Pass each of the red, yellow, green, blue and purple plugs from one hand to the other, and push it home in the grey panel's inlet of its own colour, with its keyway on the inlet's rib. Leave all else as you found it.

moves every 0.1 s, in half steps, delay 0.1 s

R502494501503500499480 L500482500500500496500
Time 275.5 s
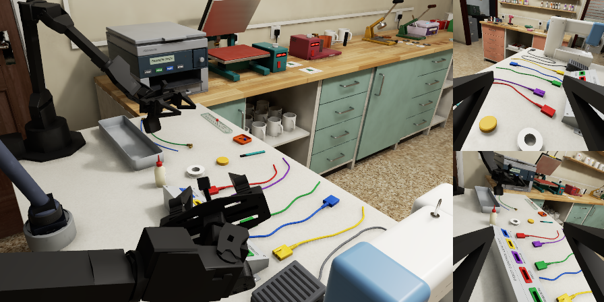C528 R493581377491513599594469512066 L474594480579510439439501421066

R498494504497494497500
R493496510491486492500
R487502514479472482500
R479508517466456472500
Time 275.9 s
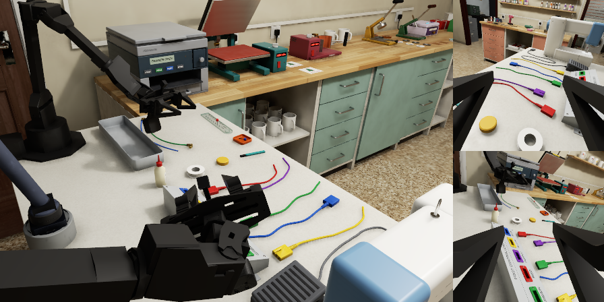C528 R493582377488516598593467517046 L474594480579510439439501421066

R482518516449440461500
R493528512437428449500
R515538506429422439500
R540544502424422428500
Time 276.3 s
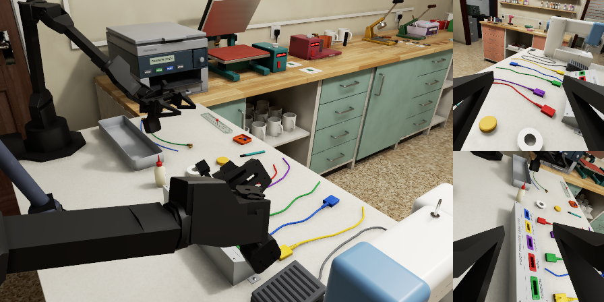C528 R490585379467546583574459553046 L474594480579510439439501421066

R566552513425426422500
R588556534428430414500
R593562567438430408500
R589566602449428402500
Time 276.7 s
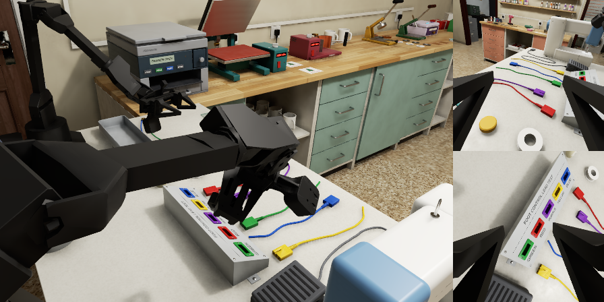C528 R499594381469586541529467590046 L474594480579510439439501421066

R572566636462426401500
R551558659475422402500
R526556666485426413500
R506558657494434428500
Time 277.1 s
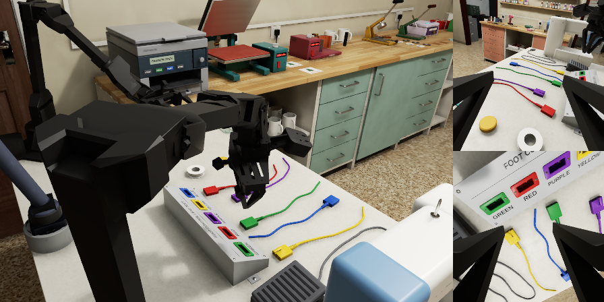C528 R510606399507599515479486597046 L474594480579510439439501421066

R492566623499450447500
R484576582500464465500
R486572548500478480500
R490558524
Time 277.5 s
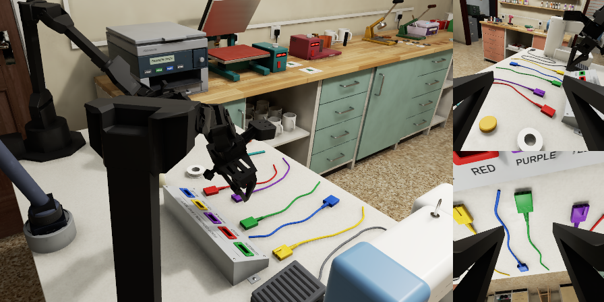C528 R510617417529594518452499588046 L474594480579510439439501421066

R494542508
hold
hold
hold
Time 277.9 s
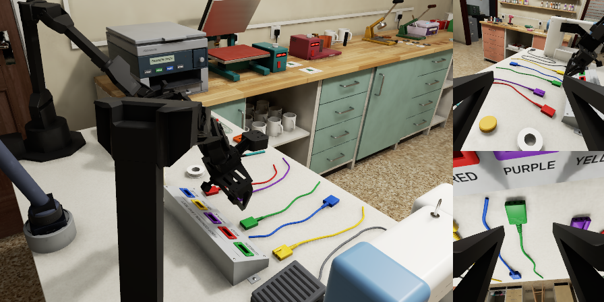C528 R509624418531593518449500586046 L474594480579510439439501421066

R501498503
R506506501
R517518496502500496500
R526536491
R533552490502500494500
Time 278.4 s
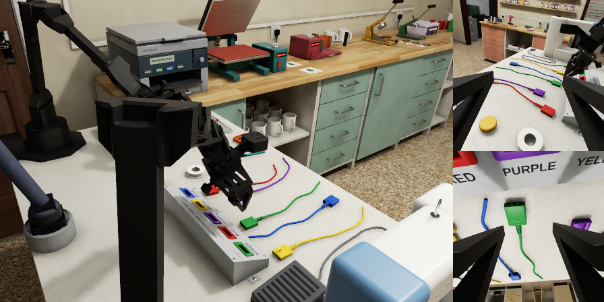C528 R509625418531593518449500586046 L474594480579510439439501421066

R532560492502498496500
R529558498502498496500
R524542504
R519524511503500497500
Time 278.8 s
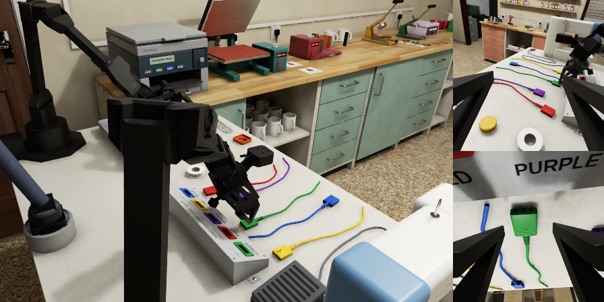C528 R514635417533592519448501586046 L474594480579510439439501421066

R513510510
R509500510
hold
hold
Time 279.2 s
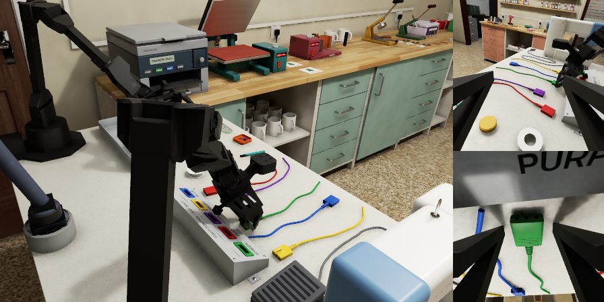C528 R515638417534592519448502586046 L474594480579510439439501421066

R505492509504500500460
R505492509504500500460
R505492509503500499460
R506492507503500499500
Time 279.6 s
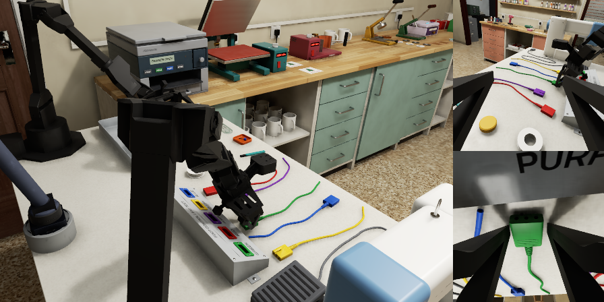C528 R515638418534592519448501586031 L474594480579510439439501421066

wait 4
R502472512507500499500
R500454515509502500500
R504450521507514499500
R511450531503528499500
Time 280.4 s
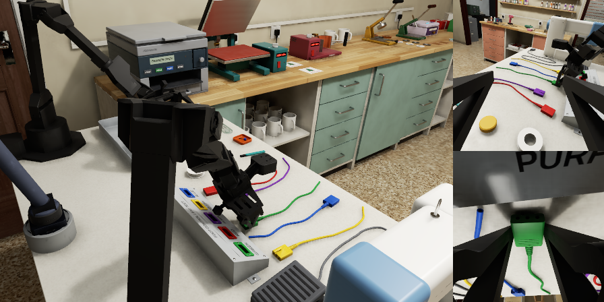C528 R515638417533593518449501586028 L474594480579510439439501421066

R521444548503552497500
R527450559503570499500
R529464569503586497500
R530474576503592497500
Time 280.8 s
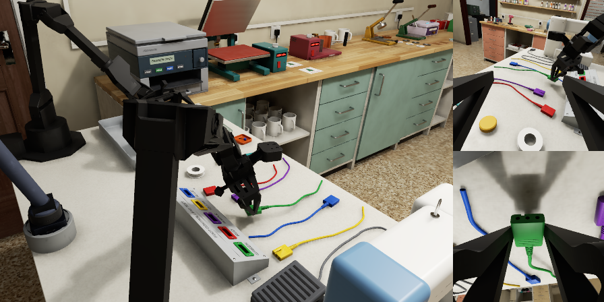C528 R518631423538592509475501597028 L474594480579510439439501421066

R531492574502594496500
R531504570502588496500
R525516557502578496500
R521520546501564498500
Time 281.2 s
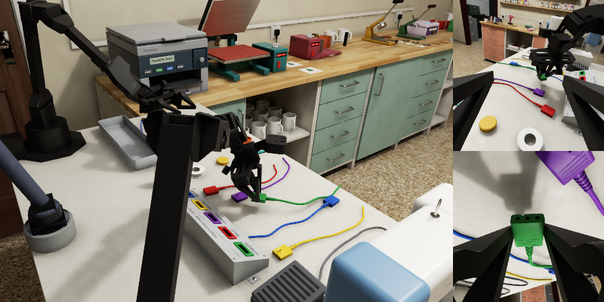C528 R523632435539591487530501596028 L474594480579510439439501421066

R514520532503546499500
R510516522503530499500
R510514513
R508508506502508496500
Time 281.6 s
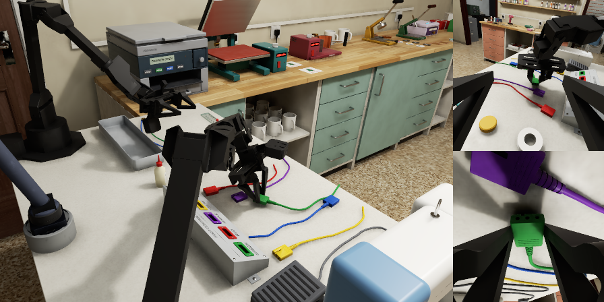C528 R524636439536591479548501588028 L474594480579510439439501421066

R509502504
hold
hold
R505470509507500499513 L503474499499500493480
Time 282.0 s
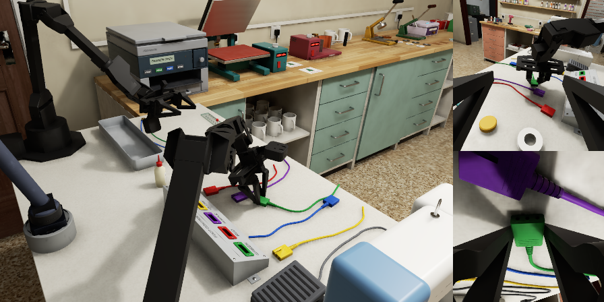C528 R525638439536591479549501587028 L474594480579510439439501421066

R503444514512500498500 L502468496502502490500
R500430515 L499462487508508486500
R497416516 L497458472517516481500
R495392517512496498500 L490452452532530470500
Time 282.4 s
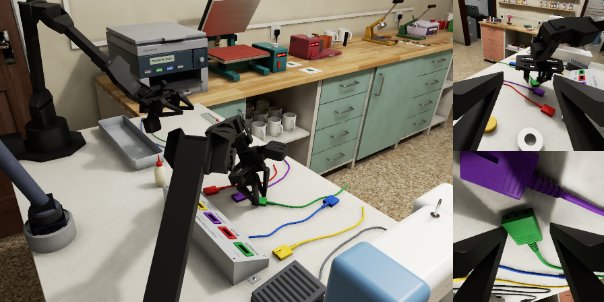C528 R525637439535591478549501587041 L474594479578510438437503422046

R492372514512488503500 L486448433549544462500
R491356505510472511500 L478448421567556451500
R497350492508454521500 L473452416580564441500
R506352476509432530500 L473454427590568434500
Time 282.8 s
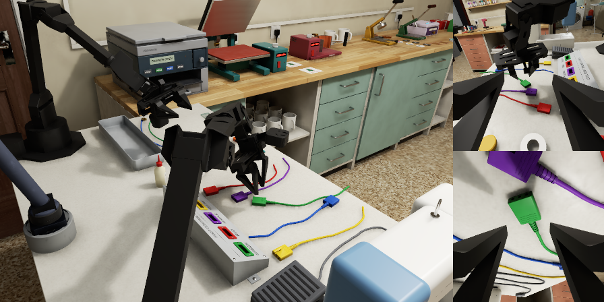C528 R523625439532593482537505593041 L471592468561520423423538449046

R515360461511412535500 L477458442594568429500
R516366448515398535500 L492476459596564428500
R513368440523390532500 L510492472596562428500
R504370434531386524500 L539504480595560426500
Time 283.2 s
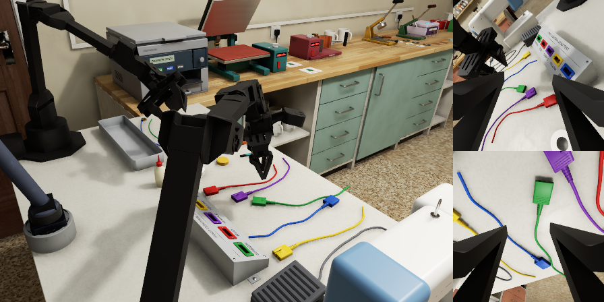C528 R524613433519598493492509599041 L468592460543541420430571498046

R498374429537384516500 L568518484595558426500
R491380424543384508500 L598538481594558423500
R487384420548386499500 L618546475593558422500
R484390417553390488500 L630552467591560422500
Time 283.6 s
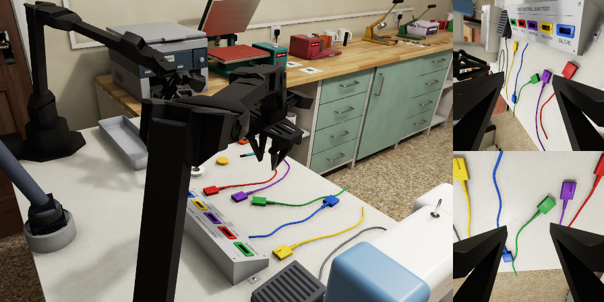C528 R524600423504599515432492573041 L478597458540564434468577555046

R480394415555396478500 L637554461589560421500
R475400413558400466500 L637552455587560420500
R472408414558406457500 L633548451582558422500
R472422418556420452500 L616550450571552431500
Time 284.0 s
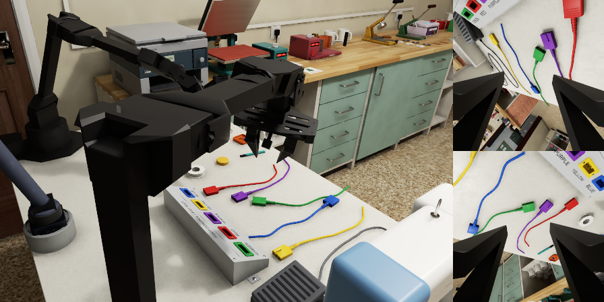C528 R521588410496592540402488518041 L498607453549574453519544588046

R475434426549434452500 L597556453559544440500
R482450442540452458500 L566566463542532457500
R485460459530468467500 L542570474527522473500
R490470474520484478500 L522558485
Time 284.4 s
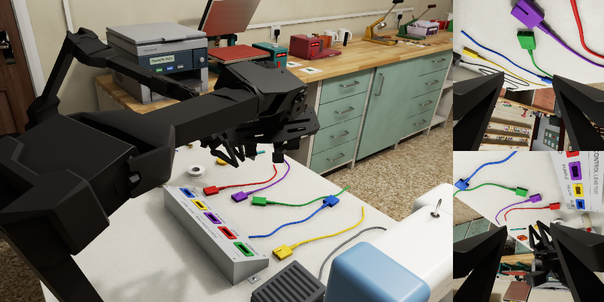C528 R518581400497581559403511480041 L511619447559572464547506588046

L511538490
R497478492509498493500 L508514492
hold
hold
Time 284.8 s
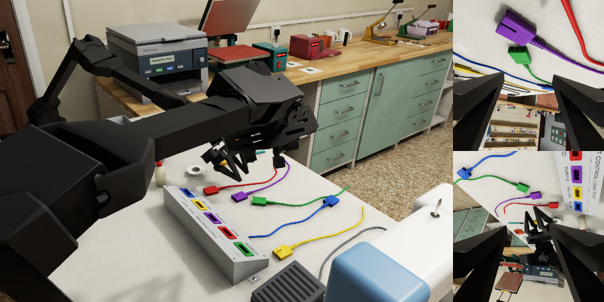C528 R517580397498578562405517476041 L513627446561571465550500587046

hold
R502490510498492495500 L498450506499500493500
R507500525491482490500 L494410519498500490500
R514512548477466482500 L485372539500502489500
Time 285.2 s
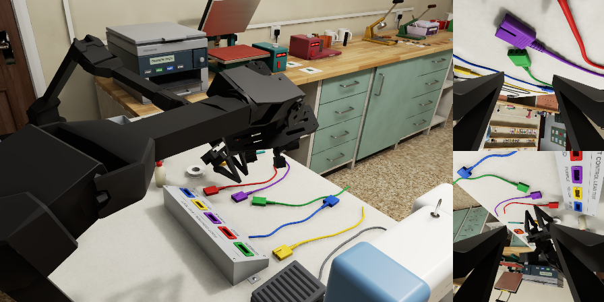C528 R517580398498579561406519473041 L511629447560572465550500587046

R518528569467452475500 L479328558501502487500
R520544589455438468500 L461306581504504486500
R522562605447430462500 L443302597505504489500
R520578615441426459500 L423306606505506489500
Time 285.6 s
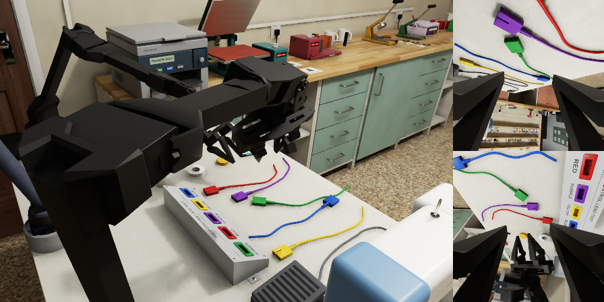C528 R520585407496589545418523448041 L507615455560573466552497586046

R519590617440424459500 L407314610507506490500
R511598616440426457500 L391328612507508490500
R503602608442432457500 L375346612508510491500
R494608593451442461500 L362368606510514491500
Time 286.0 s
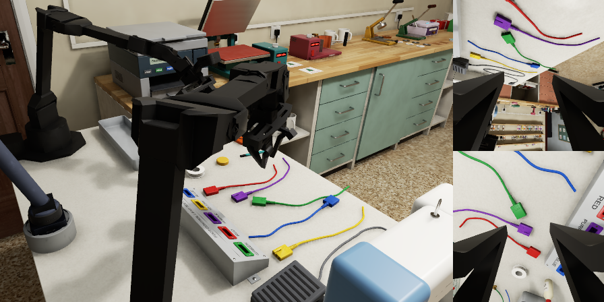C528 R523603426507599510455512412041 L491592473559574468556492582046

R492612575460454467500 L356390601510516491500
R490606552471468477500 L357412588510516491500
R492596534481480483500 L366430577510516491500
R494572519 L390446557508512492500
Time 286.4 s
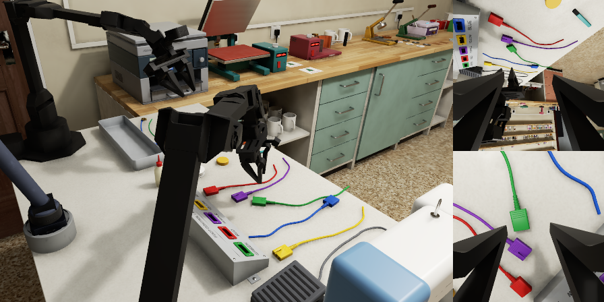C528 R521619435519598494474499404041 L473582486556576468563486577046

R498546514 L417456540506510492500
R499524508 L447466523
hold
L482474505
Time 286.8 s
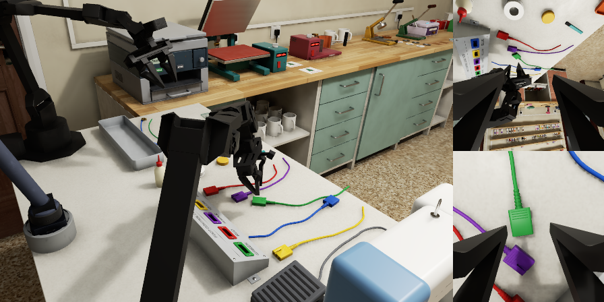C528 R521628437522597492477497403041 L462579492555577468567483573046

hold
R501494503503498499500
R501496507502496501500
R503502512501494503500
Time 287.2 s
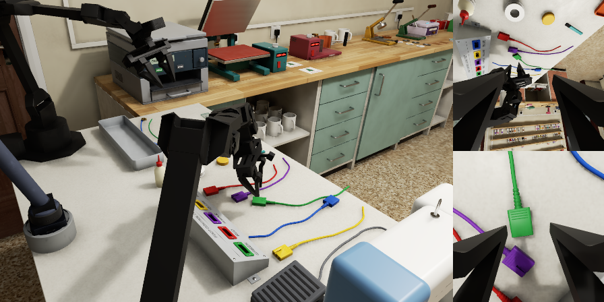C528 R521628437522597492477497403041 L461579492555577467567483572046

R505514519500490504500
R507522525500488504500
R507532518498488504500
R509536510
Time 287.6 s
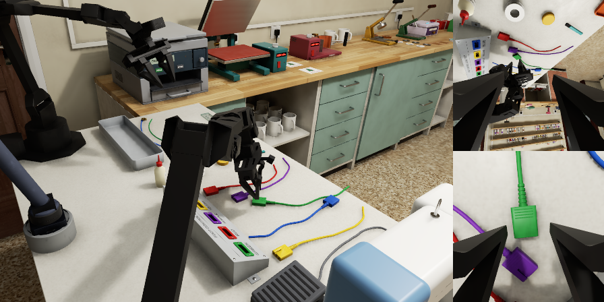C528 R521633438520598491482495402041 L461579492555577467567483572046

R508528506
R511516505503498499500
hold
hold
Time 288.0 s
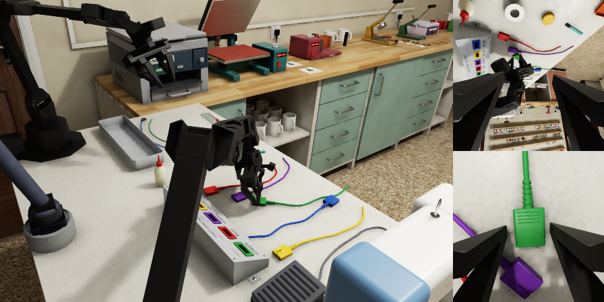C528 R522638439520598491485494401041 L461580492555577467567483572046

hold
R506496502501500498460
hold
hold
hold
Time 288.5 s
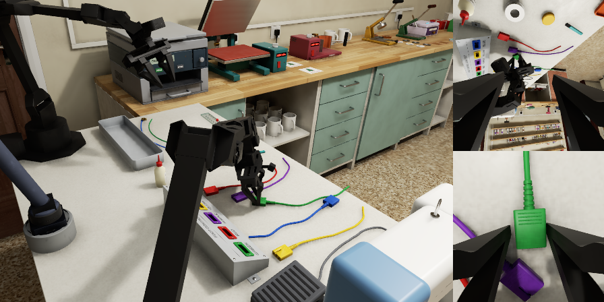C528 R522638439520598491485494401028 L461580492555577467567483572046

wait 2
R503462508507502499500
R502434510512508497500
R498424499512524497500
R494422489515544496500
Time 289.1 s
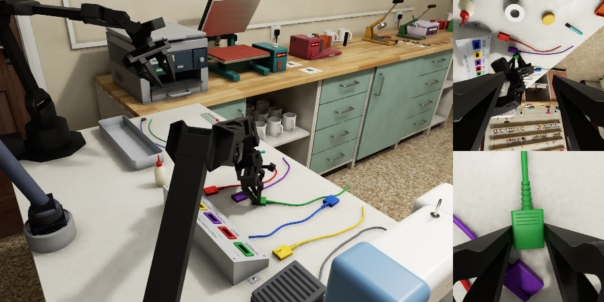C528 R522638439520598490485493401028 L461580492555577467567483572046

R492428479516560494500
R490444474516566494500
R491462476516560494500
R492476483513546495500
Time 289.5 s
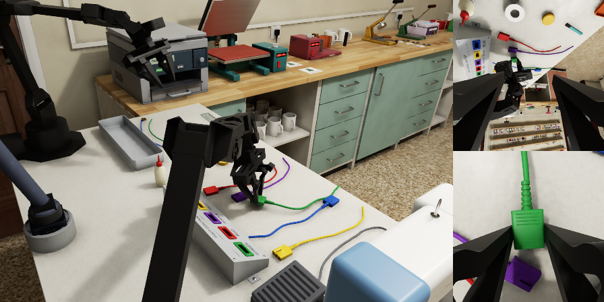C528 R521635435519597488458497409028 L461580492555577467567483572046

R494496489509528495500
R497510492503514497500
R499504497
R500498500
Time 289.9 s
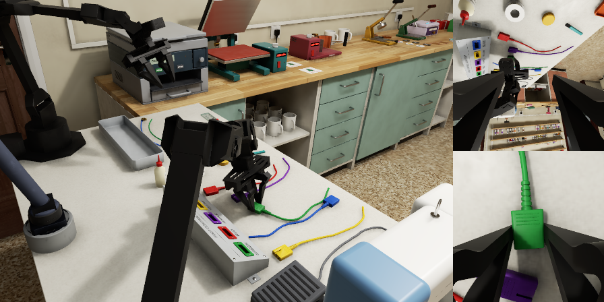C528 R519638432518597485440499420028 L461580492555577467567483572046

R500496500501500498500
hold
hold
R504472506507500499513 L500480500
R506450511512500498500 L507486499500500496500
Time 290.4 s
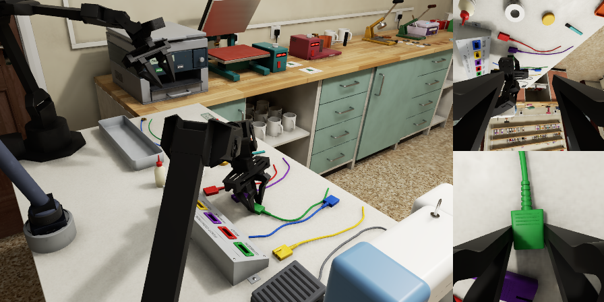C528 R519638432519597485440499420028 L461580492555577467567483572046

R503436514 L519488491498498495500
R499418513512500498500 L537490481
R500390511513502499500 L564494462495496496500
R503362508519504502500 L589500445493496497500
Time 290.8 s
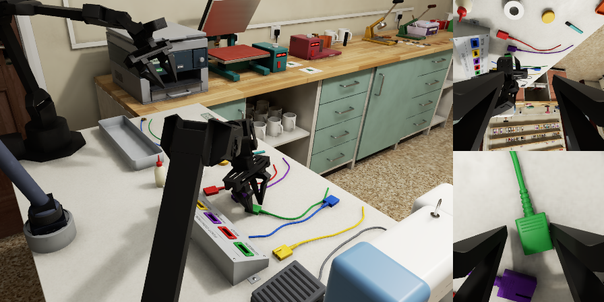C528 R519637431518597485440499420041 L463580491556576468566483573046

R507342490527510507500 L614514423490494498500
R513330471535516515500 L633528405488494497500
R519324445547524523500 L638542388486494496500
R521326422555532528500 L636552378486494496500
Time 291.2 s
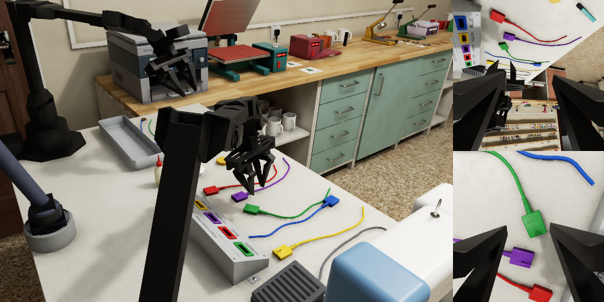C528 R519620429511599493436502423041 L480583481556575466563487576046

R517328405566538529500 L626562370485494495500
R509334393571542528500 L614572364485496495500
R497344387575546524500 L599580362485496495500
R486356387576548522500 L583584364486498498500
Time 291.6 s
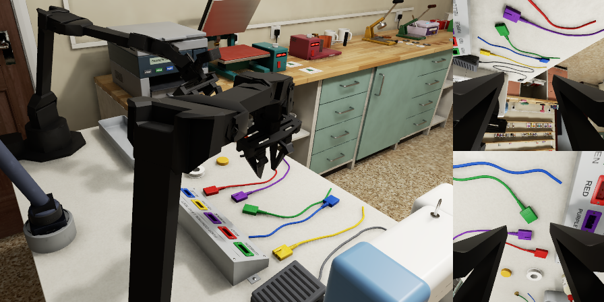C528 R522600415495598521421510439041 L498595462558573462561493579046

R482376396569548517500 L566590378486498498500
R483396408562544512500 L549596397488498497500
R486422426550536506500 L531598424491498496500
R489442445538526503500 L518592449494498498500
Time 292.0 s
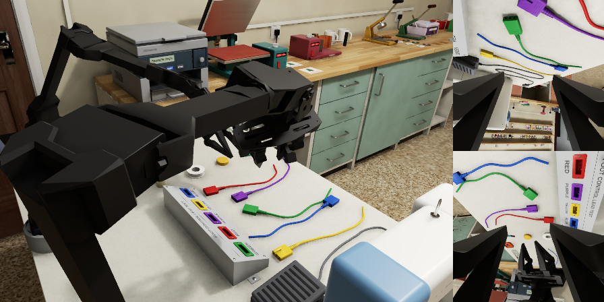C528 R520584400495585553408516465041 L508612445557571459560499580046

R491460466526516500500 L509570469
L507544483
R498478490510504498500 L506520492
R498480495
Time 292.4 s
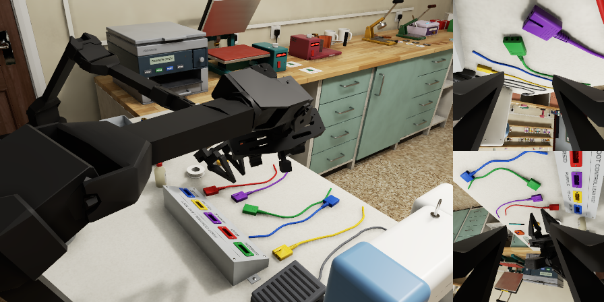C528 R519580395498578563405518475041 L509624440557570458559500581046

hold
hold
R502490510501494498500 L500446509496500494500
R507500525495486496500 L497406523498500490500
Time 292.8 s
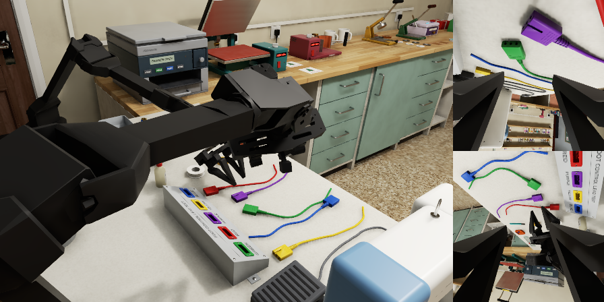C528 R519580394498578563405518476041 L509626440557570458559500581046

R511512546487472494500 L488372547498500488500
R513526565481460494500 L483330569499500487500
R513544582475446493500 L469308591502502486500
R512560592471436492500 L452306606503502488500
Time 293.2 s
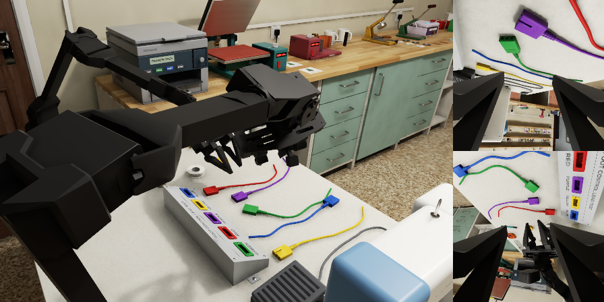C528 R521584402490583554411517457041 L506615448557571459560498580046

R509578600468430493500 L431310614505502489500
R505590600468428493500 L412318617505502489500
R499604593469430495500 L397332621507504488500
R496614585473432497500 L386348623509506489500
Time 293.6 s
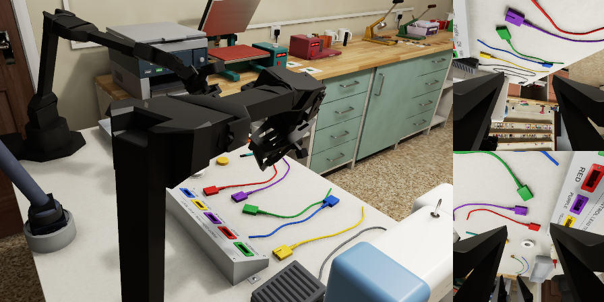C528 R522596415478591535431510429041 L497598463557573461561495579046

R493620571477442499500 L372368625511506490500
R492622558483452499500 L360390622512506492500
R490614537488468502500 L359414609512506492500
R491600520493480501500 L366434592512506492500
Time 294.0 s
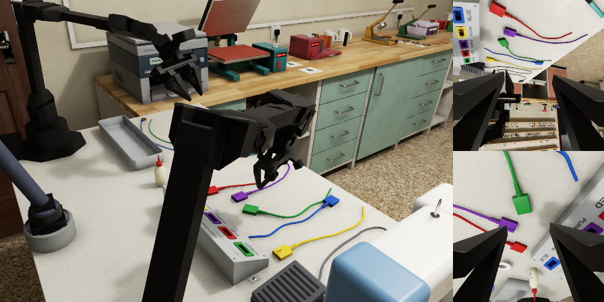C528 R521616425470594515456500410041 L478583482556575464564488576046

R493574510 L392450569508506492500
R497548507 L418462549505504493500
R497526503 L448470530
L469474515
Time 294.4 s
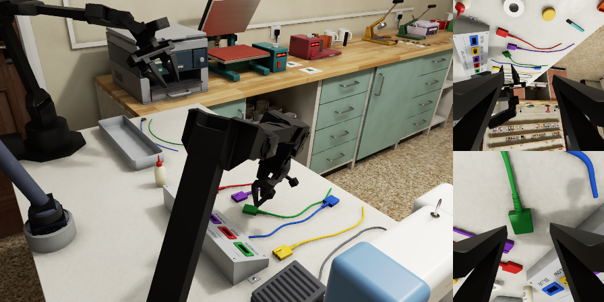C528 R520628426469594510461497408041 L463579492555576466567484573046

R498500504 L484474506501500494500
hold
hold
R498494510500496500500
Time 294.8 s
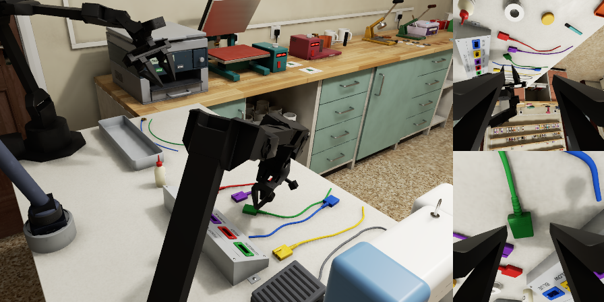C528 R520629426469594510461497408041 L461579493555577467567483573046

R495496517497494501500
R488504528493490501500
R484510532490486502500
R484518532493488501500
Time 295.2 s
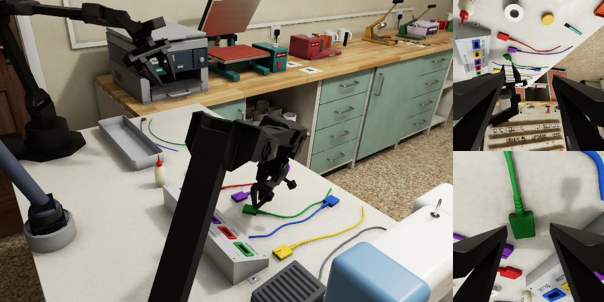C528 R519631428467594506464493407041 L461579493555577467567483573046

R484520526496490500500
R488518517499494502500
R487512510
R491504505501498503500
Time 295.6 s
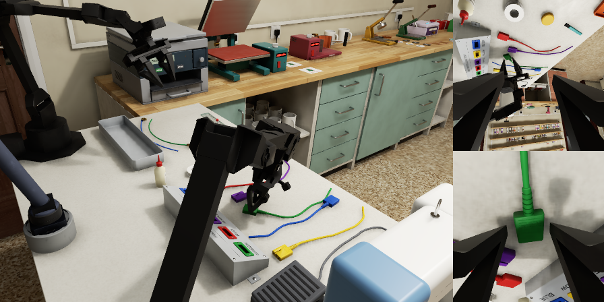C528 R516636430466594500469489406041 L461579493555577467567483573046

hold
hold
hold
R498490506503500499460
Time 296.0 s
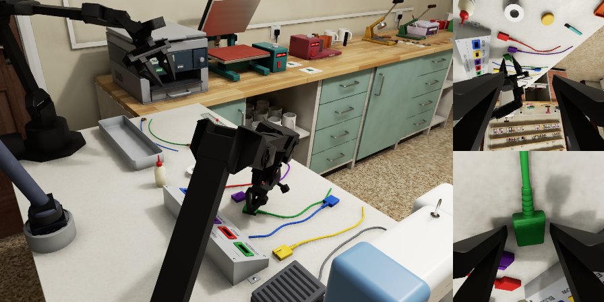C528 R516637430465594500469488406041 L461579493555577467567483573046

hold
hold
hold
hold
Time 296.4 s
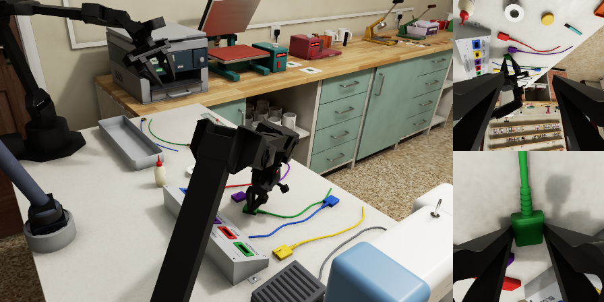C528 R516637430465594500469488406028 L461579493555577467567483573046

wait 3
R505462509507500499500
R511442514511502496500
R520448520513506495500
R529460528515510496500
R538470538518514493500
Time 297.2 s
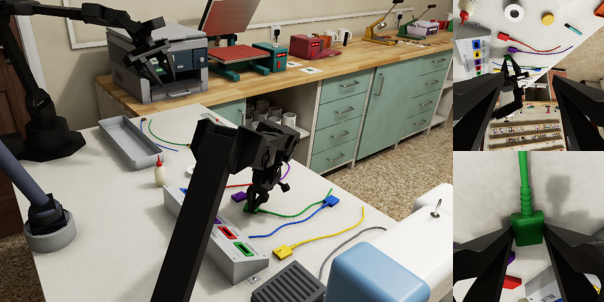C528 R516636431465594500468489406028 L461579493555577467567483573046

R543480542519514491500
R537498536517512492500
R526514525
R516516518
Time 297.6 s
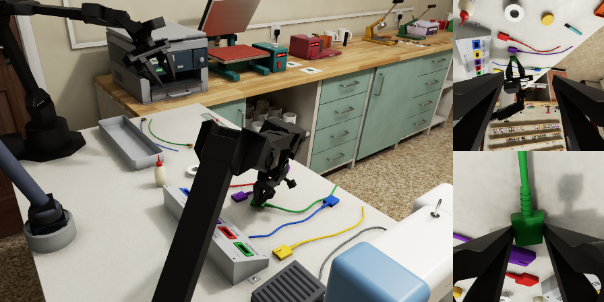C528 R521636435469595509462496408028 L461579493555577467567483573046

R510510513
hold
hold
hold
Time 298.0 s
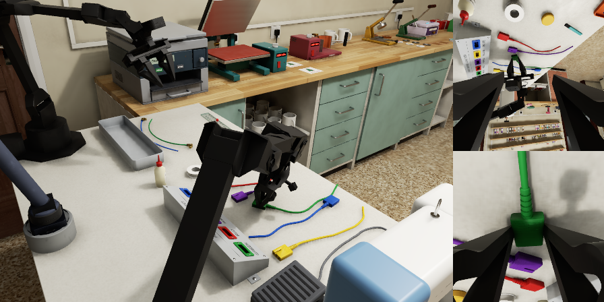C528 R522637436469594511461498408028 L461579493555577467567483573046

R509474510508500497513 L500480500501500494504
R512448512509502495500 L509484500500500496500
R515430511511502496500 L520486494
R516414509 L539490484498498495500
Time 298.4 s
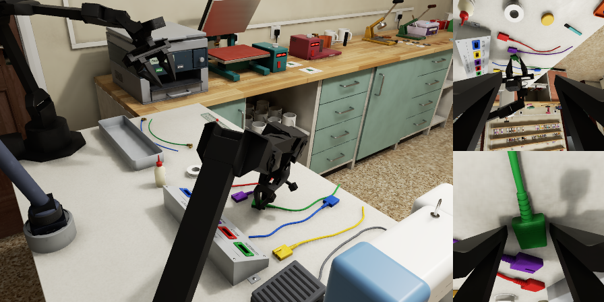C528 R522637436469594511461498408041 L461579493555577467567483573050

R517388505513504495500 L568498469495494496500
R520358500516510494500 L595506452493492497500
R520330485520520494500 L620518430490492498500
R519310467522532494500 L634530412488492497500
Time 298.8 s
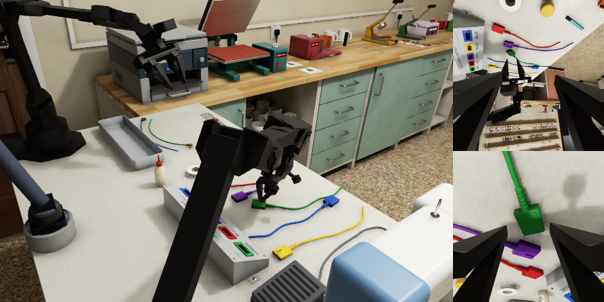C528 R524629435469594512458498409041 L470580489556576467564485575050

R512298442528544497500 L639542395488490497500
R503298423532554496500 L635552384486490496500
R494310408536562498500 L626564376486492496500
R484328397538566499500 L615574371486494496500
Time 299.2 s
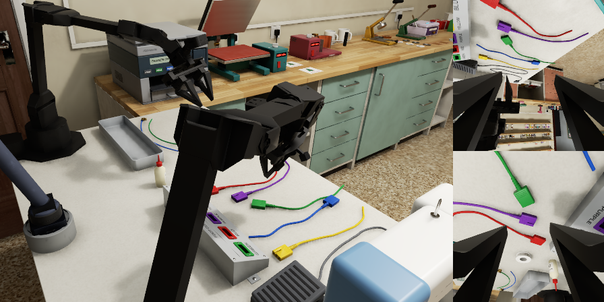C528 R526605427474593528439506421041 L491589475557574465560491580050

R473354386539568501500 L601582367486494496500
R467376379539568501500 L588588368485494495500
R462400381538564503500 L570594378487496494500
R462420392533556504500 L556598396487496494500
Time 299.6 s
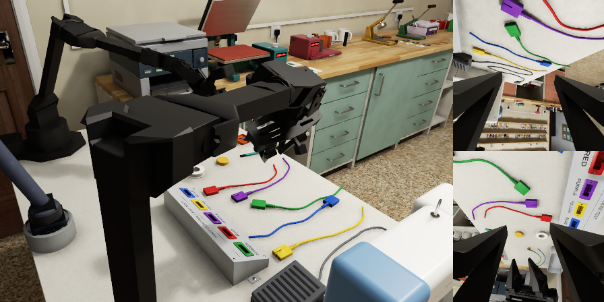C528 R522587410486586550415515450041 L506604456558572463557497582050

R468442414530544502500 L537600425491498496500
R477458438523532501500 L523594451494498498500
R485470463 L514572473
R492476479 L510544487
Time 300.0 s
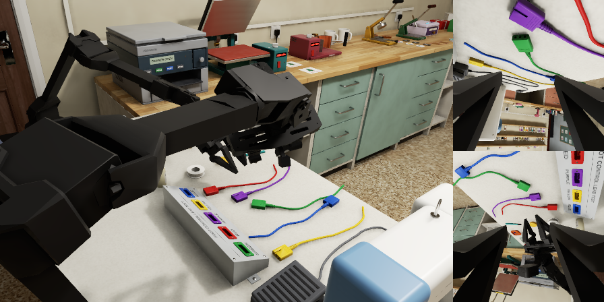C528 R518581397497579562405517473041 L511622445558571461556500583050

R496480489507506499500 L508516492
hold
hold
hold
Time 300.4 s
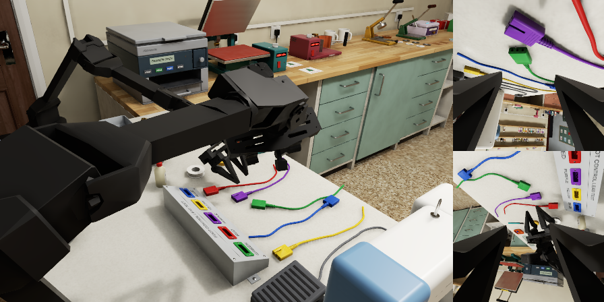C528 R517580396498578563405517476041 L512627444559571461555500583050

L505488489500500496503
L508486482503500493500
L510490472508500492500
L512490466511500490500
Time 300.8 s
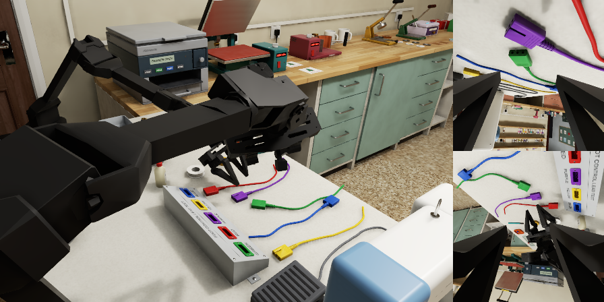C528 R517580396498578563404517476041 L512628443560571462555498583053

L512492466511500490500
L511494470510500491500
L510490478
L506486485502500494500
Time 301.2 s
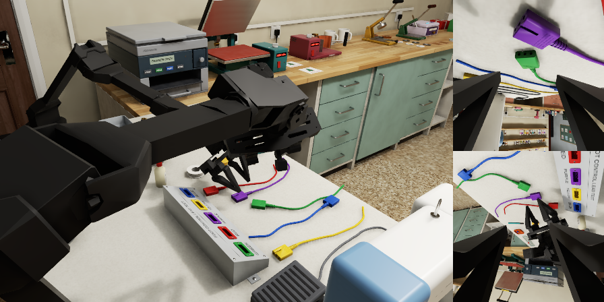C528 R517580396498578563404517476041 L513630439562572467554492583053

hold
hold
L511484490
L518492488500502496500
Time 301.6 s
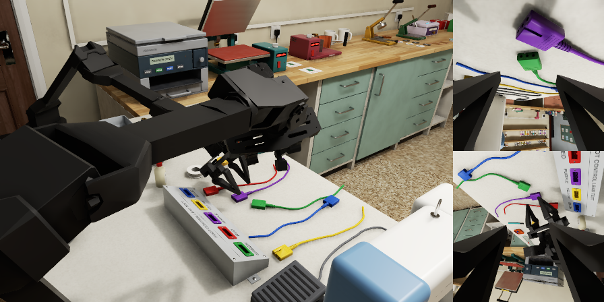C528 R517580396498578563404517476041 L513630439562572468554491583053

L528504481502502496500
L533518479503502499500
L536522478503502499500
L533522479503500499500
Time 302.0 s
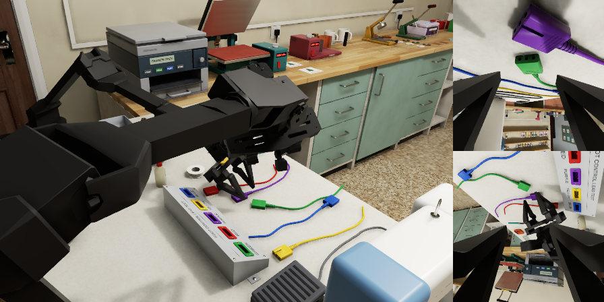C528 R517580396498578563404517476041 L516634437561572468555490583053

L528512481
L522500485
L516490487
hold
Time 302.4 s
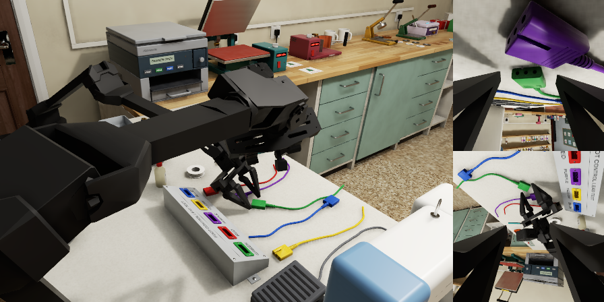C528 R517580396498578563404517476041 L520639435561573470555489583053

hold
hold
L505476493498500495460
L505478493498500495460
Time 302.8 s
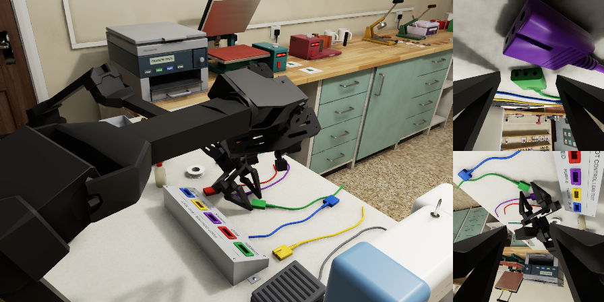C528 R517580396498578563404517476041 L520639435561573470555489583053

L505478493497500497460
L505478493497500497460
L505478493497502497467
hold
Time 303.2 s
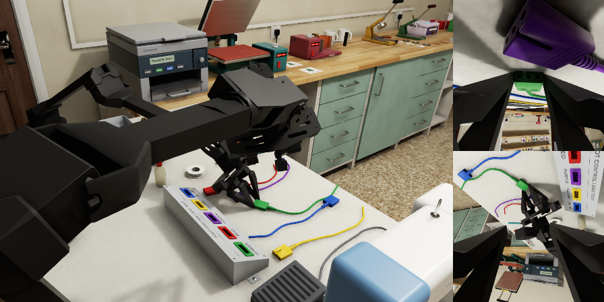C528 R517580396498578563404517476041 L521639435561573470555489583028

hold
hold
R498480499505502498507 L506470496498500495500
R493480497507508505500 L512436498495500491500
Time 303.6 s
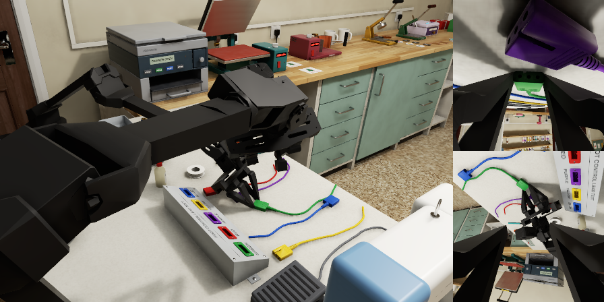C528 R517580396498578563404517476041 L520639435561573469555489583028

R489482495508516517500 L516398498493498486500
R481482494508530536500 L514366502
R475482493509542554500 L512334503
R468482493510554572500 L504306502488496488500
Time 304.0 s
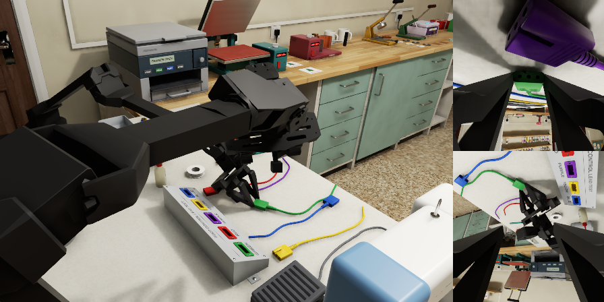C528 R516580396495577564401505486048 L520638435560574469555489583028

R465480491511564585500 L493294495479492493500
R462478492509568595500 L479308482465488506500
R463474495509570600500 L469338467450482520500
R465470496507568604500 L457400449434476541500
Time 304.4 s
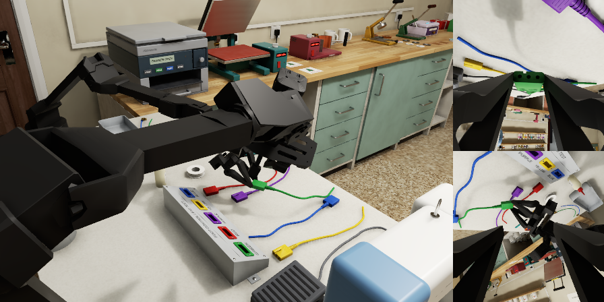C528 R511580395483570569410460519048 L518622434558574466552499586028

R468464497507566605500 L445454435424470559500
R471460496504564606500 L440464426416468568500
R473456497503560608500 L440458422414468572500
R477454497503558608500 L442448423413470576500
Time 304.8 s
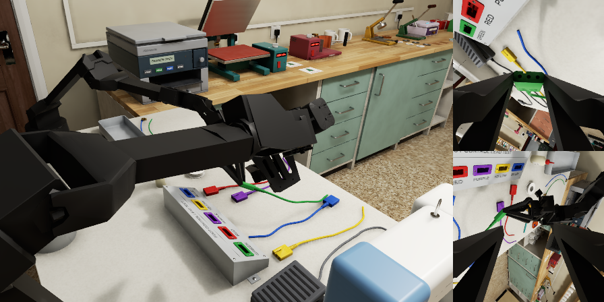C528 R507577395473557578460420545048 L509618425541573445529546584028

R480450496502554610500 L444440428413472580500
R485448495503552613500 L448428434414474583500
R488444493503548613500 L456418442415476585500
R491442490504544615500 L463406449417480586500
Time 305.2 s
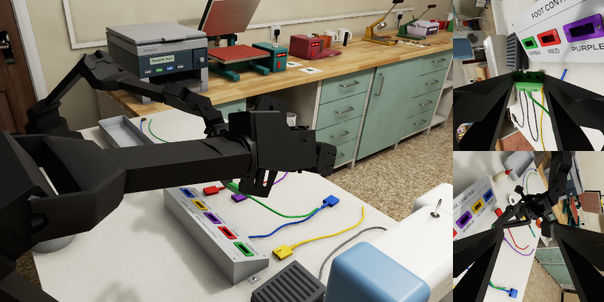C528 R504572395468540586527417549048 L501611413524556420489583555028

R496442489504538615500 L469398456416484588500
R501452498504534611500 L476388470414488587500
R506464511506528603500 L482380481414490587500
R504476521505522583500 L491372496412494586500
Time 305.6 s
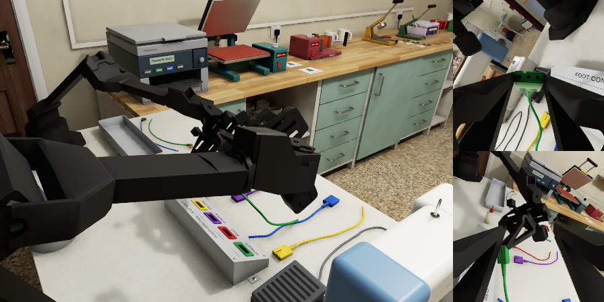C528 R504566394468521593580453538048 L496597406513525404444582513028

R501486529506516561500 L498366510413498584500
R498498534503510538500 L508368523417500575500
R494504534 L512380533426502566500
L514400534440504548500
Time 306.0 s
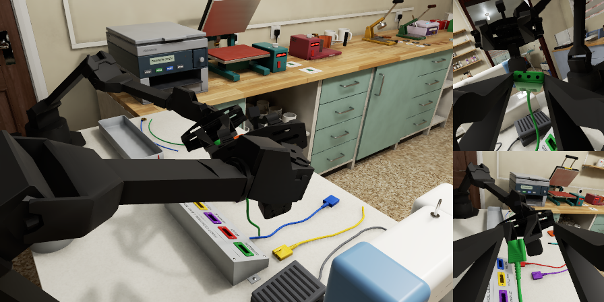C528 R504564398472509595593481530048 L496581407513487402414547482028

R495504515 L512420532455504533500
L508442523472502519500
L504462515483502508500
L500472509
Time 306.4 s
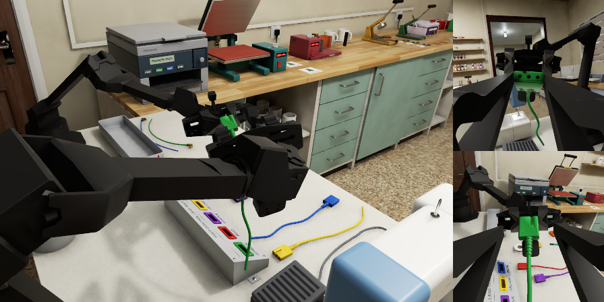C528 R504565401472509596594483529048 L498572410516468407406525475028

hold
hold
hold
R500502509504500502500
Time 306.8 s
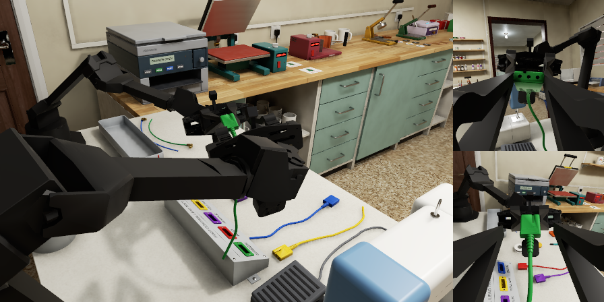C528 R504565401472509596594483529048 L498572411516467407406523475028

R499506517507502503500
R498516530511502505500
R496524540513504506500
R495524546513504506500
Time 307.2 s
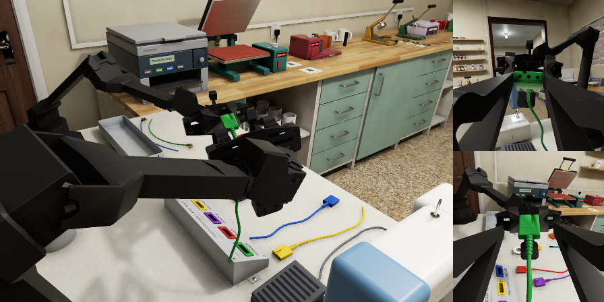C528 R504566403472505596594483528048 L498572411516467407406523475028

R495518546511502505500
R497510538
R496506529
hold
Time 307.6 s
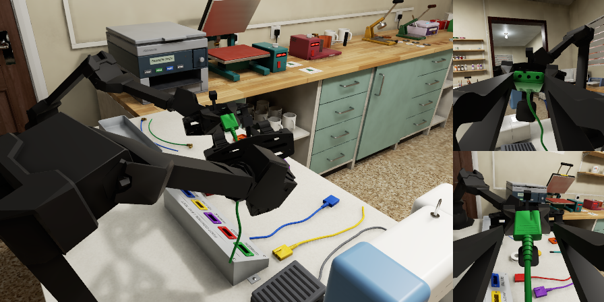C528 R503570409473500596595484527048 L498572411516467407406523475028

hold
hold
hold
R502488505503502497460
R503488503503502497460
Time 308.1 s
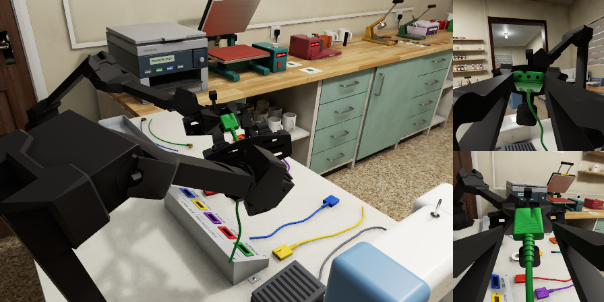C528 R502571411473500596595484527048 L498572411516467407406523475028

R503488503505502498460
R503488503504500500462
R501488503
hold
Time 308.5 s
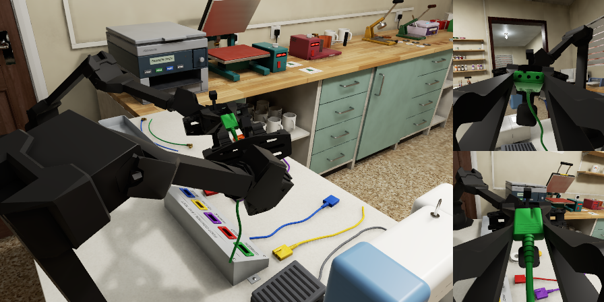C528 R502571411473500596595484526028 L498572411517467407406523475028

hold
hold
R501488503 L488452508494500493514
R498486504503498499500 L482430512494500489500
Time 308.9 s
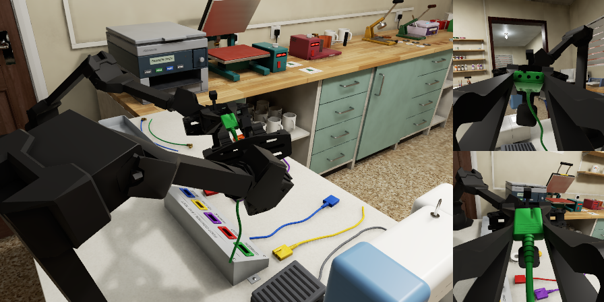C528 R502571411473500596595484526027 L498572411517467407406523475028

L480426520
R498488504503496497500 L479424532
R489494504502492490500 L477428549497500481500
R478502506497484481500 L471440562505498474500
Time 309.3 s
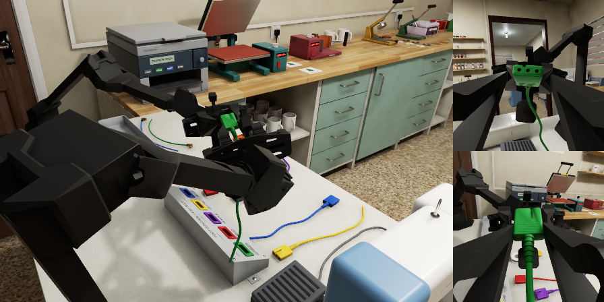C528 R502571411473500596595484527027 L497573412517467407406523475042

R460516507491472466500 L463448569518494460500
R445532507485456450500 L455450574531490444500
R438552502478442434500 L447446571547488422500
R438572493475432422500 L445446568562488407500
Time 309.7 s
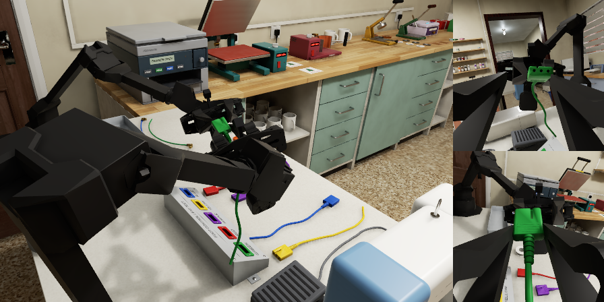C528 R497574411462509592588473539027 L494575420515474405410537476042

R454586480472426414500 L440450568571490398500
R472592470469422410500 L443456571576492391500
R500592461466422407500 L443462582576498389500
R524586454466424407500 L443466591578502390500
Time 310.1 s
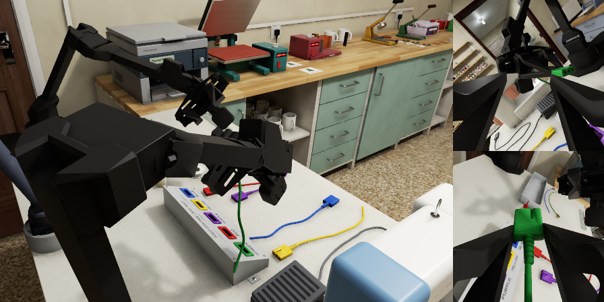C528 R489587409443543570550451571027 L487577429514504401439579495042

R555578450464426406500 L445470602580508391500
R580564447463426405500 L445472611582514392500
R602548451460430406500 L446474620585520395500
R615532456461434409500 L447476627588524398500
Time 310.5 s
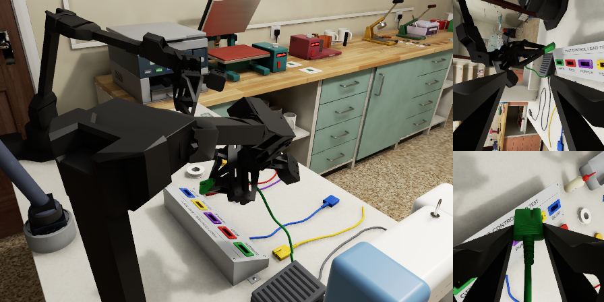C528 R497602400456584531486460590027 L478580445522541411496591541042

R613526462463444419500 L446474636591528402500
R597528468469456432500 L445472642591532406500
R566534474478470451500 L445470646593536412500
R538536484488480467500 L445470646595538417500
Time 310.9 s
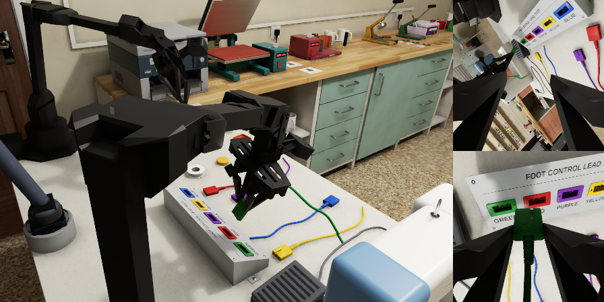C528 R512609393490599504450492586027 L471582465535566433543552574042

R514526489498488480500 L449468637591538426500
R500514491503494488500 L454466622584534438500
R496500494 L463466595566528452500
L472468571548520464500
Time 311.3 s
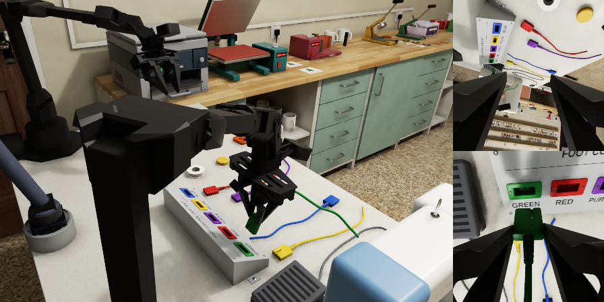C528 R515613391500600500444500583027 L464582483547577457567501574042

L481470544528512475500
hold
hold
hold
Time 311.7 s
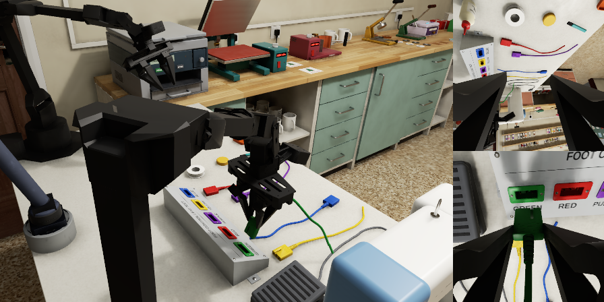C528 R515615390500600499444501583027 L461581491553579468573477565042

hold
hold
hold
hold
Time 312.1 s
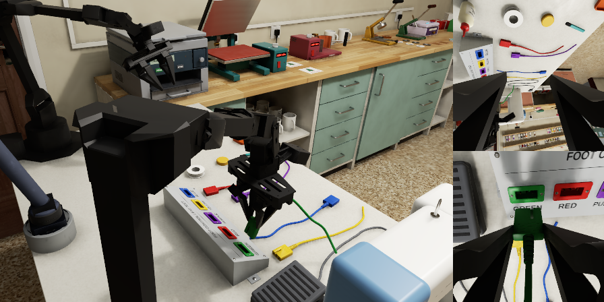C528 R515615390500600499444501583027 L461581492553579469573477565042

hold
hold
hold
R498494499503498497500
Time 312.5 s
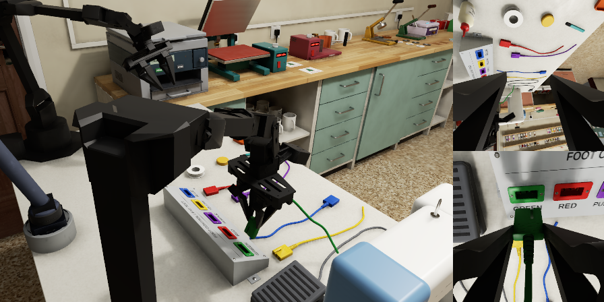C528 R515615390500600499444501583027 L461581492553579469573477565042

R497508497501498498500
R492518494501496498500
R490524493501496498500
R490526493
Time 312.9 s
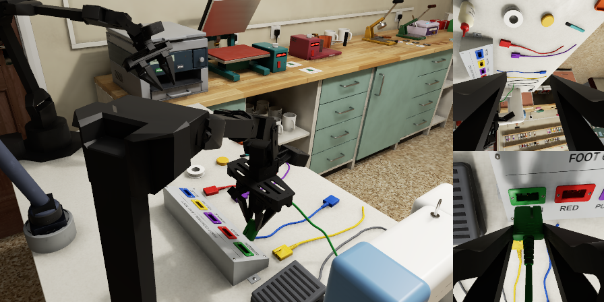C528 R515616390500600499443501582027 L461581492553579469573477565042

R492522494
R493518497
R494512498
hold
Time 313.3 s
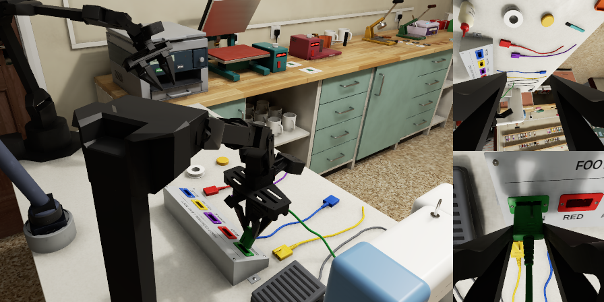C528 R513620388501600499442501582027 L461581492553579469573477565042

hold
hold
hold
R501492503503500497500
R501484503504500495500
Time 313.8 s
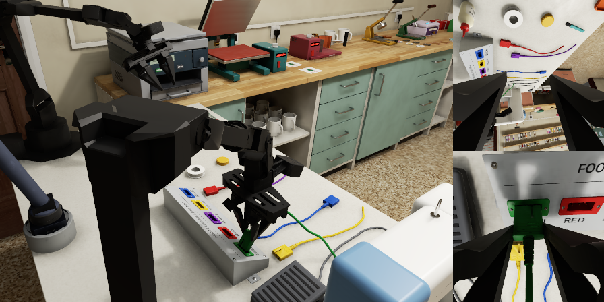C528 R513621388501600499442501581027 L461581492553579469573477565042

R501480503508500492500
R500478504511500490500
R500478504515500485500
R499478506519500482500
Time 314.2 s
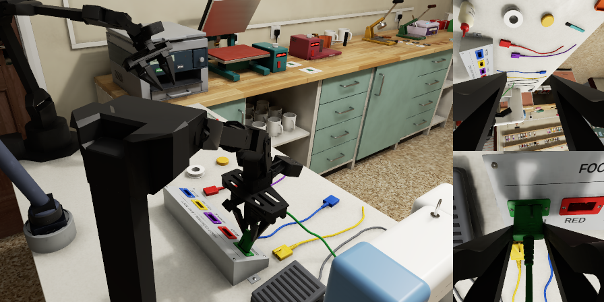C528 R513621388504600501442502582027 L461581492553579469573477565042

R499480506517498481500
R500482504515498485500
R500482504
hold
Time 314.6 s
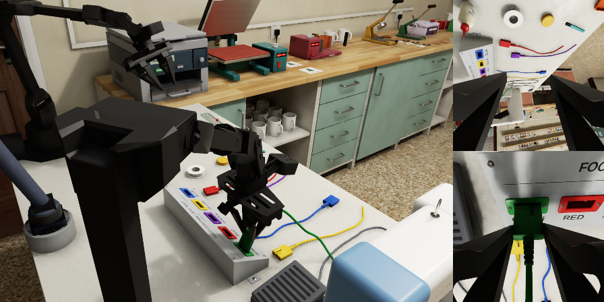C528 R513621388510599505442501581027 L461581492553579469573477565042

R500480504507500494500
hold
hold
R501488503503500497500
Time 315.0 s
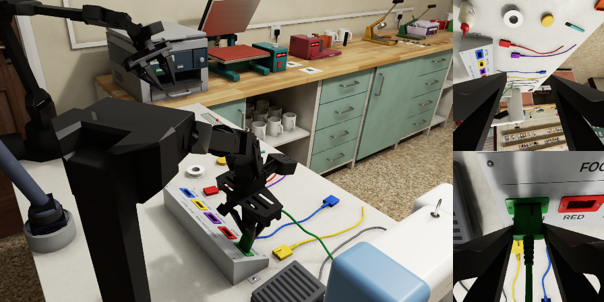C528 R513621388511599506442502581027 L461581492553579469573477565042

R501496503503500499500
R499500502501500498500
R500504500
R497510497
R493516495500500500500
R492516492
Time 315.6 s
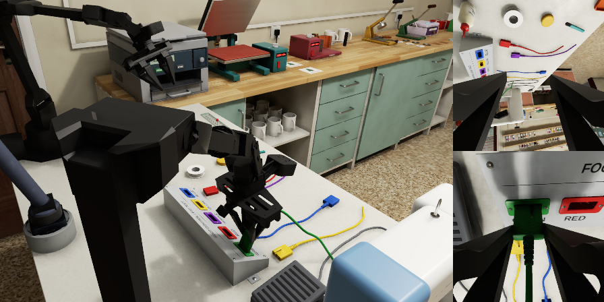C528 R512622388512599506442502582027 L461581492553579469573477565042

R492516492497500501500
R494512493
hold
hold
hold
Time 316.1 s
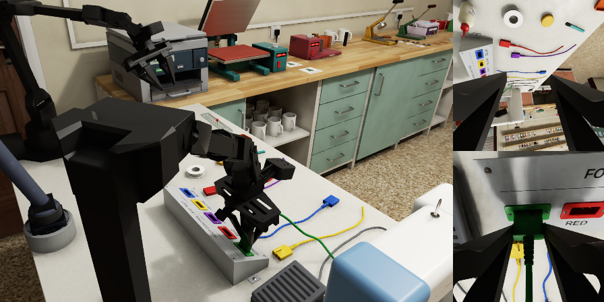C528 R512623388512599506442502582027 L461581492553579469573477565042

R492512492
R490516489495500502500
R489520486494500504500
R485522485
R482526481493500506500
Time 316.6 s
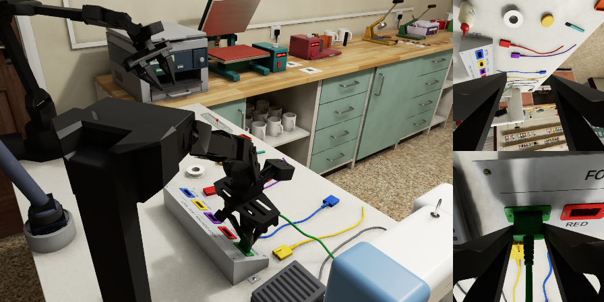C528 R512624388512599506442502582027 L461581492553579469573477565042

R478528480491500507500
R480526480
R480524480
hold
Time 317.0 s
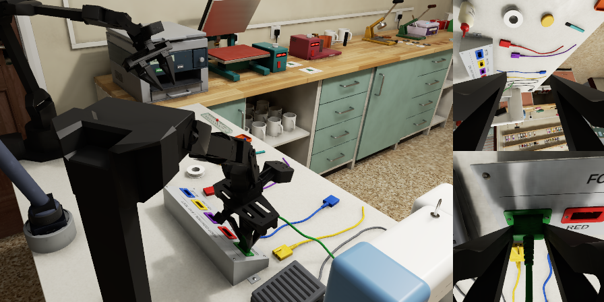C528 R511625387512599506442502582027 L461581492553579469573477565042

hold
R488512488494500504500
R495500496499500502500
R500488504503500499500
R506478511508500497500
R508474512
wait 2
R503474512508500497514 L503480499500500496505
R502474512 L509486495499500497500
R501468513 L516488487497496503500
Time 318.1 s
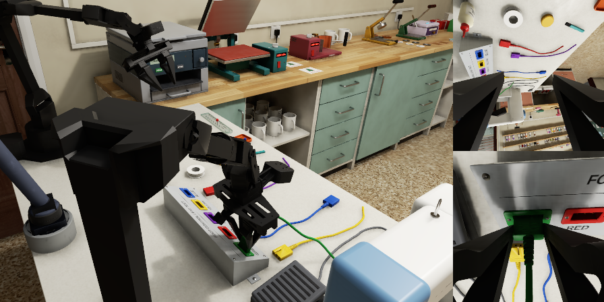C528 R511625387512599506442501582037 L461581492553579469573476565047

R500460511 L526492476494492508500
R492442508 L544500460491482520500
R488426503511498496500 L563506445491472531500
R480408506514488497500 L578516425491460540500
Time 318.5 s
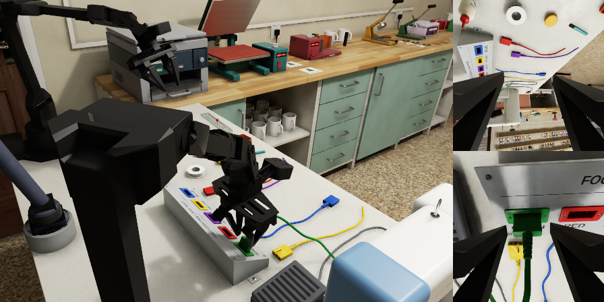C528 R510621387512599506442502581041 L466582488548582470568486572047

R477394514518474499500 L585528408494450545500
R480388531527452499500 L586542398495440546500
R486384548535432495500 L580554391501432542500
R496384566545414491500 L570568389506426537500
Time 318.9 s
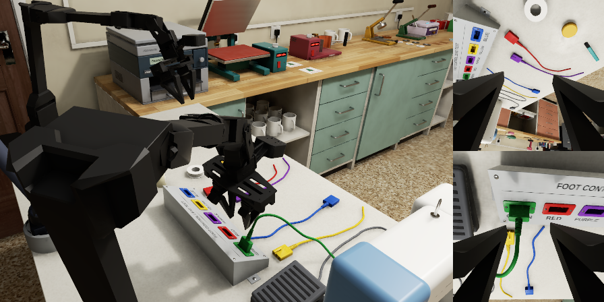C528 R507610389509599514430496571041 L478587476535591478547503588047

R505380574551402483500 L557580388511422531500
R513374580558398473500 L542588392514418523500
R519368578562402462500 L531592398517418516500
R520366570560412456500 L519596410517426507500
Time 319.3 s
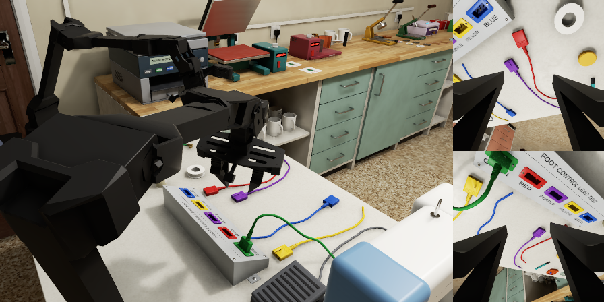C528 R507596399501592539403492522041 L487600460524597496503503600047

R521370557557426455500 L511600424514440502500
R517386542545446461500 L504600445512458498500
R514406528536464468500 L502588466506476496500
R510430517527480479500 L502546481501488494500
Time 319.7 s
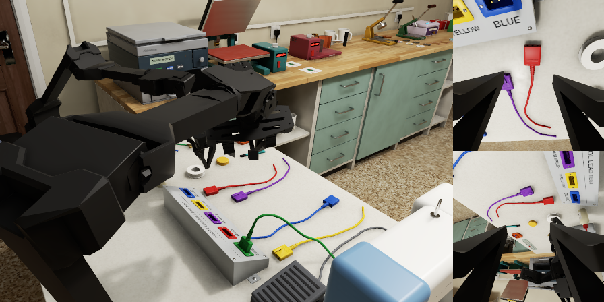C528 R509582408498580560403512481041 L488618449519598511471495596047

L507502490496496489500
L505480493
hold
L504466495
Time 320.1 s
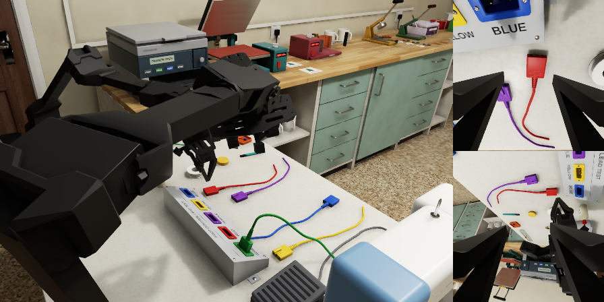C528 R510579409498577564405518475041 L488624448520597512468495595047

hold
L503470497
L506496502500500496500
L507526509503500499500
L511546516504498500500
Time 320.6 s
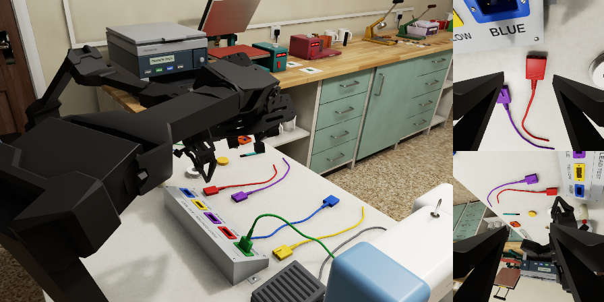C528 R510579409498577564405518476041 L488625448520597512468495595047

L512564523506498502500
L513566525506498501500
L514558523
L513544516
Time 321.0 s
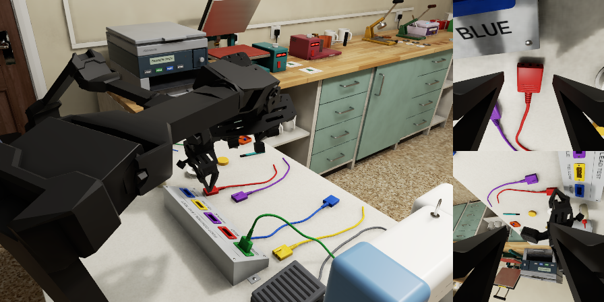C528 R510579409498577564405518476041 L489635451518597515468491594047

L511528509501500498500
L508512506
hold
hold
L508508506501498498460
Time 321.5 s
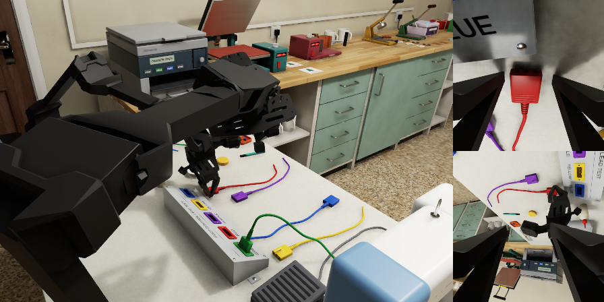C528 R510579409498577564405518476041 L490638452519597516468491594046

L507508505501498498460
L507508509500498500460
L504508511502498501466
hold
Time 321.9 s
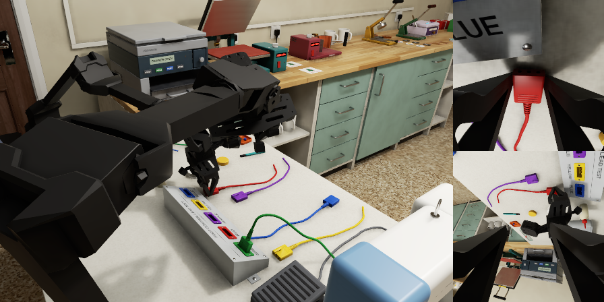C528 R510579409498576564405518476041 L490638451519597515468492594028

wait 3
R489472506502500501507 L506472501497500497500
R475472513492500508500 L509436493495502491500
R453466519480502515500 L508402492493500491500
R432462521467504521500 L505370489493500491500
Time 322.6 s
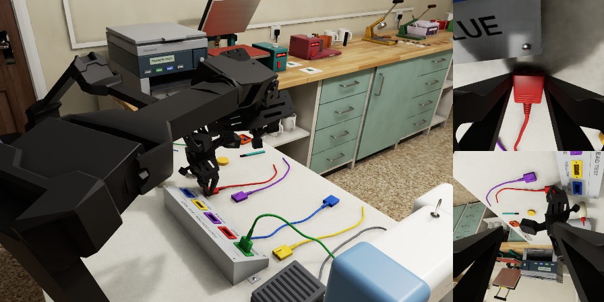C528 R508577410497578563404515476048 L490638451519597515469491594028

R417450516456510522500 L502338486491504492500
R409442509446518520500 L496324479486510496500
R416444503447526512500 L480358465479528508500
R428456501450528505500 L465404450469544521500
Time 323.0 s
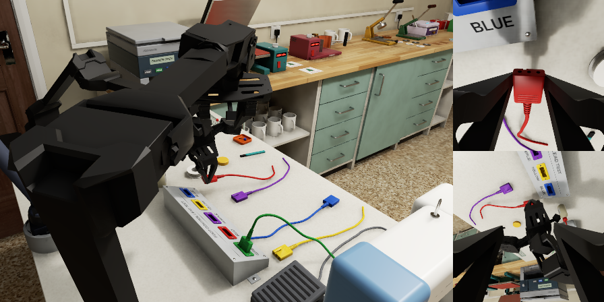C528 R496571412490590542402497482048 L489626450516598514471491595028

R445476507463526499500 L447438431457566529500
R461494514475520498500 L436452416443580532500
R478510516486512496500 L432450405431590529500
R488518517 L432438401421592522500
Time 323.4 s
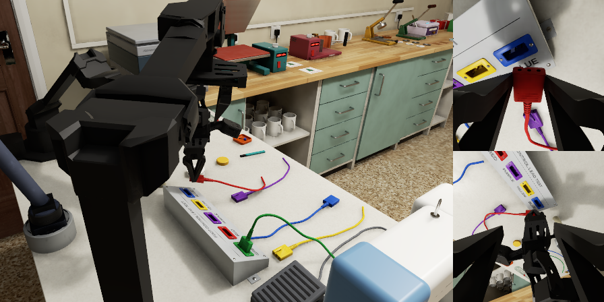C528 R488570413494597522400494498048 L479622437495599486512515598028

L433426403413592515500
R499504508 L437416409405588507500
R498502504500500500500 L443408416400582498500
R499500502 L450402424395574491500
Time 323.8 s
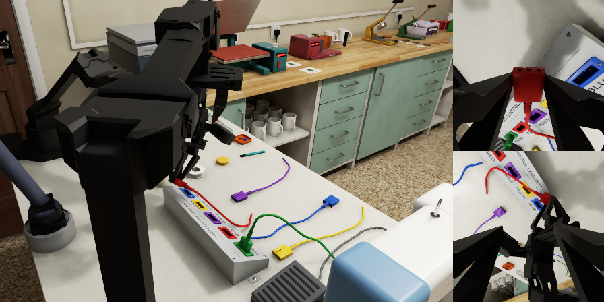C528 R487571414494597522400495499048 L470615424475585454549552570028

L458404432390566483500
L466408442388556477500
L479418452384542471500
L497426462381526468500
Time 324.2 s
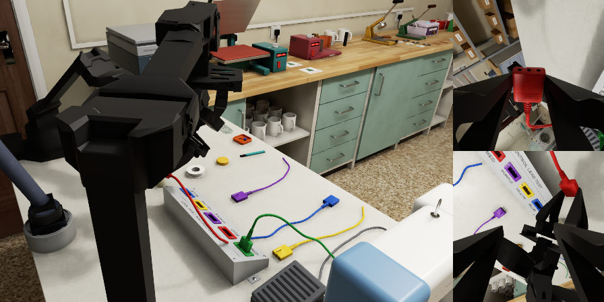C528 R487572414494598521400495499048 L463603414458553426571570510028

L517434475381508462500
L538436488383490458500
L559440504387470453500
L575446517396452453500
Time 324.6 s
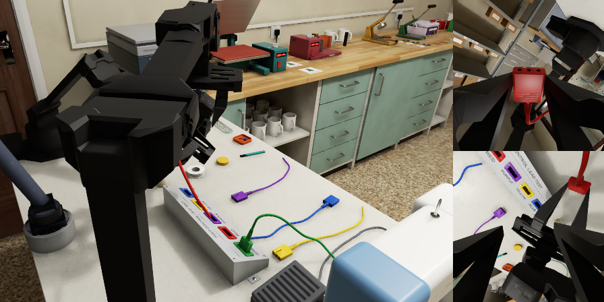C528 R487572414494598521400495499048 L465594409459509409584543467028

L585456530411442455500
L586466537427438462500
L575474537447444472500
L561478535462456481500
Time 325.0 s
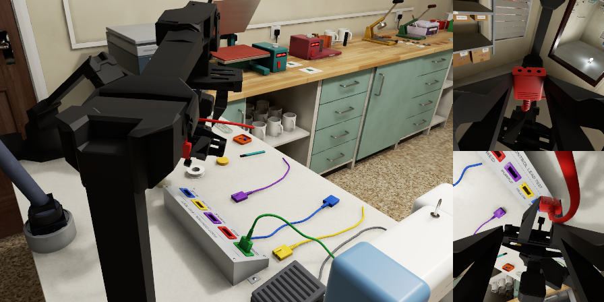C528 R487572414494598521400495499048 L476590412483473405598506480027

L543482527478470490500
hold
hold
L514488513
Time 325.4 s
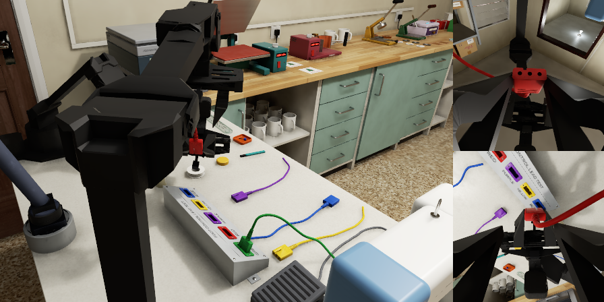C528 R488572414495598521400495499048 L482589415495462408600499495028

hold
hold
hold
R496490498 L504490506496498498500
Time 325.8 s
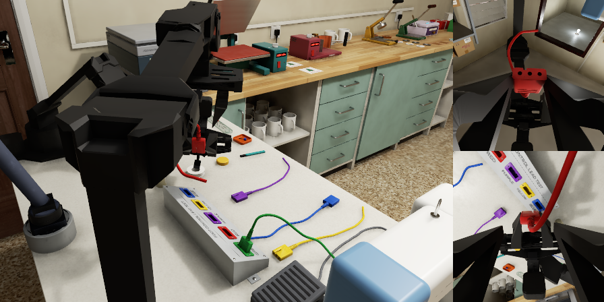C528 R488572414495598521400495499048 L482588416496462408600499496028

R494480498506500501500 L500500515489500500500
R493470495511500500500 L496508524480502502500
R492466494 L493502525462502501500
R492464494 L495490522448498499500
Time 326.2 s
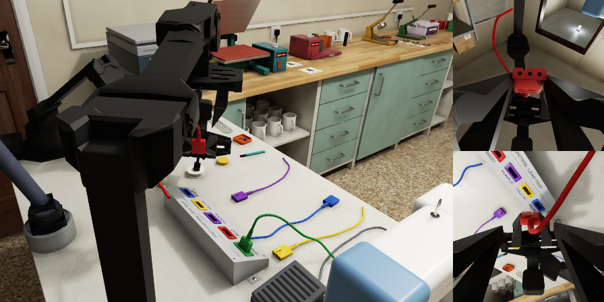C528 R487572414494598521400494499048 L482590417496457410600500495028

R492466492511500500500 L498474510439494500500
L497460497437492499500
L496452483445494500500
L498452475459494500500
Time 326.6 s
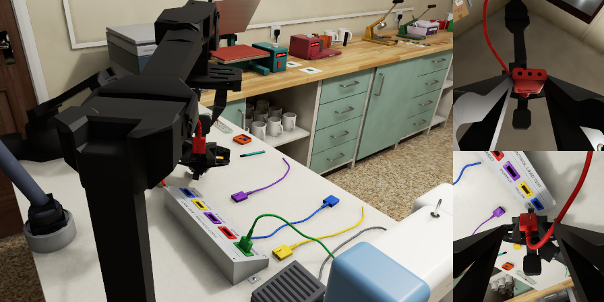C528 R487571414494597522400494499048 L482589418500431428600501499028

R496470494 L498458480472496499500
hold
L498476495
hold
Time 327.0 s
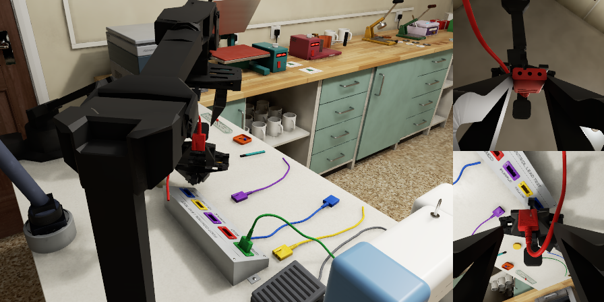C528 R487571414494597522400494499048 L482586416502424435600502501028

hold
L498480499497500497500
R497478497
R498496504504498500500
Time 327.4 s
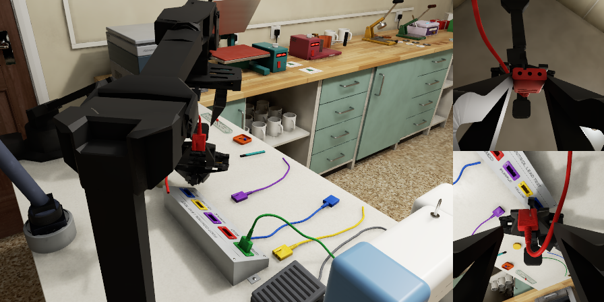C528 R487571414494597522400494499048 L482586416502424435600502501028

R500516511503498499500
R500532520500498500500
R500546526500498500500
R498548530
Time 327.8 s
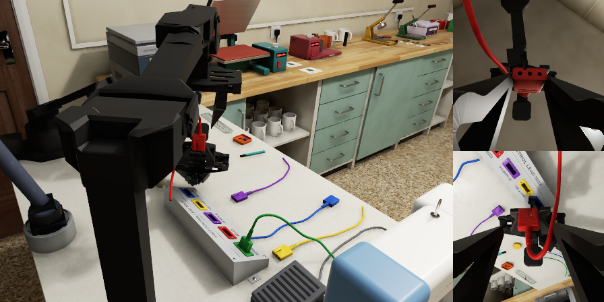C528 R487575416494597522400494498048 L482586416502424435600502501028

R497542527
R496532520
R496520514
R496510509
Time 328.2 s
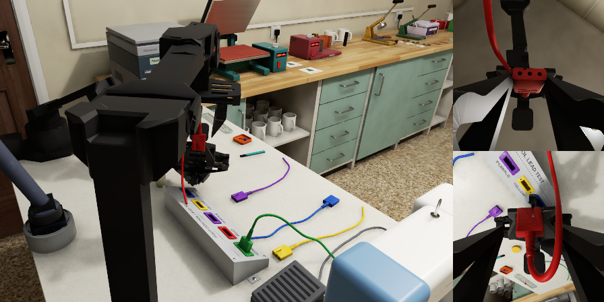C528 R487581419494597522400494498048 L482586416502424435600502501028

hold
hold
hold
hold
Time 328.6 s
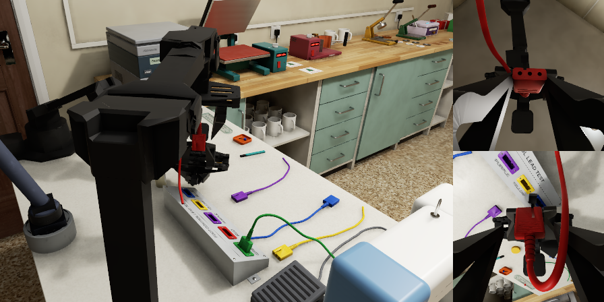C528 R487582420494597522400494498048 L482586416502424435600502501028

R497496501502500501460
R497496501502500501460
R497496501502500501460
R497496501502500501466
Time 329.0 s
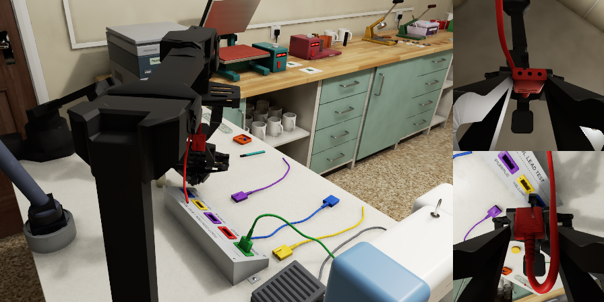C528 R487582420494597522400494498030 L482586416502424435600502501028

hold
hold
hold
hold
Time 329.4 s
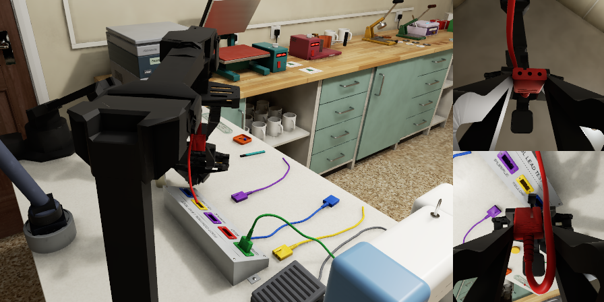C528 R486582420493597522400494498027 L482586416502424435600502501028

hold
hold
hold
R502496501 L494462504496500494513
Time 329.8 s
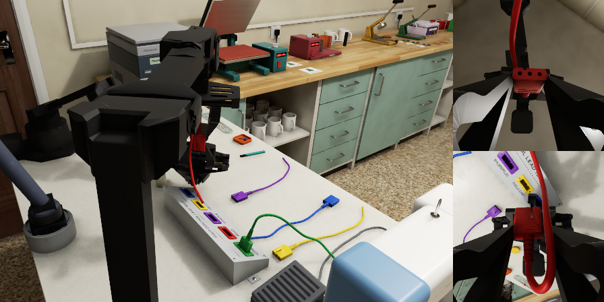C528 R486582420493597522400494498027 L482586416502424435600502501028

L489448510493500491500
R502496501503502499500 L488452517494500489500
R504496500503504499500 L487458525
R515502496500512500500 L483468534498504490500
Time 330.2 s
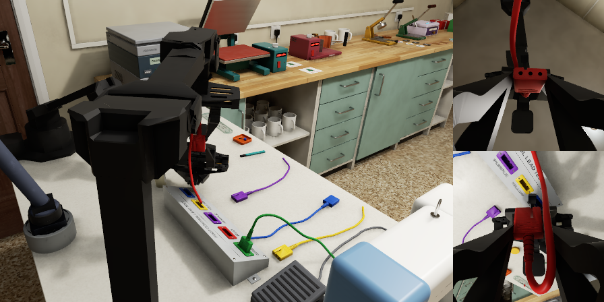C528 R486582420493597522400494498027 L482587416502424436600502501035

R526512491497526501500 L481474540504508491500
R548530479490548502500 L471464536520516494500
R571550467485572504500 L465446526537526494500
R591570452479594504500 L453420517562534498500
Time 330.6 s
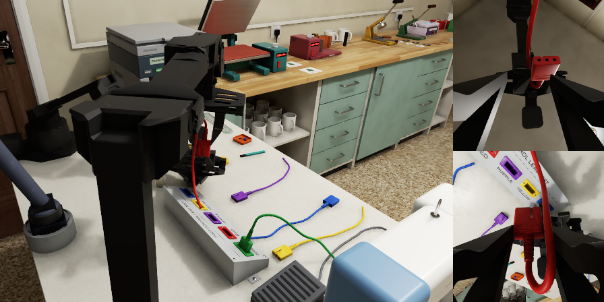C528 R490586419495598519401493514027 L480593420500429430600504495041

R601586439475610502500 L445406511582536501500
R590596432476606500500 L440410522601528503500
R573596433481594498500 L440424542613516501500
R543582442490566498500 L446446575620498500500
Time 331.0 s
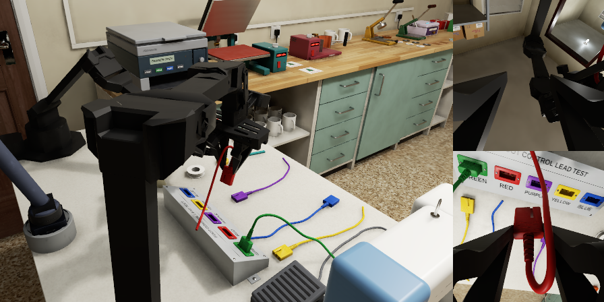C528 R505601409501600505429497570027 L471587422485473405596520479041

R517562455497544497500 L456464607621482498500
R500542470 L466476640617466492500
R495522481 L473480663610454487500
R496504489 L480476681601446478500
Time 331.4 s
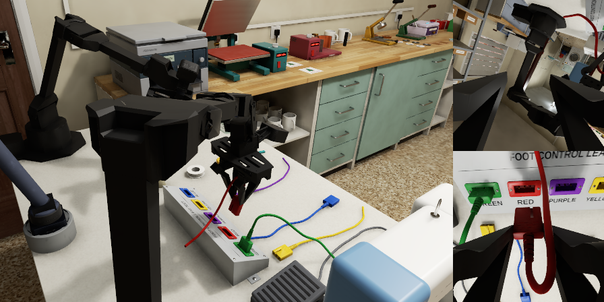C528 R507612403502600500443501582027 L465589440495536407595530507041

L484468692593440473500
L488458698582438466500
L490448698573438462500
L489436685563444460500
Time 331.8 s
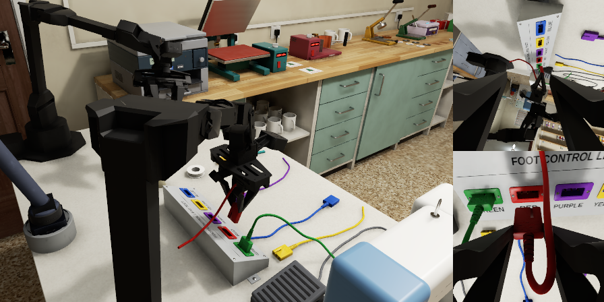C528 R507614402502600500443501582027 L463590465522571433590512542041

L486430664552450461500
L484434626538462467500
L487442590525472472500
L490456554516484479500
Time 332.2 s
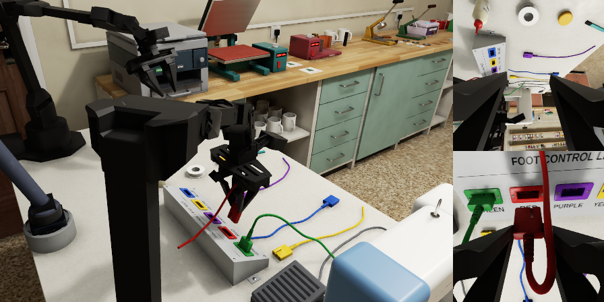C528 R507614402502600500443501582027 L461584488547580463577484562041

hold
hold
hold
hold
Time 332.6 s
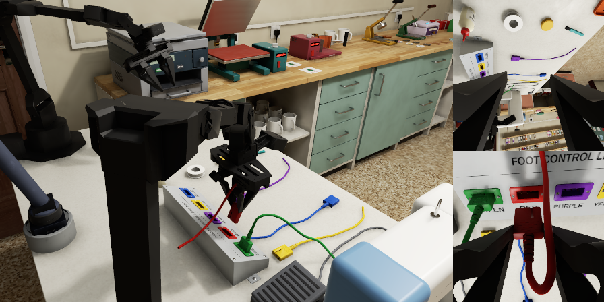C528 R507614402502600500443501582027 L461582493552580470573477565041

L497472503
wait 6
R497490503505500498500
R493504501502500501500
R489516500
R486524496
R486528496
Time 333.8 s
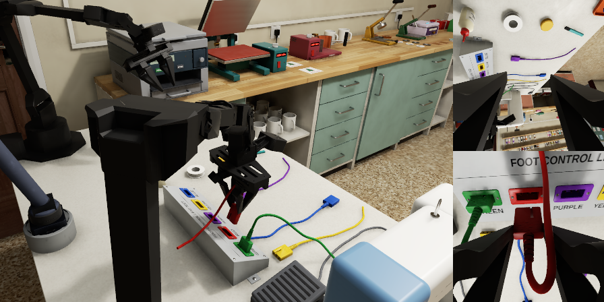C528 R506615402502600500443501582027 L461582493552580470573477565041

R488526497
R490518498
R494512499
R496506500
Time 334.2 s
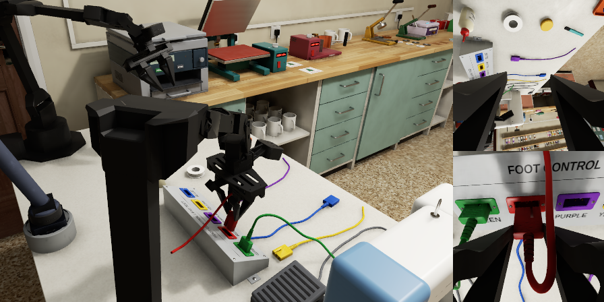C528 R505619401502600500443501582027 L461582493552580470573477565041

hold
hold
hold
R499498502
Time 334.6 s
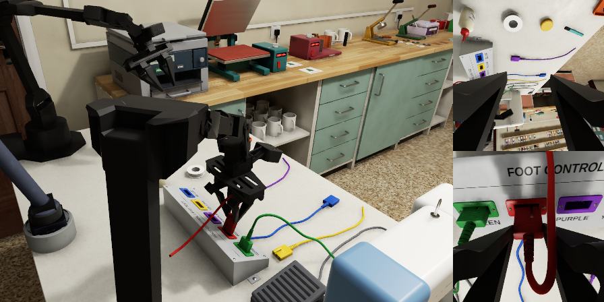C528 R504620401502600500443501582027 L461582493552580470573477565041

hold
R500500500
R500500500501500498500
R501504498
R501506498
R497510497
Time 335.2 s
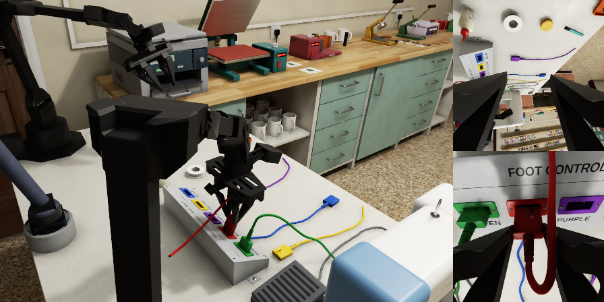C528 R505621400502600500443501582027 L461582493552580470573477565041

R495512496500500500500
R493514495
R491514492497500501500
R491514492
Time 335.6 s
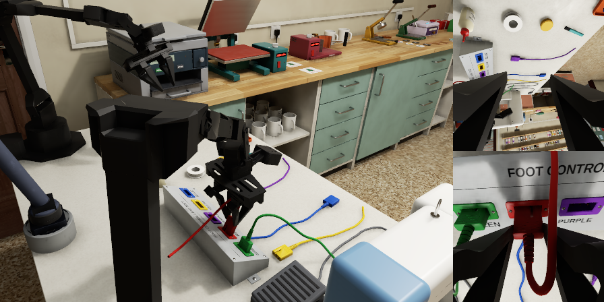C528 R504622400503600500443501582027 L461582493552580470573477565041

hold
hold
hold
R491510490
R488516488495500502500
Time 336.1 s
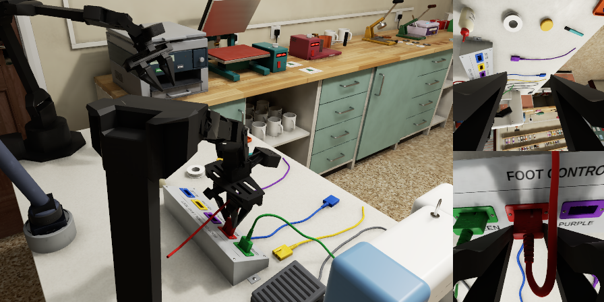C528 R504623400503600500443501582027 L461582493552580470573477565041

R486520487494500504500
R485524485
R481528483491500505500
R479530482
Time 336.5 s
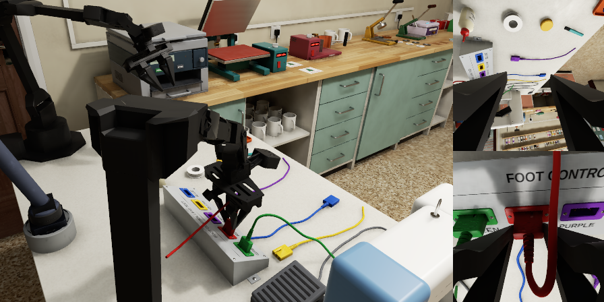C528 R504624400503600501443501582027 L460582493552580470573477565041

hold
R481526483491500505500
hold
hold
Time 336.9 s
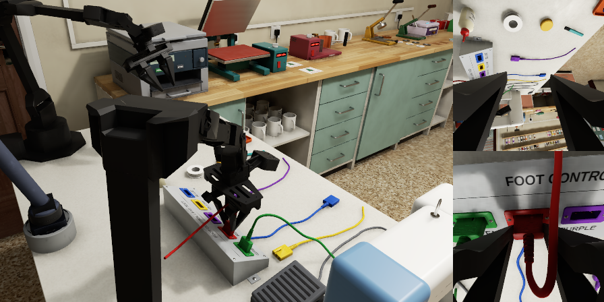C528 R503624399503600501443501582027 L460582493552580470573477565041

R489512491496500505500
R494500498499500502500
R500486504504500500500
R504476511508500497500
R506474511
R506472511
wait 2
R503472512510500498514 L502482501500498496505
R502470512 L507492499499498497500
R502464512 L517496492499494502500
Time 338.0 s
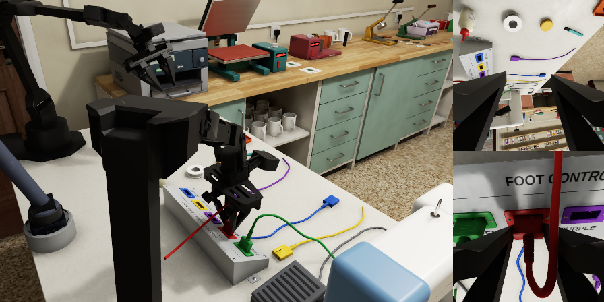C528 R503624399503600501443501582032 L460582493552580470573477565046

R500454511 L531502483498488506500
R494438508 L558510466497474512500
R489422504 L581520450495462515500
R485406500513492499500 L602534431495450517500
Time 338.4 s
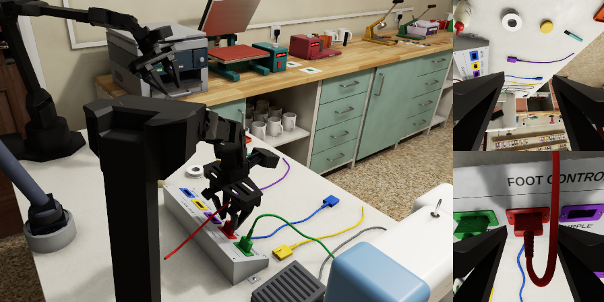C528 R503622399503600501443501582041 L465584491550582474567482572046

R486396496516484503500 L613546411495440515500
R492396494524464504500 L617556396495434511500
R498400495533448505500 L614562382496432505500
R513402499543432501500 L606562372495434496500
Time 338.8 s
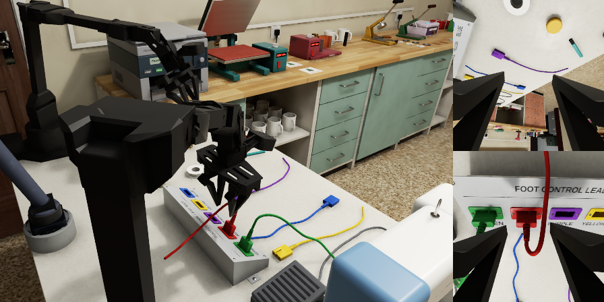C528 R501611398500600506434495575041 L482592479549586487540491591046

R526406505552422496500 L596562365492436488500
R538406508558416486500 L582562361489438480500
R544402510563416475500 L567564361487442475500
R547396507565420465500 L550570374488452473500
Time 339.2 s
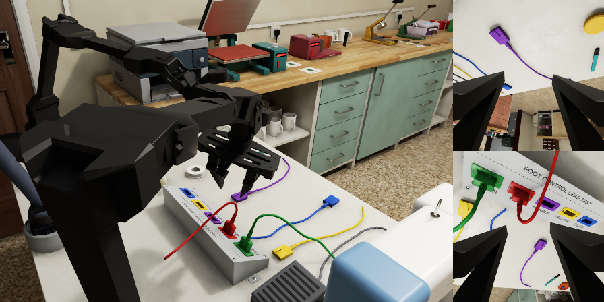C528 R504599399493596528408483536041 L497604460554584502503495600046

R547392503565424456500 L538576392488462473500
R546394498561434450500 L523582423491476481500
R544400495553446449500 L513582451495488487500
R535416494542460457500 L507564473
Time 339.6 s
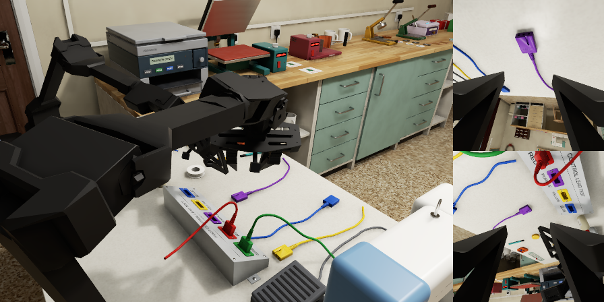C528 R512585400495583556401503486041 L502620444561578511480502598046

R525434493532474466500 L506542485
R514452493520486478500
R507466494 L501506494
hold
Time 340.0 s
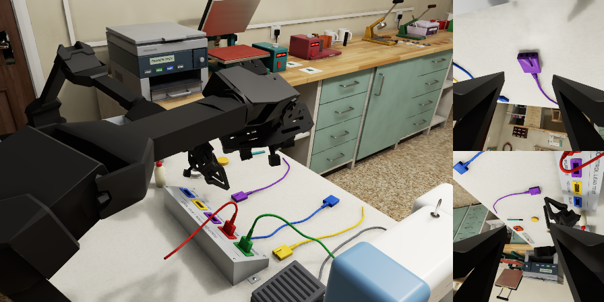C528 R515579399498576565405518476041 L502627443562577511480502598046

hold
L511494496502498494500
L521498496506496492500
L537510496511492490500
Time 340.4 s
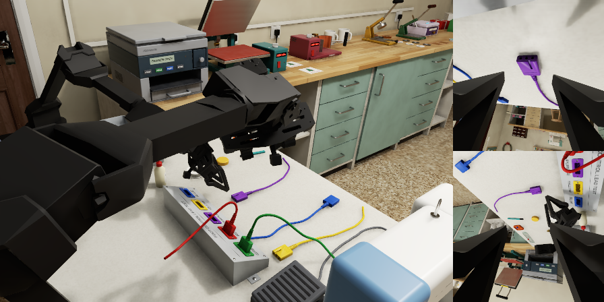C528 R516579399498576565405519476041 L502628443563577512480502598046

L547520497515490487500
L551530503515490487500
L546530509514490489500
L537520510
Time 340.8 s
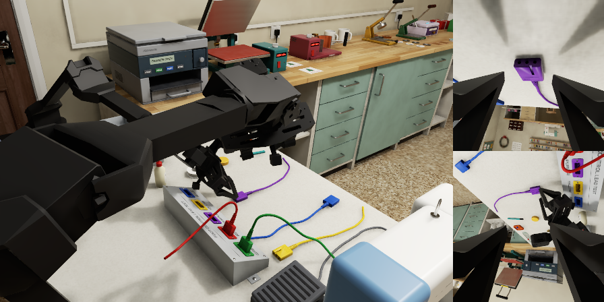C528 R516579399498576565405519476041 L509635443566572522474494597046

L527508507502496494500
L520496504
L515496506499498497500
hold
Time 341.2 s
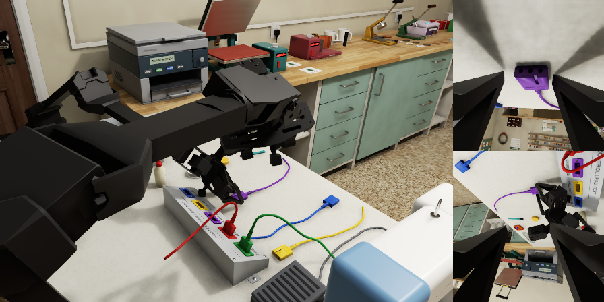C528 R516579399498576565405519476041 L511636443566571523473493596046

hold
L508492506
L507488503499498497500
L507488503497498497500
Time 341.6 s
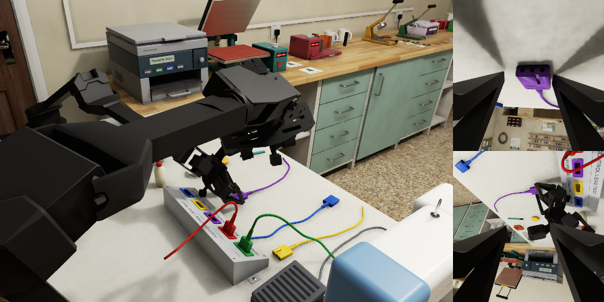C528 R516579399498576565405519476041 L512636443566571524473493596046

L508488506496498498500
L510488507496496498500
L510488507496496500500
L510488507
hold
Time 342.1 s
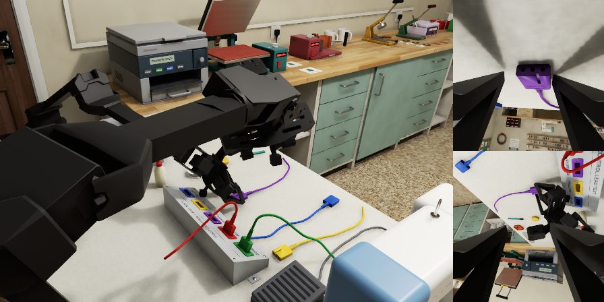C528 R516579399498576565405519476041 L512636443566571524472494596046

hold
L510468502496498494500
L509450500495500491500
L511442500492502492500
L513440501491504492500
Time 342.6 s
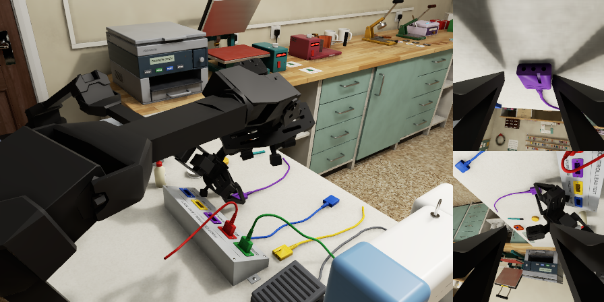C528 R516579399498576565405519476041 L512636443565572523472495596046

L514440502488504493500
L515440505488504493500
L515440505488504493500
L515440506
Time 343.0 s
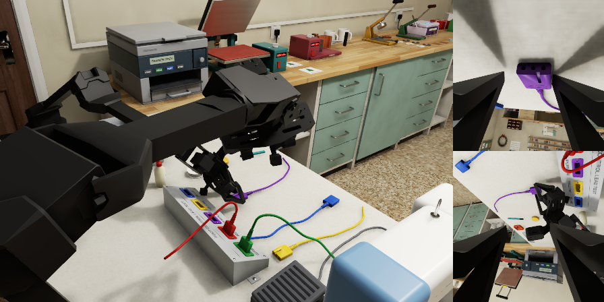C528 R516579399498576565405519476041 L512637443565573520474497597046

L515440506492500492500
hold
hold
L513440506495498491460
L513440506495498491460
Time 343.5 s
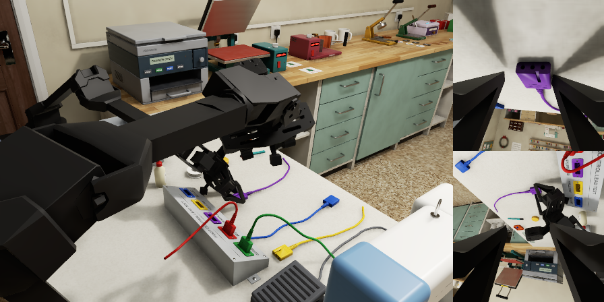C528 R516579399499576565405519476041 L512637443565574518475498597045

L514440504495498491460
hold
hold
hold
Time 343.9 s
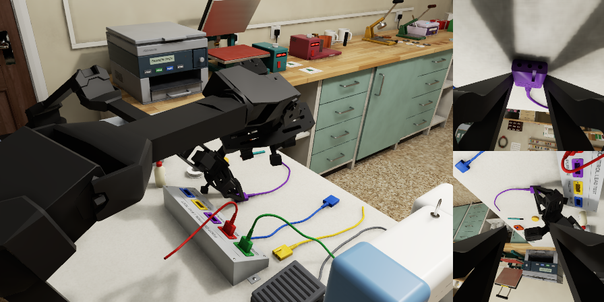C528 R516579399499576565405519476041 L513637444565574519475498597028

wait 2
L512434497493500491512
L512430497
L512428497492498488500
L514426497
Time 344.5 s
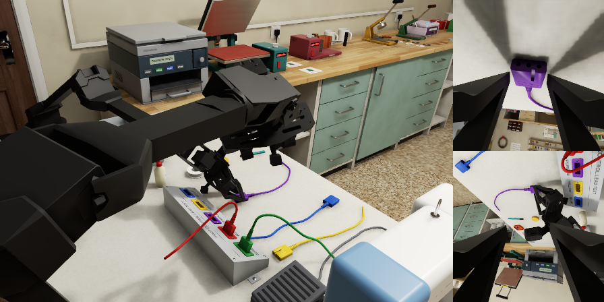C528 R516579399499576565405519476041 L513637444565574519475498597039

L512426497491498490500
L509428495492500492500
L505428493490500498500
L502428494488500502500
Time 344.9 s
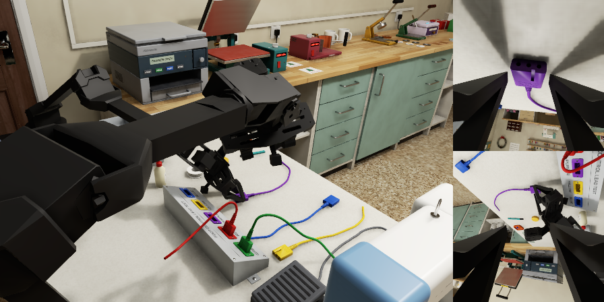C528 R516579399499576565405519476041 L512637444565574518474498597039

L501428494487500501500
L503428493487500499500
hold
hold
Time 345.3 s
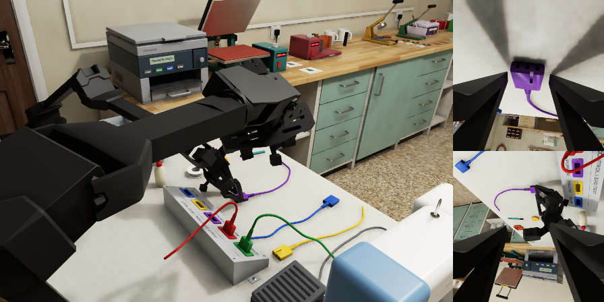C528 R516579399499576565405519476041 L511637444561578516475499597039

hold
hold
L509428493491500490461
hold
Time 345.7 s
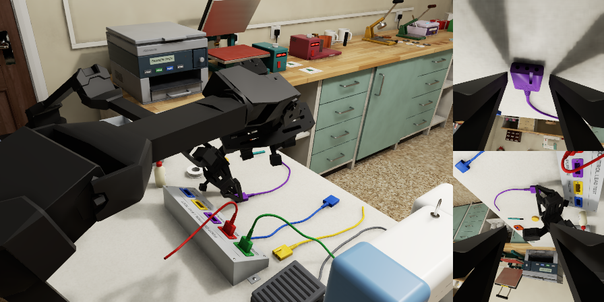C528 R516579399499576565405519476041 L511637444559579516475500597040

L511426494
hold
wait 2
R498480506506506507507 L509418493
R495478511504516517500 L508408491
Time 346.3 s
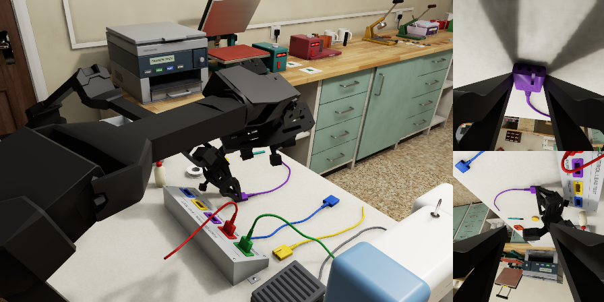C528 R516579399499576565405519476041 L511637444559579516474500597028

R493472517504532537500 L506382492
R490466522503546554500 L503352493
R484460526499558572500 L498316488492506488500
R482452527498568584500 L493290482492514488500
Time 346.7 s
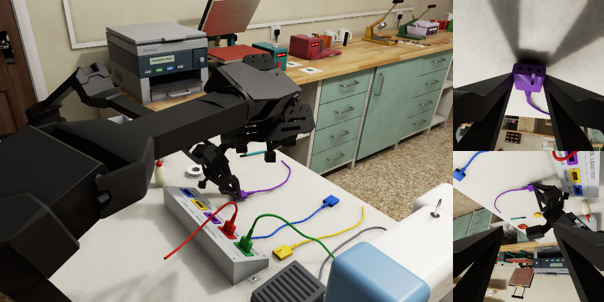C528 R514576401495575565400498494048 L510633444558580516474499597028

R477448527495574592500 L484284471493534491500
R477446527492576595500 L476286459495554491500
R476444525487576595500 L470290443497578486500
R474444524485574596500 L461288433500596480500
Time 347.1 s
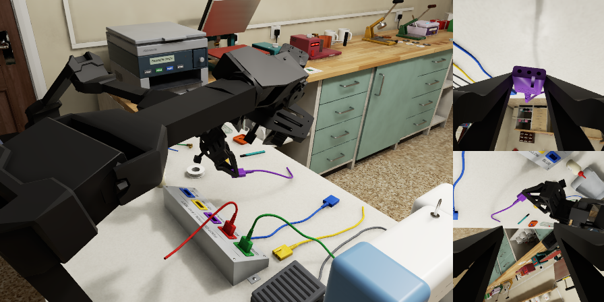C528 R512571404486574566415457530048 L508615441559581508489498599028

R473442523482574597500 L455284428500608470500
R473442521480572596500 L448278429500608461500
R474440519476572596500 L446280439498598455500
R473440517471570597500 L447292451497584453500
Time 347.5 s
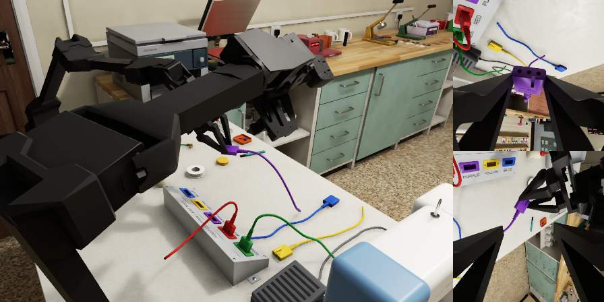C528 R508564407475571566467430563048 L502594430560577478543492590028

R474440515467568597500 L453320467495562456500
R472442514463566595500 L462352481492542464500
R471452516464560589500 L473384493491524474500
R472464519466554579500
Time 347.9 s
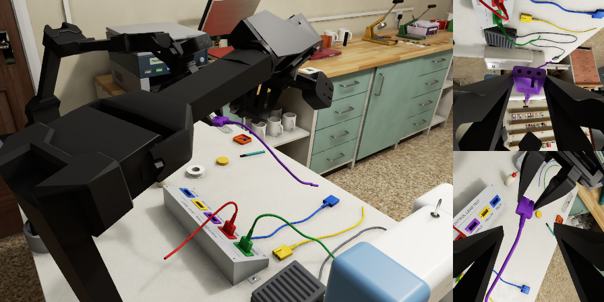C528 R504557409464567565532444576048 L496575422559567455573480566028

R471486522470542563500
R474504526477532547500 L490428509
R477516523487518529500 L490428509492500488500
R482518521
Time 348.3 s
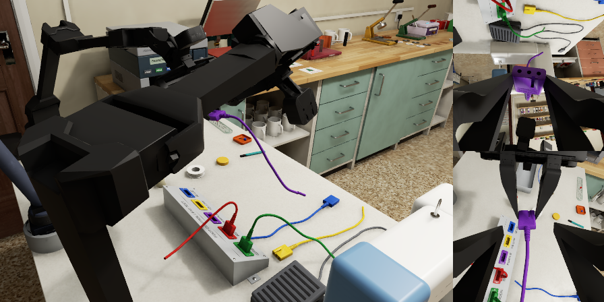C528 R501555411456564563568478570048 L495573421558565452575478562028

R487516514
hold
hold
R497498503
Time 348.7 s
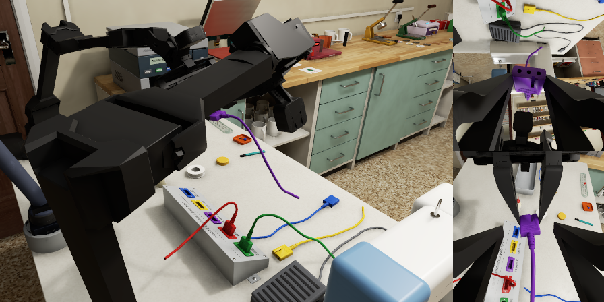C528 R499558413455563563572484568048 L495573421559565452575478562028

hold
hold
R495504507502498501500
R495512511503496499500
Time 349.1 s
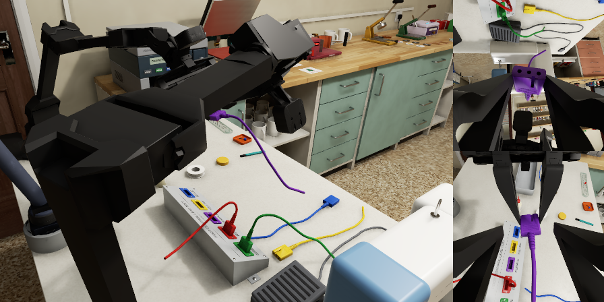C528 R499558414455563563572484568048 L495573421559565452575478562028

R492528518503494497500
R490542524504492495500
R487546525502492494500
R487546525502492496500
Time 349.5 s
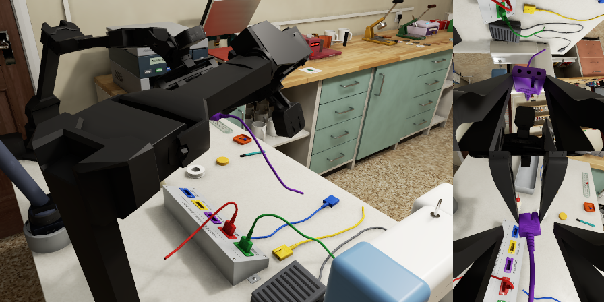C528 R498562415454564562570483570048 L495573421559565452575478562028

R489534519
R491526516
hold
hold
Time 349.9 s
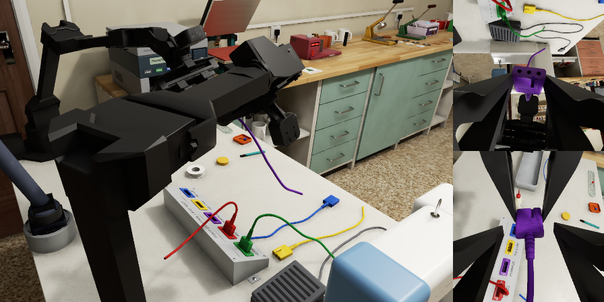C528 R497569418453565560567481572048 L495573421559565452575478562028

hold
hold
R497496503503500499460
R497496503503500499460
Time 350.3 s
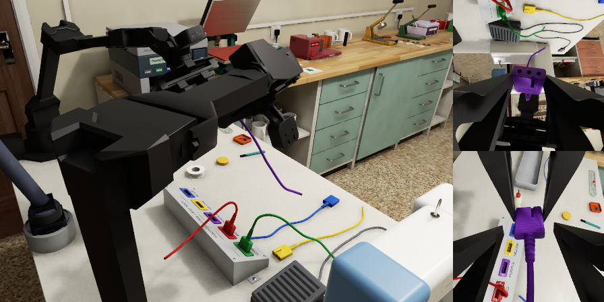C528 R497570419453565560567481572048 L495573421559565452575478562028

R497496503502500501460
R497496501502500501467
hold
hold
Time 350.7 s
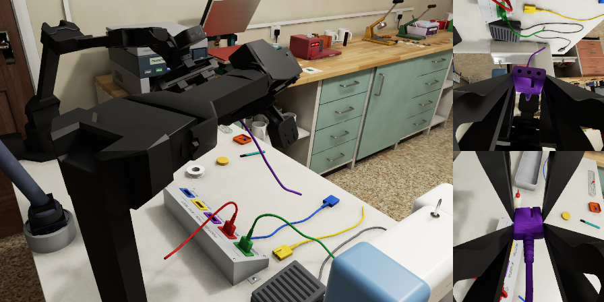C528 R497570419454565561567481572027 L495573421559565452575478562028

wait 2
R497492501503498499500 L490432509493500491513
R499490502 L487434510
R499488502 L484430513
R499490502503498497500 L479422519
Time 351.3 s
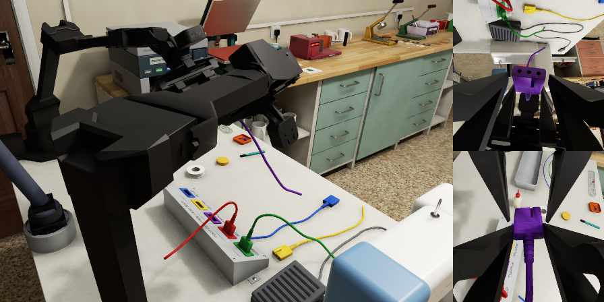C528 R497570419454565560567481572027 L495573421559565452575478562041

R499498502501494492500 L469412532
R498514504499484482500 L460406552495498491500
R497538503495470467500 L456406581497498492500
R495560502490454452500 L456412607501496494500
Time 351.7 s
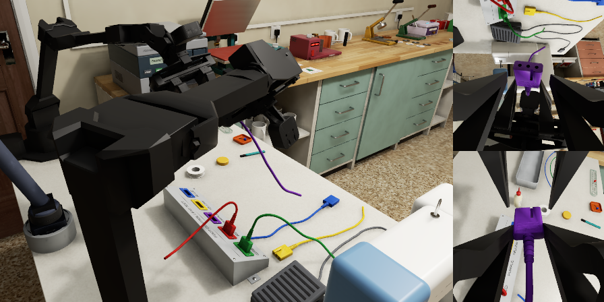C528 R497571419454566559565480573027 L492571424558566452576478562041

R498580499486436437500 L460430633505496493500
R504592495483422429500 L461446651506494496500
R511594494480412426500 L457464664508492497500
R518590493477408427500 L449476672507492499500
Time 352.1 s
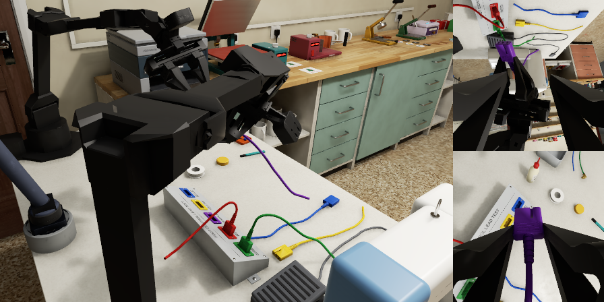C528 R497586418463585537526471592027 L487568443558569457575476562041

R521582496474408430500 L438486669509492500500
R523576497474410434500 L428492665508492501500
R519572497475420443500 L419500657506492501500
R512572497478432456500 L410508648506492502500
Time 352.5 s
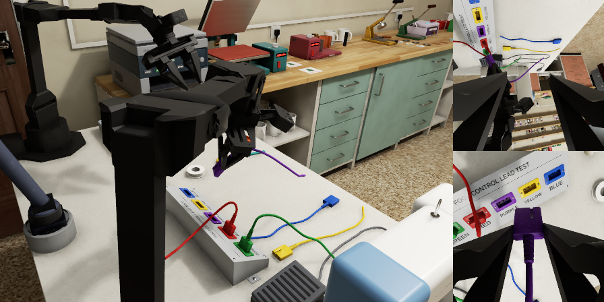C528 R500599417482597513476483596027 L480571465556574463574475562041

R502568494483452469500 L408514632506492502500
R492562492492470479500 L413514610504492502500
R489538491498484488500 L425510583503494499500
R488512493506492492500 L442502558501496498500
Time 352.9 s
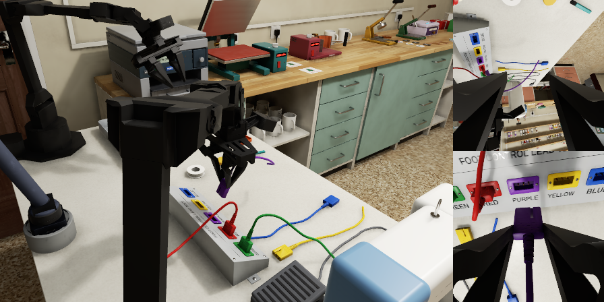C528 R501610416500600500447500585027 L468577486554578468573476564041

R491494496 L462490533
R496484498508498497500
R497474501
hold
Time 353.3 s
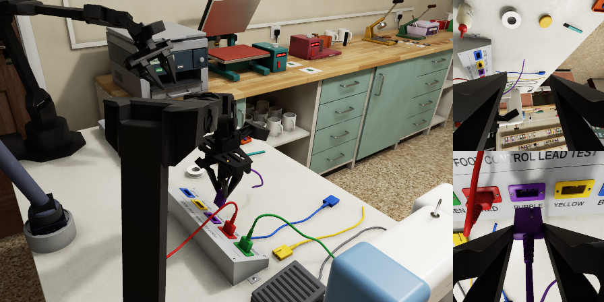C528 R499615414502600499444502583027 L461581493553579470572476565041

hold
L493474501
hold
hold
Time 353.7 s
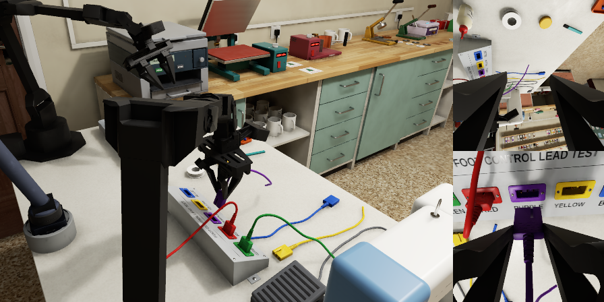C528 R499615414502600499444502583027 L461581493553579470572477565041

hold
hold
hold
hold
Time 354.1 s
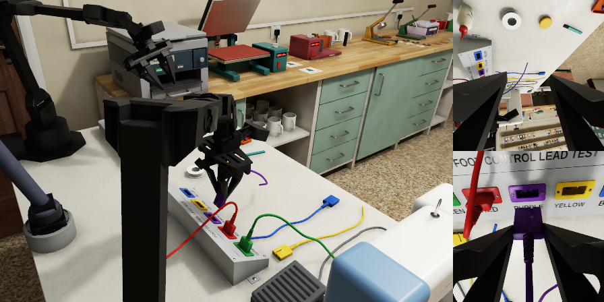C528 R499615414502600499444502583027 L461581493553579470572477565041

R497476501
R494484499508500497500
R488494497
R483502495
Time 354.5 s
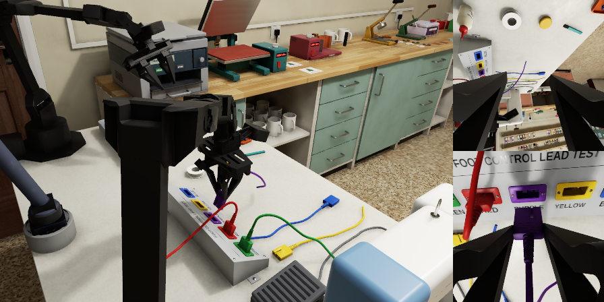C528 R499616414502600499444502583027 L461581493553579470572477565041

R485510495505500498500
R487516494503500499500
R493508497501500498500
hold
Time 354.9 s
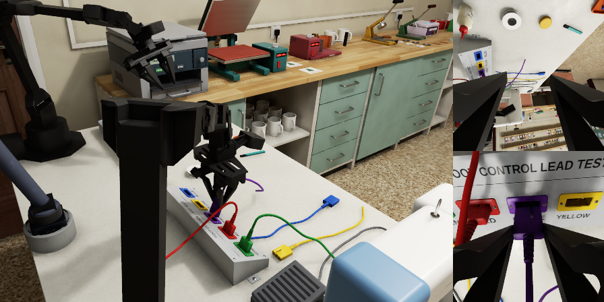C528 R497620413503600498444503583027 L461581493553579470572477565041

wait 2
R500486504505500498500
R499478506507500499500
R499476506510500498500
hold
R497482503
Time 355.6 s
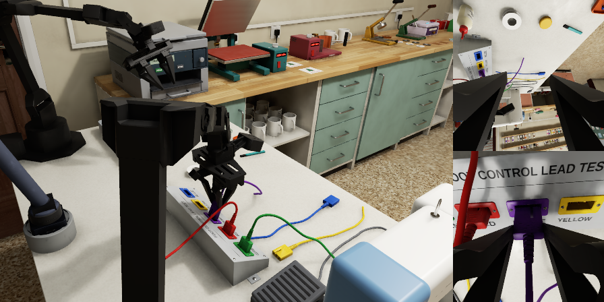C528 R496621412503600498444503583027 L461581493553579470572477565041

R494490498508500497500
R493502495503500497500
R492512492500500500500
R493514495
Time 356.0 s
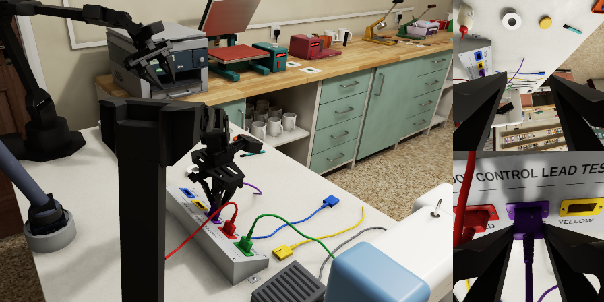C528 R496622412504600499444503583027 L461581493553579470572477565041

R495510496497498501500
hold
hold
R494512493
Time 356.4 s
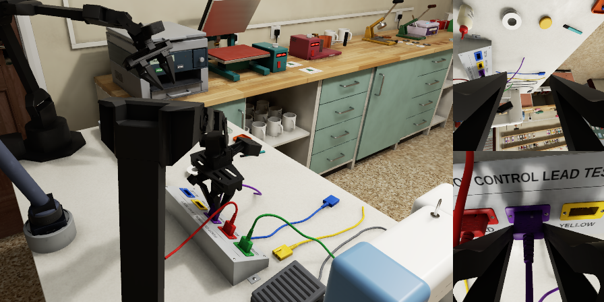C528 R496623412504600499444503583027 L461581493553579470572477565041

R491516490495500502500
R488520488
R485524485494500504500
R481528483491500505500
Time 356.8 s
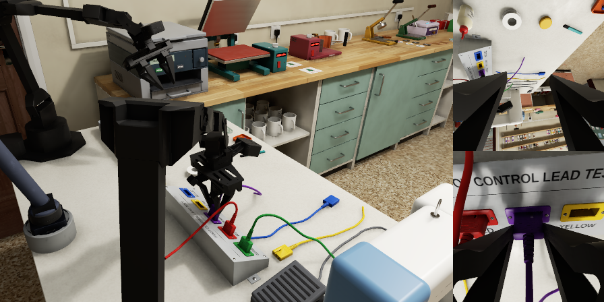C528 R495623412504600499444503583027 L461581493553579470572477565041

R480530480
R480528480
hold
hold
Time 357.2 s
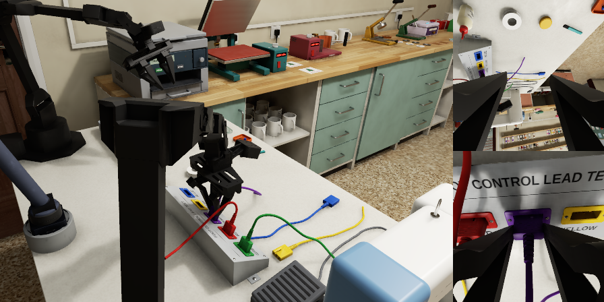C528 R495624411503600500444502583027 L461581493553579470572477565041

R484522482
R488510488495500502500
R495498496499500502500
R501484503504500500500
R508472508507500499500
R509470508510500498500
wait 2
R505466509510500498519
R502464510
R500458509
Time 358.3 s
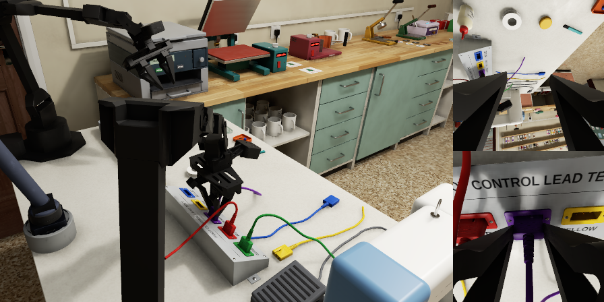C528 R495624411503600500444502583030 L461581493553579470572477565041

R499450508
R493432506512498498500
R487414501512496498500
R483400484509484500500
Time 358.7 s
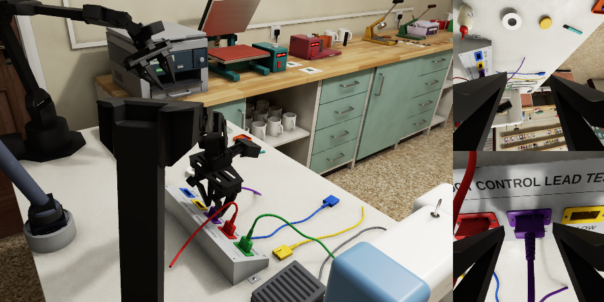C528 R495623411503600500444502583046 L461581493553579470572477565041

R482396466507468499500
R493398445508444497500
R503406427507424494500
R510420411506404492500
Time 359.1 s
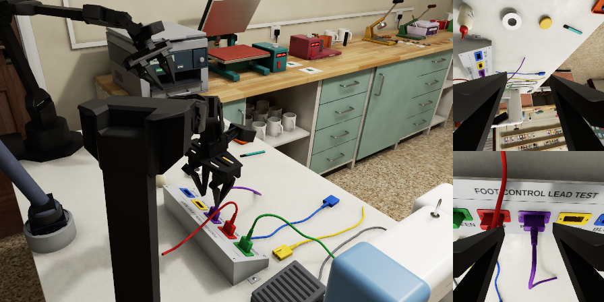C528 R493612406503600501432502574046 L461581493553579470572477565041

R517434401505392489500
R517446396503384488500
R517458396503380488500
R517466405501380487500
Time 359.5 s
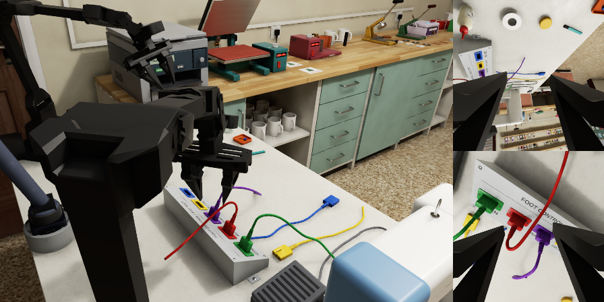C528 R495603393505600503403505525046 L461581493553579470572477565041

R520472419500380485500
R526478450498380484500
R536484483496380485500
R552488520494380484500
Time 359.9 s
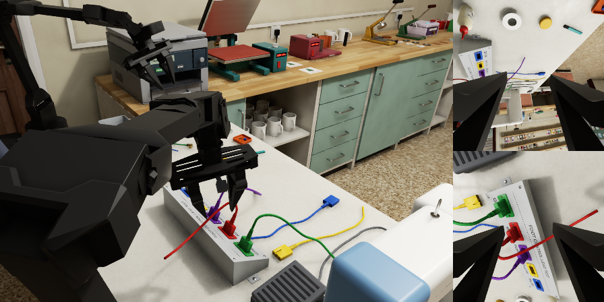C528 R498600380509599506414511450046 L461581493553579470572477565041

R567490551495380482500
R579492578493380482500
R587496592491382481500
R591502596489382480500
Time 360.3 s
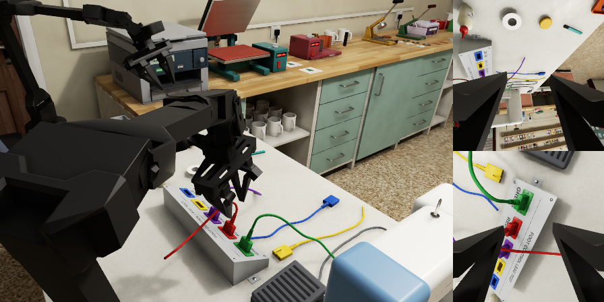C528 R507600386512599508466512407046 L461581493553579470572477565041

R595510593489384480500
R592524585488392482500
R583540575490406483500
R565566556490428487500
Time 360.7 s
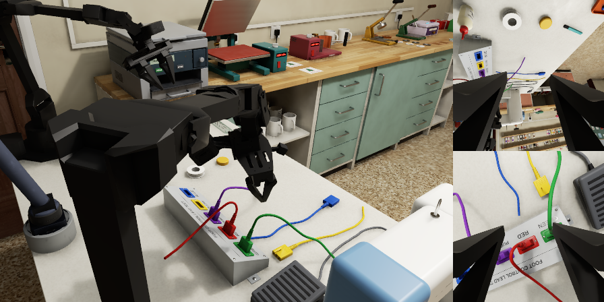C528 R518602398515598509523506403046 L461581493553579470572477565041

R547590538493448491500
R530600517496470494500
R518596495
R510568472503496497500
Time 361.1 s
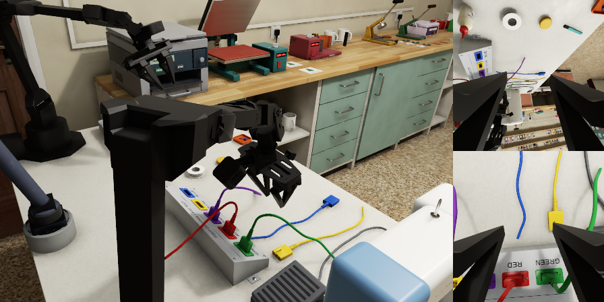C528 R526615405517598510554499416046 L461581493553579470572477565041

R506534455506498496500
R506506441
R505482439
R505470448509500495500
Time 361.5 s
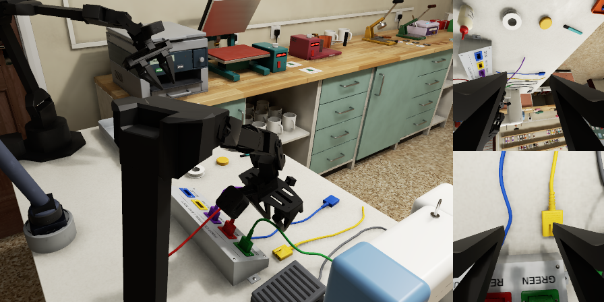C528 R527626399517598509556498417046 L461581493553579470572477565041

R506472461
R505474478
R505476489
hold
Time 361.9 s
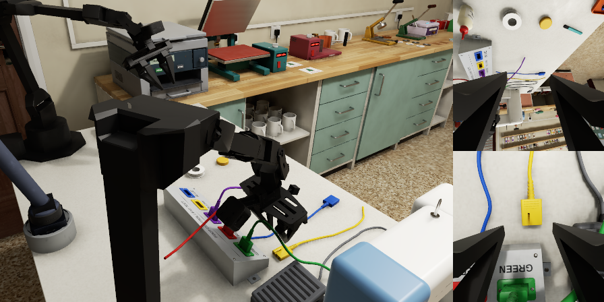C528 R527625392517598510556499417046 L461581493553579470572477565041

hold
hold
hold
hold
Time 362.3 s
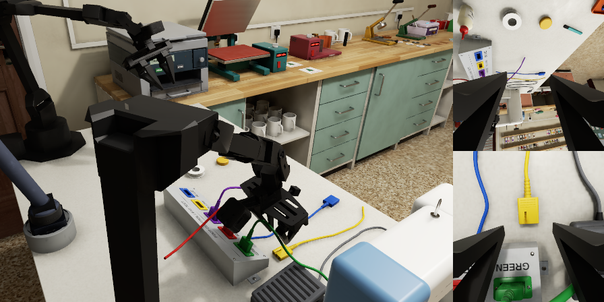C528 R527625391517598510556499417046 L461581493553579470572477565041

hold
R503482503
R506498502503500499500
R506518501
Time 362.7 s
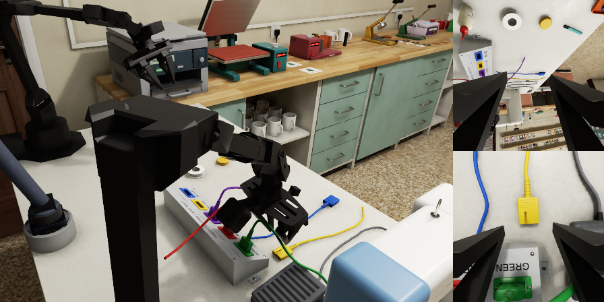C528 R527625391518598510556499417046 L461581493553579470572477565041

R508540501500502500500
R507558503499500502500
R507562503
R509556504
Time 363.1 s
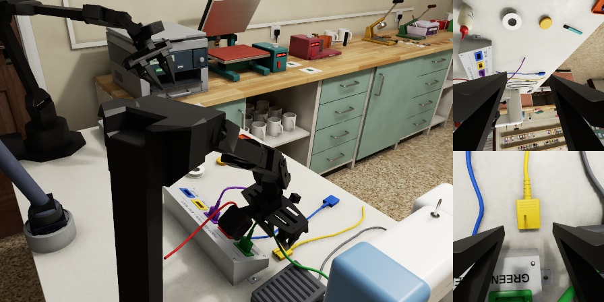C528 R528632392517598510556499417046 L461581493553579470572477565041

R507542503
R507530503
hold
hold
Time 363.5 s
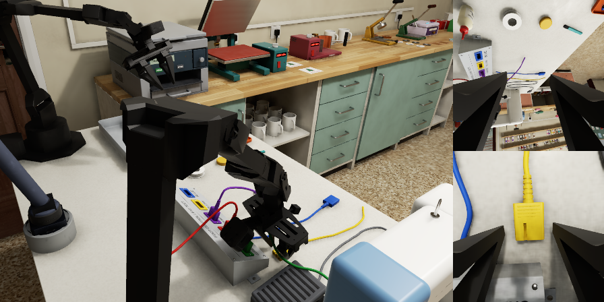C528 R529637392517598510556499417046 L461581493553579470572477565041

hold
hold
R503502499500502500460
R503500499500502500460
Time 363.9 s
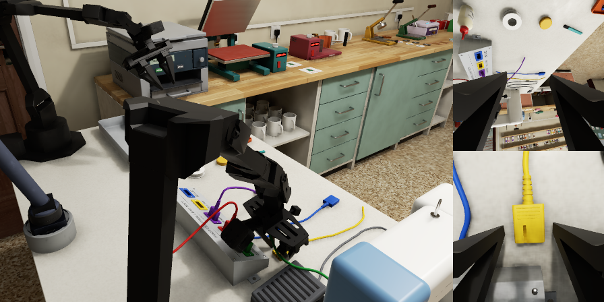C528 R529638392517598510556499417045 L461581493553579470572477565041

R502500501500502500460
hold
hold
hold
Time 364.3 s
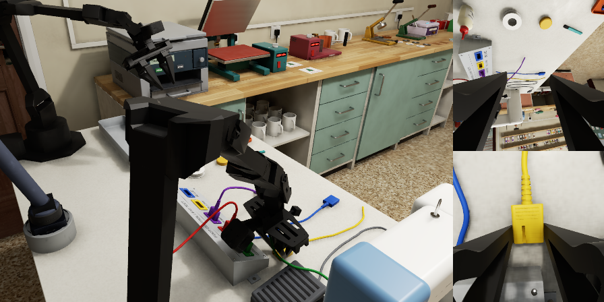C528 R529638392517598510556499417028 L461581493553579470572477565041

R503476508505500498500 L508472497494494499492
R505450513508500497500 L522468490484488506500
R505422513 L538454482473478517500
R506390516509498493500 L551446472463472525500
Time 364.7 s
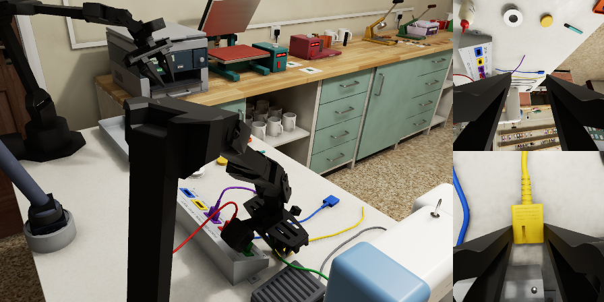C528 R529636392516598510556499417028 L462578492551579468570483570033

R504360521512498492500 L560430463454464537500
R498340530515496491500 L562418457449458543500
R491328551522492490500 L557416453448456549500
R487328575527488488500 L550418454449458552500
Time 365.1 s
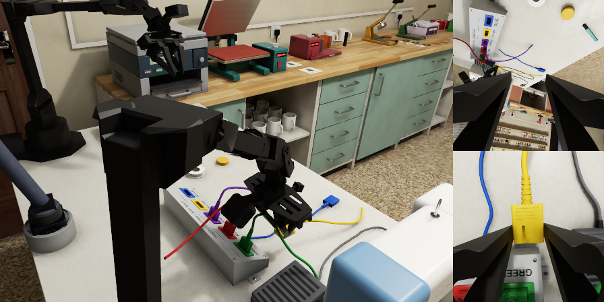C528 R529621394518598512556500417028 L470570487543580459555513582033

R478344606532482486500 L541422457455460554500
R471360631538478484500 L532430462458464556500
R460362642542476483500 L523446462466468553500
R451362644544476484500 L515466461473474547500
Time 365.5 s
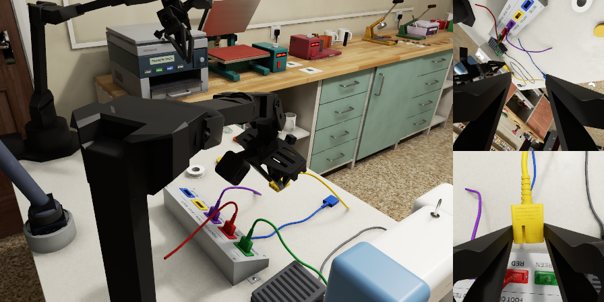C528 R525599411522593530565509424028 L477559480527580446522549584033

R438370643546474485500 L511486459481480538500
R423378641548474486500 L508502457488488528500
R407394643549472487500 L508514462493494517500
R391408645551470487500 L509520469
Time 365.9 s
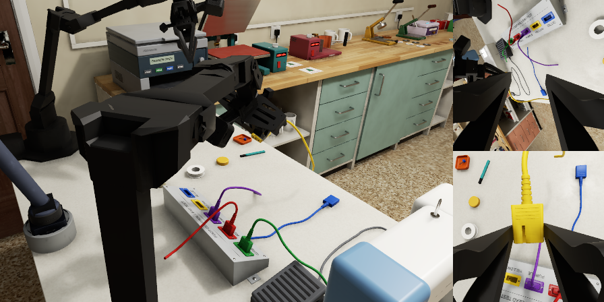C528 R517584430523584550574518435028 L479559475518579442504558581033

R377422643554470491500 L507512479
R369430637556468492500 L504502486499500497500
R367438621553470494500 L501498492
R375446603547472497500
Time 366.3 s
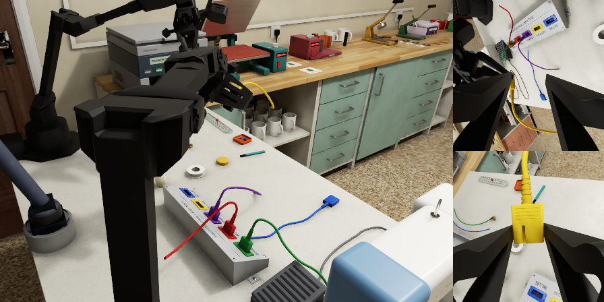C528 R499574450517567573584529454028 L480562472517580442503559581033

R396452575539478500500
R422458553530484500500
R452464531
hold
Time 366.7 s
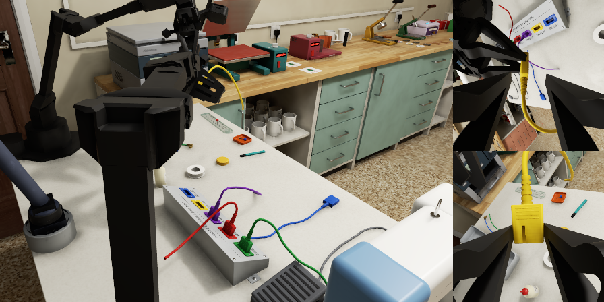C528 R483570462508553585588536470028 L480562472517580442503559581033

R490474509509498500500
hold
hold
hold
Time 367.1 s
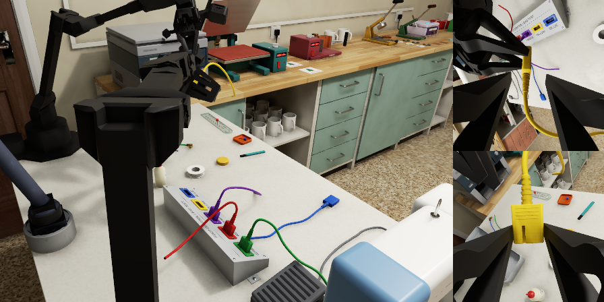C528 R481570463507551586589536471028 L480562472517580442503559581033

hold
L501500492
L506506485
L510516476
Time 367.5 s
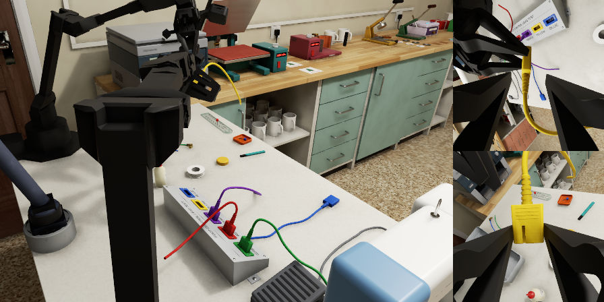C528 R481570463507551586589536471028 L480562472517580442502559581033

L514526467
L513530464
L511530465
L508522471
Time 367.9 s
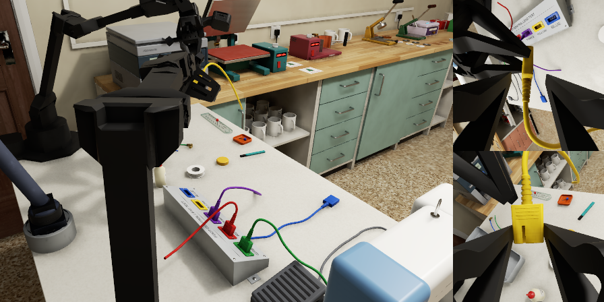C528 R481570463507551586589536471028 L482567468517580442502559581033

L505514478
hold
hold
hold
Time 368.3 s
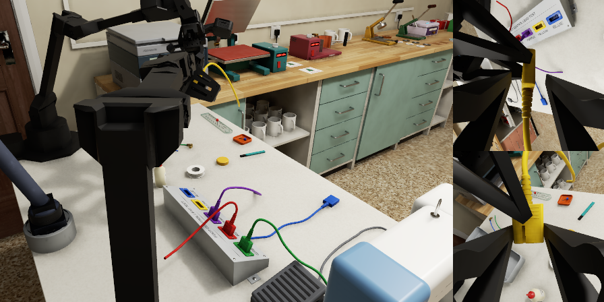C528 R481570463507551586589536471028 L483570465517580442502559581033

hold
hold
L500494496499500497467
hold
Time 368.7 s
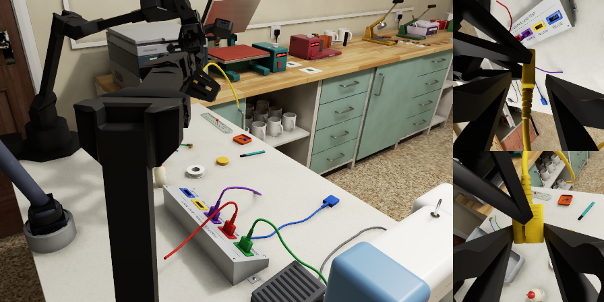C528 R481570463507551586589536471028 L483570465517580442502559581033

hold
hold
hold
hold
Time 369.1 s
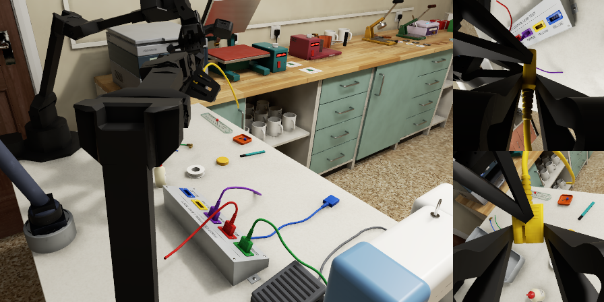C528 R481570463507551586589536471028 L483570465517580442502559581010

hold
hold
hold
hold
hold
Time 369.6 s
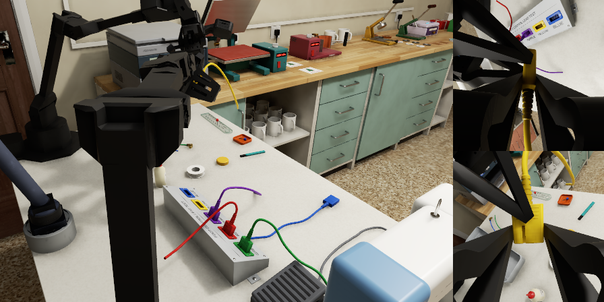C528 R481570463507551586589536471028 L483570465517580442502559581010

hold
R500466496508500501513 L500484496498500495500
R501454487 L501478494
R499448478 L501478492496500494500
R499442467 L501478492497502492500
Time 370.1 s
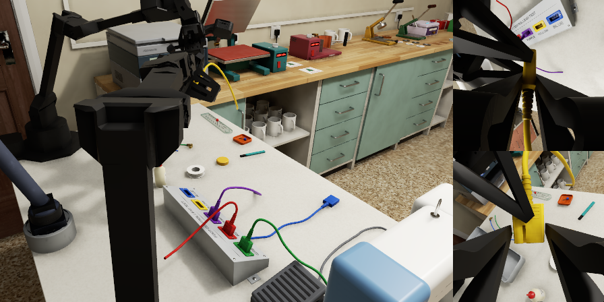C528 R481570463507551586588537471036 L483570465517579442502559581010

R503432447509504504500 L505490483498508490500
R510426426508510512500 L510502472498516484500
R524428406505522528500 L519526447499532478500
R540432393502534546500 L529550423498546469500
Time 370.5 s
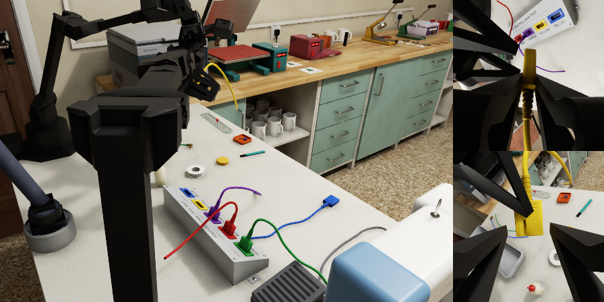C528 R481568458507552585587539470041 L484570463517579441506559581010

R555444384499548567500 L535578400498558460500
R565454380497560582500 L539598384497568453500
R564466377497570592500 L535612374495570450500
R559474379497574597500 L527620372495570450500
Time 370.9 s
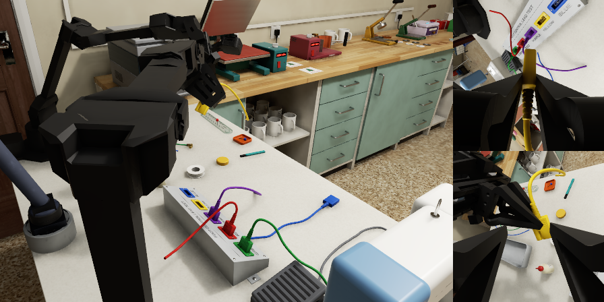C528 R488564443509558581562560450041 L489582451514577437539554575010

R549484386496576599500 L512622381495562456500
R544494399497578597500 L500616395494552463500
R538508416497580597500 L488578416494536469500
R537522435497580597500 L481540439493522475500
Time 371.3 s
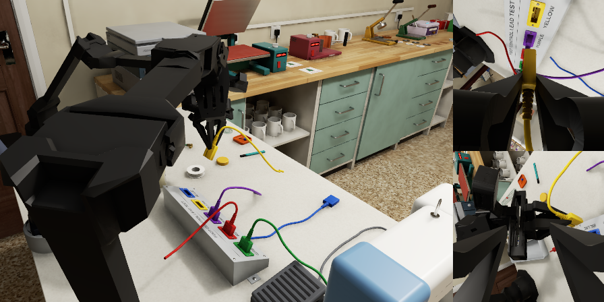C528 R497565427508567574500574433041 L492603434508574433574541554010

R534542452495582596500 L480514461494512484500
R534554462492582595500 L484500476
R530552467491578586500 L491484485
R525548472493570577500
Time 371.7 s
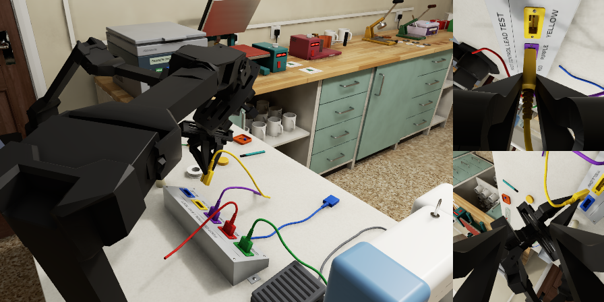C528 R503572419503573568436553445041 L489613427507572431582536545010

R520538478493554560500 L499464493
R513526484496540544500 L501460494495500491500
hold
R502506494499512513500
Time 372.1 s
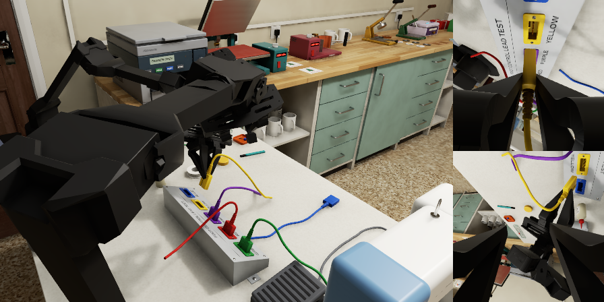C528 R506579415498576565407523470041 L488615426506572431582536545010

hold
L501454494
L501458494
L497482492499498497500
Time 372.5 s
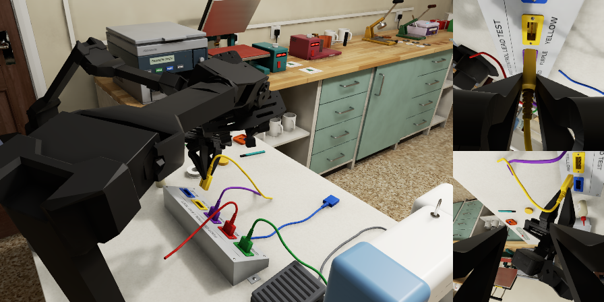C528 R506580415497577564405518474041 L488616426507572431582536545010

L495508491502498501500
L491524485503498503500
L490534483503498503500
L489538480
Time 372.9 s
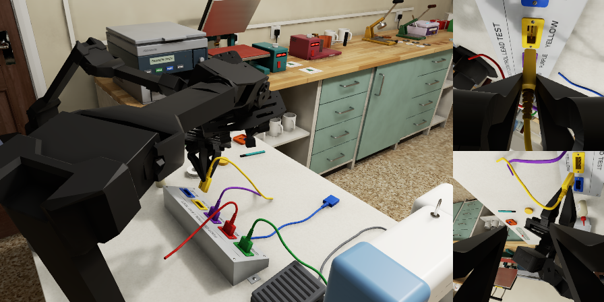C528 R506580415497577564405518474041 L488618426506573432581536546010

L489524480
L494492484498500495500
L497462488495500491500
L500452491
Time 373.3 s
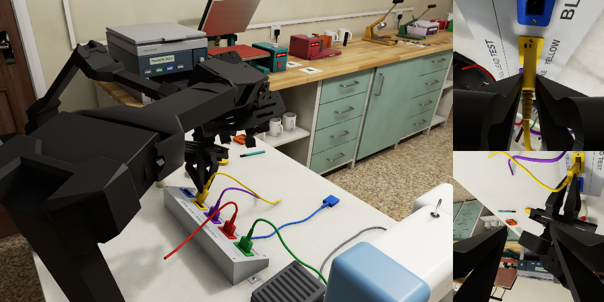C528 R506580415497577564405518474041 L486624424505574433580537547010

L501446492493500491500
hold
hold
L507440494
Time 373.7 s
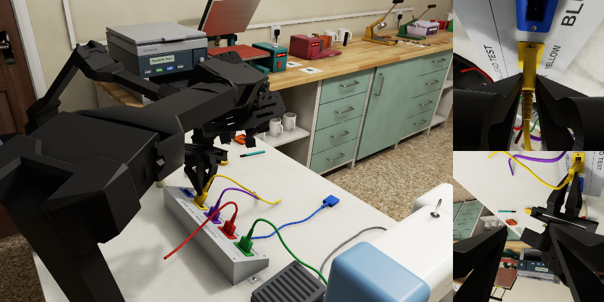C528 R506580415497577564405518474041 L486625423505574433580537547010

L508440497
L508440497492498488500
L508440497489496486500
L509438495483496484500
L509434493478494480500
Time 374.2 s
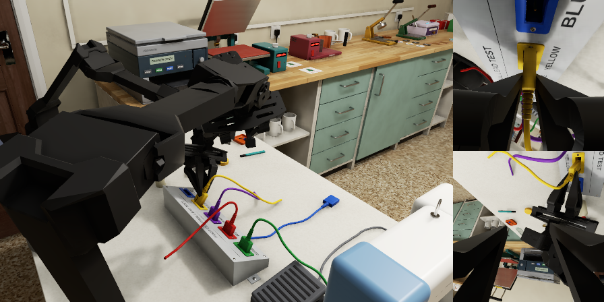C528 R506580415497577564405518474041 L485625423506573432580537547010

L510434491475494478500
L510434491475492478500
L511434494478492480500
L511436496482492481500
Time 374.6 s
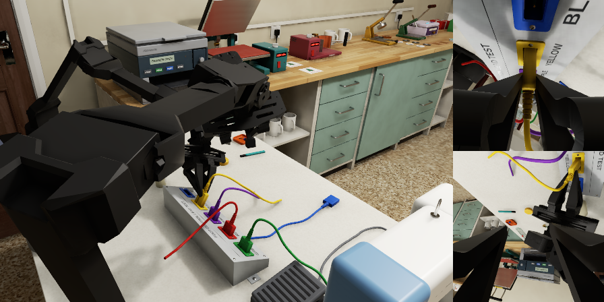C528 R506580415497577564405518474041 L486625422512566425581537545010

hold
hold
hold
L509436500494498489500
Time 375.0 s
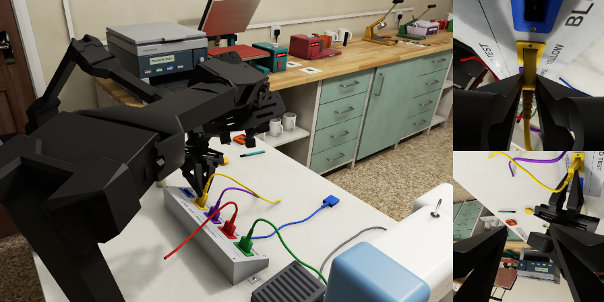C528 R506580415497577564405518474041 L485625422515562423581537545010

L508438497
L507438494
L503438493492500488500
L501444492
L498454490
L491478490494500493500
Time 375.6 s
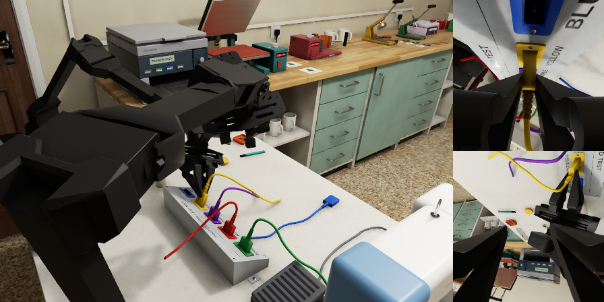C528 R506580415497577564405518474041 L485625422515561423581536545010

L489502491499500497500
L489506491
L489504491
hold
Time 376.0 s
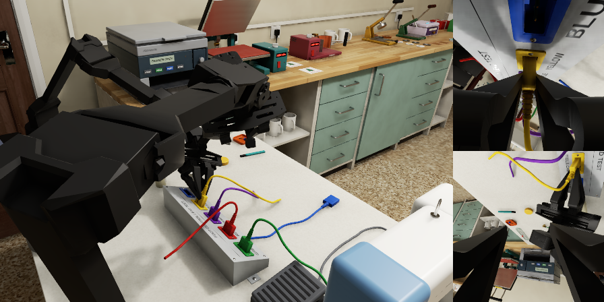C528 R506580415497577564405518474041 L485626421517560422581537546010

hold
L485512489502504501500
L479520489504506502500
L475530487505508504500
L469538486
L463546484506510507500
L460554482507510509500
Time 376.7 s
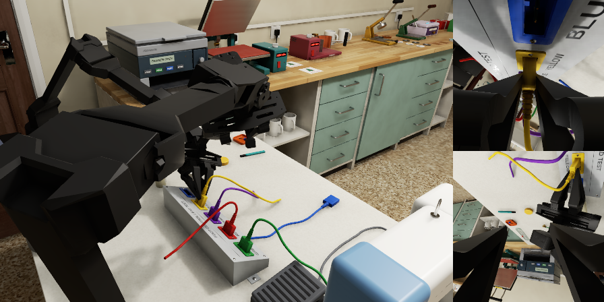C528 R506580415497577564405518474041 L485626421517560422581537546010

L460554482
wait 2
L457556484
L457558484
L455560483
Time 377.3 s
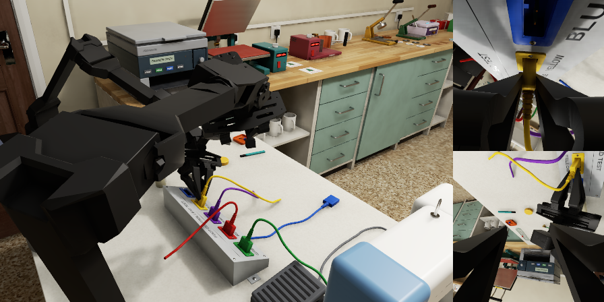C528 R506580415497577564405518474041 L484627421517559421581537545010

L454558485509512510500
L453560484
L451560483
hold
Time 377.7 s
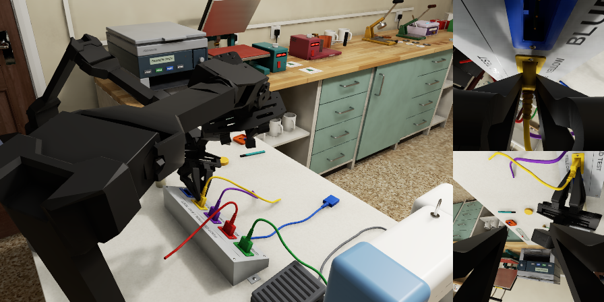C528 R506580415497577564405518474041 L484627421517559421581537545010

hold
hold
L448562484
L446566483
L444570482510514513500
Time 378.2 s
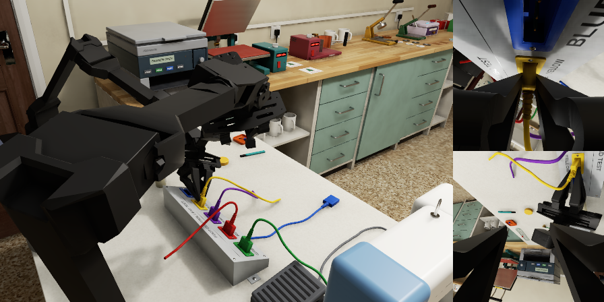C528 R506580415497577564405518474041 L484627421517559421581537545010

L442572483
hold
hold
hold
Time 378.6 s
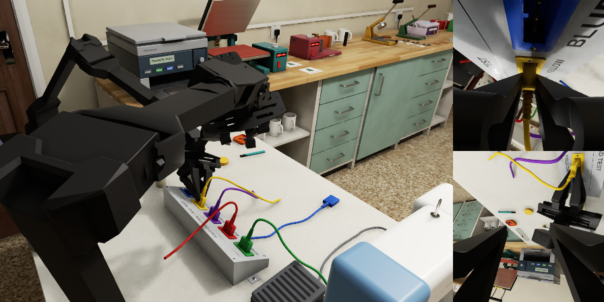C528 R506580415497577564405518474041 L484627421518558421581537545010

L459540484508510508500
L475508487504506502500
L493474491500504496500
L507446494495500491500
L509440495493500491500
L511438496
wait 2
L497466492500502496500
L486494487504506502500
L472522484510510507500
L463546480512514512500
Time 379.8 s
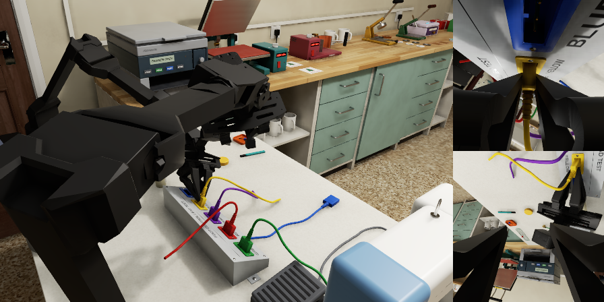C528 R506580415497577564405518474041 L484627421518558421581537545010

L461550479512514512500
L459552478
hold
hold
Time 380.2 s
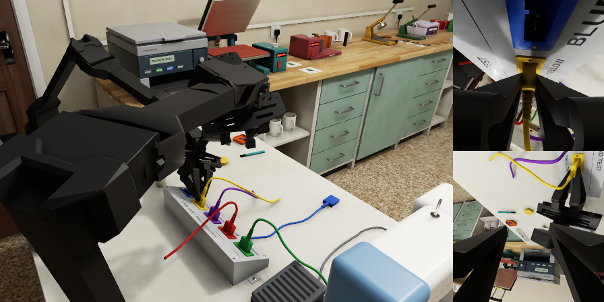C528 R506580415497577564405517474041 L484627421516561422581537546010

L482510486502506501516
L501474492497500497500
L509460495494498493500
hold
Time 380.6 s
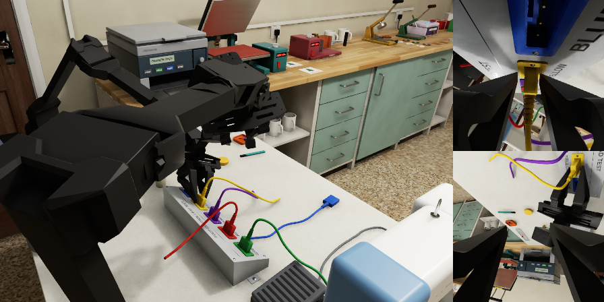C528 R506580415497577564405517474041 L483628420515561422581537545025

hold
L512460498
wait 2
R504492502502502501505 L510452498495500491500
R508490506 L509442500496500489500
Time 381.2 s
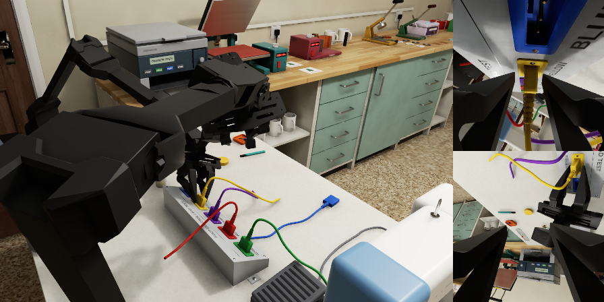C528 R506580415497577564405517474041 L484628420516561422581537545026

R519492512499506502500 L510436502
R534492523498512506500 L507430509
R557494540492524508500 L505418524
R580500557488534512500 L501402544496502489500
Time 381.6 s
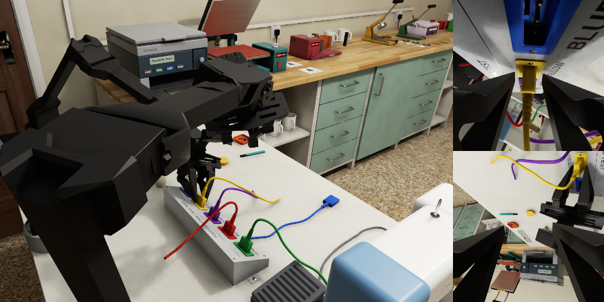C528 R509581416497578562404515477046 L484628421516561422581537545026

R608510573482548516500 L495386567497502486500
R629522580479558519500 L487370590501504483500
R643538577477566518500 L481354609507502479500
R648552571478570516500 L477342623511498479500
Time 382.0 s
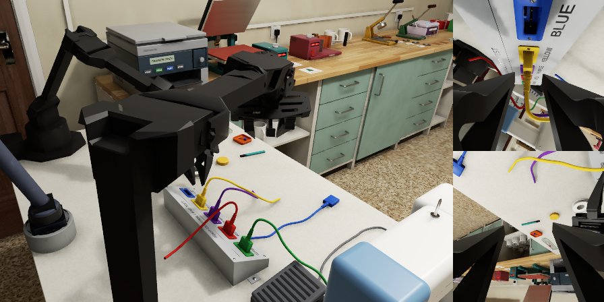C528 R524584427504584553400504502046 L482620431516562423582535545026

R653564560479572513500 L472336634516496474500
R654574547480574511500 L467336642520492474500
R651582533482576507500 L459344646525490472500
R643586523485576504500 L449354648530486472500
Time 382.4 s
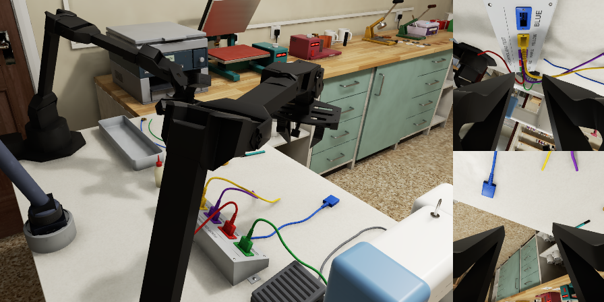C528 R546595436514591538408498540046 L478602451522568430584523549026

R623592514489568500500 L442370654536482468500
R599594508494556498500 L436384658543478466500
R567594501494538498500 L434402652546476463500
R542586499 L438418639545476463500
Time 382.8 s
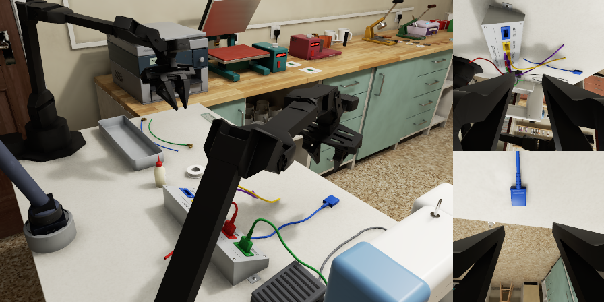C528 R564612438524594524428500570046 L470588474536577447581502559026

R522566499499510497500 L447434612537480466500
R512544498 L459446585528484471500
R507524499 L473458552
L484466528
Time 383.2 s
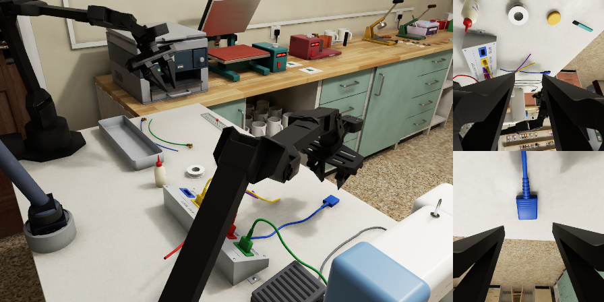C528 R567625438525595521433502574046 L462582491552579468573478565026

hold
hold
R509496504505502498500
R515502511
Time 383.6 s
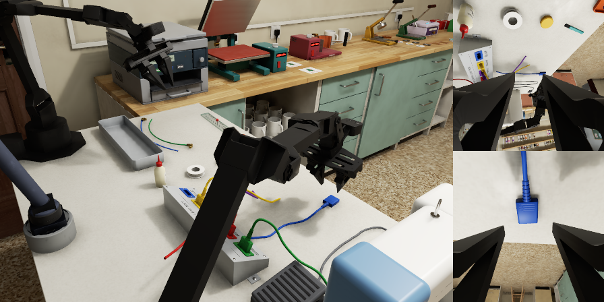C528 R567625438525595521433502574046 L461582492553579470572477565026

R521520516
R526532520
R528536521
R528536521
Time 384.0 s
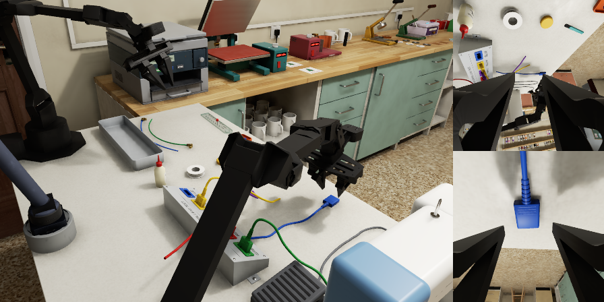C528 R569631440525595521433501574046 L461582492553579470572477565026

R523524517
R520512513
hold
hold
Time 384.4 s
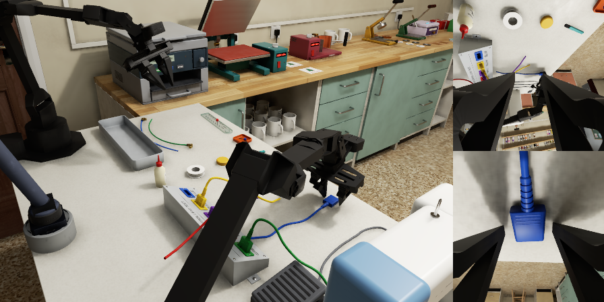C528 R572638441525595520434501575046 L461582492553579470572477565026

hold
hold
R508484506506500496460
R508484506506500496460
R508484506503500497460
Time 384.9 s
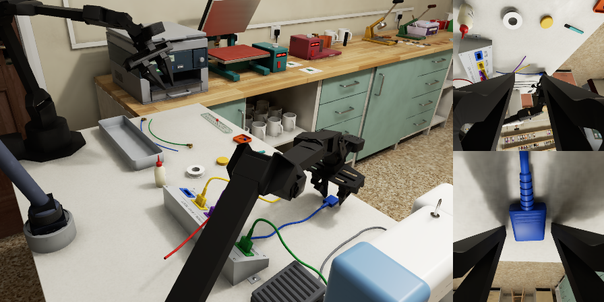C528 R572638442525594521433501575039 L461582492553579470572477565026

R508484501503500497466
hold
hold
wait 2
R507450505506500496500 L509476495505506493507
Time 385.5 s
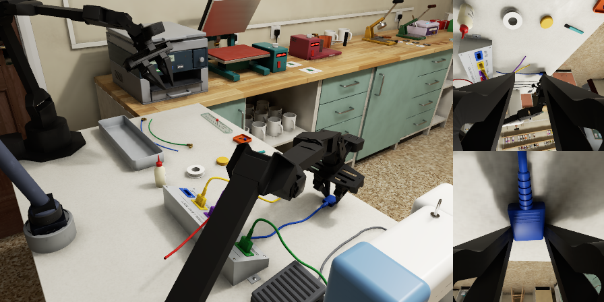C528 R572638442525594522433501574028 L461582492553579470572477565026

R504416511509500493500 L522478485511516494500
R502386510511498494500 L538472473524532495500
R500352511 L552470461535546495500
R492316514518502495500 L562464453544560495500
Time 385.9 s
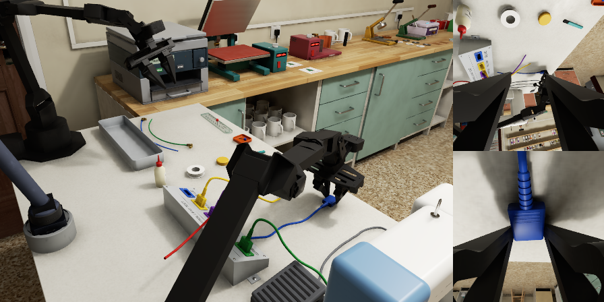C528 R572638441524595521433501574028 L463580491552580471576472559033

R478296516522506501500 L569458447551568494500
R446296524527512514500 L573460442555574493500
R414306532532516527500 L571464441560574493500
R377324538534522543500 L567470442559570495500
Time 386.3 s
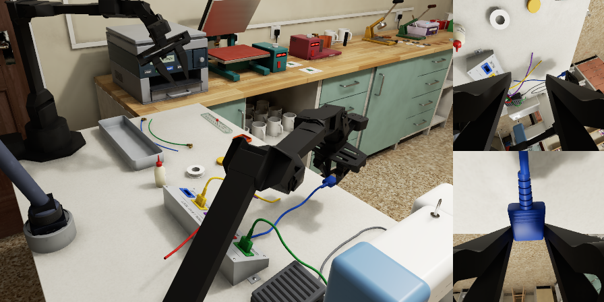C528 R569621442521595524436495576028 L473575484544586476589460521033

R351342542535524555500 L560476443556566496500
R333354543534524563500 L551488443552560496500
R325364546532524566500 L543500447545552496500
R320382548529522569500 L534514452535540495500
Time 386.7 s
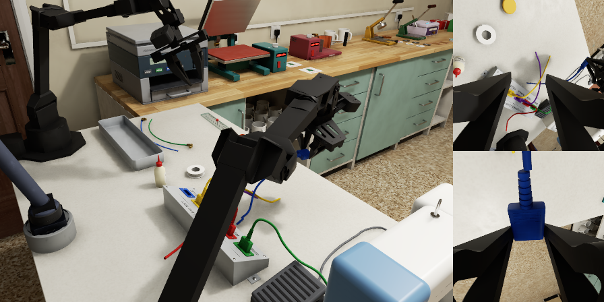C528 R549605448498594534453469582028 L483573476538592488588460474033

R316398551525522572500 L525524457524528495500
R313412554520522574500 L517528466514516497500
R312420556516522574500 L511526474507508499500
R323422547508522571500 L509514484
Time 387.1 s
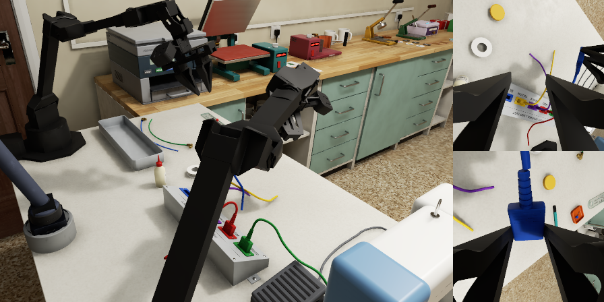C528 R522597456468584544482448584028 L487578470537593497581466452033

R340422537506520566500
R374424524504516552500
R409428515506512537500
R445432507508506523500
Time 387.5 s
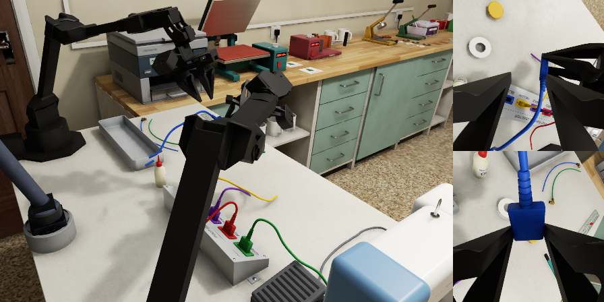C528 R498595463445568548512449585028 L488581468536593497581467451033

hold
R486438498
hold
hold
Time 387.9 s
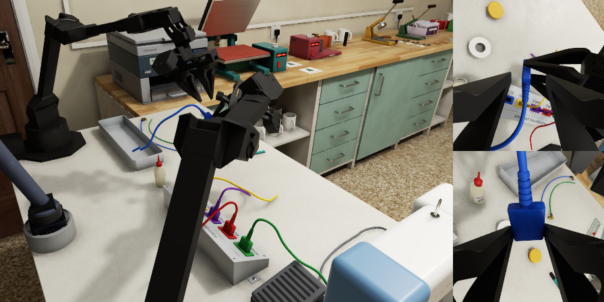C528 R492594464439563549519452586028 L488581468536593497581467451033

hold
L498474495497500492500
L495464491495498487500
L495476482494498484500
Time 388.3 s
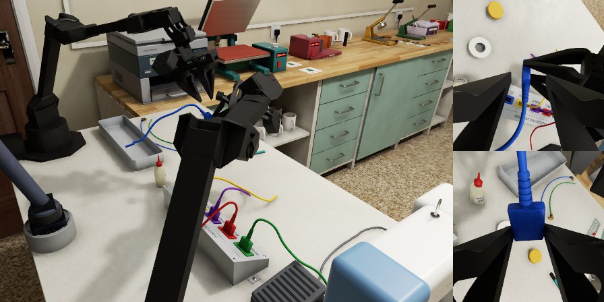C528 R492594464439563549519452586028 L488581468536593497581467451033

L496490474495498482500
L501510472496498485500
L506526472498498490500
L505522478
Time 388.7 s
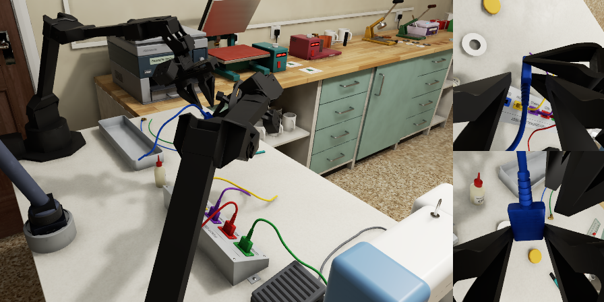C528 R492594464439563549519452586028 L489587464539592497580464452033

L505514483
L503508488499502497500
hold
L502496496
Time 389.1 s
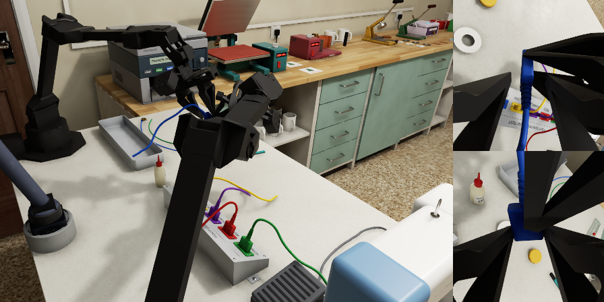C528 R492594464439563549519452586028 L489590462541591497580463453033

hold
hold
hold
L502492496499500497467
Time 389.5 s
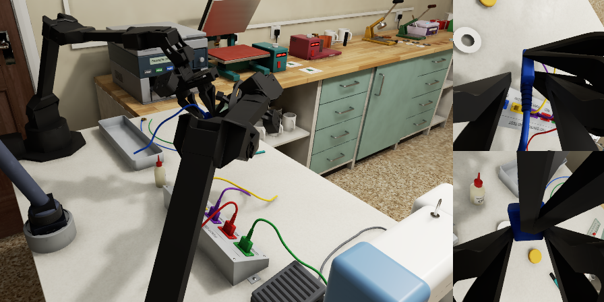C528 R492594464439563549519452586028 L489590462541591497580463452033

hold
hold
hold
hold
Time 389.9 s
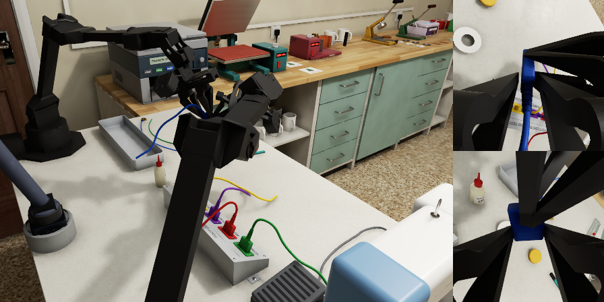C528 R492594464439563549519452586028 L489591462541591497580463452011

hold
hold
hold
hold
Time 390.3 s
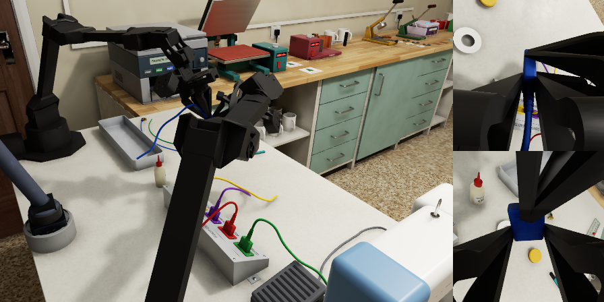C528 R492594464439563549520452586028 L489591462541591497580463452010

hold
hold
hold
R495444496510500498513 L503482499497500497500
R499442493 L504476502495498496500
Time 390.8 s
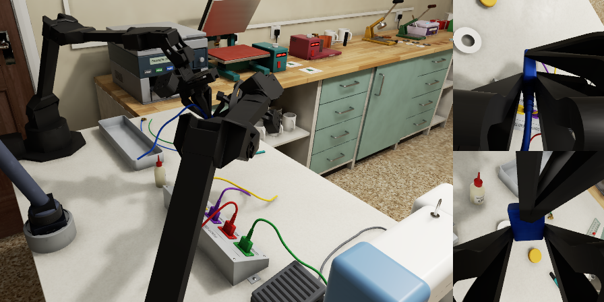C528 R492594464439563549519452586028 L489591462541591497580463452010

R505436489
R512428481512500498500
R527414468514498493500 L503482497492492499500
R539400456519496486500 L502490490485484504500
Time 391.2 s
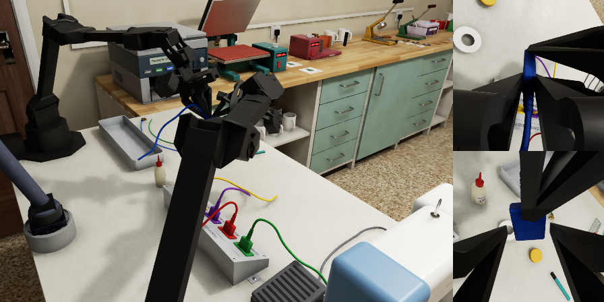C528 R492593463439563548519453586041 L489591462540591497580463453010

R549386438529488473500 L501504477472470514500
R552378425538478458500 L502520466461456525500
R550374410549468438500 L500534454450442535500
R543374401558458423500 L498540445443432545500
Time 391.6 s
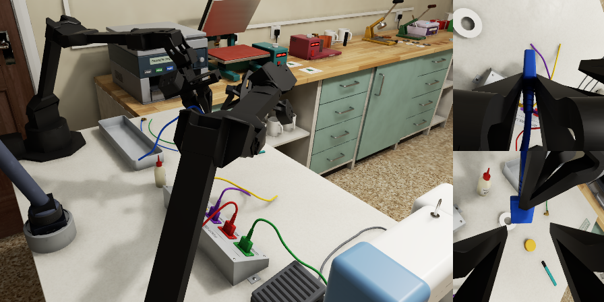C528 R499586457442564550510444582041 L489592459535593492588464468010

R534382391561452411500 L495540441442428553500
R527394387558448405500 L491536440441426560500
R520416389553446403500 L489530441444430563500
R512438396547442401500 L488528442451436564500
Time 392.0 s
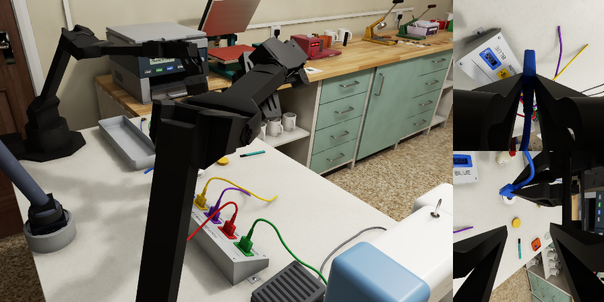C528 R506574442457571556463429560041 L488601450516595473598487513010

R503462408543440401500 L484530445457446558500
R495480417539438399500 L481534453466458548500
R491496424533436399500 L479518458474474530500
R486506431529434399500 L478500466482486512500
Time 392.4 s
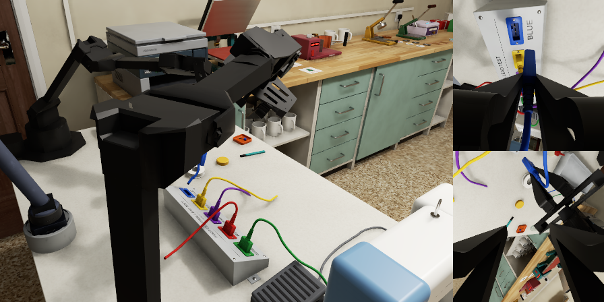C528 R508571428475575561416452525041 L486608442497588453587525543010

R488510436524438406500 L481494474488494502500
R489510441521444417500 L483486479
R490504452515458435500 L487466484
R492496464512470453500 L494450489
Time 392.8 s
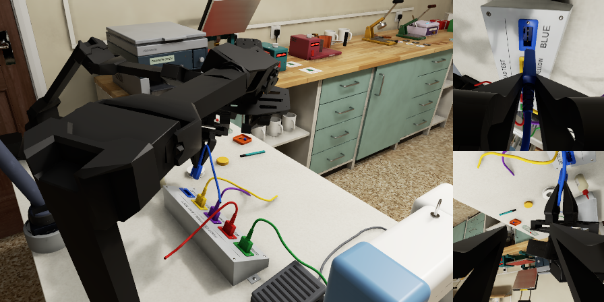C528 R507577418492576564401503485041 L482616438491585449581536546010

R492488477508482471500
hold
hold
hold
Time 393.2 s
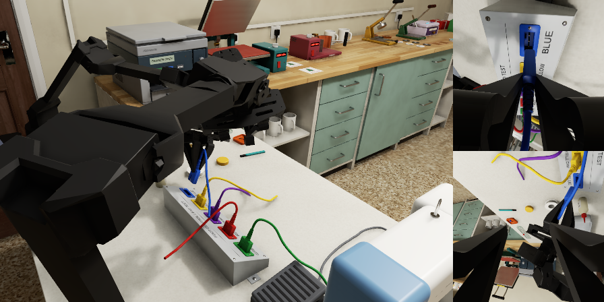C528 R506579415497576565405517475041 L481617438491585448581536546010

hold
hold
hold
hold
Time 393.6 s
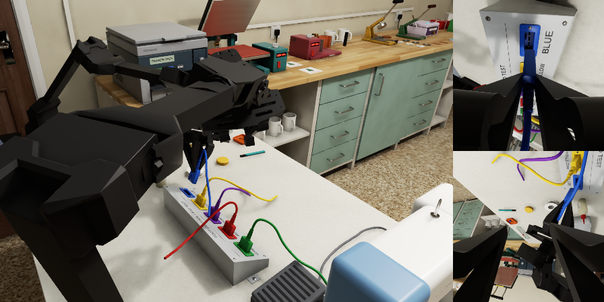C528 R506579415497576565405518475041 L481617438491585448581536546010

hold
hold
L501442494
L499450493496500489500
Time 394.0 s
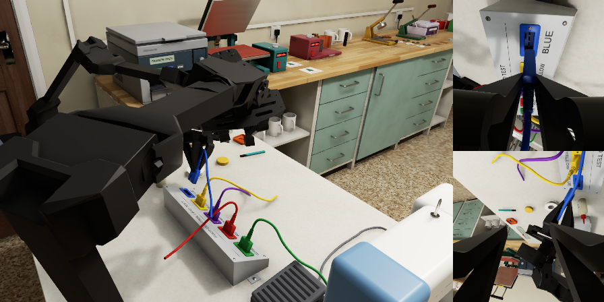C528 R506579415497576565405518475041 L481617438491585448581536546010

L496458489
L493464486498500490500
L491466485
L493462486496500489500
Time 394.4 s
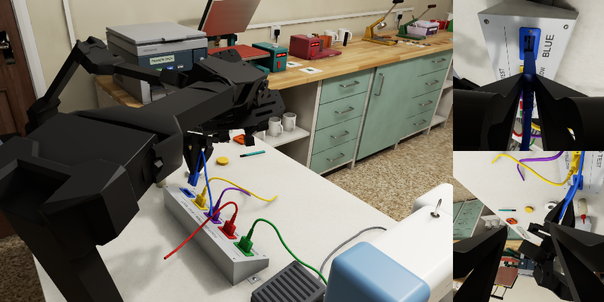C528 R506579415497576565405518475041 L481619437491585449580537547010

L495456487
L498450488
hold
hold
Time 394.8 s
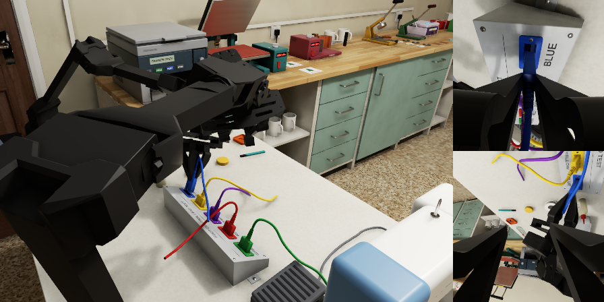C528 R506579415497576565405518475041 L479623436490586450580537547010

hold
hold
hold
hold
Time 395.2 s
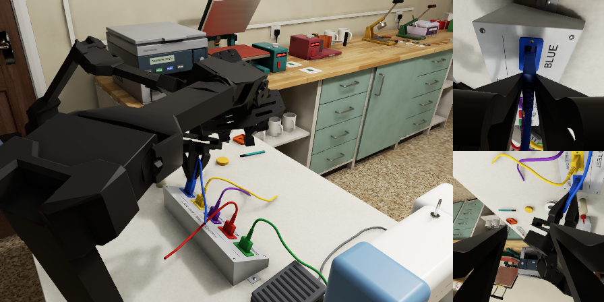C528 R506579415497576565405518475041 L479623436490586450580537547010

L503456493495500491500
L502470494498500495500
L501476494501502498500
L500480496504502500500
L502482496508504501500
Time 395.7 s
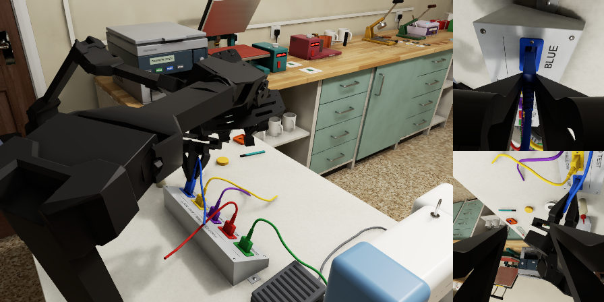C528 R506579415497576565405518475041 L479623436490586450580537547010

L502488496511506505500
L502488496513506506500
L501488498511506505500
hold
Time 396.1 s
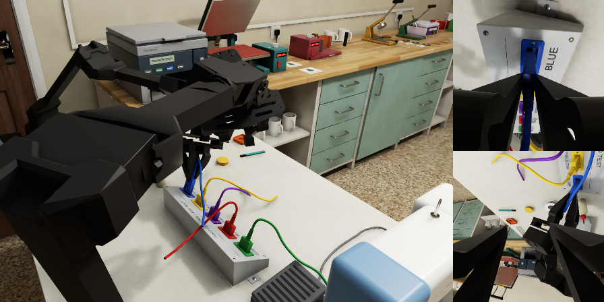C528 R506579415497576565405518475041 L479623437486589456580537548010

hold
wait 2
L502482494
hold
L505482493
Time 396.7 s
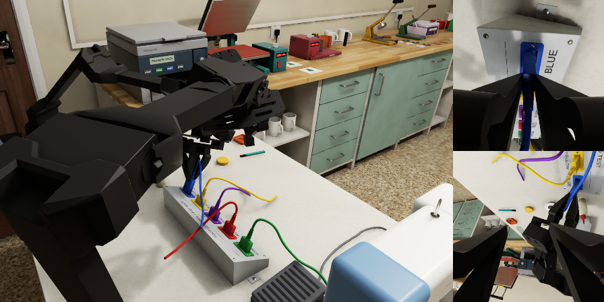C528 R506579415497576565405518475041 L479623437484590459580536548010

L507484494500502496500
hold
L506486496
L503484497499502497500
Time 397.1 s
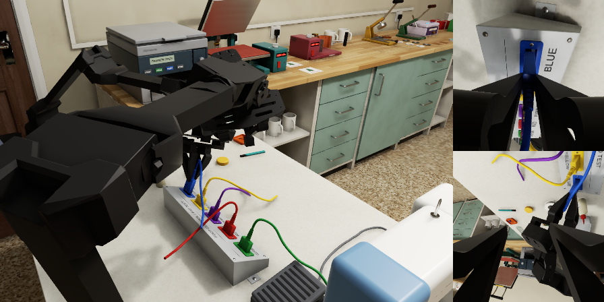C528 R506579415497576565405518475041 L479623437484590459580536548010

L503484497
hold
hold
L504466495496500494500
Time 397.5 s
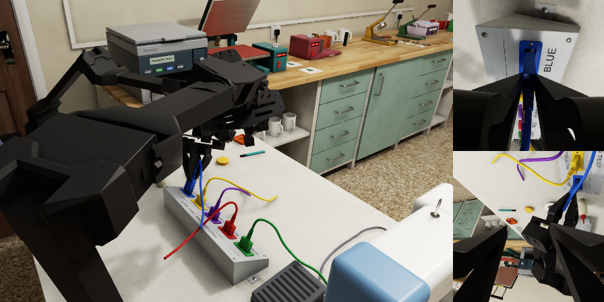C528 R506579415497576565405518475041 L479623437483590460580536547010

L507448494494500489500
L508444492
L506442492492500488500
L502448490
L498456488493502491500
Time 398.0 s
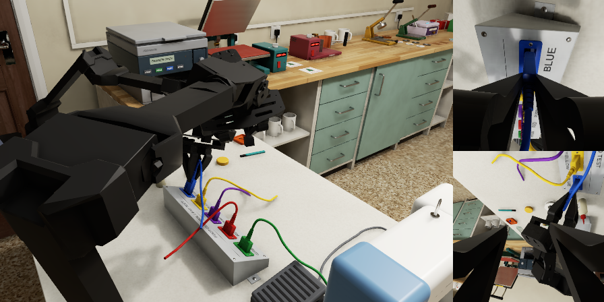C528 R506579415497576565405518475041 L479623437484590459580536548010

L496458489
L497456488
L497456488495502491500
hold
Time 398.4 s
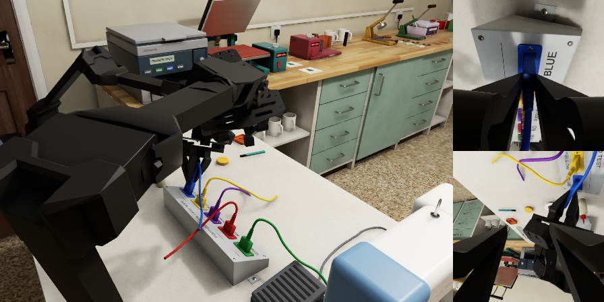C528 R506579415497576565405518475041 L478625436483590459580536547010

L500450489
hold
L500452489495502491500
L497462488496502494500
L491476485498504495500
L487488484499504497500
L483500484500504500500
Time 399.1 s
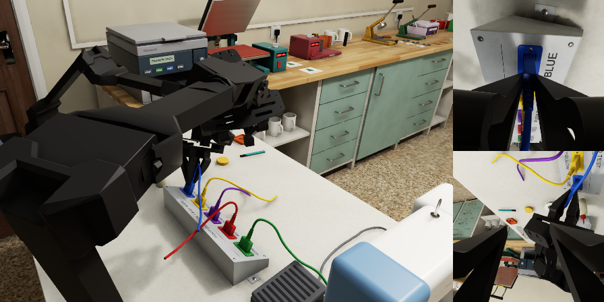C528 R506579415497576565405518475041 L478625436483590459580536547010

L481510483501506503500
L477518483
L477520483
L477518483503506503500
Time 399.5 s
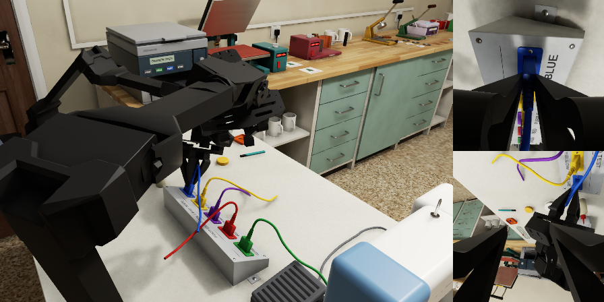C528 R506579415497576565405518475041 L478626436483590459580536547010

L479514484
hold
hold
L488500488502504501500
L495488491499502497500
L504476495498500495500
L510464498496498494500
L512462498
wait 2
L509450500495500491534
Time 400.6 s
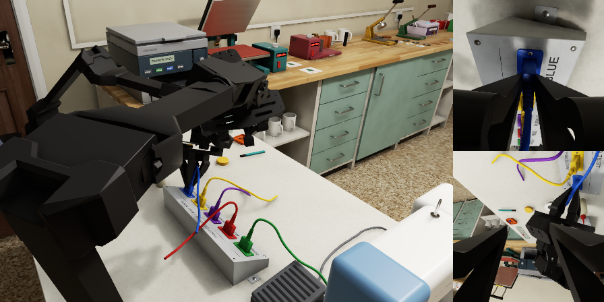C528 R506579414497576565405518475041 L478627436483590459580537547010

L508438501494500489500
L509428504
L511420509493502486500
L506410522494502489500
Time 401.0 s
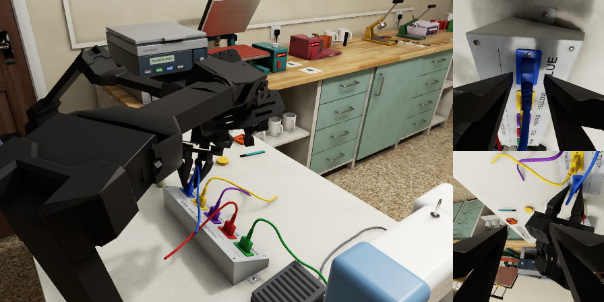C528 R506579414497576565405518475041 L478626436483590459580537547039

L499400539493502491500
L483384554494502493500
L470366565
L454342571495502491500
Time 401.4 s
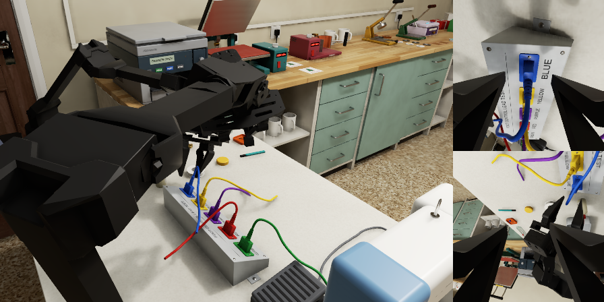C528 R506579414497576565405518475041 L476619443482589459581537546044

L441326570
L430328566
L429340559498500490500
L437366545
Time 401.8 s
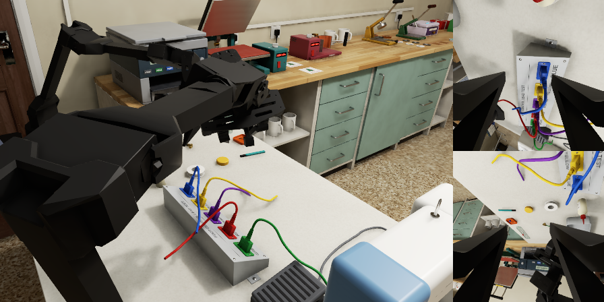C528 R506579414497576565405518475041 L468602452482589459581538545044

L451394533499498493500
L466422522
hold
hold
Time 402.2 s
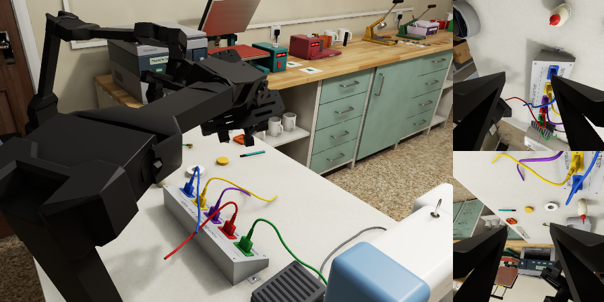C528 R506579414497576565405518475041 L461592457482589459581537546044

L493456506
hold
hold
hold
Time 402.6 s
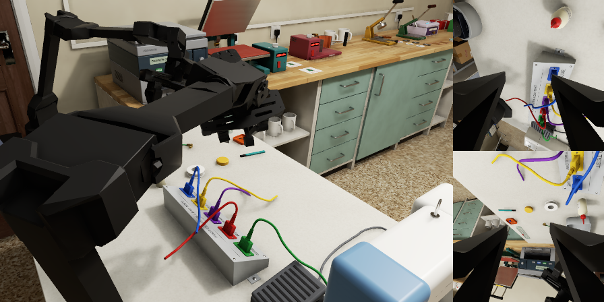C528 R506579414497576565405518475041 L461592457481589459580538546044

hold
hold
hold
hold
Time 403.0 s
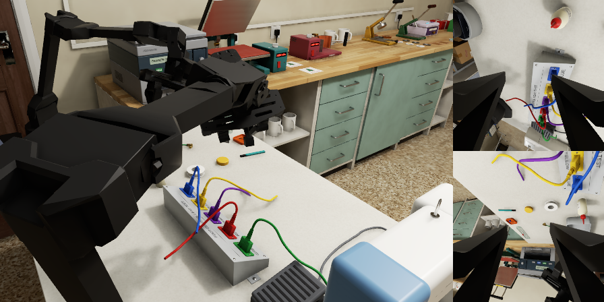C528 R506579414497576565405518475041 L461592457481589460580538546044

done
